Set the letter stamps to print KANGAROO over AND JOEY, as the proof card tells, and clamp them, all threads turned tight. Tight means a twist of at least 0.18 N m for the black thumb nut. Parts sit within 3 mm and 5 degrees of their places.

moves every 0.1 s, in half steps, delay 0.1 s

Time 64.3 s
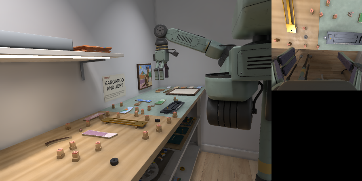C508 R534517469500600500546500589120e608497436

hold
R500506500
R500520500e500518500
R500534500e500534500
R500538500e498542501
R500530500e498534501
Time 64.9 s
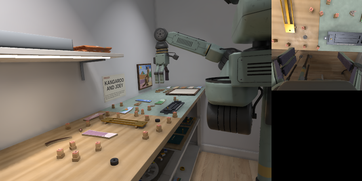C508 R534523469500600500546500589120e608501436

R500518500e499518498
Re499504498
hold
hold
B502499497
R500500500 B509497485
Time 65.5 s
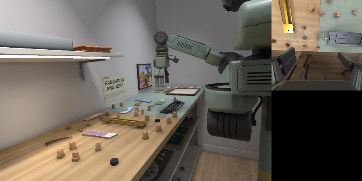C508 R534526469500600500546500589120e608505436

B519494467
B528491452
B532490447
B530491450
B522493462
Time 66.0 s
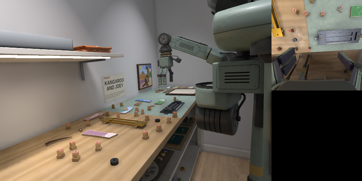C508 R543526486500600500557500582120e612505444

B511496481
hold
hold
hold
hold
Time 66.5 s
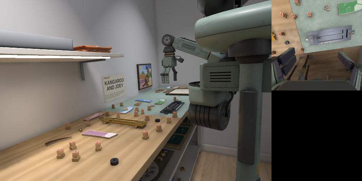C508 R549526495500600500562500578120e615505449

hold
R483500493500506500460e489504512
R460500489500512500460e479502520
R431500479500522500460e461500533
R412506473500528500460e450500539
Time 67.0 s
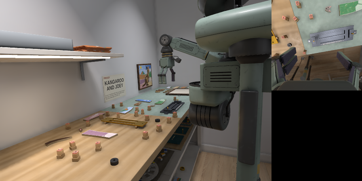C508 R544526493500600500567500574112e613506451

R405526470500530500460e450506539
R405550470500530500460
R414574473500528500460
R424590478500524500460
R422594476501524502463e465518527
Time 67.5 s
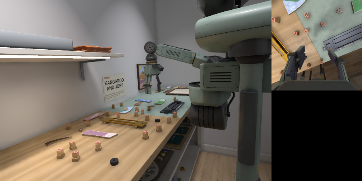C508 R518540485501600500585499553063e599508461

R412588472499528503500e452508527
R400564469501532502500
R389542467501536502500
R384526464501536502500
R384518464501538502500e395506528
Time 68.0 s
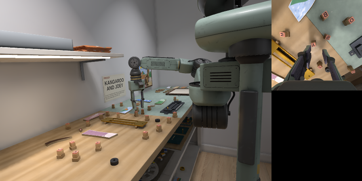C508 R494555478501600500596499529036e585508467

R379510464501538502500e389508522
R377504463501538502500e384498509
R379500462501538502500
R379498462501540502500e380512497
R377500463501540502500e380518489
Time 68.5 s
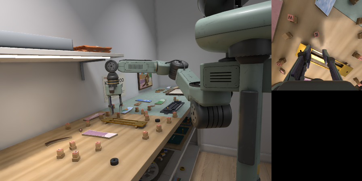C508 R463557468501600500600499494036e555508471

R379500464501538502500e381508476
R377496463501538502500e383500462
R379490464501538502500e384498452
R379490464501538504500e385502443
R379490464501538504500e383506431
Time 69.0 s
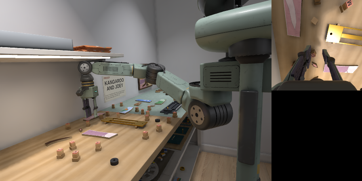C508 R428556457501600499590499457036e516510460

R391494468501536502500e391510426
R406496474501532502500
R425498480503524501500
R446498485503516501500
R466500493501510502500
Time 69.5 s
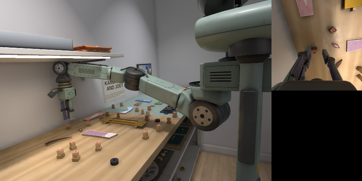C508 R405555449501600500577499436036e492514440

R483500500501506502500
R492500501
hold
hold
hold
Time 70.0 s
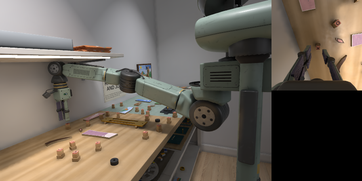C508 R403555449500600500575500434036e490514437

hold
R504508501500500500492
R507518502
R509528501
R506530500
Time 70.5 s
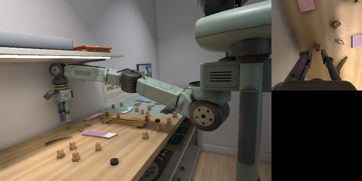C508 R404558449500600500575500434028e492515441

R504528501
R500524500
R500516500
R500508500
R501502502
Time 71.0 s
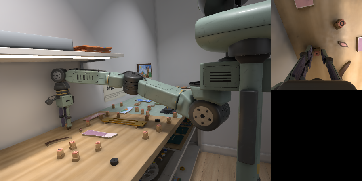C508 R404564449500600500575500434028e493518443

hold
R500500500501500502472
hold
R500500500500500500500
hold
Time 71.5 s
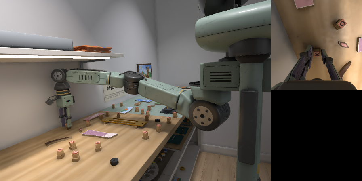C508 R404564449500600500575500434028e494518444

R500500500
hold
hold
hold
hold
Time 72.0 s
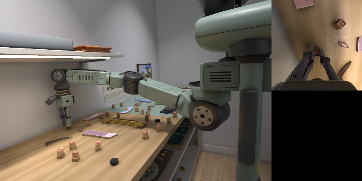C508 R404564449500600500575500434015e494518444

hold
hold
hold
R500490500
R500478500
R500464500e496478482
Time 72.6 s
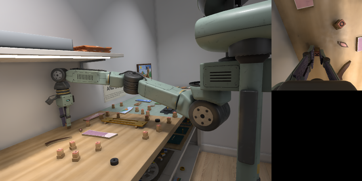C508 R404562449500600500575500434015e493517444

R503456501500502500500
R515464512500510500500
R534484524500518500500
R561498540500534500500
R583500549500546500500
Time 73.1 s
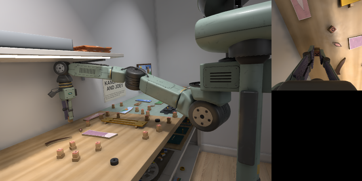C508 R409555453500600500568501427015e496513444

R606500554500556500500e609472576
R615504551497558499500e619470567
R607506541497554499500e609476551
R591508530497546499500e594464526
R578508524499538498500e581420489
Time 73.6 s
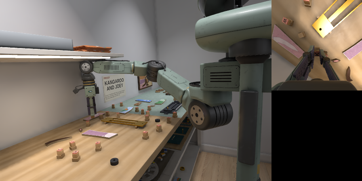C508 R438556466499600500523501403015e528504463

R553504518499524498500e551426476
R522500509497510499500e518468485
hold
R498502501500500500500
hold
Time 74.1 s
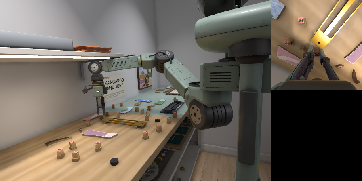C508 R445557468500600499512499401015e535495460

R500500500
R501500504500498500500
R509504514500488500500e509516514
R518508528500474500500e516534528
R532506548500456500500e530558543
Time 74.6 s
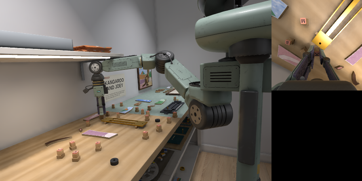C508 R446557470500600500518500402015e535496461

R541502564500442500500e535568545
R551500573500430500500e542556536
R559500577502424499500
R565500577502418499500
R567500570500418500500
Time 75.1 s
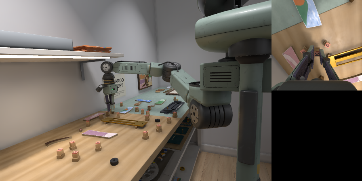C508 R459558488499600500570501428015e546509471

R570492567499416498500e548514511
R571484564499418498500e546506505
R574476561502416499500e549496500
R577474558502416499500e550492497
R580468553500414500500e547494496
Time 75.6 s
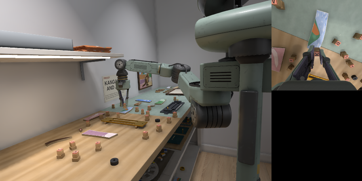C508 R478554505499600500600501496015e559513473

R580468548499416498500e544500497
R584480547499416498500e546508499
R585492542500416500500e552512499
R586500540500416500500e554514496
R590502539502412499500e554516496
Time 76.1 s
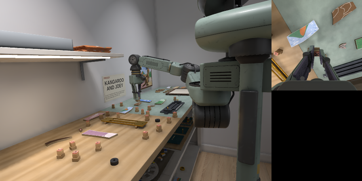C508 R502549519499600500569501572015e575514472

R590502532501414497500e554514492
R593502531500414500500e558500484
R592502527500416500500e557492480
R596502526499414498500e555500481
R595502522499416498500e553510482
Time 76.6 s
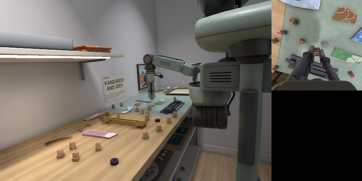C508 R524549526499600500506500600015e588515469

R596504519500418500500e553502477
R598506519500418500500e552494473
R594506516500420500500e548498475
R585506513500426500500e543508478
R578506511502434499500
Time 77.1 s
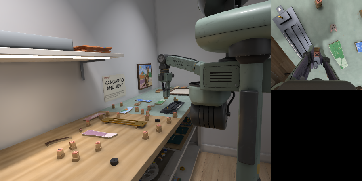C508 R552551531500600499433500574015e604517463

R560504509502448499500
R544504506499462498500e518496485
R527504503499478498500e509490490
R513502502500488500500e506494494
R504502501500494500500e503500497
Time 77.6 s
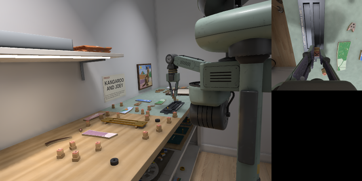C508 R562552533500600500414500551015e608517460

hold
hold
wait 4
R495502498
R490504497500502500500
R493512498
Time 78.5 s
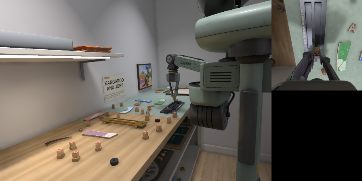C508 R562552532500600500413500549015e608517460

R497520499
R500526500
R500526500
R500522500
R500518500
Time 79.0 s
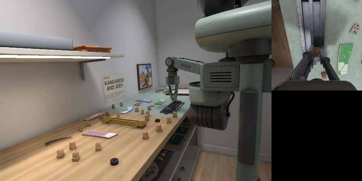C508 R561557532500600500413500550015e609520460

R500514500
R500512500
R500510500
R500508500
R501506504
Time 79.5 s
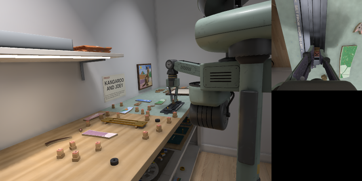C508 R561561532500600500413500550015e610522460

hold
R501502504
hold
hold
R500502500500500500510
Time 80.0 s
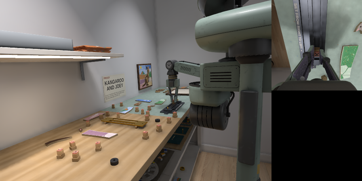C508 R561562533500600500413500550015e610523460

R500502500500500500504
hold
hold
R500496500
R500490500
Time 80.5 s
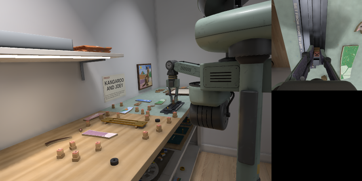C508 R561562533500600500413500550019e610523460

R498476501e495482498
R498464501e491476499
R493464492500502500517e493478498
R483478476500504500500e504488492
R468490456500510500500e512492487
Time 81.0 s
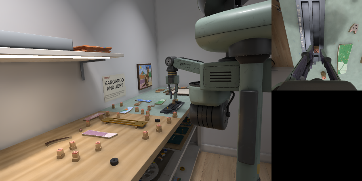C508 R560555532500600500414500551023e609519460

R452490434500514500500e517490483
R436488414500518500500e516486484
R425490401500520500500e512484485
R421492396498522501500e506482487
R421494394498522501500e497478492
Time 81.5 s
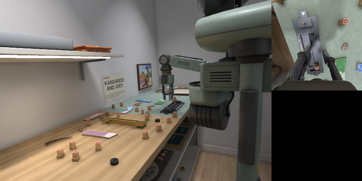C508 R545553511500600501422500563036e612516456

R423494395498522501500e490472495
R421494396498522501500e483472500
R420496392498522501500e475468502
R421498394498522501500e467482516
R418498393499522503500e459496527
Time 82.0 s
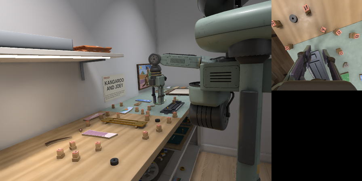C508 R525551483501600501436500577036e609508455

R421498396499520503500e449506535
R420498392498520501500e437500537
R421498396498522501500e428484530
R418500393498522501500e414488532
R421500394498522501500e404498536
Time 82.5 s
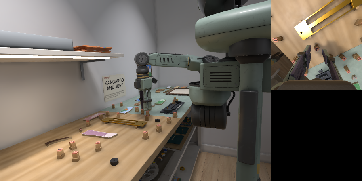C508 R502551453501600501454499589036e590505464

R421500396499522503500e394498531
R421500396499522503500e384502526
R419500395498522501500e368512523
R419500395498522501500e364508511
R421500394499522503500e361508498
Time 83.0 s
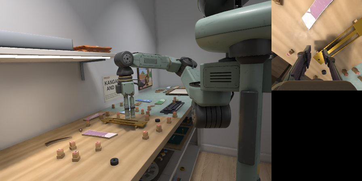C508 R483551428501600501471500596036e565505470

R423502395499520503500e371498482
R421502396498520501500e367504472
R419502395498522501500e369498459
R419502395499522503500e370510450
R421502394499522503500e381504440
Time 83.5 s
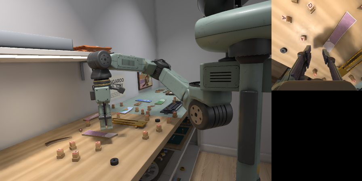C508 R461551397501600500492500600036e522505461

R425504399499520503500e396500433
R432502414501518502500e406514437
R443502429499516503500e423518444
R457504445499512503500
R471502466499508503500
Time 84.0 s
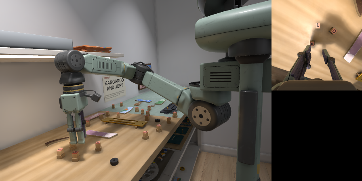C508 R446552377501600500507500600036e502507447

R483500481
R491502493500502500500
R497500497
hold
hold
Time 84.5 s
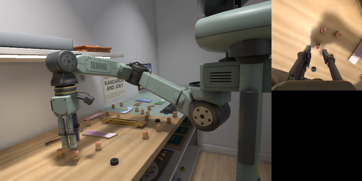C508 R442552373500600500510500600036e497507442

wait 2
R499512503500500500492
R499524504
R500536506
R499540504
R501538502
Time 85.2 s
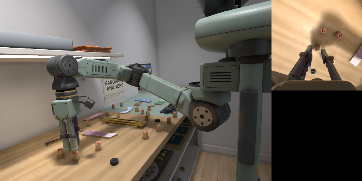C508 R442557373500600500510500600028e497510444

R500530500
R500520500e501502504
R500512500
hold
hold
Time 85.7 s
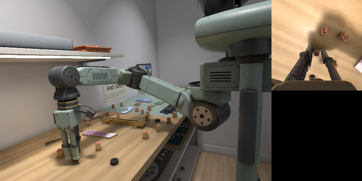C508 R442564374500600500510500600028e497512445

R500500500501502502472
hold
R500498500500500500500
hold
hold
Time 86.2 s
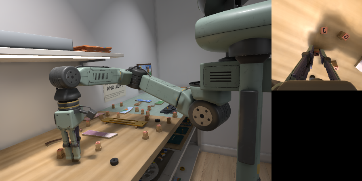C508 R442564374500600500510500599016e497512445

hold
hold
hold
hold
hold
R500492500
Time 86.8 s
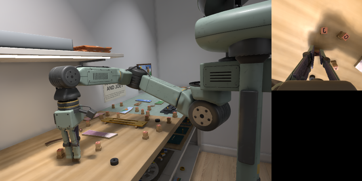C508 R442564374500600500510500599015e497512445

R500480500
R500464500
R503454501
R511464513500496500500
R522478533500494500500
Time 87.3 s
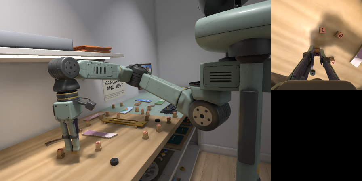C508 R443556374500600500510500600015e497510444

R541488556500490500500e548500547
R555488574500484500500e568502561
R569486588499480498500e581510569
R575486599499478498500e590520570
R575488601501478497500e595526566
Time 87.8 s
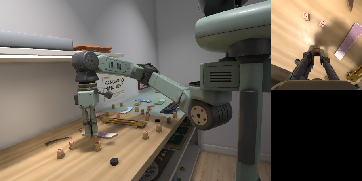C508 R458552395499600499495501600015e517511461

R577490600501478497500e603522557
R579492604501478497500e621506549
R576494603501478497500e633488534
R579496604501478497500e638494526
R578496602499478498500e638494513
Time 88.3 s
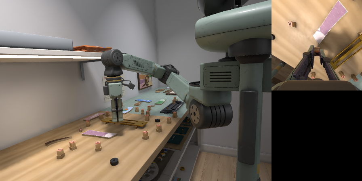C508 R476550419499600500477500597015e541513471

R577496600500478500500e634496502
R578496602502478499500e629500493
R578500602501478497500e623498482
R576500603501478497500e617500476
R576498603502478499500e608498469
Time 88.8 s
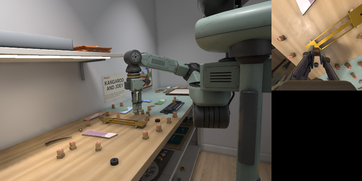C508 R498549448500600499456500590015e583513470

R576500603502478499500e598496464
R576500603501480497500e585500464
R578502602499478498500e573496462
R575502601500478500500e562500466
R576502603502478499500e552496467
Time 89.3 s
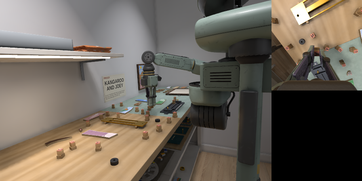C508 R517549472500600499441501580015e601514463

R575502601502478499500e541496471
R578502602502478499500e531508481
R576504603502478499500e523498481
R574504603502478499500e512492487
R577504605502478499500e507502495
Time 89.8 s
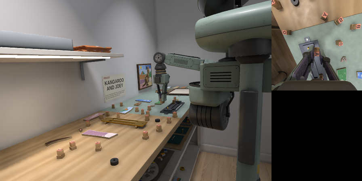C508 R537550499500600499426501567015e612514456

R576506603502480499500e500516506
R569508595502480499500e495516510
R557506579504482499500e490514514
R543506561504486499500e489508512
R531506546502490499500
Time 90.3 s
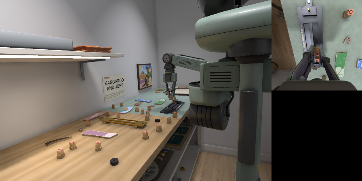C508 R556551524500600499415500552015e611517458

R516504528
R508502516502498499500
hold
hold
hold
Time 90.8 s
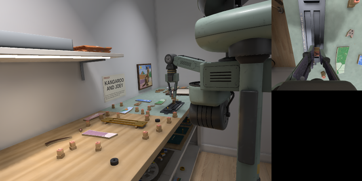C508 R559552528500600500413500550015e610518459

hold
R500500500
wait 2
R500512500500498500500
R500524500
R500530500498498501500
R502528499
R502522499
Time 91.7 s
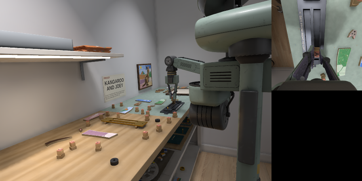C508 R559556528500600500413500549015e611520459

R500516500
R498514501e503500497
R498512501
R499510503
R501508502
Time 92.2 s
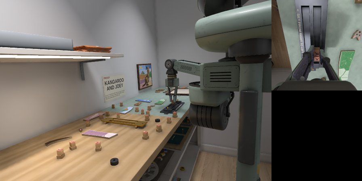C508 R559560528500600499413500549015e612522459

R501506502
R501502504
R501502504
hold
R501502502502500499500
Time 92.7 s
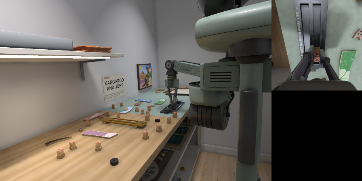C508 R559562529500600499413500549015e612522459

hold
hold
R501502502500500500510
R501502502500500500504
hold
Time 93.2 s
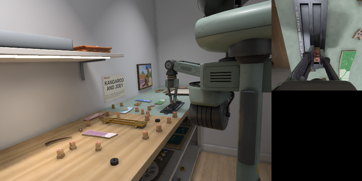C508 R559562529500600500413500549015e612523459

hold
R500494500
R500488500
R498478501
R499466498
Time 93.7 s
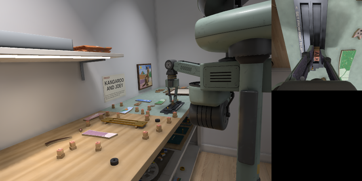C508 R559561529500600500413500549019e612522459

R495464491500494500517
R484472478500486500500e499476492
R468482458500472500500e507466483
R452486436500456500500e510470482
R439486417500442500500e510484486
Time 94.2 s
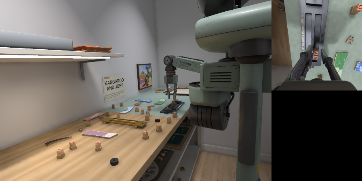C508 R555554524500600500408500540030e611517457

R431490405500436500500e506496494
R424492397498430501500e500502500
R421494396498428501500e492502507
R423498395498428501500e486506513
R424500397498430501500e478508521
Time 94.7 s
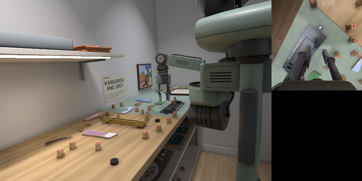C508 R537551500500600500402500482036e612514456

R423500395498430501500e469508526
R421502396498430501500e458508532
R428504404498434501500e452510534
R434504413498440501500e448506533
R445504426498450501500e452504527
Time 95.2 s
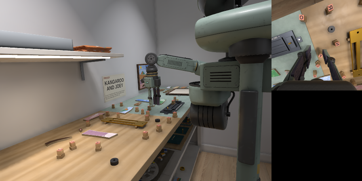C508 R518551473501600501430501428036e604516462

R459504444498462501500e460502520
R473504465498474501500
R485502480498484501500
R492502490
hold
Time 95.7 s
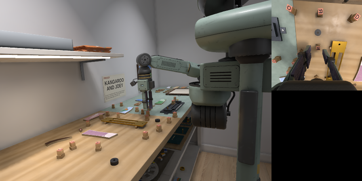C508 R508552460501600500457501410036e594517467

hold
hold
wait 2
R498510501500500500492
R497522499
R499536498e505514502
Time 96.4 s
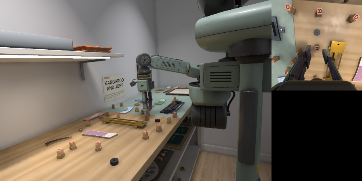C508 R508553460500600500457500410036e594517467

R499542498e507516502
R500536500
R500530500
R500518500
R500510500
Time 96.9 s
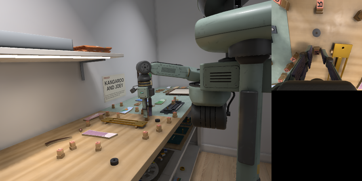C508 R508562459500600500457500410028e595521468

hold
hold
R500500500500500500472
hold
hold
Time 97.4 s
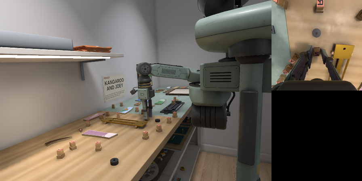C508 R508564459500600500457500410027e595522468

hold
hold
hold
hold
hold
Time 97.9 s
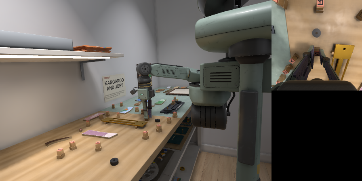C508 R508564459500600500457500410015e595522468

hold
hold
R500490500
R500478500
R500464500e496478495
R501456502500502500500e498474494
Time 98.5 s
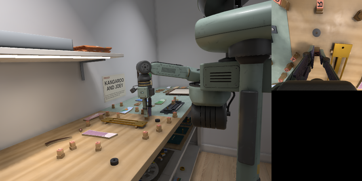C508 R508561459500600500457500410015e595521468

R509462514500510500500e507480491
R521474529500520500500e521488486
R539478550500536500500e537490479
R551478567500550500500e546490473
R563480582500562500500e550488468
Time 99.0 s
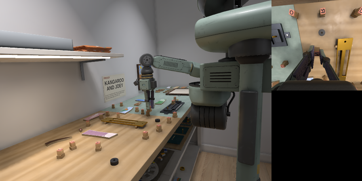C508 R514552467500600500440500420015e599517465

R568486591502566499500e548488466
R574490597502570499500e542490468
R573494595502570499500e533492474
R574498597502572499500e526488476
R574500597502572499500e517488481
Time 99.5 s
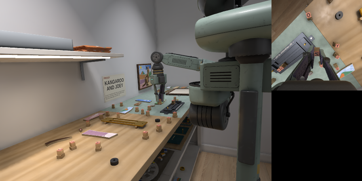C508 R532549491500600500405500469015e610514457

R572504598502570499500e511492488
R569506595502568499500e502494495
R565508588502564499500e498496501
R556508576502556499500e495498504
R543510557501542497500e493500505
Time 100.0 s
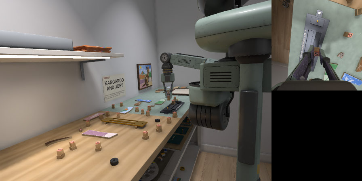C508 R552550517499600499406500535015e613513455

R529510541501530497500e493500505
R516506526502518499500
R509504514502510499500
hold
hold
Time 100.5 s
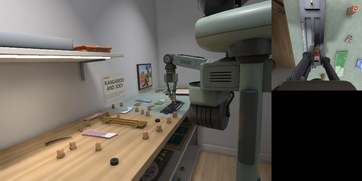C508 R556552524500600500413500550015e612513456

hold
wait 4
R500510500
R500522500
R501530502
R500528500
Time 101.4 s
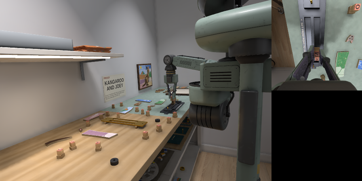C508 R556555524500600500413500549015e612515456

R500522500
R500518500
R500516500
R498512501e500500500
R498510501e501498497
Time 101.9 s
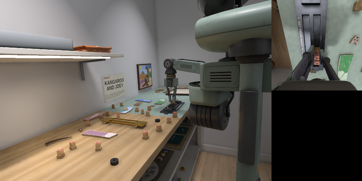C508 R556560524500600500413500549015e613517456

R498508501
R501506502
R502504506
hold
hold
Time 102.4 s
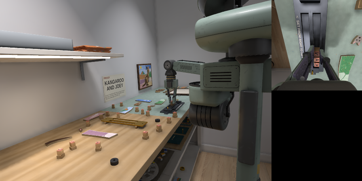C508 R556562524500600500413500549015e613518456

hold
R499502503501500502510
R499502503501500502504
hold
hold
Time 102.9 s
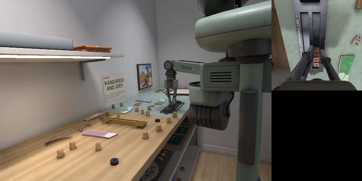C508 R556562525500600500413500549019e613518457

R502496499
R502490499
R500476500
R500464500
R493466492500500500517
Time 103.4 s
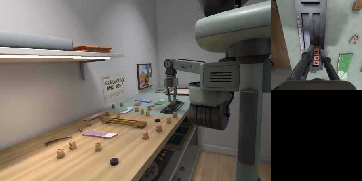C508 R556559525500600500413500549019e613517456

R480480479e496480495
R461492461499502498500
R443496441499504498500
R427498424500504500500e499488496
R417498415500504500500e493484498
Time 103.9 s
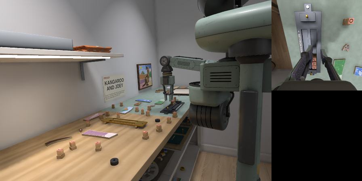C508 R547555515500600500414500551027e612513456

R413498410498504501500e485480501
R413498410498506501500e479478505
R410498406e472478510
R411498408499504503500e463492521
R408500407499506503500e454508533
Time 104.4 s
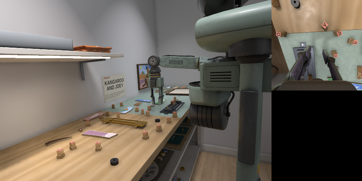C508 R524554491501600500416500554036e607508456

R410500406498506501500e445500532
R411500408498504501500e437492531
R411500408498504501500e426504536
R411502410500504500500
R411502408500504500500e409500532
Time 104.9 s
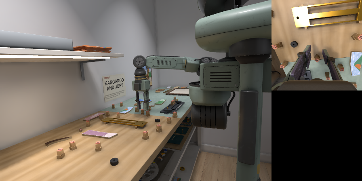C508 R501554466501600500419500558036e592507464

R413500408499506503500e402504528
R413502408499506503500e397502521
R411506408e386512519
R412512412500504500500e385508511
R415514413498506501500e389496497
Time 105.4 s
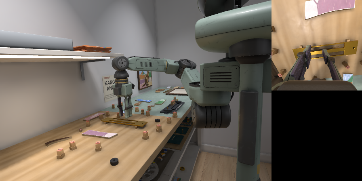C508 R475556440501600500422500562036e558508471

R414508411499506503500e383510492
R413504410499504503500e378514483
R410502406499504503500e381502469
R410500406501504502500e387488455
R411498408501506502500
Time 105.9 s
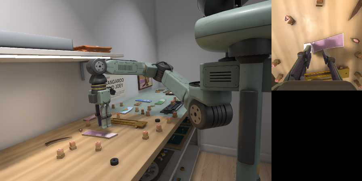C508 R454557418500600500424500565036e533508467

R417500415e394516450
R424500421499504503500e404520449
R438500437
R455498456501502502500
R469500471
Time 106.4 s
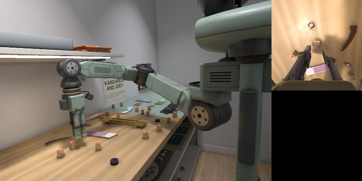C508 R434557396500600500427500568036e504510451

R481500483
R491500493
hold
R498500501498502501500
hold
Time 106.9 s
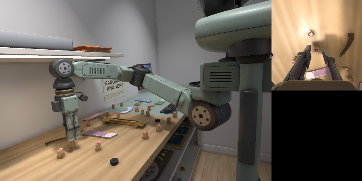C508 R432557394500600500427500568036e502510449

R500500500500500500500
hold
hold
hold
R500506500500500500492
R502514499
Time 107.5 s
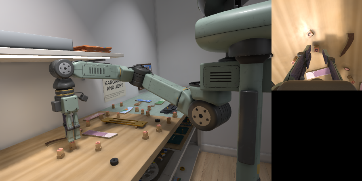C508 R432557394500600500427500568036e502511449

R503522501
R501526502500502500500
R500524500
R500518500
R500510500e503498501
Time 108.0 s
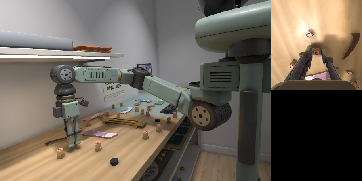C508 R432562394500600500428500569028e502513450

R500506500
hold
hold
R500500500500500500472
hold
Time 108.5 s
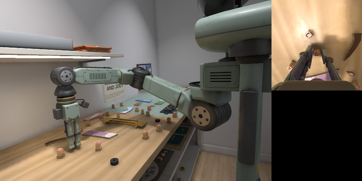C508 R432564394500600500428500569028e502513450

hold
hold
hold
hold
hold
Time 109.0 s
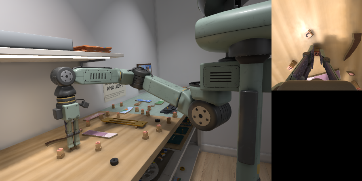C508 R432564394500600500428500569015e502513450

hold
R500492500
R500482500
R500470500
R503462501
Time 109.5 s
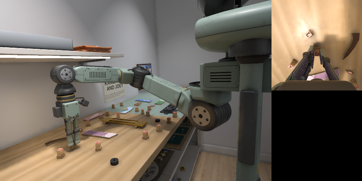C508 R432561394500600500428500569015e502512450

R513474512500498500500
R527492529e531492523
R547500549500498500500e552496541
R565498566500496500500e572502555
R576500579e587508561
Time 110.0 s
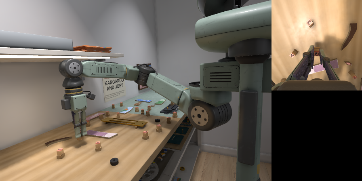C508 R439557402499600500427499568015e508510454

R583502585499496498500e596510557
R586500589499494498500e603514553
R589500590501494497500e608516547
R589500592501494497500e609520540
R586498589e609524532
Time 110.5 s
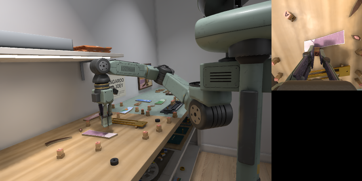C508 R461557424499600500424499565015e535513470

R587488590499496498500e612518522
R586478589499496498500e616488504
R583466585501494497500e610478493
R580460582e600484488
R583472585499496498500e603484481
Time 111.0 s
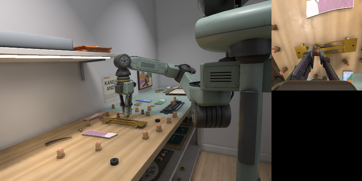C508 R486550449499600500421500561015e570514473

R586488589499494498500e603496479
R586498589e598496472
R587502592502496499500e593498468
R587500590502494499500e581506470
R589502590e574496464
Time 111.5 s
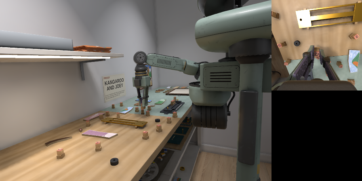C508 R506549470499600500418500558015e591513467

R589502590502496499500e566496464
R586502589502494499500e554508473
R587504590e546496469
R587504592499496498500e538490470
R586502589502494499500e529502479
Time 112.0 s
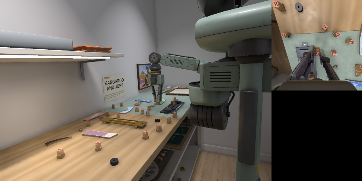C508 R532550497500600499416500554015e609513458

R586506589502494499500e522516490
R579508580502496499500e517516494
R567506570502496499500e508512499
R551506554e503508501
R537506540
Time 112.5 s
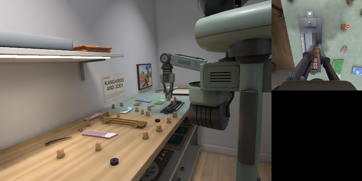C508 R551551516499600499413500550015e613517456

R521504524
R511502513
hold
R501500502
R499500503500498500500
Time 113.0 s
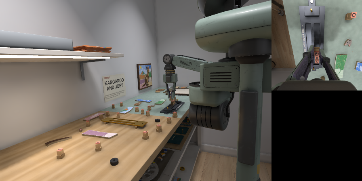C508 R554552520500600500413500550015e613518456

hold
R500500500
hold
hold
hold
R499512498e503496497
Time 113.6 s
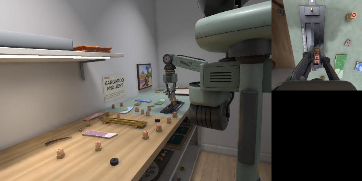C508 R554552520500600500413500549015e613518457

R499522498e506494494
R502528499e506494494
R500526500e504494494
R500522500e503500497
R500518500e501504502
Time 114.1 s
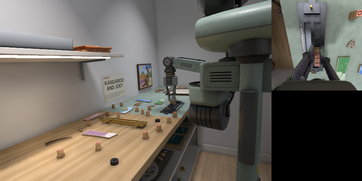C508 R554557520500600500413500549015e614516455

R500516500
R500512500
R500510500
R500508500
R501506502
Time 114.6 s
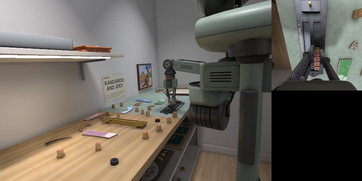C508 R554561520500600500413500549015e615518455

R502502506
hold
R501502502
hold
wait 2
R501502502500500500510
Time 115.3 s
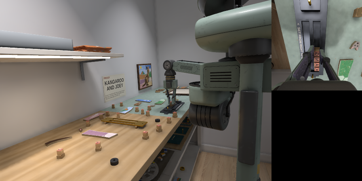C508 R554562520500600500413500549015e615519455

R501502502500500500504
hold
hold
R500496500
R500490500
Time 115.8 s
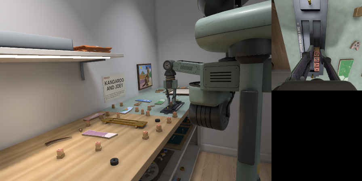C508 R554562520500600500413500549019e615519456

R500478500
R500462500
R493462492500504500517
R484476478500512500500e497478492
R468490458500524500500e502476489
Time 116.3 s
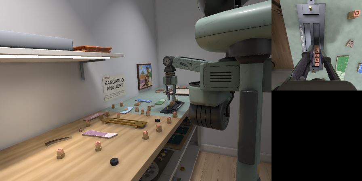C508 R553555519500600500414500551022e614516455

R454490436499536498500e504474486
R439490417500546500500e501470485
R432492407500552500500
R427492400498556501500e493486498
R425492401498556501500e487492507
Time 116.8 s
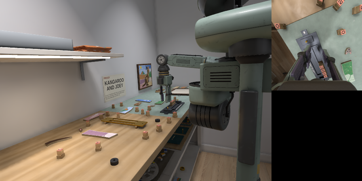C508 R539552499501600501440500580036e614509452

R425496401498556501500e481502517
R424496397498556501500e472492518
R426496399498556501500e466494523
R426496399498556501500e455506535
R424498397499556503500e445504536
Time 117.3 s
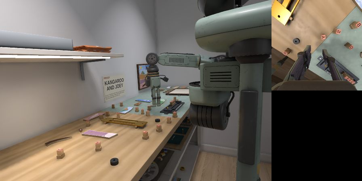C508 R518551470501600500491500600036e605507457

R425500401499556503500e437492533
R425500401498556501500e425490535
R425500399498556501500e411494537
R424500397498558501500e402494534
R427500400501558502500e395494528
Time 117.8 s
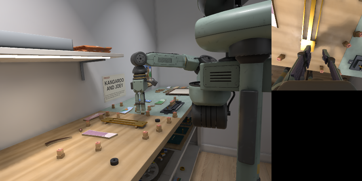C508 R498551444500600500542500591036e584504466

R425500399501556502500e381506529
R425500399498556501500e370510522
R425502401498556501500e370506509
R425502399499558503500e368504497
R425502399499558503500e366508487
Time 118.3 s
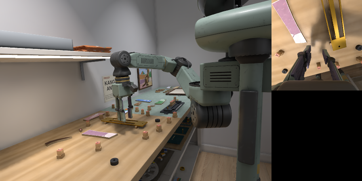C508 R481551420501600501578499563036e558504470

R425502399499558503500e364512475
R431502405499552503500e380506466
R437502416499548503500e395506460
R446502430499540503500e415508464
R458504447498532501500e438504469
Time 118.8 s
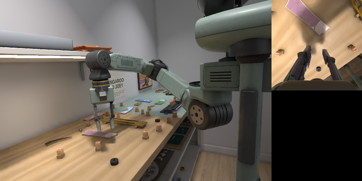C508 R463552395500600501598500521036e525505462

R473502465498522501500
R485502482499512503500
R493502492
R497500497500502500500
hold
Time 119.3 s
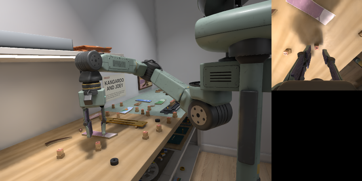C508 R458552388500600500600500507036e515505457

hold
hold
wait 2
R501512502500500500492
R501524502
R501536502
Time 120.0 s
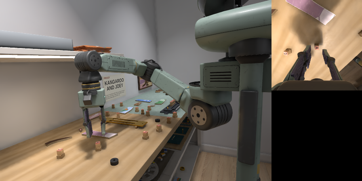C508 R458553388500600500600500506035e515505457

R499540503
R500538500
R500530500
R500520500
R500510500
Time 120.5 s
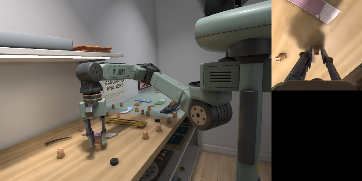C508 R458562389500600500600500506028e514510459

hold
hold
R500500500500500500472
hold
hold
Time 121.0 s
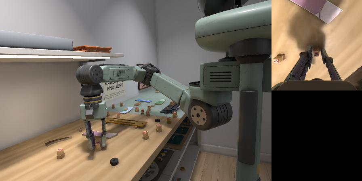C508 R458564388500600500600500506024e514510459

hold
hold
hold
hold
hold
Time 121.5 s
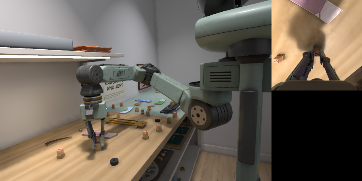C508 R458564388500600500600500506015e514510459

R500490500
R500478500
R500462500e506480494
R501456504500498500500e511476494
R512464515500490500500
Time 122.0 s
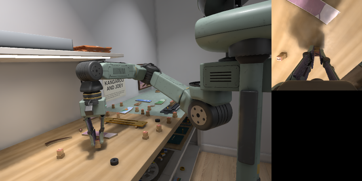C508 R458560389500600500600500506015e515508458

R524478532500482500500
R543486555500468500500
R557484578500456500500
R568484593499446498500e587542554
R574488601501442497500e609524546
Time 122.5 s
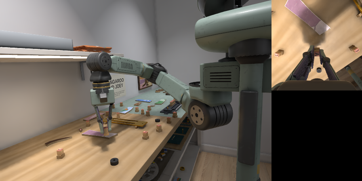C508 R466553400499600500596501529015e526511465

R577490605501440497500e630502533
R582492607502438499500e643494520
R581492605502438499500e646488506
R577494605501438497500e640492495
R579496606501438497500e631502486
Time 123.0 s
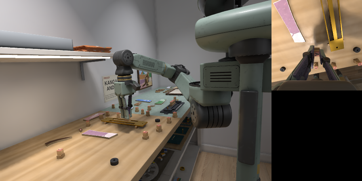C508 R488550430499600500563501578015e568514473

R577498605499438498500e627498475
R577500605501438497500e618494467
R579500604502440499500e606498463
R579500606502438499500e594502461
R580500608500438500500e583500458
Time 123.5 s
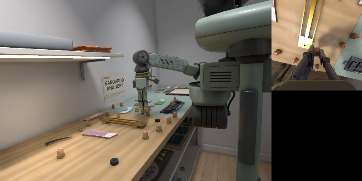C508 R507549454500600500518500598015e592514467

R577502606502438499500e570492457
R577502606502438499500e558488459
R577502606502438499500e544496468
R577504606502438499500e534502475
R577506605502438499500e524510485
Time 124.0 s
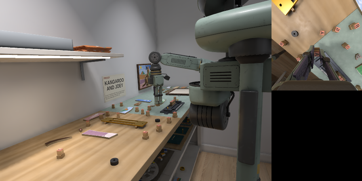C508 R527550482499600499462501592015e611514457

R577506605502438499500e517502488
R570506596502446499500e507494491
R561506585504452499500e502502499
R546506564504462499500e498512507
R532508548502472499500e496512508
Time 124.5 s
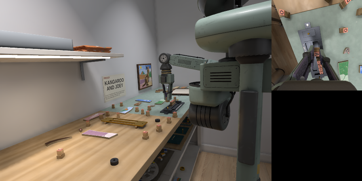C508 R547551508500600499422500562015e615515454

R519506531502482499500
R510504518502490499500
hold
hold
hold
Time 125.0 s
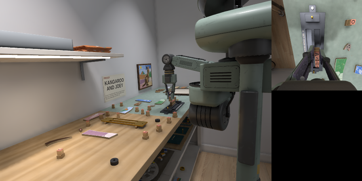C508 R552552515500600500413500550015e614517455

hold
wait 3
R500510500e502498499
R500522500498498501500e503496497
R500528500e504494494
R500526500500500500500e504494494
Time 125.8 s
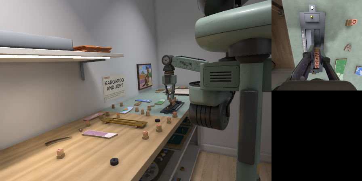C508 R552554515500600500413500549015e615517455

R500522500e503498497
R500518500
R500514500
R498512501
R498510501
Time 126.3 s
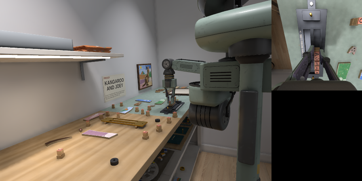C508 R552560515500600500413500549015e616517454

R498510501
R501506504
R502502506
hold
R501502502
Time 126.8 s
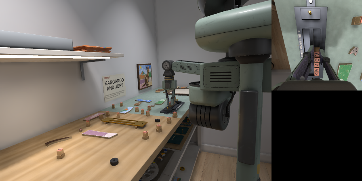C508 R552562516500600500413500549015e616518455

hold
hold
R501502502500500500510
R501502502500500500504
hold
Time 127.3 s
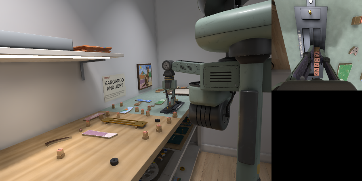C508 R552562516500600500413500549019e616518455

hold
R499496498
R500490500
R500476500
R500464500
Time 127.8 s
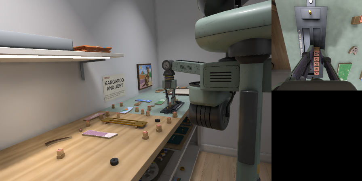C508 R552561516500600500413500549019e615518455

R497464491500506500517e495474493
R494474477500514500500
R490482453500528500500
R484484431500542500500
R478486412500554500500e522466460
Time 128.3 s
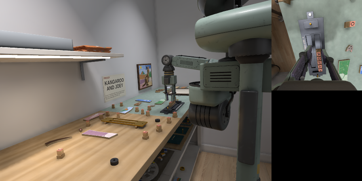C508 R550553509500600500421500561034e616513452

R473488397500562500500e525474462
R475492392498566501500e525488468
R476496394498566501500e522502478
R476498394498566501500e516500480
R473500393498566501500e514502485
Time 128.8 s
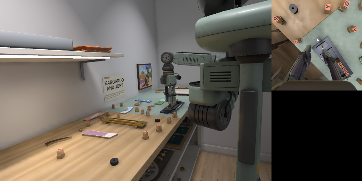C508 R544551482500600501466499594036e622508443

R473502393498566501500e509500488
R474504395498566501500e505504496
R476504402498560501500e500492494
R479504414496552501500e499492498
R484504431496542501500e496496501
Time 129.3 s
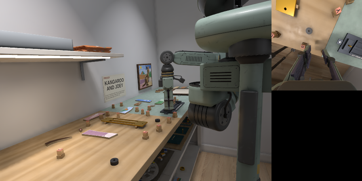C508 R537552456500600501523499597036e625507440

R487504450498532501500e496500506
R491502467498522501500e495508510
R495500480498512501500e495516517
R499502490498506501500e498516513
hold
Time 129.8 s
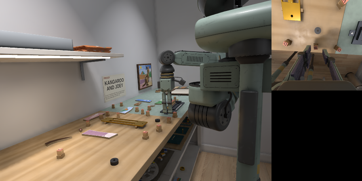C508 R535552445500600500544500590036e624508441

hold
hold
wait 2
R497510499500500500492
R497522499
R497536499500498500500
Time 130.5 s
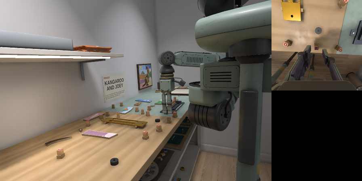C508 R534554445500600500544500590034e623509442

R499540498
R499538498
R500530500
R500518500
R501508502e501496496
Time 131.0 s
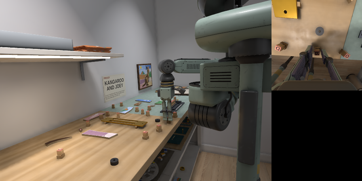C508 R534563445500600500543500590028e624513444

R500504500e501494496
hold
hold
R500500500500500500472
hold
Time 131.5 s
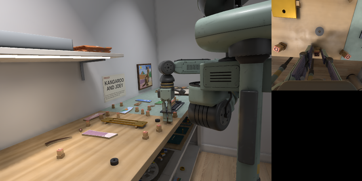C508 R534564445500600500544500590028e624513444

hold
hold
hold
hold
hold
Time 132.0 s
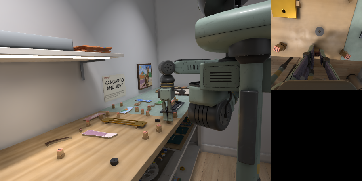C508 R534564445500600500544500590015e624513444

hold
R500490500
R500478500
R500464500
R501454502500502500500
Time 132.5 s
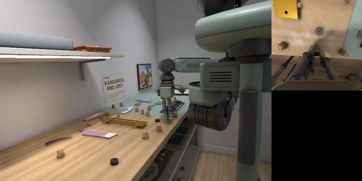C508 R534559445500600500544500590015e624511443

R503460516500512500500
R507472533500524500500
R513478561500542500500
R518478583500558500500e501496496
R523480602500572500500e497496499
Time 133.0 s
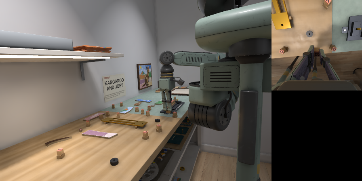C508 R536552454500600500563501578015e624508441

R525486614502580499500e493502509
R526492618502584499500e489506517
R526498618502584499500e484494514
R527502620502586499500e479496520
R526504616504582499500e476508529
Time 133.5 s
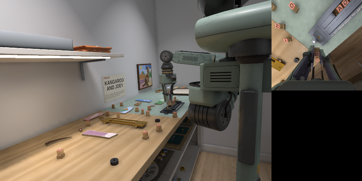C508 R543549484499600499599501516015e622508444

R523508608504576499500
R520510593502566499500
R514508569502550499500
R510508554502538499500
R505508532504522499500
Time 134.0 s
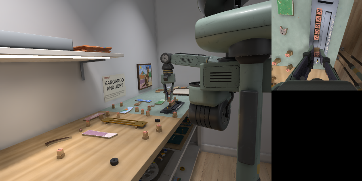C508 R548551508500600499591500458015e616509450

R503506516502512499500
R500502506
R501502502500502500500
hold
R500500500
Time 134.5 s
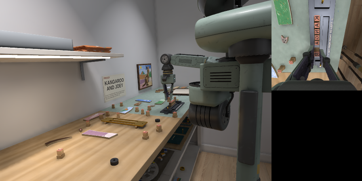C508 R549552511500600500587500450015e614509452

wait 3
R500512500
R501522502
R501528502e504508501
R500526500e504506501
R500522500e504508501
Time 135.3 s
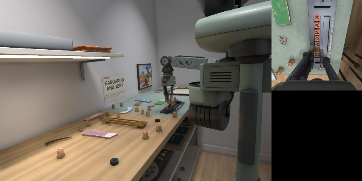C508 R549556511500600500587500450015e615511452

R500518500e504508501
R500516500
R502512499
R502510499
R500510500
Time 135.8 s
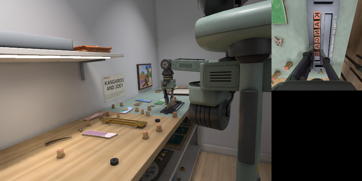C508 R549560511500600500587500451015e616512452

R501508504
R502502506
hold
R501502502
hold
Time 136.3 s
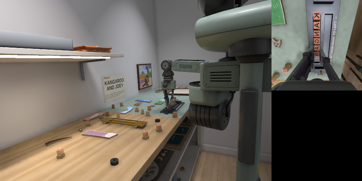C508 R549562512500600500587500451015e616513452

hold
R499502503500498500510
R499502503500498500504
hold
hold
R501496497
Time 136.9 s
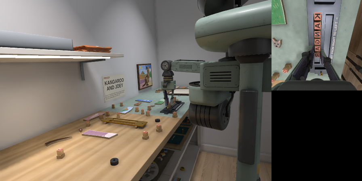C508 R549562512500600500587500451019e616514453

R502490499
R500478500
R498464501500502500500
R493462498500502500517
R483468500e484478502
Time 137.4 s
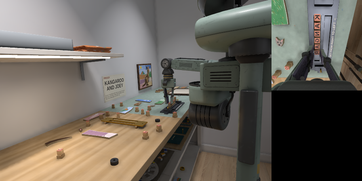C508 R549558512500600500587500451019e615512452

R461478499
R439482496
R424486495
R411490495e444502539
R408496496e441516544
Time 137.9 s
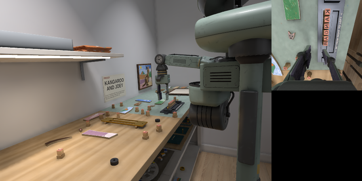C508 R538551511500600500587500451036e607508456

R416502496e444514539
R433506496
R450506496
R468506499501502502500
R483504500
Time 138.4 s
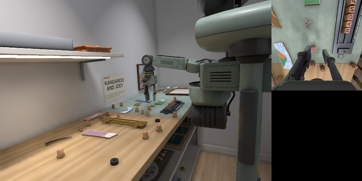C508 R518552510500600500587499450036e593510465

R491502499
hold
hold
hold
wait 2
R500512500500498500492
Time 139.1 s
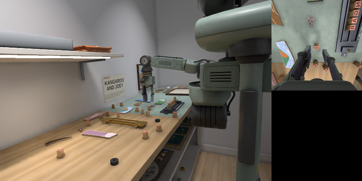C508 R515552510500600500586500450036e592510466

R500524500
R501536502
R501542502
R498538501e505512502
R500530500
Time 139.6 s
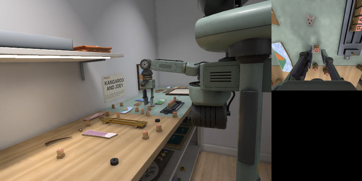C508 R515559510500600500587500451028e593514467

R500518500502500499500
R500512500
hold
hold
R500500500500500500472
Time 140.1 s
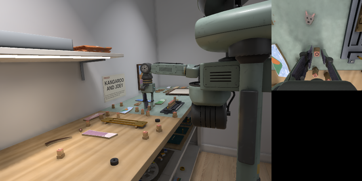C508 R515564510500600501587500451028e594515467

hold
hold
hold
hold
hold
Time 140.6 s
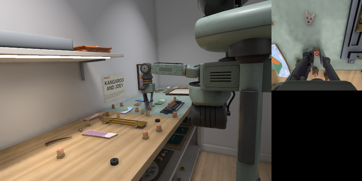C508 R515564510500600501587500451016e594515467

hold
hold
R500490500
R500478500
R500462500
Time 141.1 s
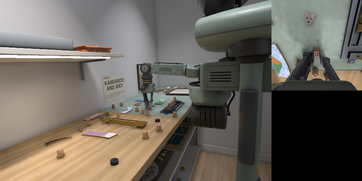C508 R515563510500600500587500451015e594515467

R502454499500498500500
R504462501500486500500
R510476499499472498500e502492495
R516484498499450498500e509500495
R525482498500434500500e517504494
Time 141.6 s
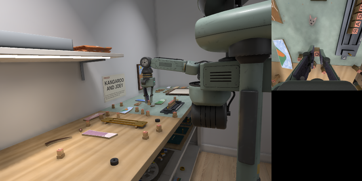C508 R516554510500600500593500463015e593512466

R529484498498420501500e520514497
R531486498498412501500e520516497
R531490498500410500500e520520497
R532492495500410500500e522504490
R532494495499408498500e523492486
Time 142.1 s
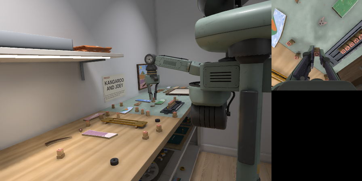C508 R523550509499600500595501530015e598515465

R531496498499410498500e521500488
R531498498500410500500e523496486
R533500497500408500500e526496483
R530498496500410500500e523504488
R530500496500408500500e524498483
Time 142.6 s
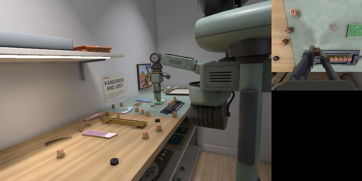C508 R532549508500600500543500590015e605514461

R533504497499408498500e524498483
R533504497500406500500e523496481
R531504498500408500500e522498484
R531506498500412500500e521508488
R528506496500418500500e521504486
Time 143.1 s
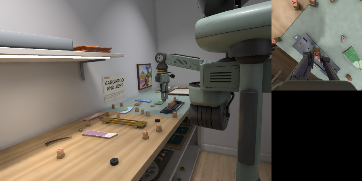C508 R541550507500600500454500589015e612515456

R525508498500428500500e517494483
R518506498500444500500e511498490
R514506497500460500500e508508497
R508506499500476500500e504510501
R506504500500486500500e503508501
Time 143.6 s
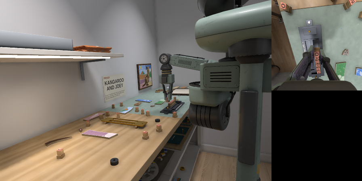C508 R546552507500600500417500555015e615515454

R502502499500494500500
R500500500
hold
hold
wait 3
R500512500
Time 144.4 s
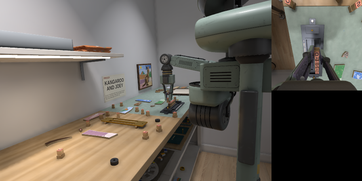C508 R547552507500600500413500550015e616516454

R500522500500498500500
R500528500
R499526498
R500522500e504504499
R500518500
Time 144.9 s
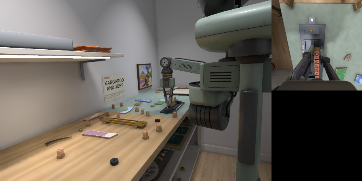C508 R547558507500600500413500549015e617519454

R500514500
R500514500
R500510500
R500508500
R501506504
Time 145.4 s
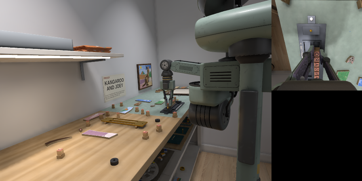C508 R547561507500600500413500549015e617521454

R502504506
hold
hold
hold
R501502502500500500510
R501502502500500500504
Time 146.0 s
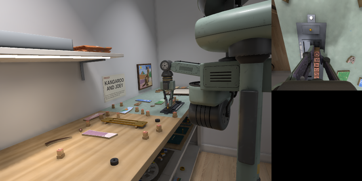C508 R547562507500600500413500549015e617521454

hold
hold
R499496498
R499488498
R500478500
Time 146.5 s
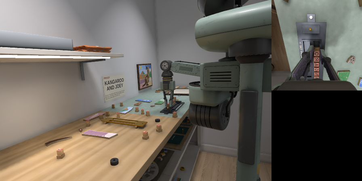C508 R547562508500600500413500549019e617521454

R500464500
R499462492500502500517e496478495
R498470477500506500500e502476489
R501478453500514500500e515480478
R501480425500520500500e526478465
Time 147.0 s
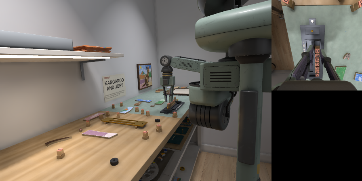C508 R547554505500600500414500551023e617517453

R500484403500526500500e534480457
R499492388500532500500e537480449
R500498390498532501500e535482450
R500502398497528499500e530482453
R500506415497524499500e523486462
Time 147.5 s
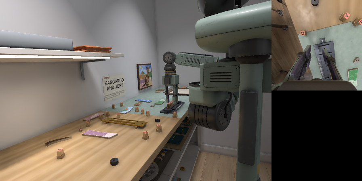C508 R547551481500600501428499570036e626512442

R498506435498518501500e517490469
R500506458498512501500
R500504475498506501500
R500502487498504501500
hold
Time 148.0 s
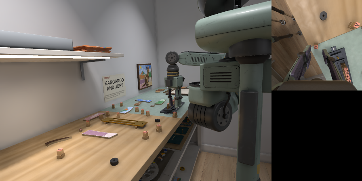C508 R547552465500600501439500579036e630509434

hold
hold
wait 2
R500512500500500500492
R500524500
R500536500
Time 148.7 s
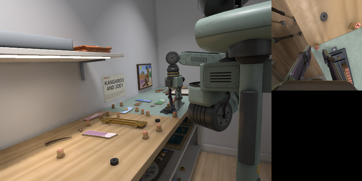C508 R547554465500600500440500580034e630511434

R499542498e505514502
R497538499e504510501
R500530500e504508501
R500520500
R500510500
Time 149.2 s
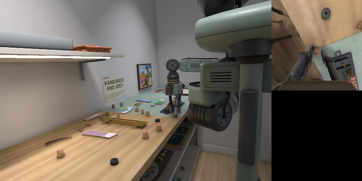C508 R547563465500600500440500580028e631514435

hold
hold
R500500500500500500472
hold
hold
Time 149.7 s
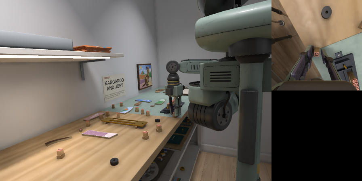C508 R547564465500600500440500580024e631514435

hold
hold
hold
hold
hold
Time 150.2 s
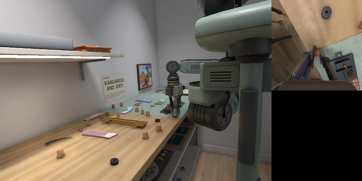C508 R547564465500600500440500580015e631514435

R500490500
R500478500
R500462500
R501454502e492480496
R500458513500496500500e490482501
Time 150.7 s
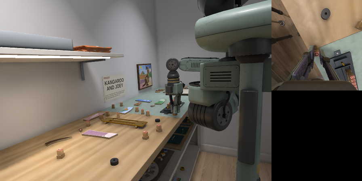C508 R547559465500600500440500580015e631512435

R499468528498492501500e487490511
R495474553500484500500e480498526
R495474576500476500500e471502540
R494482593500470500500e467510550
R493492602502468499500e463516553
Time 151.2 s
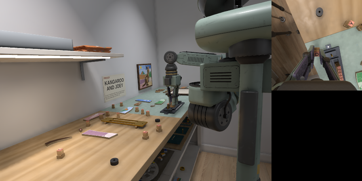C508 R546550475500600499431500573015e626510440

R494504599502470499500e462516549
R494510587502474499500
R497510565502480499500
R498512547502484499500
R497510529503490501500
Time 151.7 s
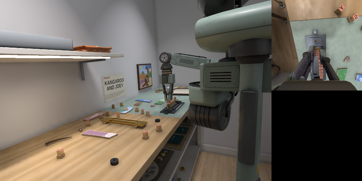C508 R545551498500600498416501554015e617515452

R499508515
R500504506502498499500
hold
hold
hold
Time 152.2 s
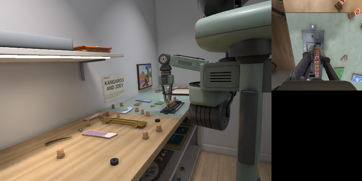C508 R544552503500600500413500549015e616516454

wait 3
R500510500
R502522499
R502528499e509510497
R500526500
R500522500
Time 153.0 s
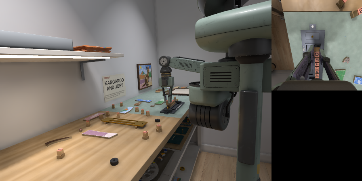C508 R544556502500600500413500549015e617518454

R500518500
R500514500501500502500
R500512500
R500510500
R500508500
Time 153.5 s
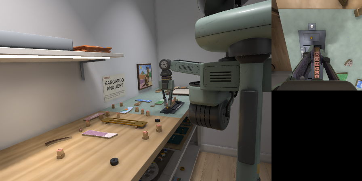C508 R544560502499600500413500549015e618520454

R498506501
R499504503
hold
R500502500
hold
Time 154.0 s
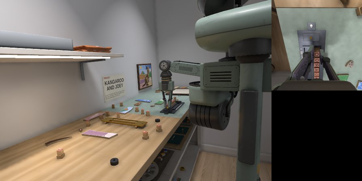C508 R544562503500600500413500549015e618521454

hold
hold
hold
hold
R500502500500500500510
R500502500500500500504
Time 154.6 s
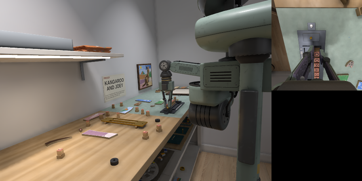C508 R544562503500600500413500549015e618521454

hold
hold
R500496500
R500488500
R500476500
R500464500e494476496
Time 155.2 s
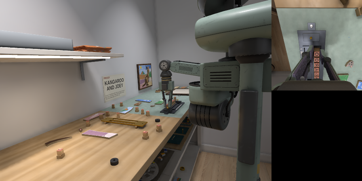C508 R544561503500600500413500549019e618521454

R500454500500500500517e490470497
R500446500e489470498
R498456501
R498478501
R500496500
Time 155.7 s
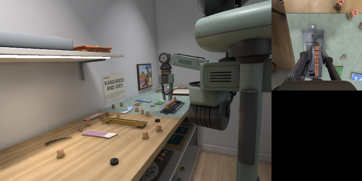C508 R544550503500600500413500549031e616515453

hold
hold
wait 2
B500498500
B501494500
B503487500
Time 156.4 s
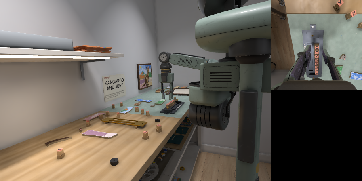C508 R544549503500600500413500549036e616515454

B505480500
B507473500
B508468501
B509464501
B510461500
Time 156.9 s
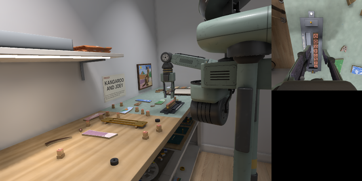C508 R550549515500600500413500549036e620515464

B510459500
B510459500
B510460501
B510461500
B509465500
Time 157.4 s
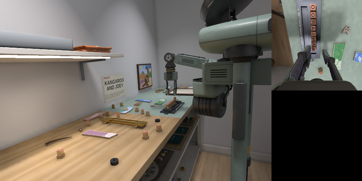C508 R559549535500600500413500549036e629515484

B508470500
B506474501
B505479500
B503486500
hold
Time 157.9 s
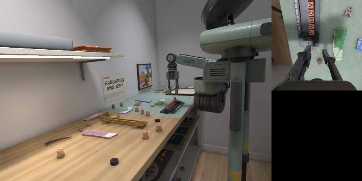C508 R565549549500600500413500549036e636515499

hold
hold
hold
hold
R480498498500506500500
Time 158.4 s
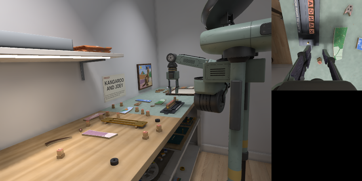C508 R565549549500600500413500549036e636515500

R459496497500514500500
R428496495500522500500
R405498495500530500500e435472533
R386498495500536500500e420468537
R379498494500538500500e409470536
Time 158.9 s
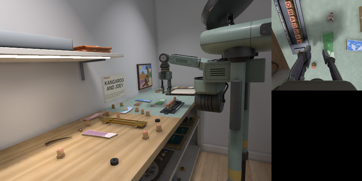C508 R548549548500600500423500564036e627511505

R372500492500540500500e402476534
R372500492502542499500e397480532
R371502494503542501500e393482527
R373502494501540502500e390488519
R373504494501540502500e387512523
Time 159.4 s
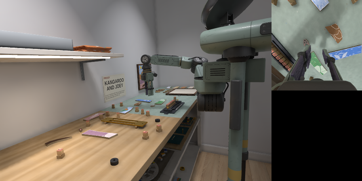C508 R511549546501600499455501589036e594504515

R373504494501540502500e384522519
R373506494503540501500
R372506492503542501500
R373508494501542502500
R373510494501540502500e367512470
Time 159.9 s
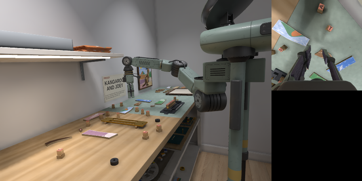C508 R481550544501600500487501599036e568507516

R384510494503536501500e374512461
R399506495503532501500e385516455
R423506499503526501500e410516460
R445508500503518501500
R466506501501510502500
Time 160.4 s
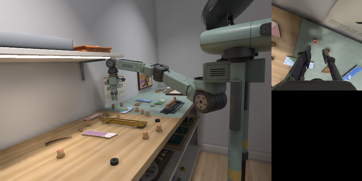C508 R455552542501600500516500599036e537511506

R481504500501506502500
hold
hold
hold
hold
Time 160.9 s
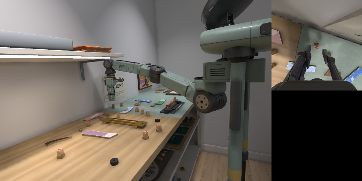C508 R452552542500600500520500598036e530513503

hold
R498512501500500500492
R496524499
R496538499
R497542499499498498500
R500538500
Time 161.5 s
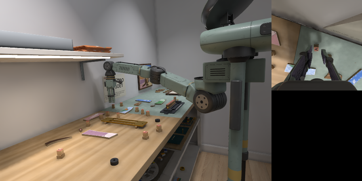C508 R451557542500600500520500598028e531515504

R500532500
R500520500
R500510500
hold
hold
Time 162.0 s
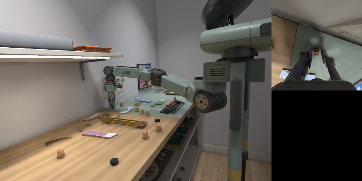C508 R451564542501600500519500598028e532518506

R500500500500500500472
hold
hold
hold
hold
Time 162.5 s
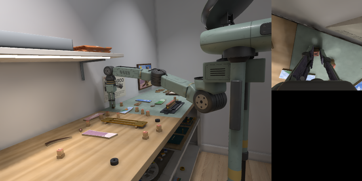C508 R451564542501600500519500598016e532518506

hold
hold
hold
R499490498
R499478498
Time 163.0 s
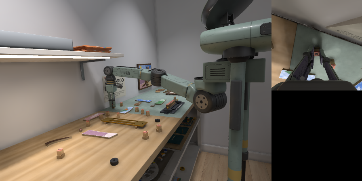C508 R451564542501600500519500598015e532518506

R500462500
R503452501500502500500e493474481
R518460498500510500500
R539476495500518500500
R570484495500532500500
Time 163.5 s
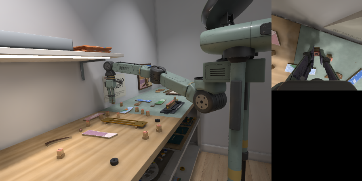C508 R452555542500600500522500598015e532513504

R596480490498544501500
R616480487498554501500e636462537
R626486484497558499500e638476530
R634490483497562499500e641488523
R635492485497562499500e635506516
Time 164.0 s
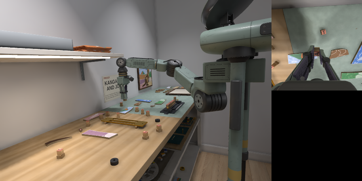C508 R478551539500600501559499581015e564506515

R635494485497564499500e630504503
R632496484497562499500e630494489
R632498484497562499500e626496479
R633498485497562499500e621514477
R635502485497564499500e623514465
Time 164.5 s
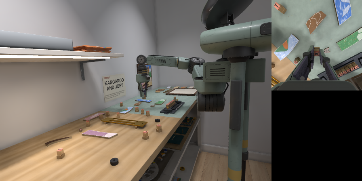C508 R512549535499600501593500537015e599505514

R635504485497564499500e622502449
R634504483497564499500
R630506484497562499500e608512435
R621506487499556498500
R604506489499550498500
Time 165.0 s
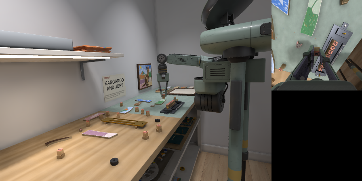C508 R547550530499600500598501481015e631507501

R580506491499538498500
R559506494498528501500
R537506496498518501500
R520504497499510498500
R508502499
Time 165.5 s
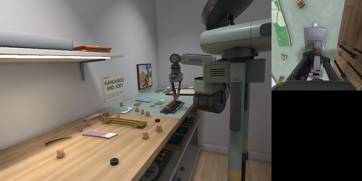C508 R566552528499600500588501452015e645510488

hold
hold
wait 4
R503502501
R504504501
R504512501
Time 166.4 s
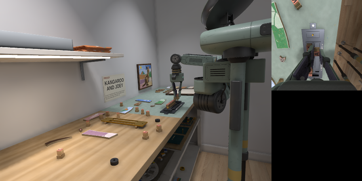C508 R567552528500600500587500450015e646510488

R502520499
R500526500501500502500
R500528500e506508498
R500524500
R500518500
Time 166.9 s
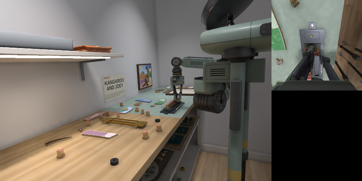C508 R568558528500600500587500450015e647512487

R500514500
R500512500
R500510500
R500508500
R501506504
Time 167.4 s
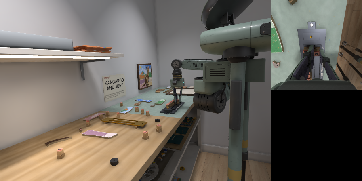C508 R568561528499600500587500450015e648514488

R502502506
R502502506
hold
hold
R499502503500500500510
R499502503500500500504
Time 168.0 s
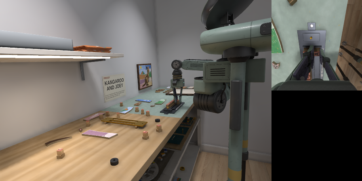C508 R568562529500600500587500450015e648514488

hold
hold
hold
R500494500
R500484500
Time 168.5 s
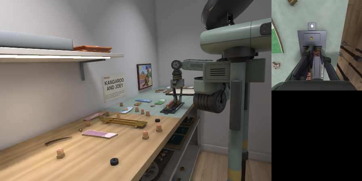C508 R568562529499600500587500450019e648514488

R500470500
R501462502500500500517
R500466513500494500500
R502474529500486500500
R505480556500476500500e480498522
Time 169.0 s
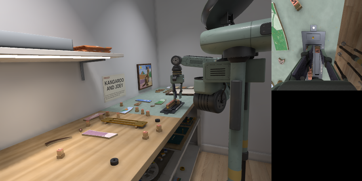C508 R568554531499600500588500453026e646512488

R506482578500468500500
R508488597502460499500
R508496601502456499500
R507502599502458499500e458514544
R507504587502464499500e462508537
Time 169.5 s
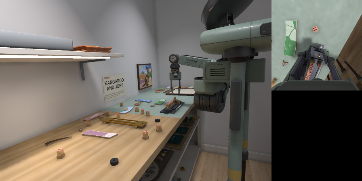C508 R570551556499600499599501487036e636515500

R507506568502472499500
R504506547502478499500
R502506531502486499500
R500504517502492499500
hold
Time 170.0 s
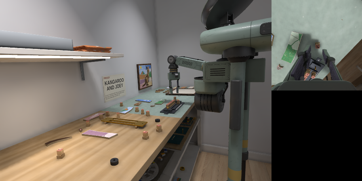C508 R571552567500600499600500505036e631517505

hold
hold
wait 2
R503510501500500500492
R503522501
R503536501
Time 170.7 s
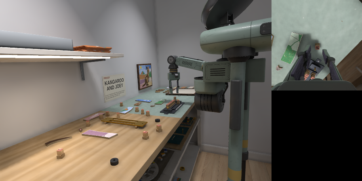C508 R571553568500600500600500505036e631518505

R503542501500498500500
R503540501e506514500
R501530502
R500518500
R500510500
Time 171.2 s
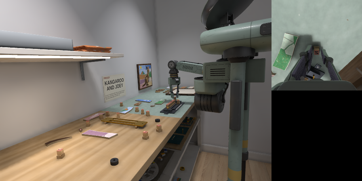C508 R572562568500600500600500506028e633522505

hold
R500502500
R500500500500500500472
R500500500
hold
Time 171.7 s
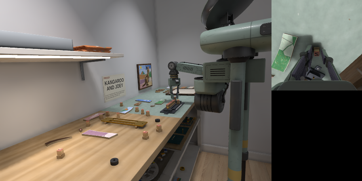C508 R572564568500600500600500506026e633523505

hold
hold
hold
hold
hold
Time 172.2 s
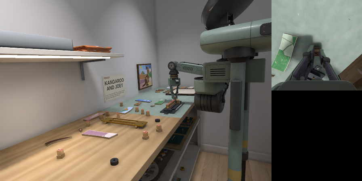C508 R572564568500600500600500506015e633523505

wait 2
R500490500
R500478500
R500462500
R499454498500502500500
R497458484500506500500
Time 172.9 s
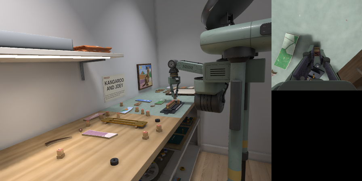C508 R572558568500600500600500506015e632520505

R495468468500512500500e509476484
R492472439500522500500e522474473
R489472413500534500500e532474463
R485480391498542501500e539474455
R484492381498546501500e539476453
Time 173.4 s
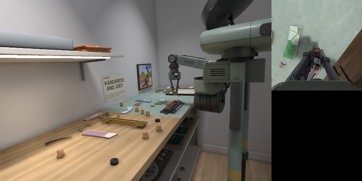C508 R570550556500600501600500490015e636515500

R484502387498544501500e535478454
R487508401498538501500e527482461
R490510423496530501500e519486470
R491512444496522501500e514490478
R494510466498514501500
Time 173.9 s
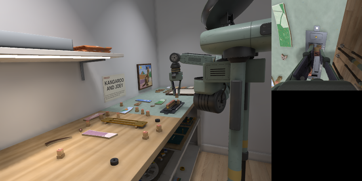C508 R566550529500600501590500456015e645509489

R498508482
hold
R499502498
hold
hold
hold
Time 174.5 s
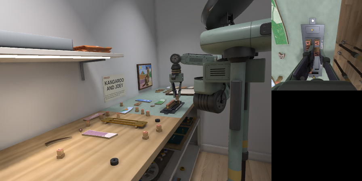C508 R566552524500600500587500451015e646508487

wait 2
R498510501
R497522499
R497528499
R500526500
R500520500
R500516500
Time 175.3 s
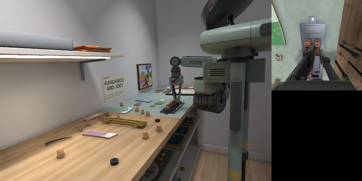C508 R565558524500600500587500451015e647511488

R502514499
R502514499
R500512500
R500508500
R501510502
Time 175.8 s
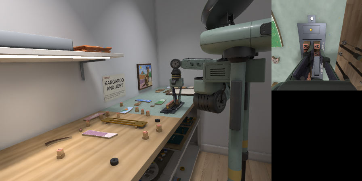C508 R565560524500600500587500451015e647513488

R502508506
hold
hold
hold
R498502501500500500510
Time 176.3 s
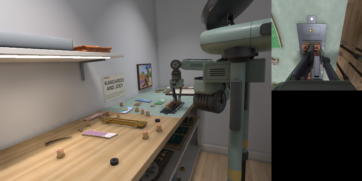C508 R566562525500600500587500451015e647513488

R498502501500500500504
R500500500
hold
R500496500
R500490500
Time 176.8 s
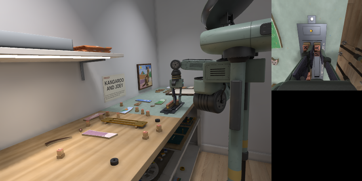C508 R566562525500600500587500451019e647513488

R500478500
R500464500e495478493
R495464491500494500517
R489476474500482500500
R474486450500462500500
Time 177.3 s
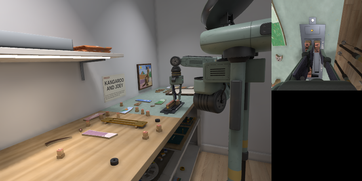C508 R565555524500600500588500452020e646510487

R457488426500444500500
R443488410500428500500e473504533
R431490399498418501500e457502547
R423492395497414499500e438498560
R421494394497412499500e420496568
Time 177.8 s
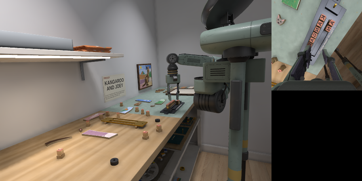C508 R551552502500600500599500511036e637511497

R418496393498410501500e404492570
R421498394498414501500
R421500390498412501500
R424500387498410501500
R433500388498412501500e358484535
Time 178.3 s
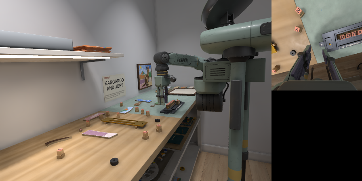C508 R531551473501600501560499580036e606507513

R442502383498412501500e352480520
R451502373498410501500e346482507
R465502370498412501500e347484492
R478504376498418501500e342504485
R491504389498428501500e349518479
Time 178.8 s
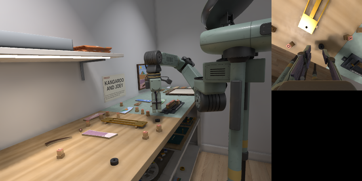C508 R519551445501600501492499600036e574502515

R499504407498442501500
R505504430498460501500
R505504454498474501500
R503502473497486499500e464512489
R502500487497494499500e473518497
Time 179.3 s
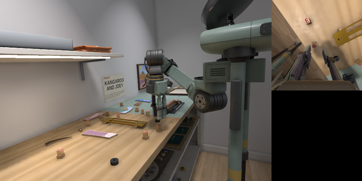C508 R519552422500600501446499584036e544504507

R501500496
hold
R500502500500500500500
hold
hold
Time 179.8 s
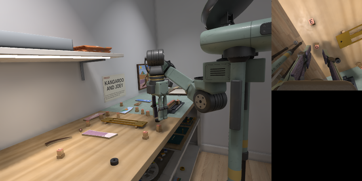C508 R519552421500600500445500584036e543505507

hold
R497510499500498500492
R497522499
R497534499
R497540499
R497538499
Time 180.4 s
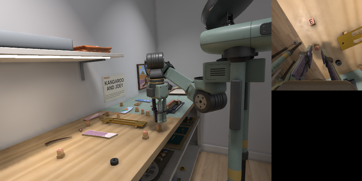C508 R519556421501600500444500583028e542507507

R500530500
R500518500
R500510500
R500504500
hold
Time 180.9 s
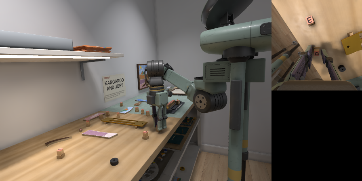C508 R519563421500600500444500583028e541509508

hold
R500500500500500500472
hold
hold
hold
hold
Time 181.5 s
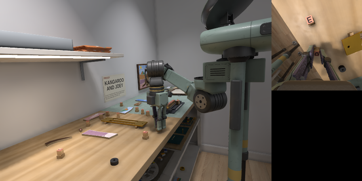C508 R519564421500600500444500583016e541509508

hold
hold
hold
hold
hold
R500490500
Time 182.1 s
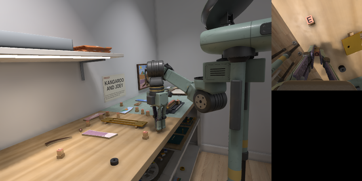C508 R519564421500600500444500583015e541509508

R500478500
R500462500
R499456503
R496464518500498500500
R494478538500496500500
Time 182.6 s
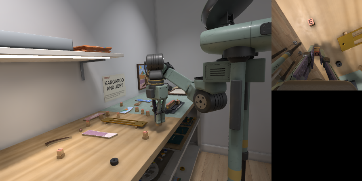C508 R518556421500600500444500583015e541508507

R493484566500492500500e549532536
R494482591500490500500e573540546
R505482611500488500500e614520543
R516484619502486499500e646502536
R530486623503486501500e668490520
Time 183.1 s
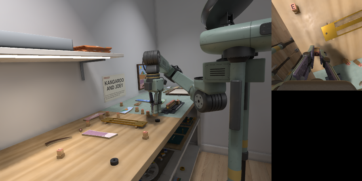C508 R518551443500600499437501578015e558515517

R542490621502484499500e665496506
R555494616502484499500e669494487
R564496611502484499500e670488466
R571498606502484499500e661492452
R574500603502484499500e646494438
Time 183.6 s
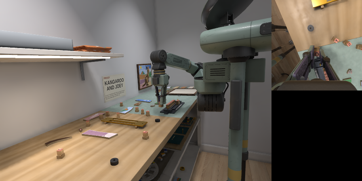C508 R533549477500600499426500567015e611514514

R577502600502486499500e631498433
R580504601502486499500e618490420
R579506604502484499500e601488420
R573506600502484499500e574494434
R564506592502486499500e552494448
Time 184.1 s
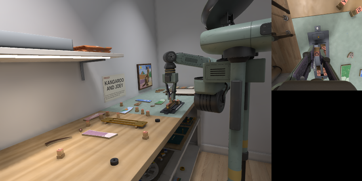C508 R553550503499600499417500556015e640514496

R555508585502488499500e535494460
R540508566504492499500e517504481
R525508548502494499500e507510495
R513506531502496499500
R507504519
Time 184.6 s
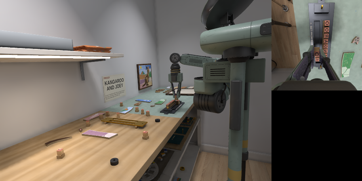C508 R563551518500600499414500550015e645515491

R503502508
hold
hold
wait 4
R500512500500498500500
R499522498
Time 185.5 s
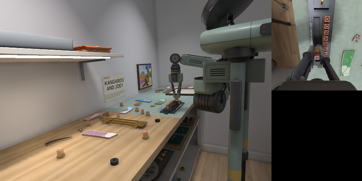C508 R563552520500600500413500550015e646515491

R499528498
R500528500
R500524500
R500518500
R500514500
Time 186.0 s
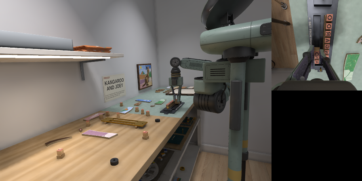C508 R563558520500600500413500549015e646519492

R500512500e501498497
R498510501
R499508503
R501506504
R502502506
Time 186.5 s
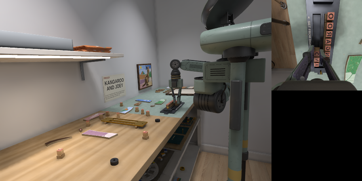C508 R563561520500600500413500549015e647520492

R501502504
hold
hold
R500502500500500500510
R500502500500500500504
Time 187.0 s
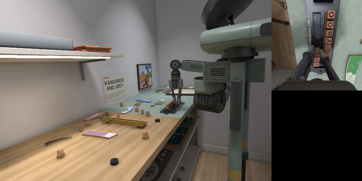C508 R563562520500600500413500549015e647520492

hold
hold
R500496500
R500490500
R500478500
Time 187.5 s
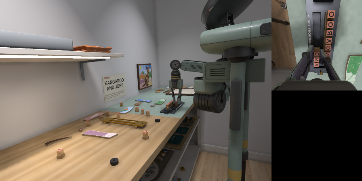C508 R563562521500600500413500549019e647520492

R498464501
R489464498500500500517
R474478492499502498500e479474512
R448494484500506500500e466470523
R421498475500510500500e447464536
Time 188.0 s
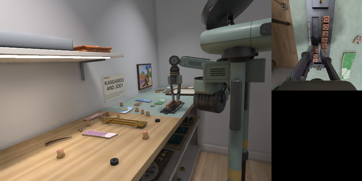C508 R561555520500600500413500550024e644516493

R398498468500512500500e425458547
R386498464500512500500
R376498461501514502500e393486565
R376500461501514502500
R379502462501514502500e380502557
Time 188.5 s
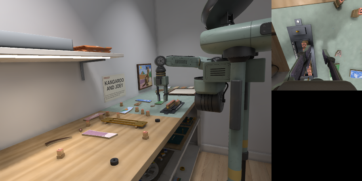C508 R534554511501600500419500559036e623507506

R379500462501514502500e377504547
R376502461499514503500e373496532
R376502461501512502500e368508527
R378502460501512502500e369512518
R379506462501514502500e374502502
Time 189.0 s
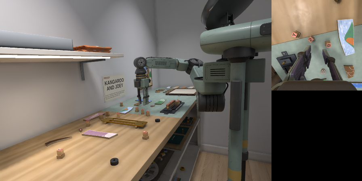C508 R502554501501600500427500568036e589507517

R377510463501514502500e375496489
R379516464501514502500e381500482
R377518463501514502500e383502473
R377512463501514502500e381504463
R381504463501512502500e389506456
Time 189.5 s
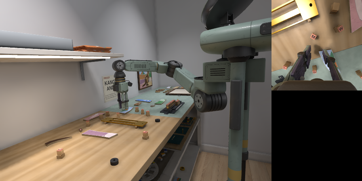C508 R467558489501600500437501578036e549508511

R398500468501512502500e404508455
R413500475501510502500e422508457
R435500483501508502500
R456500488
R475502494501502502500
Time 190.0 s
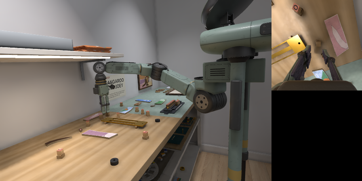C508 R445558482501600500444501583036e532509502

R487502500
hold
hold
hold
R500500500
hold
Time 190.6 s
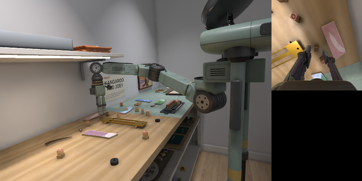C508 R441558481500600500445500583036e529510500

hold
R499506498500500500492
R499512498
R499518498
R499522498
R499520498
R500516500
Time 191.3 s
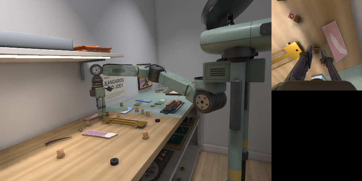C508 R441561481500600500445500583028e528512501

R500510500
hold
R500502500
R500500500500500500472
hold
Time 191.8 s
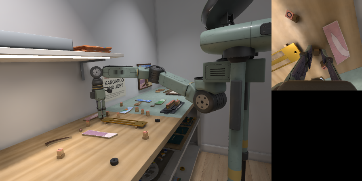C508 R441564481500600500445500583028e528513501

R500500500
hold
hold
hold
hold
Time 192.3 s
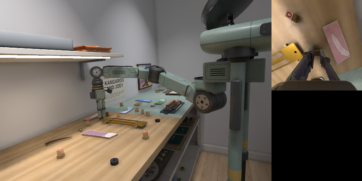C508 R441564481500600500445500583015e528513501

hold
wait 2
R500494500
R500484500e502486495
R500472500
R502466499
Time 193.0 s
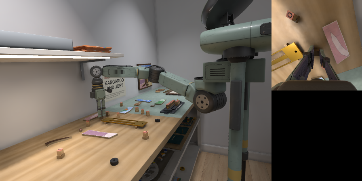C508 R441562481500600500445500583015e528512501

R516478492500498500500
R536492483
R563500474500494500500
R586500468500492500500e561502540
R603496468500490500500e573506544
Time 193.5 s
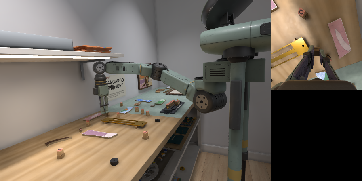C508 R448558478500600500443500582015e534509504

R615492471497490499500e583502543
R622494481497488497500e592498538
R626496490499486496500e597500534
R626492503499486496500e604504531
R619484513499488496500e604506525
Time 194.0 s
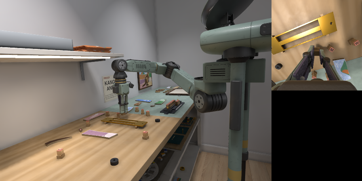C508 R478557472499600501435499576015e557509514

R619478524499488498500e611512521
R616474534499486498500e620504509
R612472541499486496500e619506501
R608474549499488496500e617516495
R605486557499488498500e620520486
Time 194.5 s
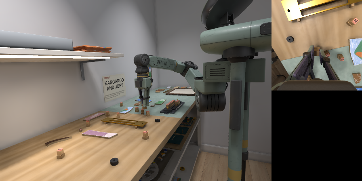C508 R512550480499600500426499567015e594512518

R605496565499486498500e635508468
R605500569499486498500e635506455
R604502574499488498500e630502442
R599504576499488498500e618496431
R597506576501488497500e605488423
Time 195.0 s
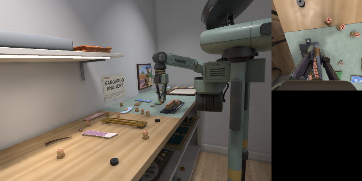C508 R536549495499600500419500559015e622514510

R586506570502488499500e581500436
R575506563502490499500e564494442
R558506550500492500500e542498458
R543506538e527504474
R525504523501498497500
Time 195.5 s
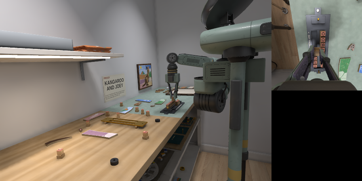C508 R558551513499600499414500550015e644514492

R513502512501498497500
hold
hold
R500500500
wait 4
R500512500
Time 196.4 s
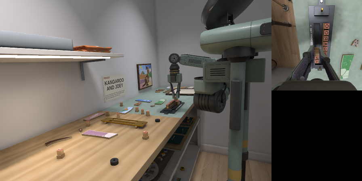C508 R561552516500600500413500549015e644515492

R501524497501498502500
R501530497
R500526500
R500522500
R500518500
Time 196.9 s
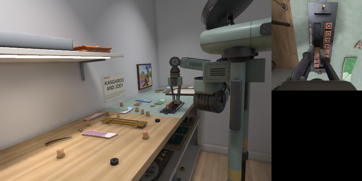C508 R561558516500600500413500549015e646519493

R500514500e501500497
R498512501
R498510501
R500508500
R501506504
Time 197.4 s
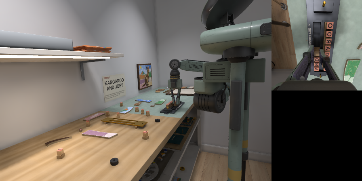C508 R561561516500600500413500549015e646520492

R502504506
hold
R501502502500500500500
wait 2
R501502502500500500510
R501502502500500500504
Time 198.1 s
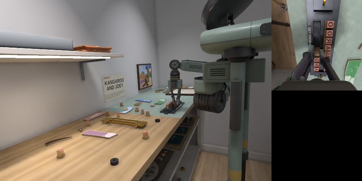C508 R561562516500600500413500549015e646520493

hold
hold
R499496498
R500490500
R500478500
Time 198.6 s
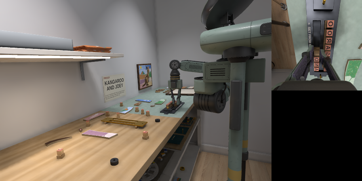C508 R561562516500600500413500549019e646521493

R500464500
R491466493500500500517
R480480479500498500500e487478505
R462494463500496500500e479474512
R444498443500494500500e465470521
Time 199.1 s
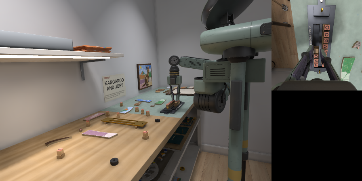C508 R559555514500600500412500548023e644517493

R428498428500494500500e447464531
R417498415500492500500e432458536
R410498411500492500500e417462546
R410498411498492501500e402482560
R410498411498492501500e384500568
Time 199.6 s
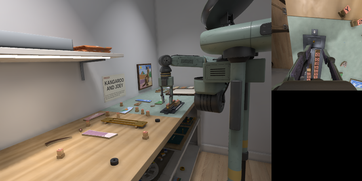C508 R540554495500600501410500543036e629507501

R411500410499492503500e372502559
R409500409499490503500e360506553
R410500411499490503500e351506539
R409500409498492501500e345504524
R409500409498492501500e345504510
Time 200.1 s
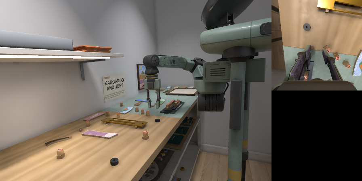C508 R517554472500600500406500535036e595506516

R410500411499492503500e348506496
R412500412499492503500e359498479
R410502411499492503500e355512468
R410502411501492502500e362512457
R412504412500492500500e379500445
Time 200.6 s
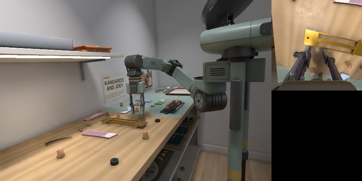C508 R493554448500600500404500528036e554507513

R410502411499492503500e392490434
R407500410499492503500e395500429
R410502413499492503500e392526428
R410506411499490503500
R408514412499490503500
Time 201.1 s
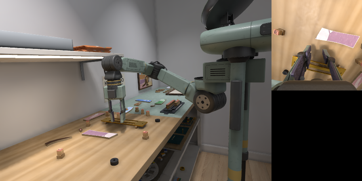C508 R471554424501600500402501521036e524508495

R410514413501492502500e425510406
R408510413501492502500e432506397
R408502412499492503500e438508390
R408500412499492503500e445512384
R415502420499492503500e455512384
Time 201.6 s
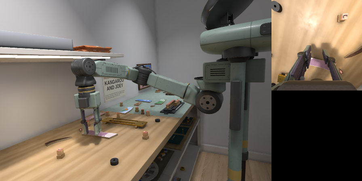C508 R445557398501600500401501513036e501513462

R421502426501492504500e466514385
R435502440e478512400
R450500454499496503500e486508418
R465500472
R478502486501498502500
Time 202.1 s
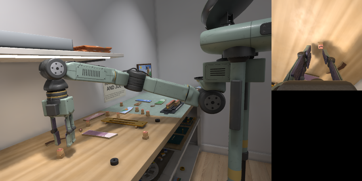C508 R429557381501600500400501507036e495515437

R488502496
R496500499
hold
hold
hold
hold
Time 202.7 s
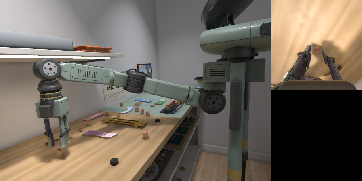C508 R426557380500600500400500507036e495516435

R501508502500500500492
R501514502
R501522502
R501524502
R501524502
R500518500
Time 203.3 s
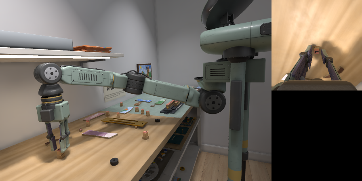C508 R427561380500600500400500507028e494518437

R500512500
R500506500
hold
hold
R500500500498500501472
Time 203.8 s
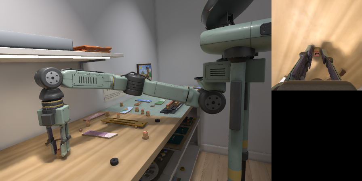C508 R427564380500600500400500507028e494519438

hold
hold
hold
hold
hold
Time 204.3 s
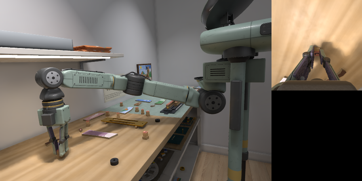C508 R427564380500600499400500507016e494519439

hold
hold
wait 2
R500492500
R500482500
R500470500
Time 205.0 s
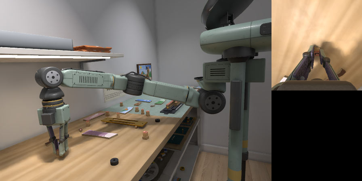C508 R427563380500600499400500507015e494519439

R503464501
R515474512502502499500e507482514
R530490530502504499500e509482550
R550500552500506500500e516484594
R569500569500506500500e526486616
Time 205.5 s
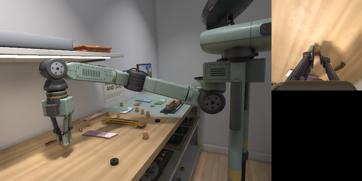C508 R431557384499600500400499509015e495515442

R582498584499508498500e538488627
R590500589499508498500e550488625
R594500594499510498500e559488621
R596496593501510496500e567492612
R594482594501510496500e574488601
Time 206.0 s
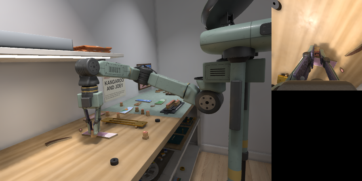C508 R456556409498600500401498517015e510511481

R591470591501508497500e580486591
R589464590499508498500e587486584
R590468589499508498500e591490578
R591480591501510497500e596500575
R592492593501510497500e601510571
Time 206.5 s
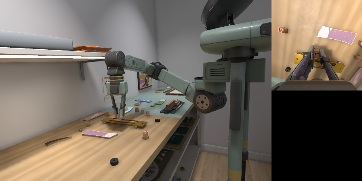C508 R480549433498600500403498525015e534508503

R595498596501508496500e611518569
R598498597499508498500e620526564
R596500593499510498500e623532555
R595500596501510497500e645510538
R594500594501510497500e658494521
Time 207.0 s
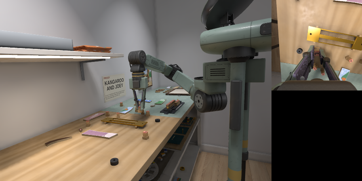C508 R504549458499600500406499533015e567514519

R594500594501510497500e663496506
R597502595499510498500e672496489
R594502594499508498500e663504475
R594502594502508499500e655504459
R595504596502508499500e651498441
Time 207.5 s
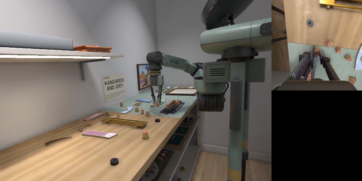C508 R526550480499600500408499540015e602514517

R597504595499510498500e639498430
R594504594499510498500e620496424
R585504585502508499500e596488424
R574504574502508499500e572496439
R556504557e544508463
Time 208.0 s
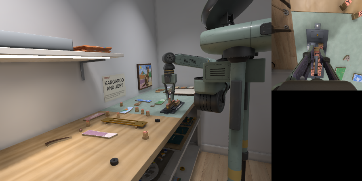C508 R550551503499600499412500547015e636514500

R541506545502504499500e530502470
R524504527e518486473
R513502514e510482480
R506500506e504488488
hold
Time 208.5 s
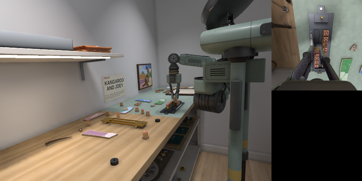C508 R558552511500600500413500549015e644512491

R500500500
hold
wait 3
R500512500
R500522500
R500528500
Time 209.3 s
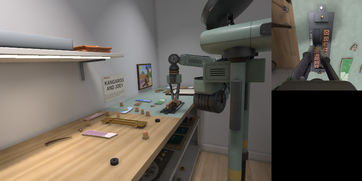C508 R558554511499600500413499549015e645513491

R500526500
R500522500
R500516500
R500514500
R500512500e499498498
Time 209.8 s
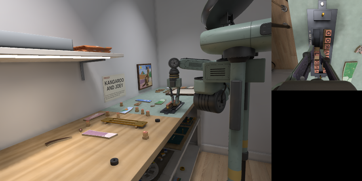C508 R558559511499600500413499549015e645516492

R500510500
R500508500
R499506504
R500504506
R502502506500502500500
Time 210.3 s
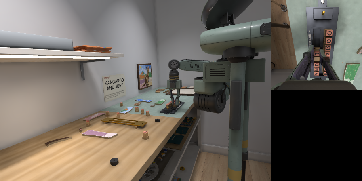C508 R559562512500600500413500549015e645516492

R501502504500502500500
hold
hold
R499502503502500499510
R499502503502500499504
hold
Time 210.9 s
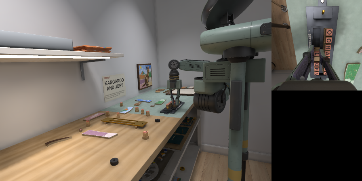C508 R559562512500600500413500550016e645517492

hold
R499496498
R500490500
R500478500
R500464500
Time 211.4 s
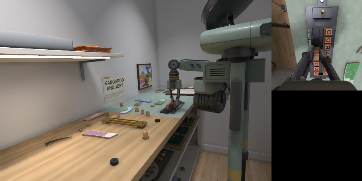C508 R558561512500600500413500550019e645516492

R492464494500502500517e489476500
R475480488498506501500e479472507
R448492478500512500500e462464520
R423496468500518500500e440462536
R403496458500522500500e419476558
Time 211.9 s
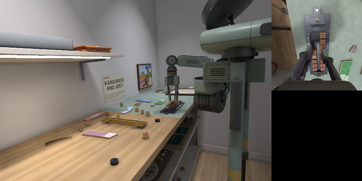C508 R551554509500600500416500555036e637508496

R390498452500524500500e398490572
R385498449500526500500e383498573
R382496448501526502500e374502565
R382498448501526502500e367508557
R380500449499526503500e364502541
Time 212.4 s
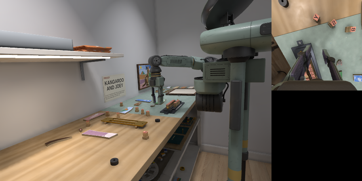C508 R525554497501600500429500571036e613506510

R380502449499526503500e364504529
R383506450501526502500e365504515
R380510449501526502500e362516510
R381510450501526502500e366516498
R385510451501526502500e377504482
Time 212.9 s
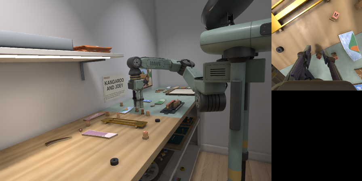C508 R493555483501600500448500585036e575507517

R383512450501526502500e383494469
R380510449501526502500e386490457
R381504450499526503500e385508455
R378500449499528504500e381528450
R378502449501528502500e385524438
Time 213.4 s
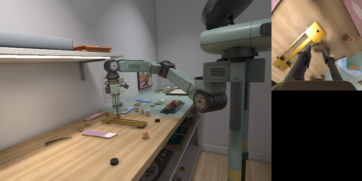C508 R459557468501600499472501596036e537509505

R386502453501526502500e396512428
R399496459501522504500e418504429
R419494469501518504500e436504438
R439494477501514502500e454502448
R459496487501508502500
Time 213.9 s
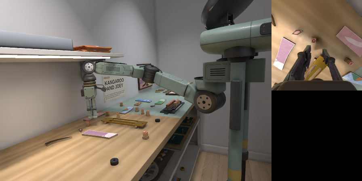C508 R435556457501600500491500600036e517511490

R477494493501504502500
R489494500501502502500
hold
R498500501
hold
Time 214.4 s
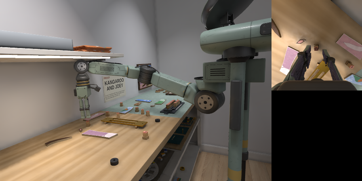C508 R429555455500600500495500600036e513511484

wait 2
R500508500500500500492
R499518498
R499528498500498500500
R499532498
R500530500
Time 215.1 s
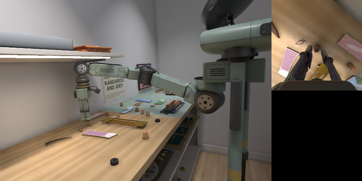C508 R429558455500600500495500600028e513513485

R500524500
R500516500
R500508500
hold
R500500500500500500472
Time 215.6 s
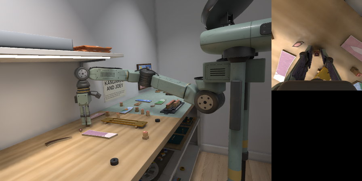C508 R429564454500600500494500600028e512516487

hold
hold
hold
hold
hold
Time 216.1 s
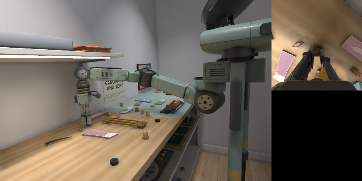C508 R429564454500600500494500600016e512516487

hold
hold
R500490500
R500478500
R500462500e500478489
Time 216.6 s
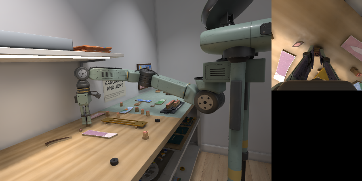C508 R429562454500600500494500600015e512515486

R503456501e502474489
R517470507500496500500
R537492515500490500500
R563506529500486500500
R585506536499482498500e571494570
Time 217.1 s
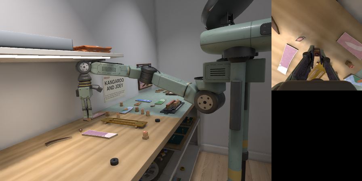C508 R434556457499600500490500599015e519511492

R604504542499478498500e588492575
R614502547499474498500e599498576
R621500549499472498500e605502571
R618500548499474496500e606504560
R619500550499474496500e610508553
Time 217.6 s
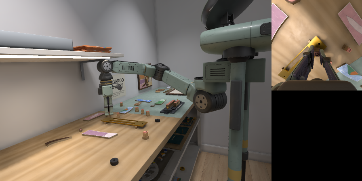C508 R459557467499600500471499596015e539511508

R616498548499474498500e609516545
R616492546499474498500e612516537
R614486547501474497500e611514527
R615484549501474496500e611520521
R615484549499474496500e625500505
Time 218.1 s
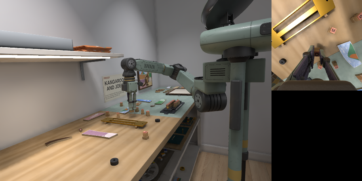C508 R490555480499600500449499586015e570514519

R614476547499474498500e627494494
R611468544499476498500e625490482
R613478545499474498500e626498473
R616494548499474498500e636496459
R617504550499474498500e639494443
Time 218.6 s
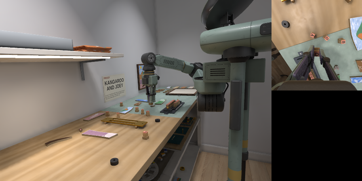C508 R520549492499600500431499572015e603514517

R615506549499474498500e631494431
R609506545499476498500e613502431
R591506536499480498500e589508439
R569506529501484497500e564500448
R552506522502488499500e544504461
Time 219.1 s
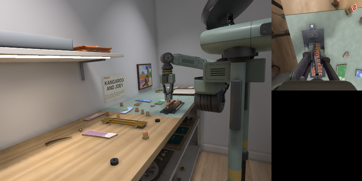C508 R548551504499600500417500555015e635515501

R530504513500492500500e526502476
R518504509e515496482
R508500504e506488487
hold
hold
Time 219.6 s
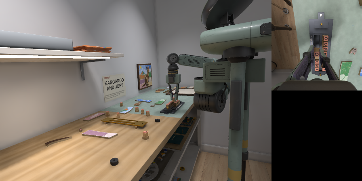C508 R556552507500600500413500550015e643514494

hold
hold
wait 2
R500512500500498500500
R499522498500496500500
R499528498
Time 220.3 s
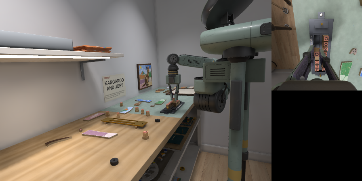C508 R556553507500600500413500549015e643515494

R500526500
R500522500
R500518500
R500514500
R498512501
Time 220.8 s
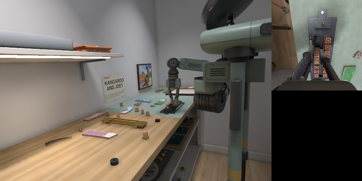C508 R556559507500600500413500548015e643518495

R498510501e499496498
R499508503e499496498
R501504504
R502504506
hold
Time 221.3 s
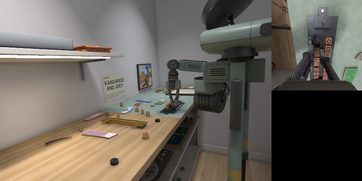C508 R556561507500600500413500548015e644519495

hold
hold
R499502503502500499510
R499502503502500499504
hold
hold
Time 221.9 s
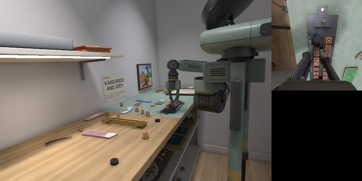C508 R556562508500600500413500548019e644519495

R499496498
R499488498
R500478500
R502464499
R495464493500504500517
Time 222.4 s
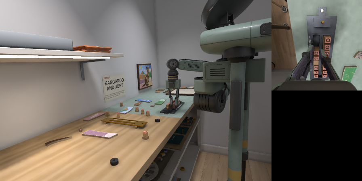C508 R556559508500600500413500549019e643518495

R483476481500510500500e485470501
R464488464500520500500e475456502
R449490444500532500500e463448509
R438490426498540501500e445460525
R432490416498544501500e432472541
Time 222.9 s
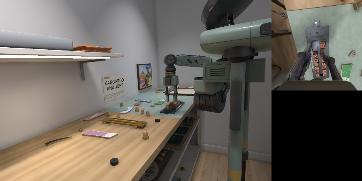C508 R549553500500600501420500561036e638509496

R430492410500546500500e416482551
R432494407500548500500e405488555
R433494407499548503500e396494553
R437496404499548503500e387492548
R442498402498548501500e380490538
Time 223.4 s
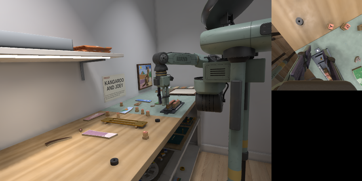C508 R531551477500600501452500588036e615503508

R443500397498550501500e371488526
R445500398498550501500e366492517
R449500395499550503500e355498508
R451500390499552503500e345504499
R453502385498552501500e340508484
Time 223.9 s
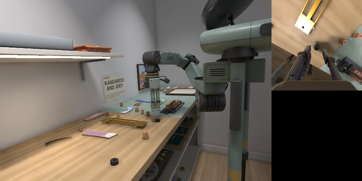C508 R517551450500600501495499600036e580499513

R457502388498552501500e343514468
R460502387498552501500e344520453
R466504391498548501500e358526446
R471504398499544503500e373526439
R478504419499536503500e409516445
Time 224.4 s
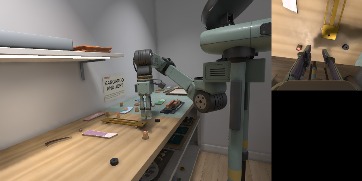C508 R506552418501600500543499590036e533504500

R485504438498526501500e435512455
R491504461498518501500e460512470
R494502477498510501500
R496500489
R499500496500502500500
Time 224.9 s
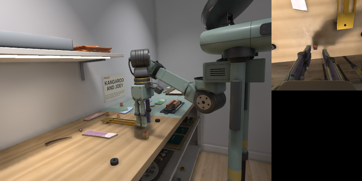C508 R503552406500600500559500581036e523505492

hold
hold
hold
hold
R500512500500500500492
R499524498
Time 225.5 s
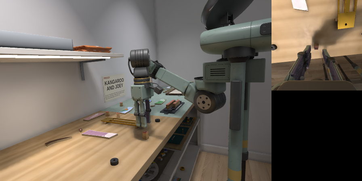C508 R503552405500600500560500580036e523505492

R497536499
R498540501
R500538500
R500530500
R500518500
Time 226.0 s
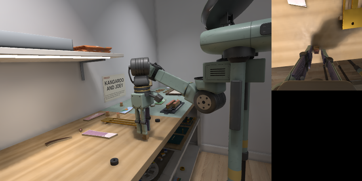C508 R502561405501600500560500580028e521508493

R500510500
hold
hold
R500500500499502503472
hold
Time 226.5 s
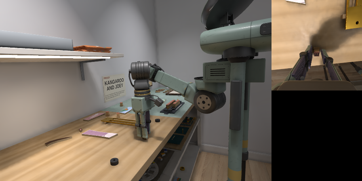C508 R502564405500600500560500580028e521510493

R500500500500500500500
hold
hold
hold
hold
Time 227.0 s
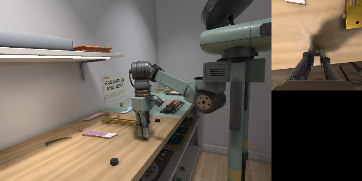C508 R502564405500600500560500580015e521509493

hold
hold
hold
R500490500
R500478500
R500462500
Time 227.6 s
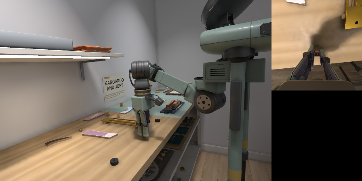C508 R502562405500600500560500580015e521509493

R501454504
R505462520500492500500
R508476540500482500500
R515484567500470500500
R522482592502460499500e559538566
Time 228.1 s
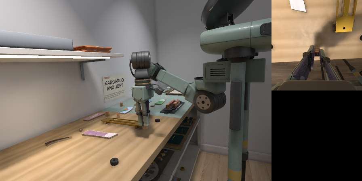C508 R504553411499600499553501585015e524509496

R530482610502452499500e592526576
R538484622502446499500e626508577
R546488626502442499500e653496569
R549492621501442497500e662492551
R553496621501442497500e674494537
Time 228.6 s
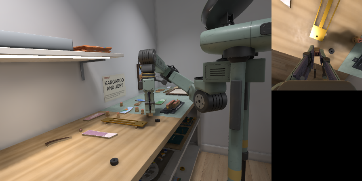C508 R513550440499600499509501600015e551514515

R556498618502442499500e672498518
R559500613502442499500e666502501
R562500610502444499500e660502484
R567502606502446499500e656500469
R569504601502446499500e645498456
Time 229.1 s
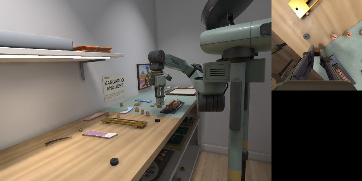C508 R528549470499600499459501591015e596516519

R571506600502446499500e637498444
R572506596502448499500e624494436
R571506588502452499500e605490431
R566508574502456499500e587488434
R552508558502466499500e561486445
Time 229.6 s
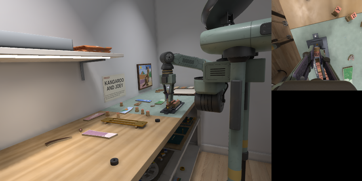C508 R548551496499600499420500560015e635515501

R538506542502476499500e539486459
R524506526501486497500e522484471
R513504514502492499500e512488481
Re505492490
R501500502
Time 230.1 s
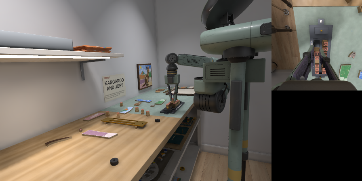C508 R554552503500600500413500550015e641513495

hold
hold
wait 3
R500512500
R500522500
R502528499
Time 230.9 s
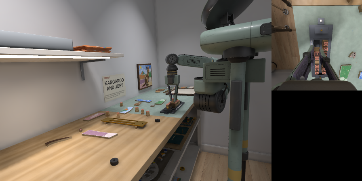C508 R554554503500600500413500550015e641513494

R502526499500498500500
R500522500
R498516501e500500500
R498514501
R500514500
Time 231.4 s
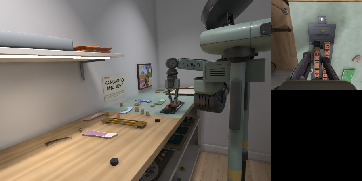C508 R554559503500600500413500549015e642516495

R500512500
R500508500
R501504502
R502502506
R501502504
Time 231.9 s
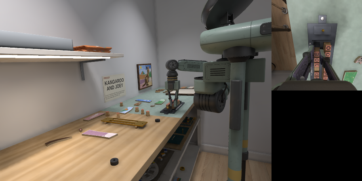C508 R554562503500600500413500549015e642517495

hold
hold
R501502502500500500510
R501502502500500500504
hold
hold
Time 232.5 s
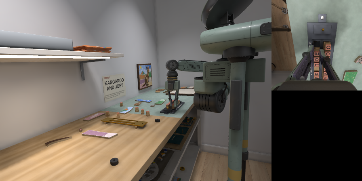C508 R554562504500600500413500549019e642518495

R499496498
R499490498
R500478500
R500464500
R490464497500502500517e487474500
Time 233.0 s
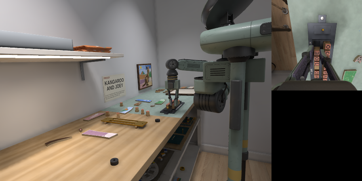C508 R554560503500600500413500549019e642517495

R476478491500506500500e477468506
R454490484500512500500e461462516
R433494477500518500500e440460529
R414494471500524500500e416472551
R401494465500528500500e398490565
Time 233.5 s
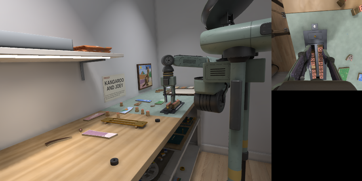C508 R545554500500600500417500556036e634508499

R398498464500530500500e388496562
R394498463501530502500e382502556
R394500463501530502500e381496542
R394502463501530502500e378500534
R401504465501528502500e385510528
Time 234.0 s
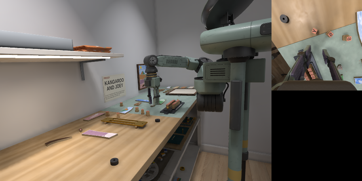C508 R518553491501600500435500576036e604506513

R410508468499524503500e393520522
R426510475499520503500e417512510
R445506481501516502500
R464500487501510502500
R479500495501506502500
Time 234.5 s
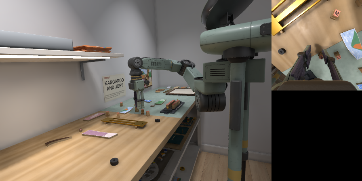C508 R496555483501600500452500588036e579507517

R491500499
R497500499
hold
hold
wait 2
R515500499500504500500
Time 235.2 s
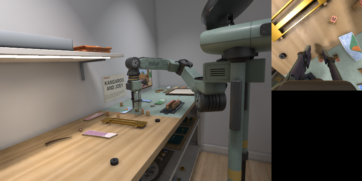C508 R494555482500600500454500589036e576507517

R532498495500510500500
R554494492500516500500
R566490490499520498500e566488494
R561486492499518498500e560484490
R545486495499514498500
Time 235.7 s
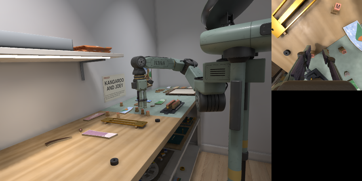C508 R504554481500600500464500593036e586505516

R527494497
R512500498498504501500
R504502499
hold
hold
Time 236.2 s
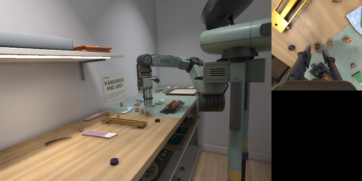C508 R510552480499600499470500596036e593505515

hold
hold
R500512500502500499492
R503524501
R503536501
R501540502e496530514
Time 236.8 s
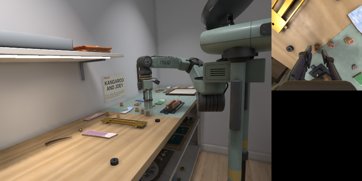C508 R510556480500600500470500596028e593505516

R500536500e491538518
R499530498e491536516
R499520498e494522508
R500510500500502500500e497510503
Re500502500
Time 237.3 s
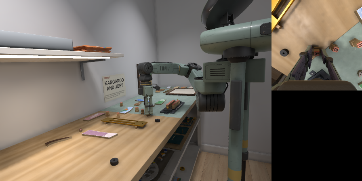C508 R510564480500600500471500596028e591513519

hold
hold
R501500502500500500472
hold
R500500500
hold
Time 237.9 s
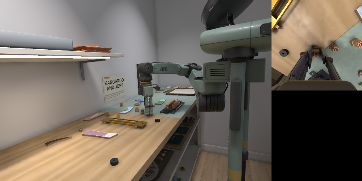C508 R511564480500600500471500596025e591513519

hold
hold
hold
hold
hold
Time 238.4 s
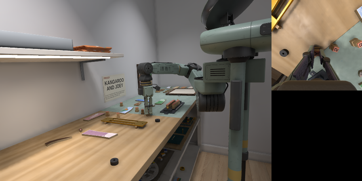C508 R510564480500600500471500596015e591513519

hold
R500490500
R500478500
R500464500
R500456500500502500500
R508462504499512498500
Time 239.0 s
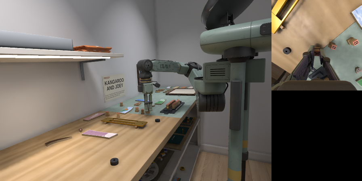C508 R511557480500600500472500596015e591511518

R515474507499528498500e525474487
R528480514500546500500e544470480
R538478518500564500500e561468474
R548480521500578500500e561490481
R550486523500586500500e562500483
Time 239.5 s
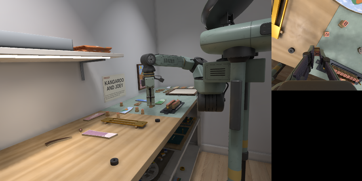C508 R517551483500600500510500600015e599505514

R551490525500588500500
R551492525499588498500e562498476
R553496524499588498500e561502474
R551500525500586500500e555516481
R553500524500588500500e558508471
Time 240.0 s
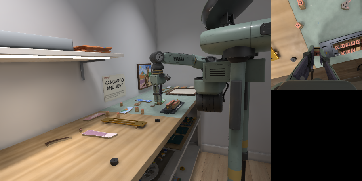C508 R531549489500600499578500562015e616505508

R550502523499588498500e560498464
R551504525499588498500e554504466
R550506523502586499500e553504464
R548508521502578499500e552492454
R541508520500570500500e542498462
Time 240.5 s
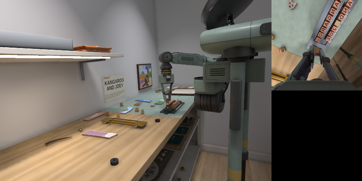C508 R544550496500600500599500488015e631507500

R531508515500554500500e528518484
R523508511500540500500e518516492
R515504505500522500500
R508502504500512500500
hold
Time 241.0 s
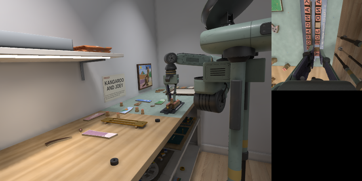C508 R551552499499600500588501452015e639509494

hold
hold
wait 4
R500512500
R500524500499496498500
R500530500
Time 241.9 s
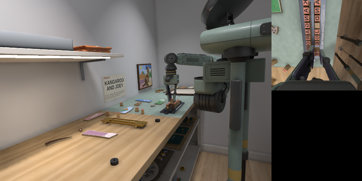C508 R551553499499600500587500451015e640509494

R500528500
R500522500
R500518500
R502514499
R502512499
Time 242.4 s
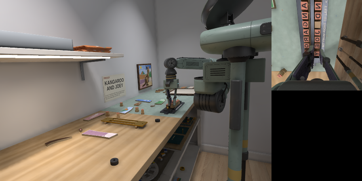C508 R551560499500600500588500452015e640512495

R500510500
R500508500
R500506500
hold
R500504500
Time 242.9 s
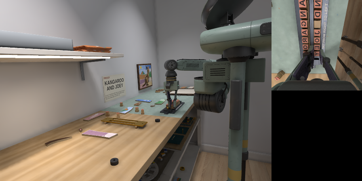C508 R551562499500600500588500452015e640513495

hold
hold
R500504500500500500510
R500504500500500500504
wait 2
R500496500
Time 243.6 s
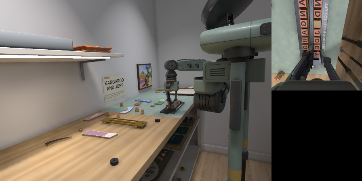C508 R551562499500600500588500452019e641513495

R500490500
R500478500
R500464500
R492466494500496500540
R476480485500486500540
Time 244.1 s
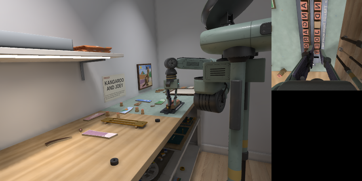C508 R551558499500600500588500452019e640512495

R452492472500472500540e454482531
R428496457500458500540
R411496444500446500540
R397498436500438500539
R391500432500434500500
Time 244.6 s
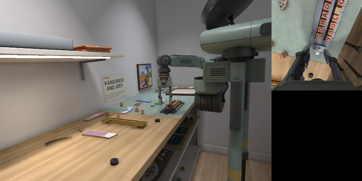C508 R537554490500600500598500480048e625507504

R389500431498432501500e344516563
R390500433498434501500e341522549
R388504433499434503500
R390504433501434502500
R392504434501434502500
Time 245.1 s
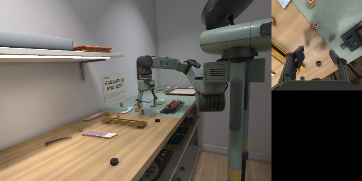C508 R508555472501600500592499539078e584508517

R395508435501436502500e365508484
R406512442499444503500e386510478
R425510454499456503500e412510478
R445506469499466503500e438510481
R463502479501478502500
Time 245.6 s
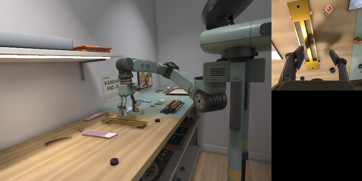C508 R483557456501600500559499580078e551510513

R479500488501488502500
R490498495499494503500
R496500499
R498500501500500500500
hold
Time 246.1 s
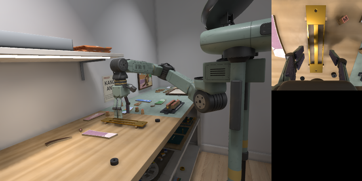C508 R477557453500600500549500587078e545511511

hold
hold
R498508501500500500492
R496518499
R494528500
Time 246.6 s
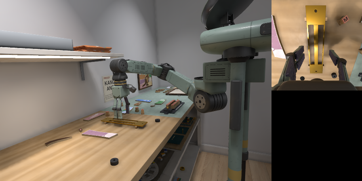C508 R477558453500600500549500587072e544511511

R494532500
R498528501
R500522500
R500514500
R500508500
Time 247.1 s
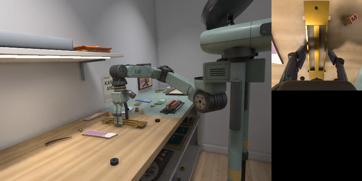C508 R476565453501600500549500587070e544514511

hold
hold
R500500500501500502480
hold
R500500500500500500500
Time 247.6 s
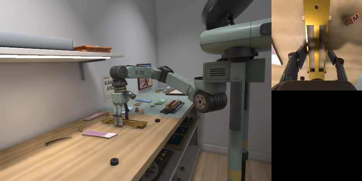C508 R476565453500600500549500587067e544515512

hold
hold
hold
hold
R500500500500500500504
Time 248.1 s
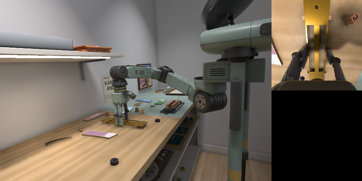C508 R476565453500600500549500587057e544515512

hold
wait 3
R500496500
R500490500
R500478500
R500468500
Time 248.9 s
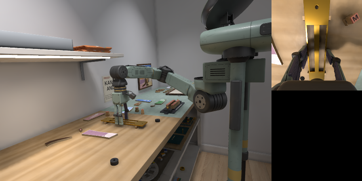C508 R476564453500600500549500587058e544514511

R500460500e504476492
R503460501
R515474512500492500500
R532490525500482500500
R556492544500470500500
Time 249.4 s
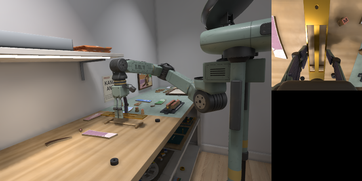C508 R477557454500600500547500588058e545511511

R575488558500460500500e581526537
R590486570499450498500e604522538
R599488578501444497500e626504528
R602490581501444497500e643490514
R604492580501444497500e651486500
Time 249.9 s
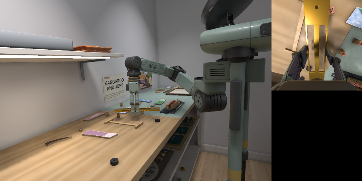C508 R497555469499600500510500599058e569516520

R607496581499442498500e654490486
R604498580499442498500e648496476
R604500580501444497500e641504466
R602500581501444497500e637494450
R605502582499442498500e633494439
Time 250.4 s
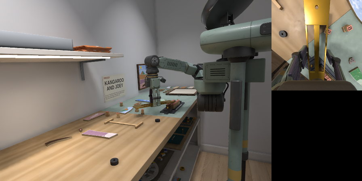C508 R524554490499600500459500591058e608516516

R602502579500444500500e614504437
R593506573502448499500e595506439
R581506563501456497500e576498444
R563506548501466497500e554492454
R547506537500476500500e536502468
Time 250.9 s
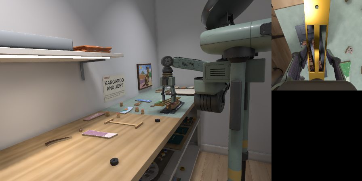C508 R551556511500600500419500558058e639517499

R528504524500486500500e521500480
R515502514500492500500e510492486
Re502490493
hold
hold
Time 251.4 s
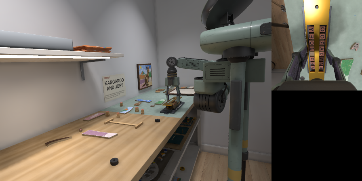C508 R556557516500600500413500550058e642516495

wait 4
R500498500
R500500500502498499500
R500504500
R500508500
R500508500
R500506500
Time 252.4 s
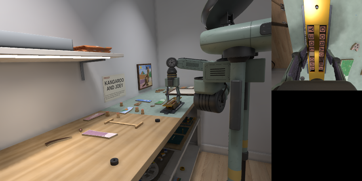C508 R556559516500600501413500549058e642517496

R500504500
R500504500
R500504500
R500502500
hold
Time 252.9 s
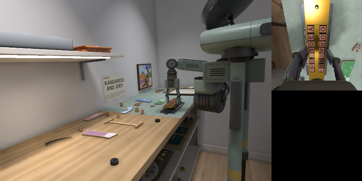C508 R556560516500600501413500549058e642518496

hold
hold
R500504500
R500510500
R500512500e504506499
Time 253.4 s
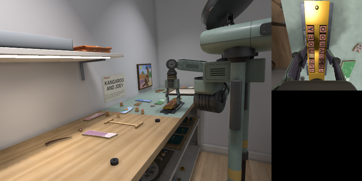C508 R556561516500600501413500549058e642518496

R500512500498500501500e505500496
R500516500e504506499
R500516500e503510501
R500516500e503510501
Re504504499
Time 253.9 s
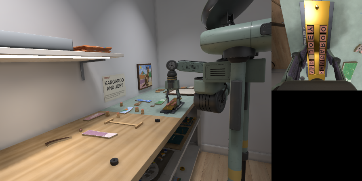C508 R556562516500600500413500549058e642519496

hold
hold
R500504500
R500500500
R500498500
R500496500
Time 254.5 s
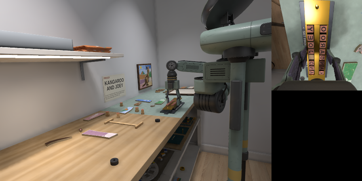C508 R556563516500600500413500549057e642519496

R500494500
hold
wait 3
R500496500
hold
R500496500
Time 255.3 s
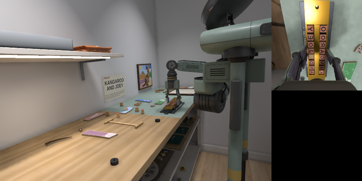C508 R556562516500600500413500549057e642519496

hold
R503498501
hold
R500500500
R500500500
R500502500
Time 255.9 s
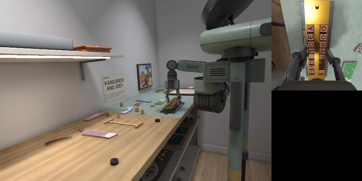C508 R556562516500600500413500549057e643519496

R500502500
R500502500
hold
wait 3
R500500500
R500502500
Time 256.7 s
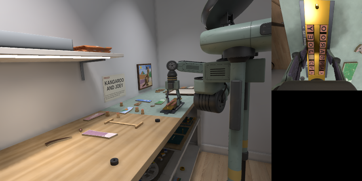C508 R556563516500600500413500549057e643519496

hold
R500502500
hold
hold
hold
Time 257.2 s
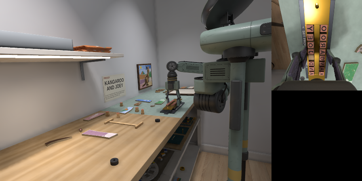C508 R556564516500600500413500549057e643520496

R500500500
R500502500
R500504500
hold
R500506500
hold
R500508500
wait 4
R500506500
R500502500
R500500500
R500500500500498500509
hold
hold
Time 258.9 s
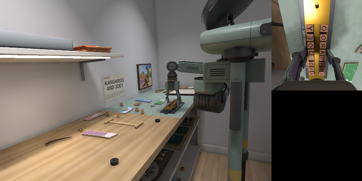C508 R556564516500600500413500549057e643520496

hold
hold
hold
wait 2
R500500500500500500510
R500500500500500500508
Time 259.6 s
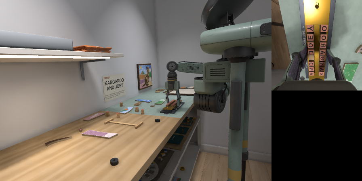C508 R556564516500600500413500548058e643520496

hold
hold
R500496500
R500490500
R499476498e496480495
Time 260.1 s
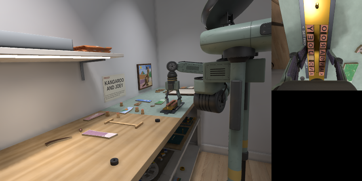C508 R556564516500600500413500548066e643520496

R499460498
R495458491500500500480
R482476479
R466490457e478476510
R449494433e465464514
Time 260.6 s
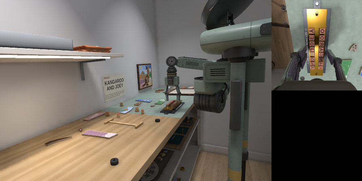C508 R555556514500600500413500549059e641516496

R437492416e452458521
R430492402
R426494390e420476545
R429496389e405490555
R431496387498498501500e388498560
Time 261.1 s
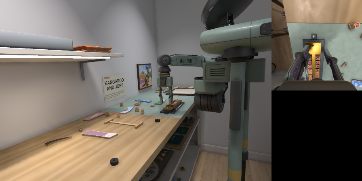C508 R537554488500600501413500548046e622505506

R433496386e372500558
R436498385e358502548
R436498383e341502536
R438498382e331504521
R439498381e325506504
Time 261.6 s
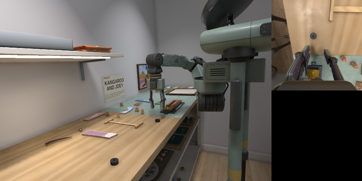C508 R522553461501600501412500548046e592505515

R442500383e327506484
R441500379e325508466
R441502381e332514449
R443502380e351504431
R443500378e361506417
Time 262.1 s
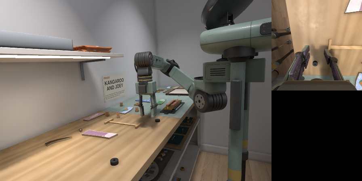C508 R506553430501600501412500548046e547505509

R444500382499498503500e378506411
R443502380e381518402
R444502382e400512397
R441504381e419500390
R439504381e435492387
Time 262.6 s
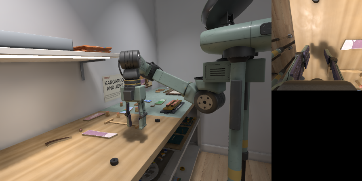C508 R492553399501600501412500547046e515507484

R444504388e448496393
R448502400e459500402
R455502420e470502421
R464504440e479504440
R476504462e489504462
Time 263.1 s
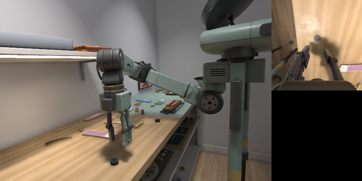C508 R479554371501600501412500547046e502506457

R484504478
R490500491
hold
hold
hold
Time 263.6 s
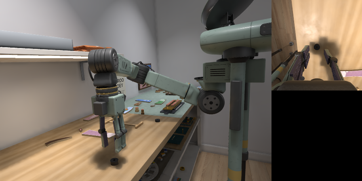C508 R475554365500600500412500547046e500507451

hold
hold
R500514500500500500492
R501526502
R501540502
R499546503
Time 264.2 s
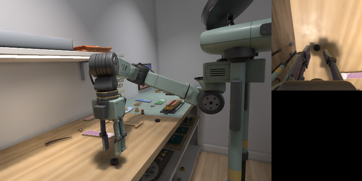C508 R475558365500600500412500547038e499508452

R498544501e494518506
R500532500e497508503
R500520500
R500512500
hold
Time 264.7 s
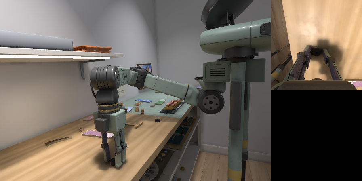C508 R475567366500600500412500547038e498512453

hold
R502500499500500500462
hold
R500500500
hold
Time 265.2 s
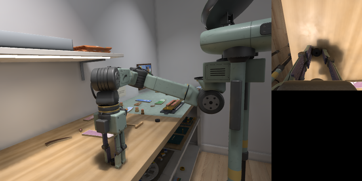C508 R475567365500600500412500547031e498512453

hold
hold
hold
hold
hold
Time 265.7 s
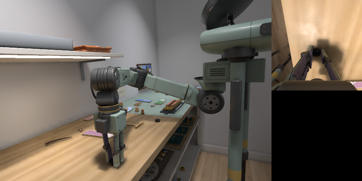C508 R475567366500600500412500547023e498512453

hold
R500490500
R500480500
R500466500
R500456500
R500456500
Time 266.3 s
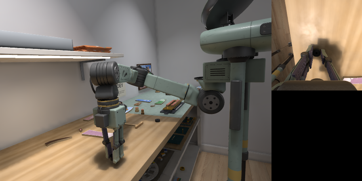C508 R475561366500600500412500547023e499510452

R501462504e509478497
R508476518500496500500e511482513
R517488536500492500500e513492536
R531494563500488500500e519500566
R540494585502484499500e528504586
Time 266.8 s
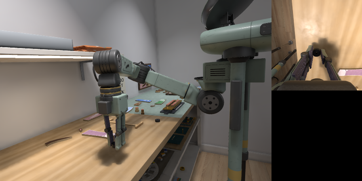C508 R478555371500600500410500543023e501507456

R550494606501480497500e538508603
R553494615501478497500e549514610
R556496618501478497500e558518611
R556498618501476497500e563528607
R555498616501476497500e569534601
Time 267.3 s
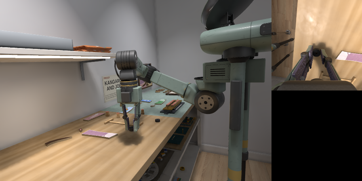C508 R491553399499600500403499526023e512510483

R556498618502478499500e589520598
R558498617502478499500e607510594
R561498619501476497500e628500589
R558500617501476497500e638506579
R558500617501478497500e645508564
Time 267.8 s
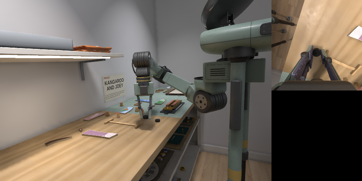C508 R506553430499600499400499505023e538515509

R561500619501476497500e666498550
R562500616501476497500e674496532
R564500615502476499500e680494511
R564500615502476499500e683490491
R563500614502478499500e668498477
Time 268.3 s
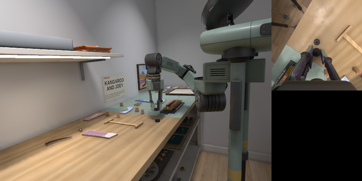C508 R524553464499600500402499481023e592515520

R565502613502478499500e658498460
R568504616502476499500e647502449
R567502612501476497500e629490438
R568502610501478497500e610488434
R571502611502478499500e591498439
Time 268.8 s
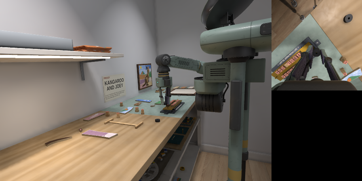C508 R539554490500600499407500463023e622516510

R571504611502478499500e576502444
R572506610502476499500e561502449
R574506608502476499500e549496453
R575504605502478499500e537506466
R572506598502480499500e529522479
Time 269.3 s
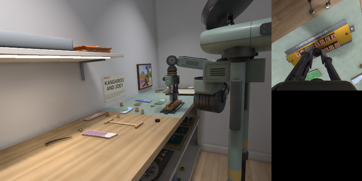C508 R558555519500600499417499445023e642516495

R563508584502482499500e518514485
R548506564502486499500e509490484
R535504547502490499500e504486488
R521504531502494499500
R510504518
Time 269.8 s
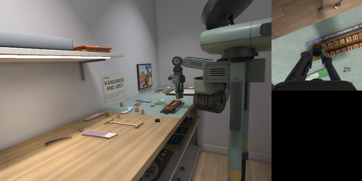C508 R572556536500600500425500434023e647517491

hold
R501500502
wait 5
R494500508
R488500515
R486502515
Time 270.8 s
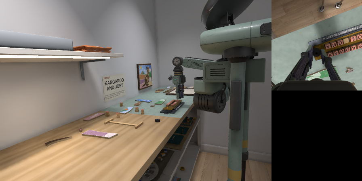C508 R572557538500600500425500434023e646518491

R491502510
R494504506
R499504503
R500506500
R502506499
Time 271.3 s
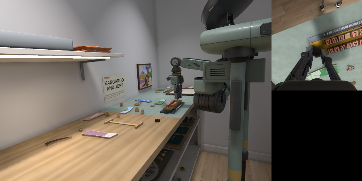C508 R570557541500600500425500434023e644518494

R500508500
R500508500
R500506500
R500506500e501496497
R500506500
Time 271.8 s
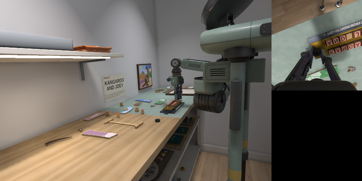C508 R570559541500600500425500434023e645519494

R500506500
hold
hold
R500504500500544500500e500486494
R500504500500590500500e499468485
R500504500500612500500
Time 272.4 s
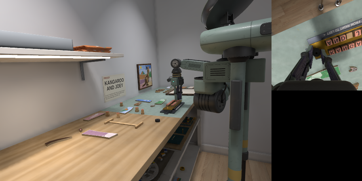C508 R570560541500600500418500443023e645518493

R500504500500616500500e496458482
R500504500500614500500
R500504500500614500500e498486494
R500504500500614500500
R499504498500614500500e501504502
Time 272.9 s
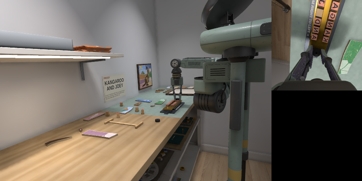C508 R570560541500600500412500548023e644509489

R501504497500616500500
R499504498500612500500e501506502
R499504498500614500500
R499502498500616500500e503508501
R499502498500614500500
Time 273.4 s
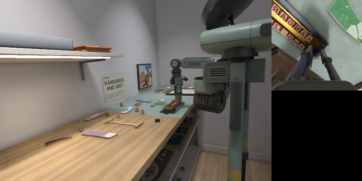C508 R570560541500600500486500599023e644509489

R499502498500614500500e504506501
R499502498501614502500e502502499
R499502496500612500500e501508504
R499502496500614500500
R497502497500614500500e503504501
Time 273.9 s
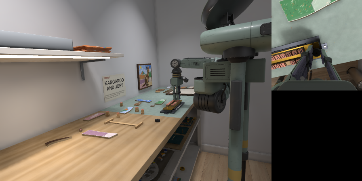C508 R570560541500600500577500564023e644510490

R497502499500612500500
R497502499500614500500e501506502
R497502499500612500500e499504503
R497502499500612500500e501504502
R497502499500614500500e502500499
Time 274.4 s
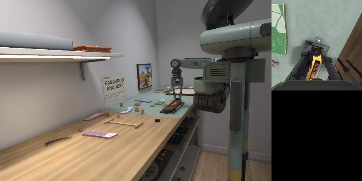C508 R571560541500600500595500467023e644510490

R497502499500614500500e501504502
R497502499500612500500e499496498
R497502499500610500500e501504502
R498502501500612500500e500500500
R498502501500606500500e501508504
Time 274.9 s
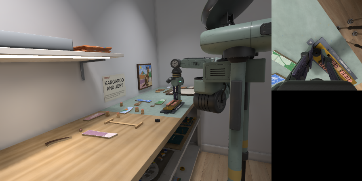C508 R570560541500600500511500401023e644510490

R498502501502568499500
hold
R498502501500504500500
hold
R498502501500500500510
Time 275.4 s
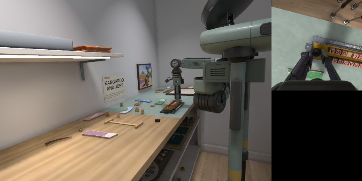C508 R570560541500600499471499404023e644510490

R498502501502500499507
hold
R502500499500498500500
R502500499500496500500
R502500499500484500500
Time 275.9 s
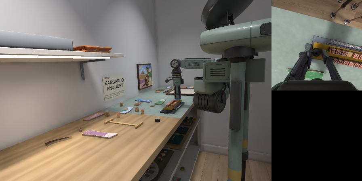C508 R570560541500600500471500404030e644510490

R500500500500464500500
R501500502500434500500
R501500502500406500500
R500502500500392500500e502540516
R499502498500388500500e500516506
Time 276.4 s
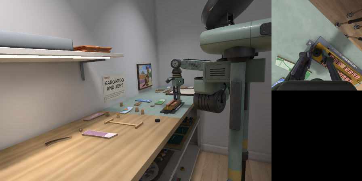C508 R570560541500600500526500403030e645516492

R500500500500388500500e500500500
R500500500500386500500e499502503
R500500500499388498500e498496501
R500500500499386498500e498506505
R500500500500390500500e499496498
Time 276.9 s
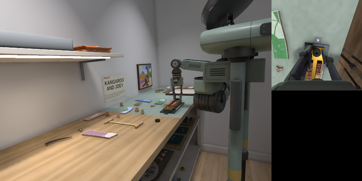C508 R570560541500600500598500481030e645518493

R500500500498390501500e500500500
R500500500500390500500e500500500
R500500500500390500500e500500500
R500500500500388500500e500500500
R500500500500388500500e498498501
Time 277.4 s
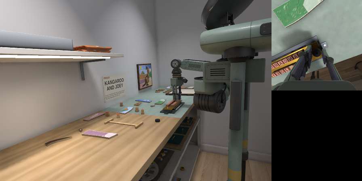C508 R570560541500600500575500566030e645518493

R500500500500390500500e501506502
R500500500500390500500e499496498
R500500500500388500500e500500500
R500500500500390500500e500498500
R500500500500388500500e500500500
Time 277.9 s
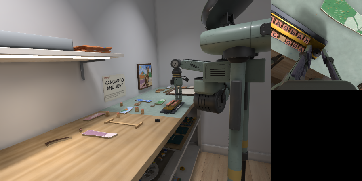C508 R570560541500600500484500599030e645518493

R500500500500388500500e499504503
R500500500500388500500e498498501
R500500500500388500500e501504502
R500500500500388500500e501496497
R500502500500388500500e500502500
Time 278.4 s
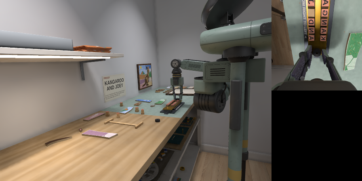C508 R570560541500600500408500539030e645519493

R500500500500388500500e501498497
R500500500500396500500e498498501
R500500500500436500500
R500500500500476500500
hold
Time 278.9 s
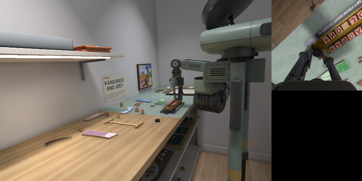C508 R570560541500600500408500461030e645519493

R500500500500500500470
hold
R500500500
hold
hold
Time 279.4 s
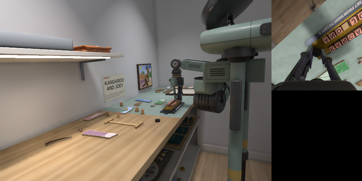C508 R570560541500600500408500460024e645519493

hold
R500500500500508500500
R500500500500546500500e499480492
R500500500500588500500e498462484
R502500499500610500500e497454480
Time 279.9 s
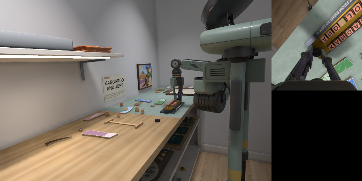C508 R570560541500600500400500492023e645515492

R502500499500614500500
R502500499500614500500
R502500499500612500500e498486494
R502500499500614500500e500500500
R502500499500616500500e499504503
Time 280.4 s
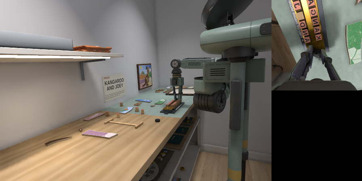C508 R570560541500600500434500575023e644509489

R502498499500614500500e501510504
R501498497500614500500
R501498497500616500500e501504502
R501498497500616500500
R501498497500614500500e499504503
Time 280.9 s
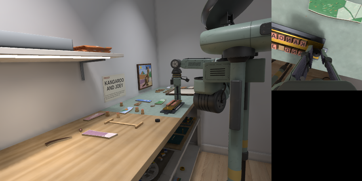C508 R570561541500600500532500595023e644510490

R501498497500612500500
R499498498500614500500e499506504
R499498498500614500500
R499498498500616500500e499506504
R499498498500614500500
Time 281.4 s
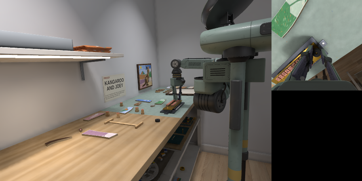C508 R571561541500600500598500521023e644510489

R499498498500614500500e499504503
R499498498500616500500
R499498498500612500500e501506502
R498498501500612500500
R498498501501614502500e501506504
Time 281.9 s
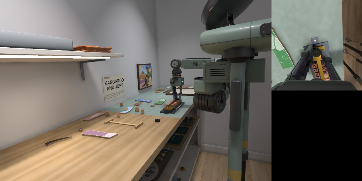C508 R571561541500600500568500427023e644510489

R498498501501616502500
R500498500500616500500e501504502
R500498500500606500500
R500498500500568500500
hold
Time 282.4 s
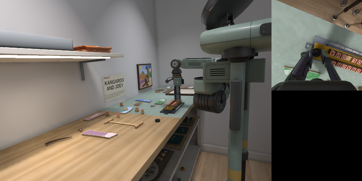C508 R570561541500600500474500404023e644508489

hold
hold
R500498500500500500510
R500498500500500500507
hold
hold
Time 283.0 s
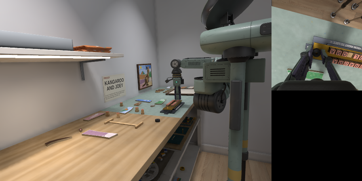C508 R570560541500600500471500404030e644508489

R500500500500492500500
R500502500500476500500
R500502500500448500500
R500502500500418500500
R500500500500398500500
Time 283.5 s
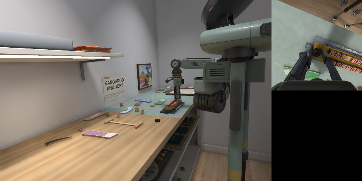C508 R570561541500600500490500400030e644511490

R500500500500392500500e503540516
R500500500500390500500e501520508
R500500500500388500500e499502503
R500500500500386500500e499504503
R500500500500388500500e499496498
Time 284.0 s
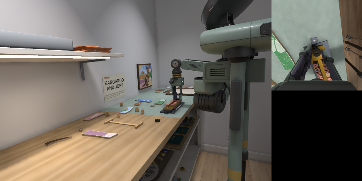C508 R570560541500600500576500435030e645518493

R500500500500388500500e499504503
R500500500500390500500e496494501
R500502500500390500500e498498501
R500500500500388500500e500500500
R500500500500386500500e500500500
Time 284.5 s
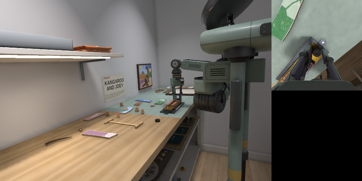C508 R570561541500600500592500540030e645519493

R500500500500388500500e499504503
R500500500500388500500e501496497
R500500500500388500500e501504502
R500500500500388500500e501496497
R500500500500386500500e500500500
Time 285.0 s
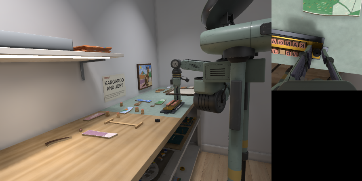C508 R570561541500600500525500597030e645518493

R500500500500388500500e500500500
R500500500500388500500e500500500
R500500500500390500500e501506502
R500500500500388500500e501496497
R500500500500388500500e500500500
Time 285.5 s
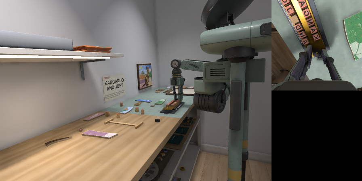C508 R570561541500600500430500572030e645519493

R500500500500390500500e501496497
R500500500500388500500e500502500
R500500500500388500500e500502500
R500500500500410500500e501492496
R500500500500454500500
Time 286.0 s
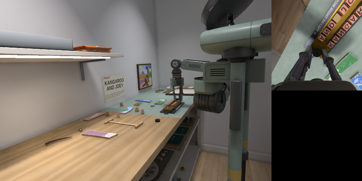C508 R570561541500600500404500470030e645518493

hold
hold
R500498500500502500470
hold
R500500500500500500500
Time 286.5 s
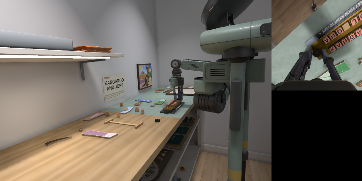C508 R570561541500600500408500460030e645517493

hold
hold
hold
R501500502500526500500e500486494
R501500502500570500500
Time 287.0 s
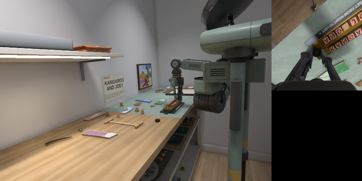C508 R570560541500600500408500460024e645518493

R501500502500602500500e497460484
R500500500500612500500
R500500500502616499500e498476488
R502500499500614500500
R502500499500616500500e501504502
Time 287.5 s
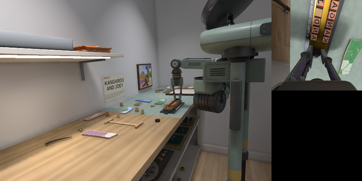C508 R570561541500600500409500541023e644510490

R502500499500614500500
R502500499500616500500e499506504
R502500499500614500500
R502500499500614500500e501506502
R502500499500616500500
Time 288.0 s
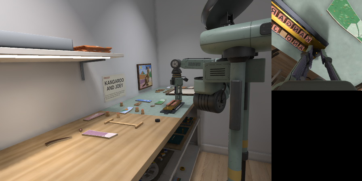C508 R570561541500600500500500600023e644510490

R501500497500614500500e501506502
R501500497500614500500
R501500497500614500500e501504502
R499500498498614501500
R499500498498616501500e499506504
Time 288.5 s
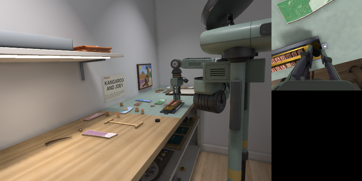C508 R570561541500600501587500550023e644510489

R499500498500614500500
R499500498500616500500e501508504
R499500498500612500500
R499500498500616500500e501508504
R500500500500616500500
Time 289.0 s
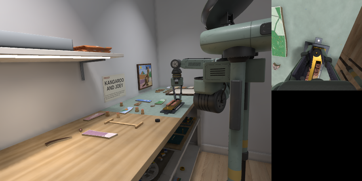C508 R571561541500600500592500461023e644510489

R500500500500612500500e501506502
R500500500500614500500
R500500500500614500500e501506502
R500500500500614500500
R500500500500590500500e504502499
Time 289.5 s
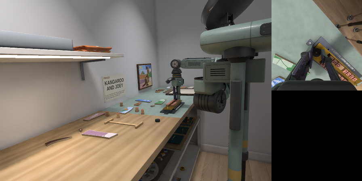C508 R570561541500600500512500401023e644509489

R500500500500546500500
hold
hold
R500500500500500500510
R500500500500500500507
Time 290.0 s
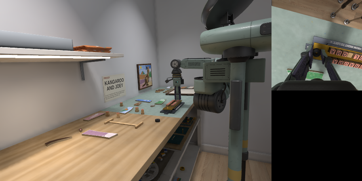C508 R570561541500600500472500404023e644509490

hold
hold
R500500500500492500500
R500498500500454500500
R500500500500412500500
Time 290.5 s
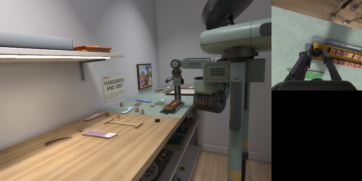C508 R570561541500600500474500404031e644510490

R500502500500392500500e504542518
R500500500500384500500
R500500500500384500500e499518509
R500500500500384500500e499504503
R500500500500386500500e501492496
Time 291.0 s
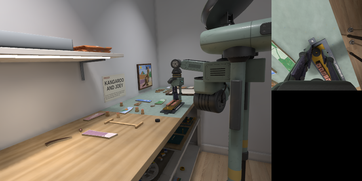C508 R570561541500600500562500421030e645519493

R500500500500386500500e499496498
R500500500500386500500e499504503
R500500500500386500500e498498501
R500500500499386498500e499502503
R500500500499388498500e498496501
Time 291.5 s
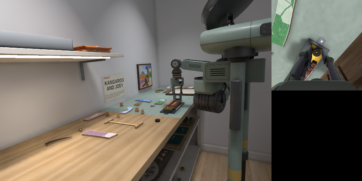C508 R570561541500600500599500514030e645518493

R500500500500388500500e499504503
R500500500500386500500e500500500
R500500500500384500500e500500500
R500500500500384500500e499504503
R500500500500386500500e501498497
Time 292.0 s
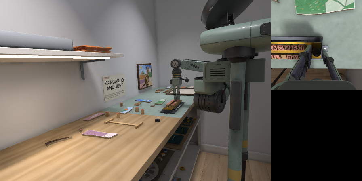C508 R570560541500600500539500592030e645518493

R500500500500386500500e501498497
R500500500500386500500e497492499
R500500500500386500500e501506502
R500500500500386500500e498498501
R500500500500384500500e497502503
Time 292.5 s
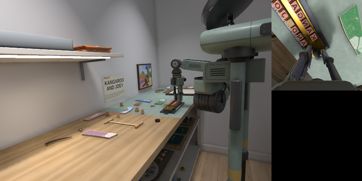C508 R570560541500600500441500581030e645519493

R500500500500388500500e499494498
R500502500500388500500e500500500
R500500500500386500500e501506502
R500500500500392500470e498498501
R500500500500432500500
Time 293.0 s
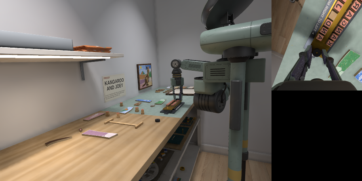C508 R570561541500600500401500489030e645519493

R500500500500472500500
R500500500
hold
hold
R500500500500508500500e501490496
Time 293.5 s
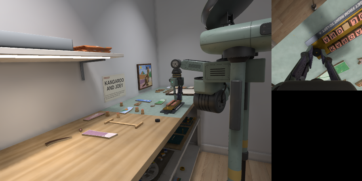C508 R570561541500600500409500459024e645519493

R500500500500548500500e499476490
R500500500500590500500
R502500499500610500500e496458482
R502500499500614500500
R502500499500616500500e497480492
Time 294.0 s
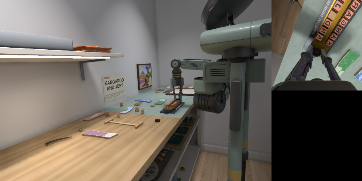C508 R570561541500600500401500511023e645513491

R500500500500616500500
R500500500500616500500e497502503
R500500500500616500500
R499500498500614500500e501504502
R499500498500616500500e501502502
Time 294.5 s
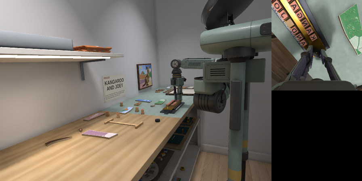C508 R570561541500600500459500591023e644509489

R499500498500614500500e501508504
R499500498500614500500e500500500
R500500500500614500500e501504502
R499500498500614500500
R499498498500616500500e501504502
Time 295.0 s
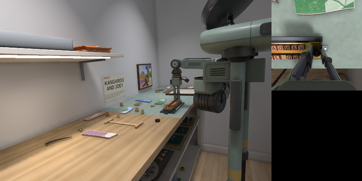C508 R570561541500600500566500575023e644510490

R499498498500614500500
R500498500500614500500e501506502
R500498500500614500500
R500498500500612500500e501506502
R500498500500616500500e500500500
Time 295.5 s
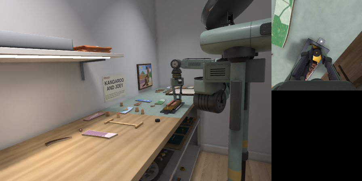C508 R570561541500600500598500480023e644510490

R500498500500614500500e501504502
R500498500500612500500e501496497
R500498500500614500500e500500500
R500498500502614499500
R500498500502614499500e500500500
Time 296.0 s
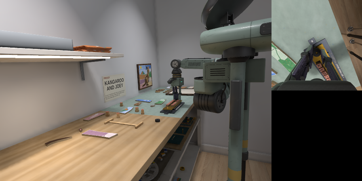C508 R570561541500600500542500409023e644510490

R500498500500608500500
R500498500500568500500
R500498500500528500500
hold
hold
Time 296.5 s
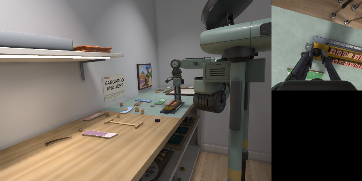C508 R570561541500600500472500404023e644508489

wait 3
R500496500
hold
hold
R500496500500500500510
R500496500500500500507
hold
hold
R500502500500476500500
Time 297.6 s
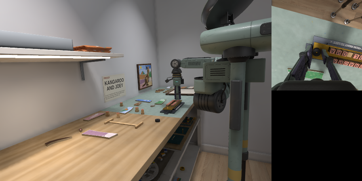C508 R570560541500600500472500404030e644508489

R499500498500434500500
R500500500500404500500
R500500500500394500500e503538516
R500502500500390500500
R502500499499390498500e500522511
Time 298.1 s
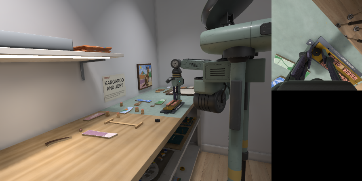C508 R570560541499600500530500405030e645515492

R500500500500392500500e499502503
R500500500500392500500e499502503
R500500500500392500500e499494498
R500502500500390500500e497502503
R500500500500392500500e499494498
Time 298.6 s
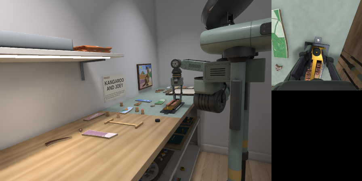C508 R570560541500600500597500474030e645518493

R500500500500392500500e500500500
R500500500500392500500e499510504
R500500500500392500500e500502500
R500500500500390500500e499504503
R500498500500394500500e499494498
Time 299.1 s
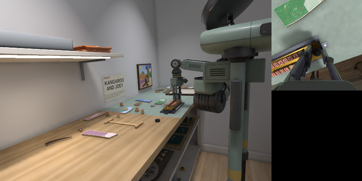C508 R570560541500600500575500567030e645519493

R500500500500392500500e500498500
R500500500500390500500e500498500
R500500500500392500500e498498501
R500500500500394500500e502504499
R500500500500392500500e501496497
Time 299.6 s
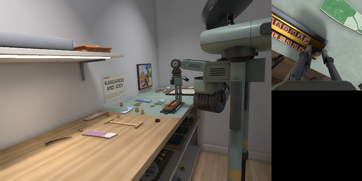C508 R570560541500600500486500599030e645518493

R500500500500390500500e501504502
R500500500500390500500e501496497
R500502500500392500500e498500501
R500500500500416500500
R500500500500458500500
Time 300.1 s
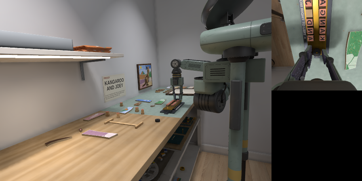C508 R570560541500600500410500543030e645518493

R500500500500488500500
hold
R500500500500500500470
hold
hold
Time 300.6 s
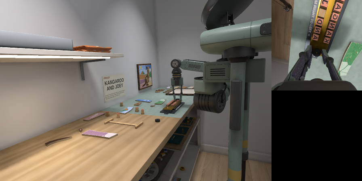C508 R570560541500600500403500525029e645520494

hold
hold
hold
R500500500500522500500e500486494
R500500500500562500500
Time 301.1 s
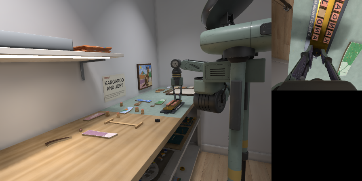C508 R570560541500600500403500525024e645520494

R500500500500592500500e499464485
R502498499500602500500
R502498499500604500500e496458482
R502498499500602500500
R501498497500606500500e498488494
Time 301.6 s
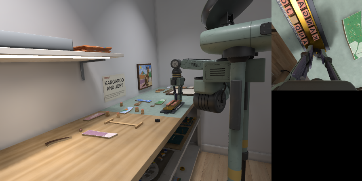C508 R570560541500600500446500584024e645512490

R501498497499604498500
R501498497499604498500e499502503
R501498497500604500500
R501498497500602500500e501504502
R499498498500602500500
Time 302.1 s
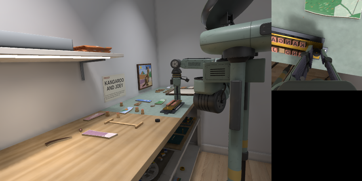C508 R570560541500600500538500592023e644509489

R499498498500604500500e499506504
R499498498500604500500
R499498498498602501500e500500500
R499498498500604500500e502502499
R499498498500602500500e501506502
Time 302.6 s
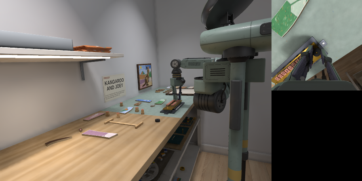C508 R570561541500600500597500524023e644509489

R499498498500604500500e501506502
R499498498500604500500
R500498500500604500500e501502502
R501498502500604500500
R503498501501604502500e502504499
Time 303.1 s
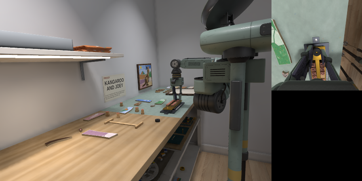C508 R570561541500600500578500437024e644510490

R502498499500598500500e501500497
R500498500500590500500
R500500500500578500500e501502502
R500500500502570499500
R502500499500558500500
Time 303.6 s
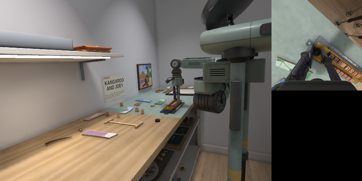C508 R570560541499600500500500400024e644510489

R502500499500546500500
R500500500500530500500
hold
hold
R500500500500502500500
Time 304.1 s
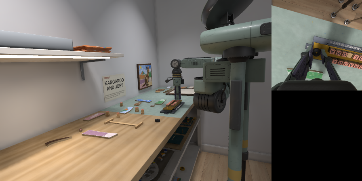C508 R570560541500600500473500404023e644508488

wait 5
R500502500
hold
hold
R500502500500500500510
R500502500500500500507
hold
hold
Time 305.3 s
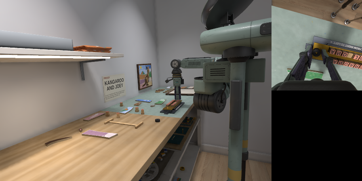C508 R570561541500600500472500404030e644508488

R500496500e499506504
R500490500e500512506
R500478500e498508507
R500464500
R495464493500492500516
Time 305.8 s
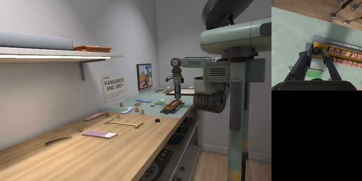C508 R570557541500600500472500404030e644509489

R486480479500478500500
R475494458500460500500
R461496437500440500500
R451496422500422500500e495516515
R446498411497412499500e488514521
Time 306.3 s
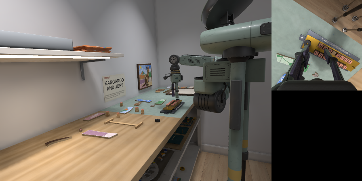C508 R564553530500600501507501400046e644510490

R442498406497406499500
R439498405498404501500
R440500407498406501500
R439500403498404501500
R439500403498404501500e444488539
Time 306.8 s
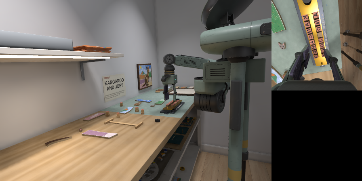C508 R549552506500600501580500440046e637515499

R439500405498404501500e437472533
R440502402499404498500e420484545
R443502403498406501500e406502552
R445504403498406501500
R446504400498406501500
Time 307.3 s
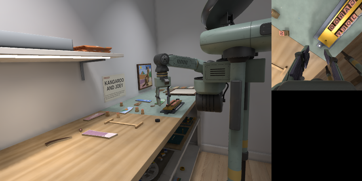C508 R532553478500600501595500531046e612512513

R451504403497408499500
R460504415497420499500
R467504429498434501500
R475504447498452501500
R484504461498466501500
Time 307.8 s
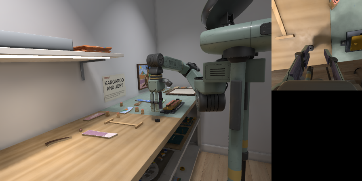C508 R522554457500600501555499584046e584513519

R490502478498480501500
R496500489498490501500
R499500496e501496497
Re506494498
hold
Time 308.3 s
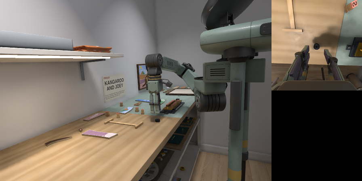C508 R521554453500600500546500589046e580513519

hold
hold
hold
R500512500500500500492
R499526498
R499540498
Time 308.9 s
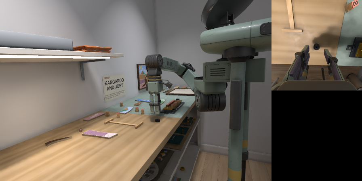C508 R521556453500600500546500589045e580513519

R499544498
R500542500
R500534500
R500522500
R500510500
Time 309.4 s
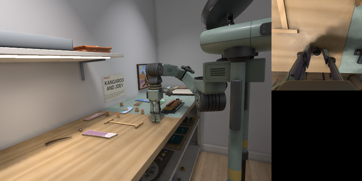C508 R521566453500600500546500589038e579517521

hold
hold
R500500500500500500462
hold
hold
hold
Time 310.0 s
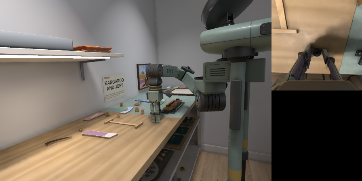C508 R521567453500600500546500589032e580518521

hold
hold
hold
hold
hold
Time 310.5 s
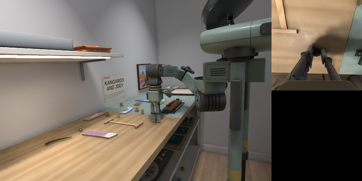C508 R521567453500600500546500589023e580518521

hold
R500492500
R500482500
R500468500
R500456500
R500456500
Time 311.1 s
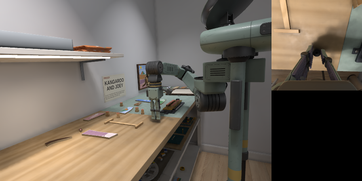C508 R521562453500600500546500589023e580516521

R500462500500498500500
R502474506502486499500
R503486514502472499500e503510503
R505494521500452500500e520510504
R510494528500432500500e535508503
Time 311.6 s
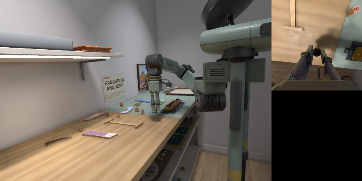C508 R521555455500600500533500594023e579515520

R514494533500418500500e550496497
R517494536500410500500e554500496
R520494538500406500500e557496493
R521496535502408499500e550500493
R523498534502406499500e557494488
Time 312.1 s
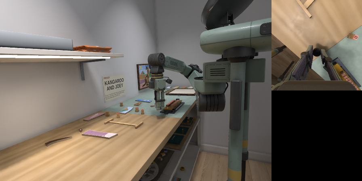C508 R526553464500600500458500591023e592516520

R524500532500406500500e560492483
R524500532499406498500e556494485
R524500532502408499500e550500487
R524500532502408499500e550500485
R526500531500408500500e551502482
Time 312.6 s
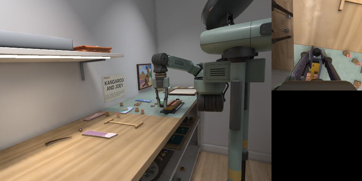C508 R532553473500600500404500529023e606515516

R526502531499406498500e549504483
R526504531500406500500e550502478
R526504531500406500500e547500477
R528504531502406499500e547500477
R528506531502406499500e545500476
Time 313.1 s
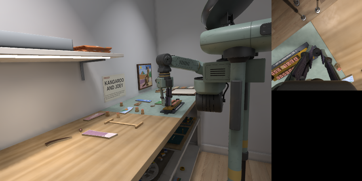C508 R539553481500600500415500447023e620516511

R525506529500410500500e539498473
R521506529500416500500e531512485
R517508526500428500500e524514490
R515508518500442500500e515518495
R511506513502458499500e505522502
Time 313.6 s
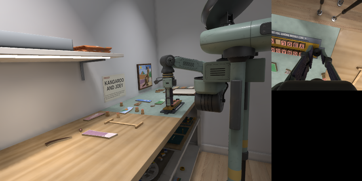C508 R545556489500600500477499403023e630519506

R505504509502474499500e500520506
R504504505499486498500e499510504
R501502502499494498500
R500500500500498500500
hold
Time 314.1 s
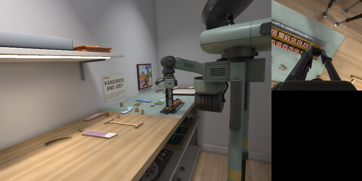C508 R546556490501600500490500400023e630522507

hold
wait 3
R490500501
R482500502
R480502503
R486504503
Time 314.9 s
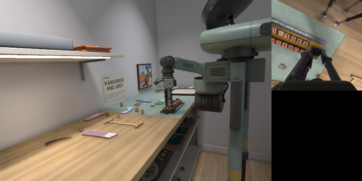C508 R544556490500600500491500400023e628521508

R494504502
R498504501
R500506500
R500506500
R500506500
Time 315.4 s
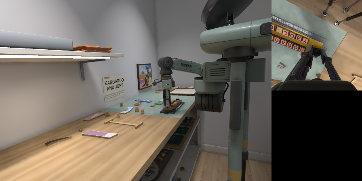C508 R542557491500600500490500400023e626522509

R500506500
R500508500
R500510500e505498496
R500512500e503500497
R500506500
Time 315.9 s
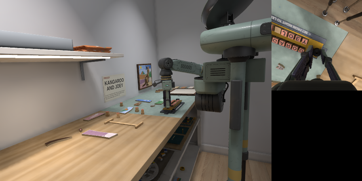C508 R542559491500600500490500400023e627522509

hold
hold
R500504500501546502500e513474483
R500504500501590502500
R500504500500612500500e520432459
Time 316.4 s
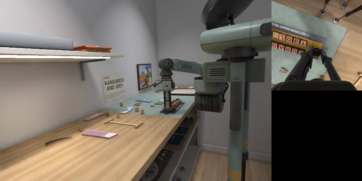C508 R542560491500600500460500408023e629517506

R500504500500612500500
R500504500500614500500e510460473
R500504500500614500500e500490494
R500504500500614500500e496502501
R500504500500612500500e497498499
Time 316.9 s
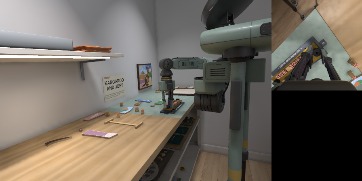C508 R542560491500600500403500475023e632509501

R500504500500614500500e499494496
R500504500500614500500e498500501
R500504500500614500500e499502503
R500504500500614500500e500500500
R500502500500614500500e499496498
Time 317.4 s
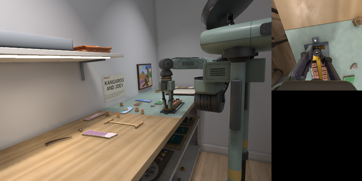C508 R542560491500600500428500569023e631508501

R500502500500616500500e500500500
R500502500500614500500e500502500
R500502500500612500500e499496498
R500502500500614500500e499502503
R500502500500612500500e499506504
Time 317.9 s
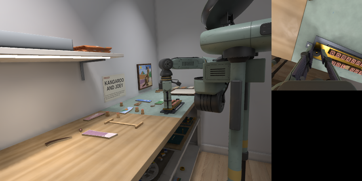C508 R542560491500600500532500595023e631508501

R500502500500612500500e499508504
R500502500500612500500e501504502
R500502500500614500500e501498497
R500502500500614500500e501496496
R500502500500612500500e500500500
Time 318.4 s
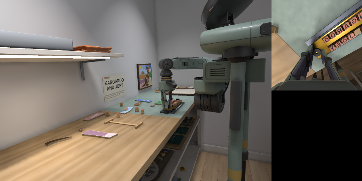C508 R542560491500600500595500532023e631508501

R500502500500614500500e501502502
R500502500500610500500e499498498
R500502500500612500500e501496496
R500502500502614499500e500490494
R500502500502604499500e500482489
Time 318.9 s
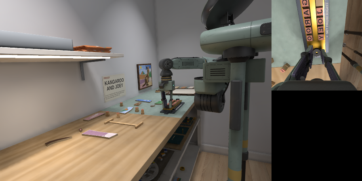C508 R542560491500600500577500436023e632508500

R500502500500566500500
R500502500500526500500
hold
R500502500500500500500
R500502500500500500510
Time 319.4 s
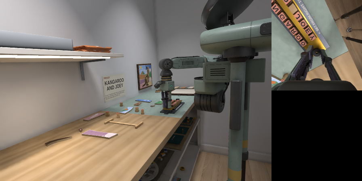C508 R542560491500600500545500411023e632505498

R500502500500500500507
hold
hold
R500500500500496500500
R500500500500484500500
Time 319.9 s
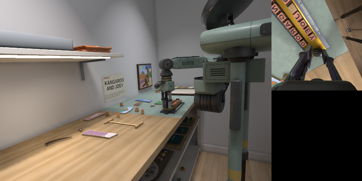C508 R542560491500600500545500411031e632505498

R500502500500466500500
R500502500500434500500
R500502500500406500500
R499500498500392500500e483558536
R500500500500388500500e488532519
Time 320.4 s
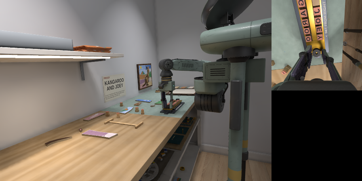C508 R542560491500600500590500457030e630517506

R500500500500388500500e494502502
R500500500500386500500e499492496
R500500500500390500500e495506504
R500500500500388500500e496510506
R500500500500388500500e498500501
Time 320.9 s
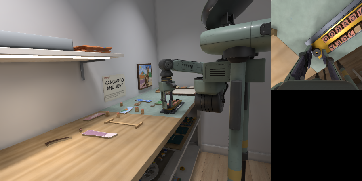C508 R542560491500600500589500545030e629518506

R500500500500388500500e498500501
R500500500500390500500e498502501
R500500500500388500500e499496498
R500500500500388500500e501494497
R500500500500390500500e500498500
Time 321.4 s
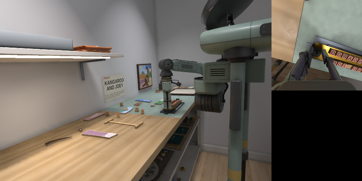C508 R542560491500600500509500600030e629519507

R500502500500388500500e498502501
R500500500500388500500e501496497
R500500500500388500500e501494497
R500500500500388500500e500498500
R500500500500388500500e499504503
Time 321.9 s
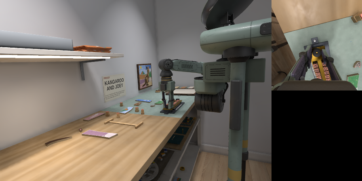C508 R542560491500600500420500560030e629518506

R500500500500390500500e501498497
R500500500500390500500e502492495
R500500500500390500500e502500499
R500500500500390500500e499504503
R500500500500388500500e501508504
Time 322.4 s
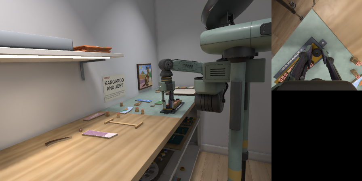C508 R542560491500600500407500464030e629518506

R500500500500388500500e498510505
R500500500500398500500e500502500
R500500500500436500500
R500500500500476500500e500498500
hold
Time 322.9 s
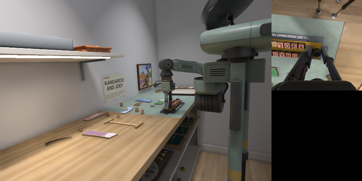C508 R542560490500600500461500408030e629519507

R500500500500500500470
hold
hold
hold
hold
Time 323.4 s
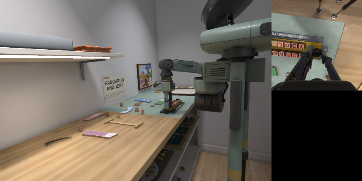C508 R542560491500600500461500408024e629519507

hold
R500500500500508500500
R500500500500546500500e509470482
R500500500500588500500e515442465
R500500500500610500500
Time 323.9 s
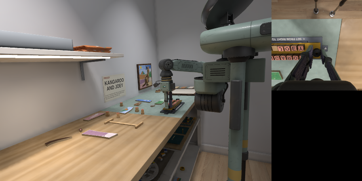C508 R542560491500600500442500418023e630517506

R500500500500616500500e509462476
R500500500500616500500e502490493
R500500500500614500500e500500500
R500500500500616500500e496508506
R500500500500614500500e499506504
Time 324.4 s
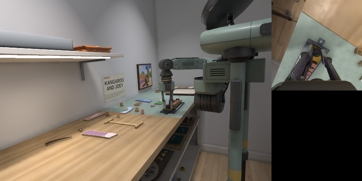C508 R542560491500600500400500509023e631508501

R500500500500614500500e502500499
R500500500500616500500e502500499
R500500500502616499500e503500501
R502500499502614499500e503496497
R502500499500612500500e502494495
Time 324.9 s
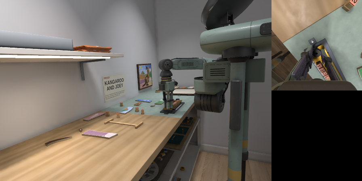C508 R542560491500600500467500594023e631508501

R502498499500614500500e501500497
R502498499502614499500e499508504
R502498499502614499500e499508504
R501498497500614500500e499496498
R499498498500614500500e501490496
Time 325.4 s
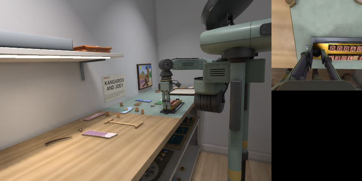C508 R542561491500600500556500583023e631509501

R499498498500616500500e499496498
R499498498500614500500e500500500
R499498498500614500500e501496497
R499498498500614500500e498500501
R499498498500614500500e498500501
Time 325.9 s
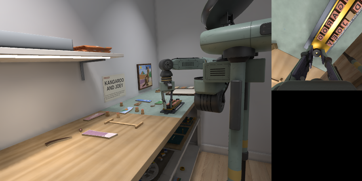C508 R542561491500600500600500493023e632508500

R499498498500616500500e499496498
R499498498500616500500e500488494
R499498498500608500500e499492496
R499498498500570500500
hold
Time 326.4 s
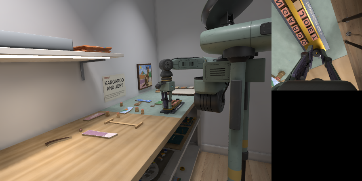C508 R542561491500600500549500413023e632507500

R500498500500504500500
hold
R500498500500500500510
R499498498500500500507
hold
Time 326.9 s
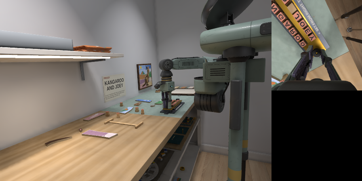C508 R542561491500600500545500411025e632507499

hold
R499500503500496500500
R501500502500484500500
R500502500500466500500
R500502500500434500500
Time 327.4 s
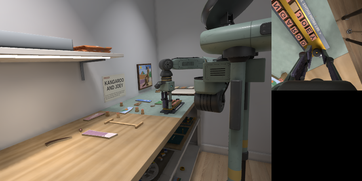C508 R542560491500600500552500414030e632507500

R500500500500404500500
R500500500500390500500e485548529
R500500500499390498500e490520514
R500500500501388497500e496504506
R500500500500390500500e499496498
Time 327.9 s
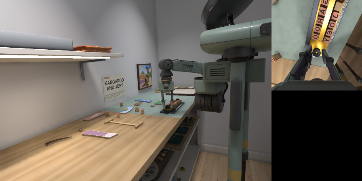C508 R542560491500600500599500486030e629518507

R500500500500390500500e503494497
R500500500500390500500e500500500
R500500500500390500500e498502501
R500500500500388500500e501496497
R500500500500388500500e497506503
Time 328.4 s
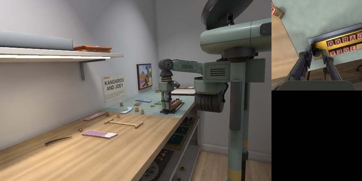C508 R542561491500600500564500577030e629518507

R500500500500388500500e496510506
R498502501500388500500e498500501
R500500500500388500500e501492496
R500500500500388500500e499498498
R500500500500388500500e498502501
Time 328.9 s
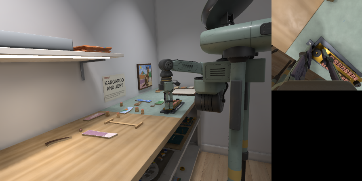C508 R542561491500600500469500595030e629518507

R500500500500390500500e500500500
R500500500500390500500e501494497
R500500500500388500500e500500500
R500500500500390500500e498502501
R500500500500388500500e501496497
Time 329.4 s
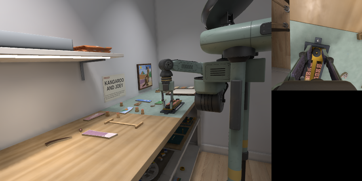C508 R542561491500600500401500515030e629519507

R500500500500388500500e502492495
R500500500500388500500e500500500
R500500500500388500500e499504503
R500500500500388500500e499504503
R500500500500396500500e496512506
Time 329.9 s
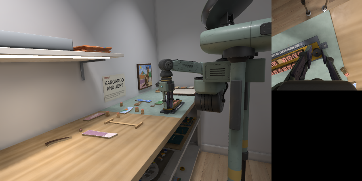C508 R542561491500600500436500423030e629518507

R500500500500434500500
hold
R500500500500496500500
R500500500500500500470
hold
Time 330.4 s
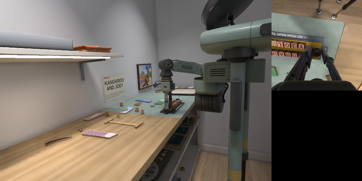C508 R542561491500600500461500408030e628521508

hold
hold
hold
hold
R500500500500508500500
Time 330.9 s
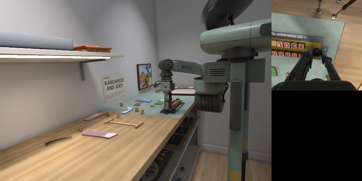C508 R542561491500600500461500408024e628521508

R500500500500546500500e510466482
R500500500500588500500e518440466
R500500500500610500500e519428457
R500500500500614500500e509454471
R502500499500614500500e502486489
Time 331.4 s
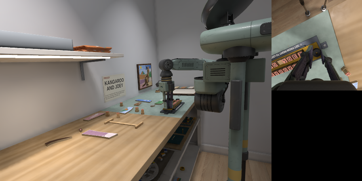C508 R542561491500600500414500449023e631511502

R502500499500616500500e501496496
R500500500500614500500e499492496
R500498500500616500500e498498501
R500498500500614500500e498510507
R500498500500612500500e498508505
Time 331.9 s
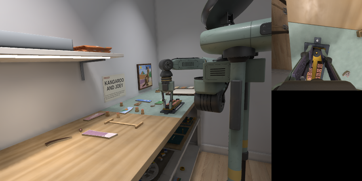C508 R542561491500600500413500549023e632508500

R499498498500614500500e500498500
R499498498500618500500e501492496
R499498498500616500500e500498500
R499498498500614500500e500500500
R499498498500614500500e501494497
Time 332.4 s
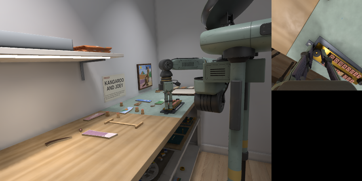C508 R542561491500600500497500600023e631509501

R499498498500616500500e501492496
R499498498500616500500e500498500
R499498498500614500500e498510507
R499498498500614500500e498508505
R499498498500616500500e500498500
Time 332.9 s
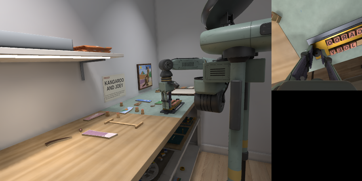C508 R542561491500600500590500544023e631509501

R500498500500616500500e501492496
R500498500500614500500e499496498
R500498500500616500500e497500499
R500498500500616500500e499488492
R500498500502614499500e500488494
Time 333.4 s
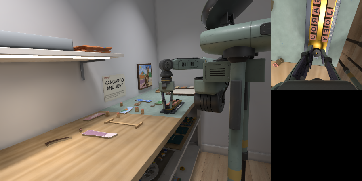C508 R542561491500600500583500444023e632508500

R500498500502606499500e498504505
R500498500500568500500e497514510
R500498500500528500500
hold
hold
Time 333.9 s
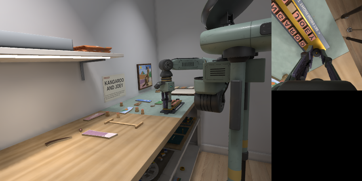C508 R542561491500600500545500411023e632508501

hold
hold
R500496500
hold
hold
R500496500500500500510
R500496500500500500507
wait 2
R500500500500474500500
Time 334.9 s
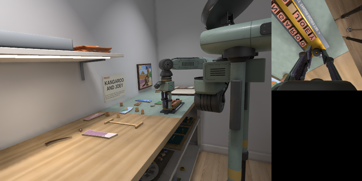C508 R542560491500600500545500411030e631508501

R500500500500432500500
R500500500500400500500
R500500500500390500500e489538523
R500500500500386500500e497506503
R500500500500384500500e501496497
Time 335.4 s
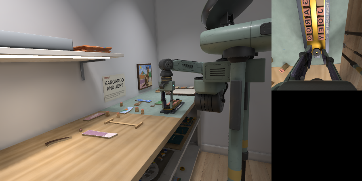C508 R542560491500600500589500454030e629518506

R500500500500384500500e498502501
R500500500500384500500e500500500
R500500500500386500500e499496498
R500500500499388498500e498496501
R500500500500386500500e497506503
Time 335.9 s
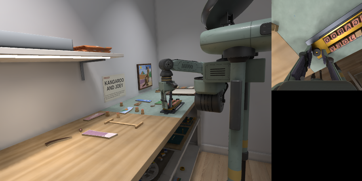C508 R542560491500600500584500554030e629518506

R500500500500386500500e499504503
R500500500500386500500e501494497
R500500500500386500500e499496498
R500500500500386500500e499504503
R500500500500384500500e499504503
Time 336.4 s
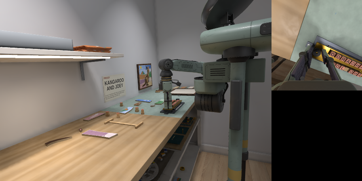C508 R542560491500600500486500599030e629518507

R500500500500386500500e501496497
R500500500500386500500e501496497
R500500500500386500500e499504503
R500500500500384500500e499504503
R500500500500386500500e501496497
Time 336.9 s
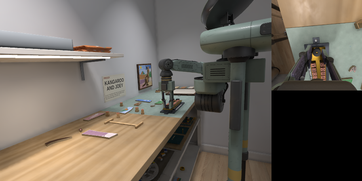C508 R542560491500600500412500547030e629518507

R500500500500388500500e501496497
R500500500500386500500e499504503
R500500500500384500500e499504503
R500500500500386500500e501496497
R500500500500386500500e498510505
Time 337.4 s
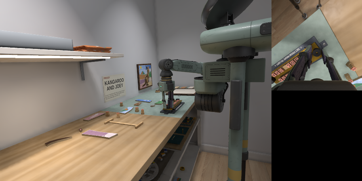C508 R542560491500600500414500448030e629518507

R500500500500410500500e496512506
R500500500500456500500
R500500500500486500500
hold
R500500500500502500470
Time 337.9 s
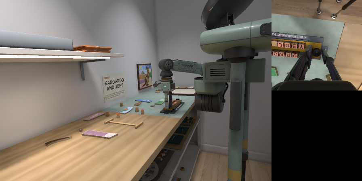C508 R542560490500600500461500408030e629520508

R500500500500502500500
hold
hold
hold
hold
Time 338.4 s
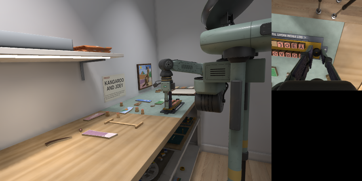C508 R542560490500600500460500408024e628520508

R501500502500524500500e507480489
R501500502500568500500e514454474
R501500502500602500500e518434460
R501500502500614500500e513444464
R501500502500616500500e507466477
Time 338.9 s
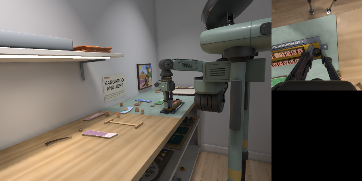C508 R542560490500600500420500439023e631510501

R501500502500618500500e502490493
R501500502500616500500e499504503
R502500499500616500500e498508505
R502500499500616500500e500502500
R502500499500618500500e501494496
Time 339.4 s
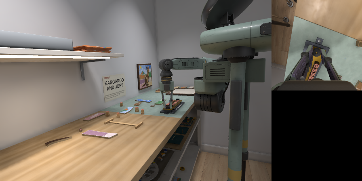C508 R542560491500600500408500539023e631509501

R502500499500616500500e501494496
R502500499500616500500e500502500
R502500499500616500500e498510505
R502500499500616500500e499506503
R502500499500614500500e499498498
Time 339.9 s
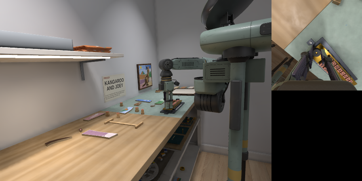C508 R542560491500600500478500597023e631509501

R501500497500614500500e499494496
R501500497500616500500e497498499
R501500497500616500500e499498498
R501500497500616500500e498492494
R499500498500614500500e498498501
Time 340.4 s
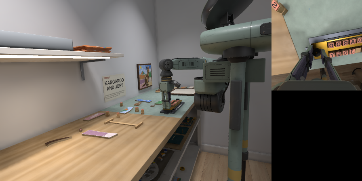C508 R542560491500600500573500569023e632509501

R499500498500614500500e498506505
R499500498500616500500e496506506
R499498498500614500500e498500501
R499498498500614500500e500488494
R499498498500612500500e500488494
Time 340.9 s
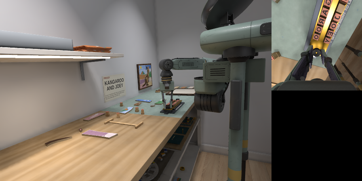C508 R542560491500600500596500472023e632509501

R498498501500614500500e500488494
R498498501500590500500e498500501
R498498501500546500500
hold
hold
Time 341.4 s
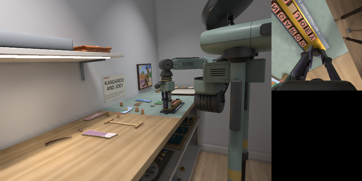C508 R542560491500600500545500411023e632508500

R498498501500500500510
R498498501500500500507
hold
hold
R502502499500492500500
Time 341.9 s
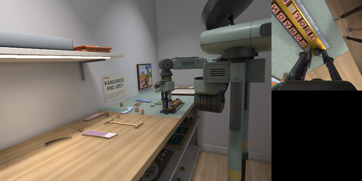C508 R542560491500600500544500410030e631507500

R502500499500456500500
R500500500500416500500
R498500501498394501500
R500500500500392500500e487540524
R500500500500392500500e497504503
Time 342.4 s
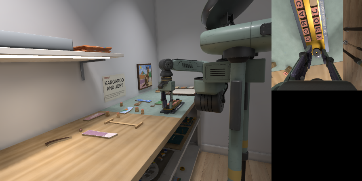C508 R542560491500600500583500444030e630517506

R500500500502390499500e500496500
R500500500500394500500e498500501
R500502500499390498500e499494498
R500500500500392500500e501492496
R500500500500392500500e500500500
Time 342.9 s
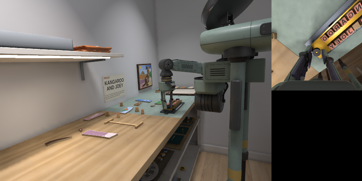C508 R542560491500600500593500538030e629518507

R500500500500392500500e499504503
R500500500500390500500e496502501
R500500500500388500500e501504502
R500500500500390500500e501504502
R500500500500392500500e501496497
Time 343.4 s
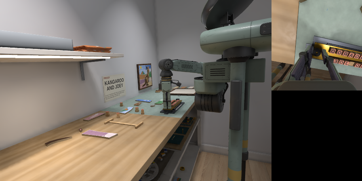C508 R542560491500600500510500600030e629519507

R500500500500390500500e501492496
R500500500500392500500e499496498
R500500500500392500500e498500501
R500500500500390500500e501496497
R500500500500390500500e499506503
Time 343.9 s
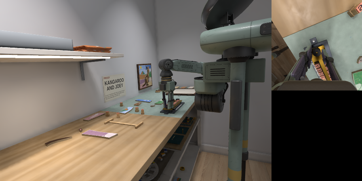C508 R542560491500600500429500571030e629518507

R500500500500392500500e498510505
R500500500500390500500e500500500
R500500500500390500500e503494497
R500500500500398500500e499504503
R500500500500434500500
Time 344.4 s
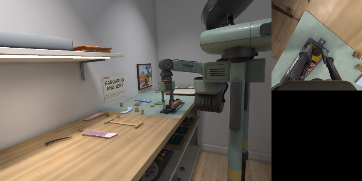C508 R542560491500600500402500479030e629518507

R500500500500476500500
hold
R500500500500500500470
hold
hold
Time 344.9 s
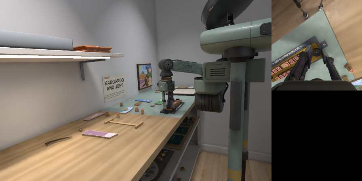C508 R542560491500600500413500451028e628520508

hold
hold
hold
R500500500500508500500e504490494
R500500500500542500500e510468482
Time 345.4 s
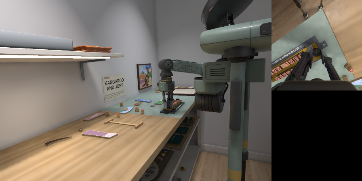C508 R542560490500600500413500451023e628520508

R501500502500580500500
R501500502500600500500e516436461
R502500499500604500500e510452469
R502500499502604499500e504476486
R502498499500606500500e500492494
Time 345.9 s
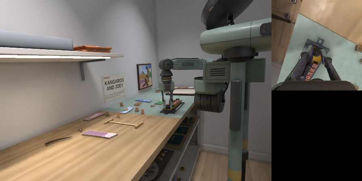C508 R542560491500600500401500515023e632509501

R502498499500604500500e498502501
R502498499500604500500e498508505
R502498499500604500500e499504503
R502498499500606500500e500500500
R502498499500606500500e499496498
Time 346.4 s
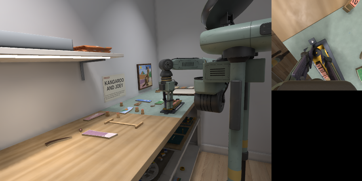C508 R542560491500600500455500589023e631509501

R502498499500606500500e501496497
R501498497500604500500e501496497
R501498497500606500500e499504503
R501498497500604500500e498506505
R501498497500602500500e499504503
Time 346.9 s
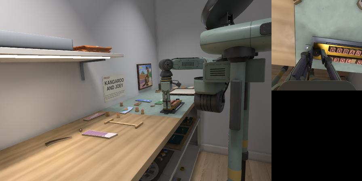C508 R542561491500600500547500588023e632508501

R499498498500602500500e499496498
R499498498500606500500e501496497
R499498498500604500500e501496497
R499498498500606500500e502498499
R500498500500604500500e501506504
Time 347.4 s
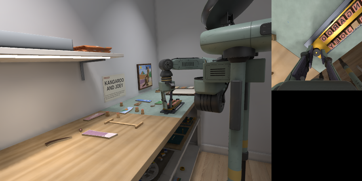C508 R542560491501600500600499507024e631508501

R500500500501600502500e503498497
R501500502500592500500e503496497
R500500500500584500500
R500500500500576500500e502490493
R500498500500564500500e500502500
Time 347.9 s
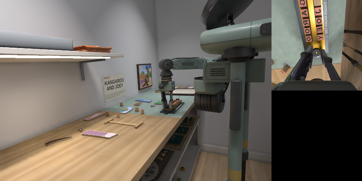C508 R542560491500600500577500436024e632507500

R500498500500552500500
R500500500500538500500e503502501
R501500502502522499500
hold
hold
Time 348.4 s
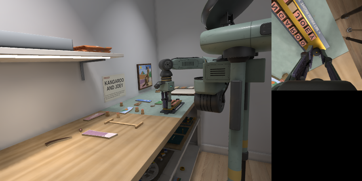C508 R542560491500600500545500411023e631507500

R503500501500500500510
R503500501500500500507
hold
hold
R499498498
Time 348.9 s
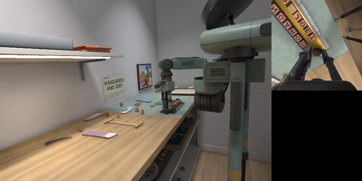C508 R542560491500600500545500410030e632507500

R499492498
R500484500
R500472500
R500458500500500500511e496496501
R500436500500498500500e489498506
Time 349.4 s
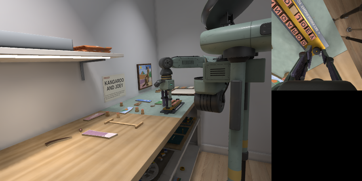C508 R542557491500600500545500411030e632506499

R500420500500496500521e481500513
R500412500500492500500e476498517
R500410500500488500515e471494519
R500420500499486498500e467496520
R498436501499486498503e468496518
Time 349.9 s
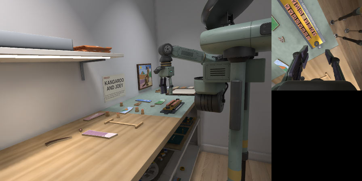C508 R542537491499600500549500413057e627505502

R498458501499488498500e479496512
R500474500500492500500
R500490500
hold
hold
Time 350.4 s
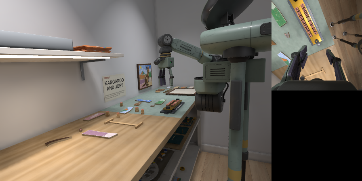C508 R542526491500600500557500418060e622504505

hold
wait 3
R500502500
hold
hold
hold
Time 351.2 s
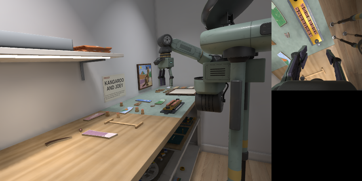C508 R542526491500600500557500418060e622504505

hold
hold
hold
hold
hold
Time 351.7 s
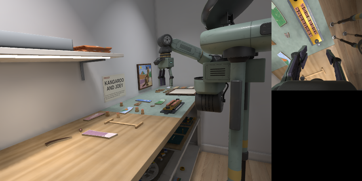C508 R542526491500600500557500418060e622504505

hold
hold
hold
hold
hold
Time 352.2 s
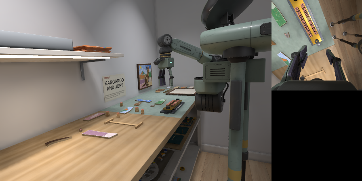C508 R542526491500600500557500418060e622504505

done
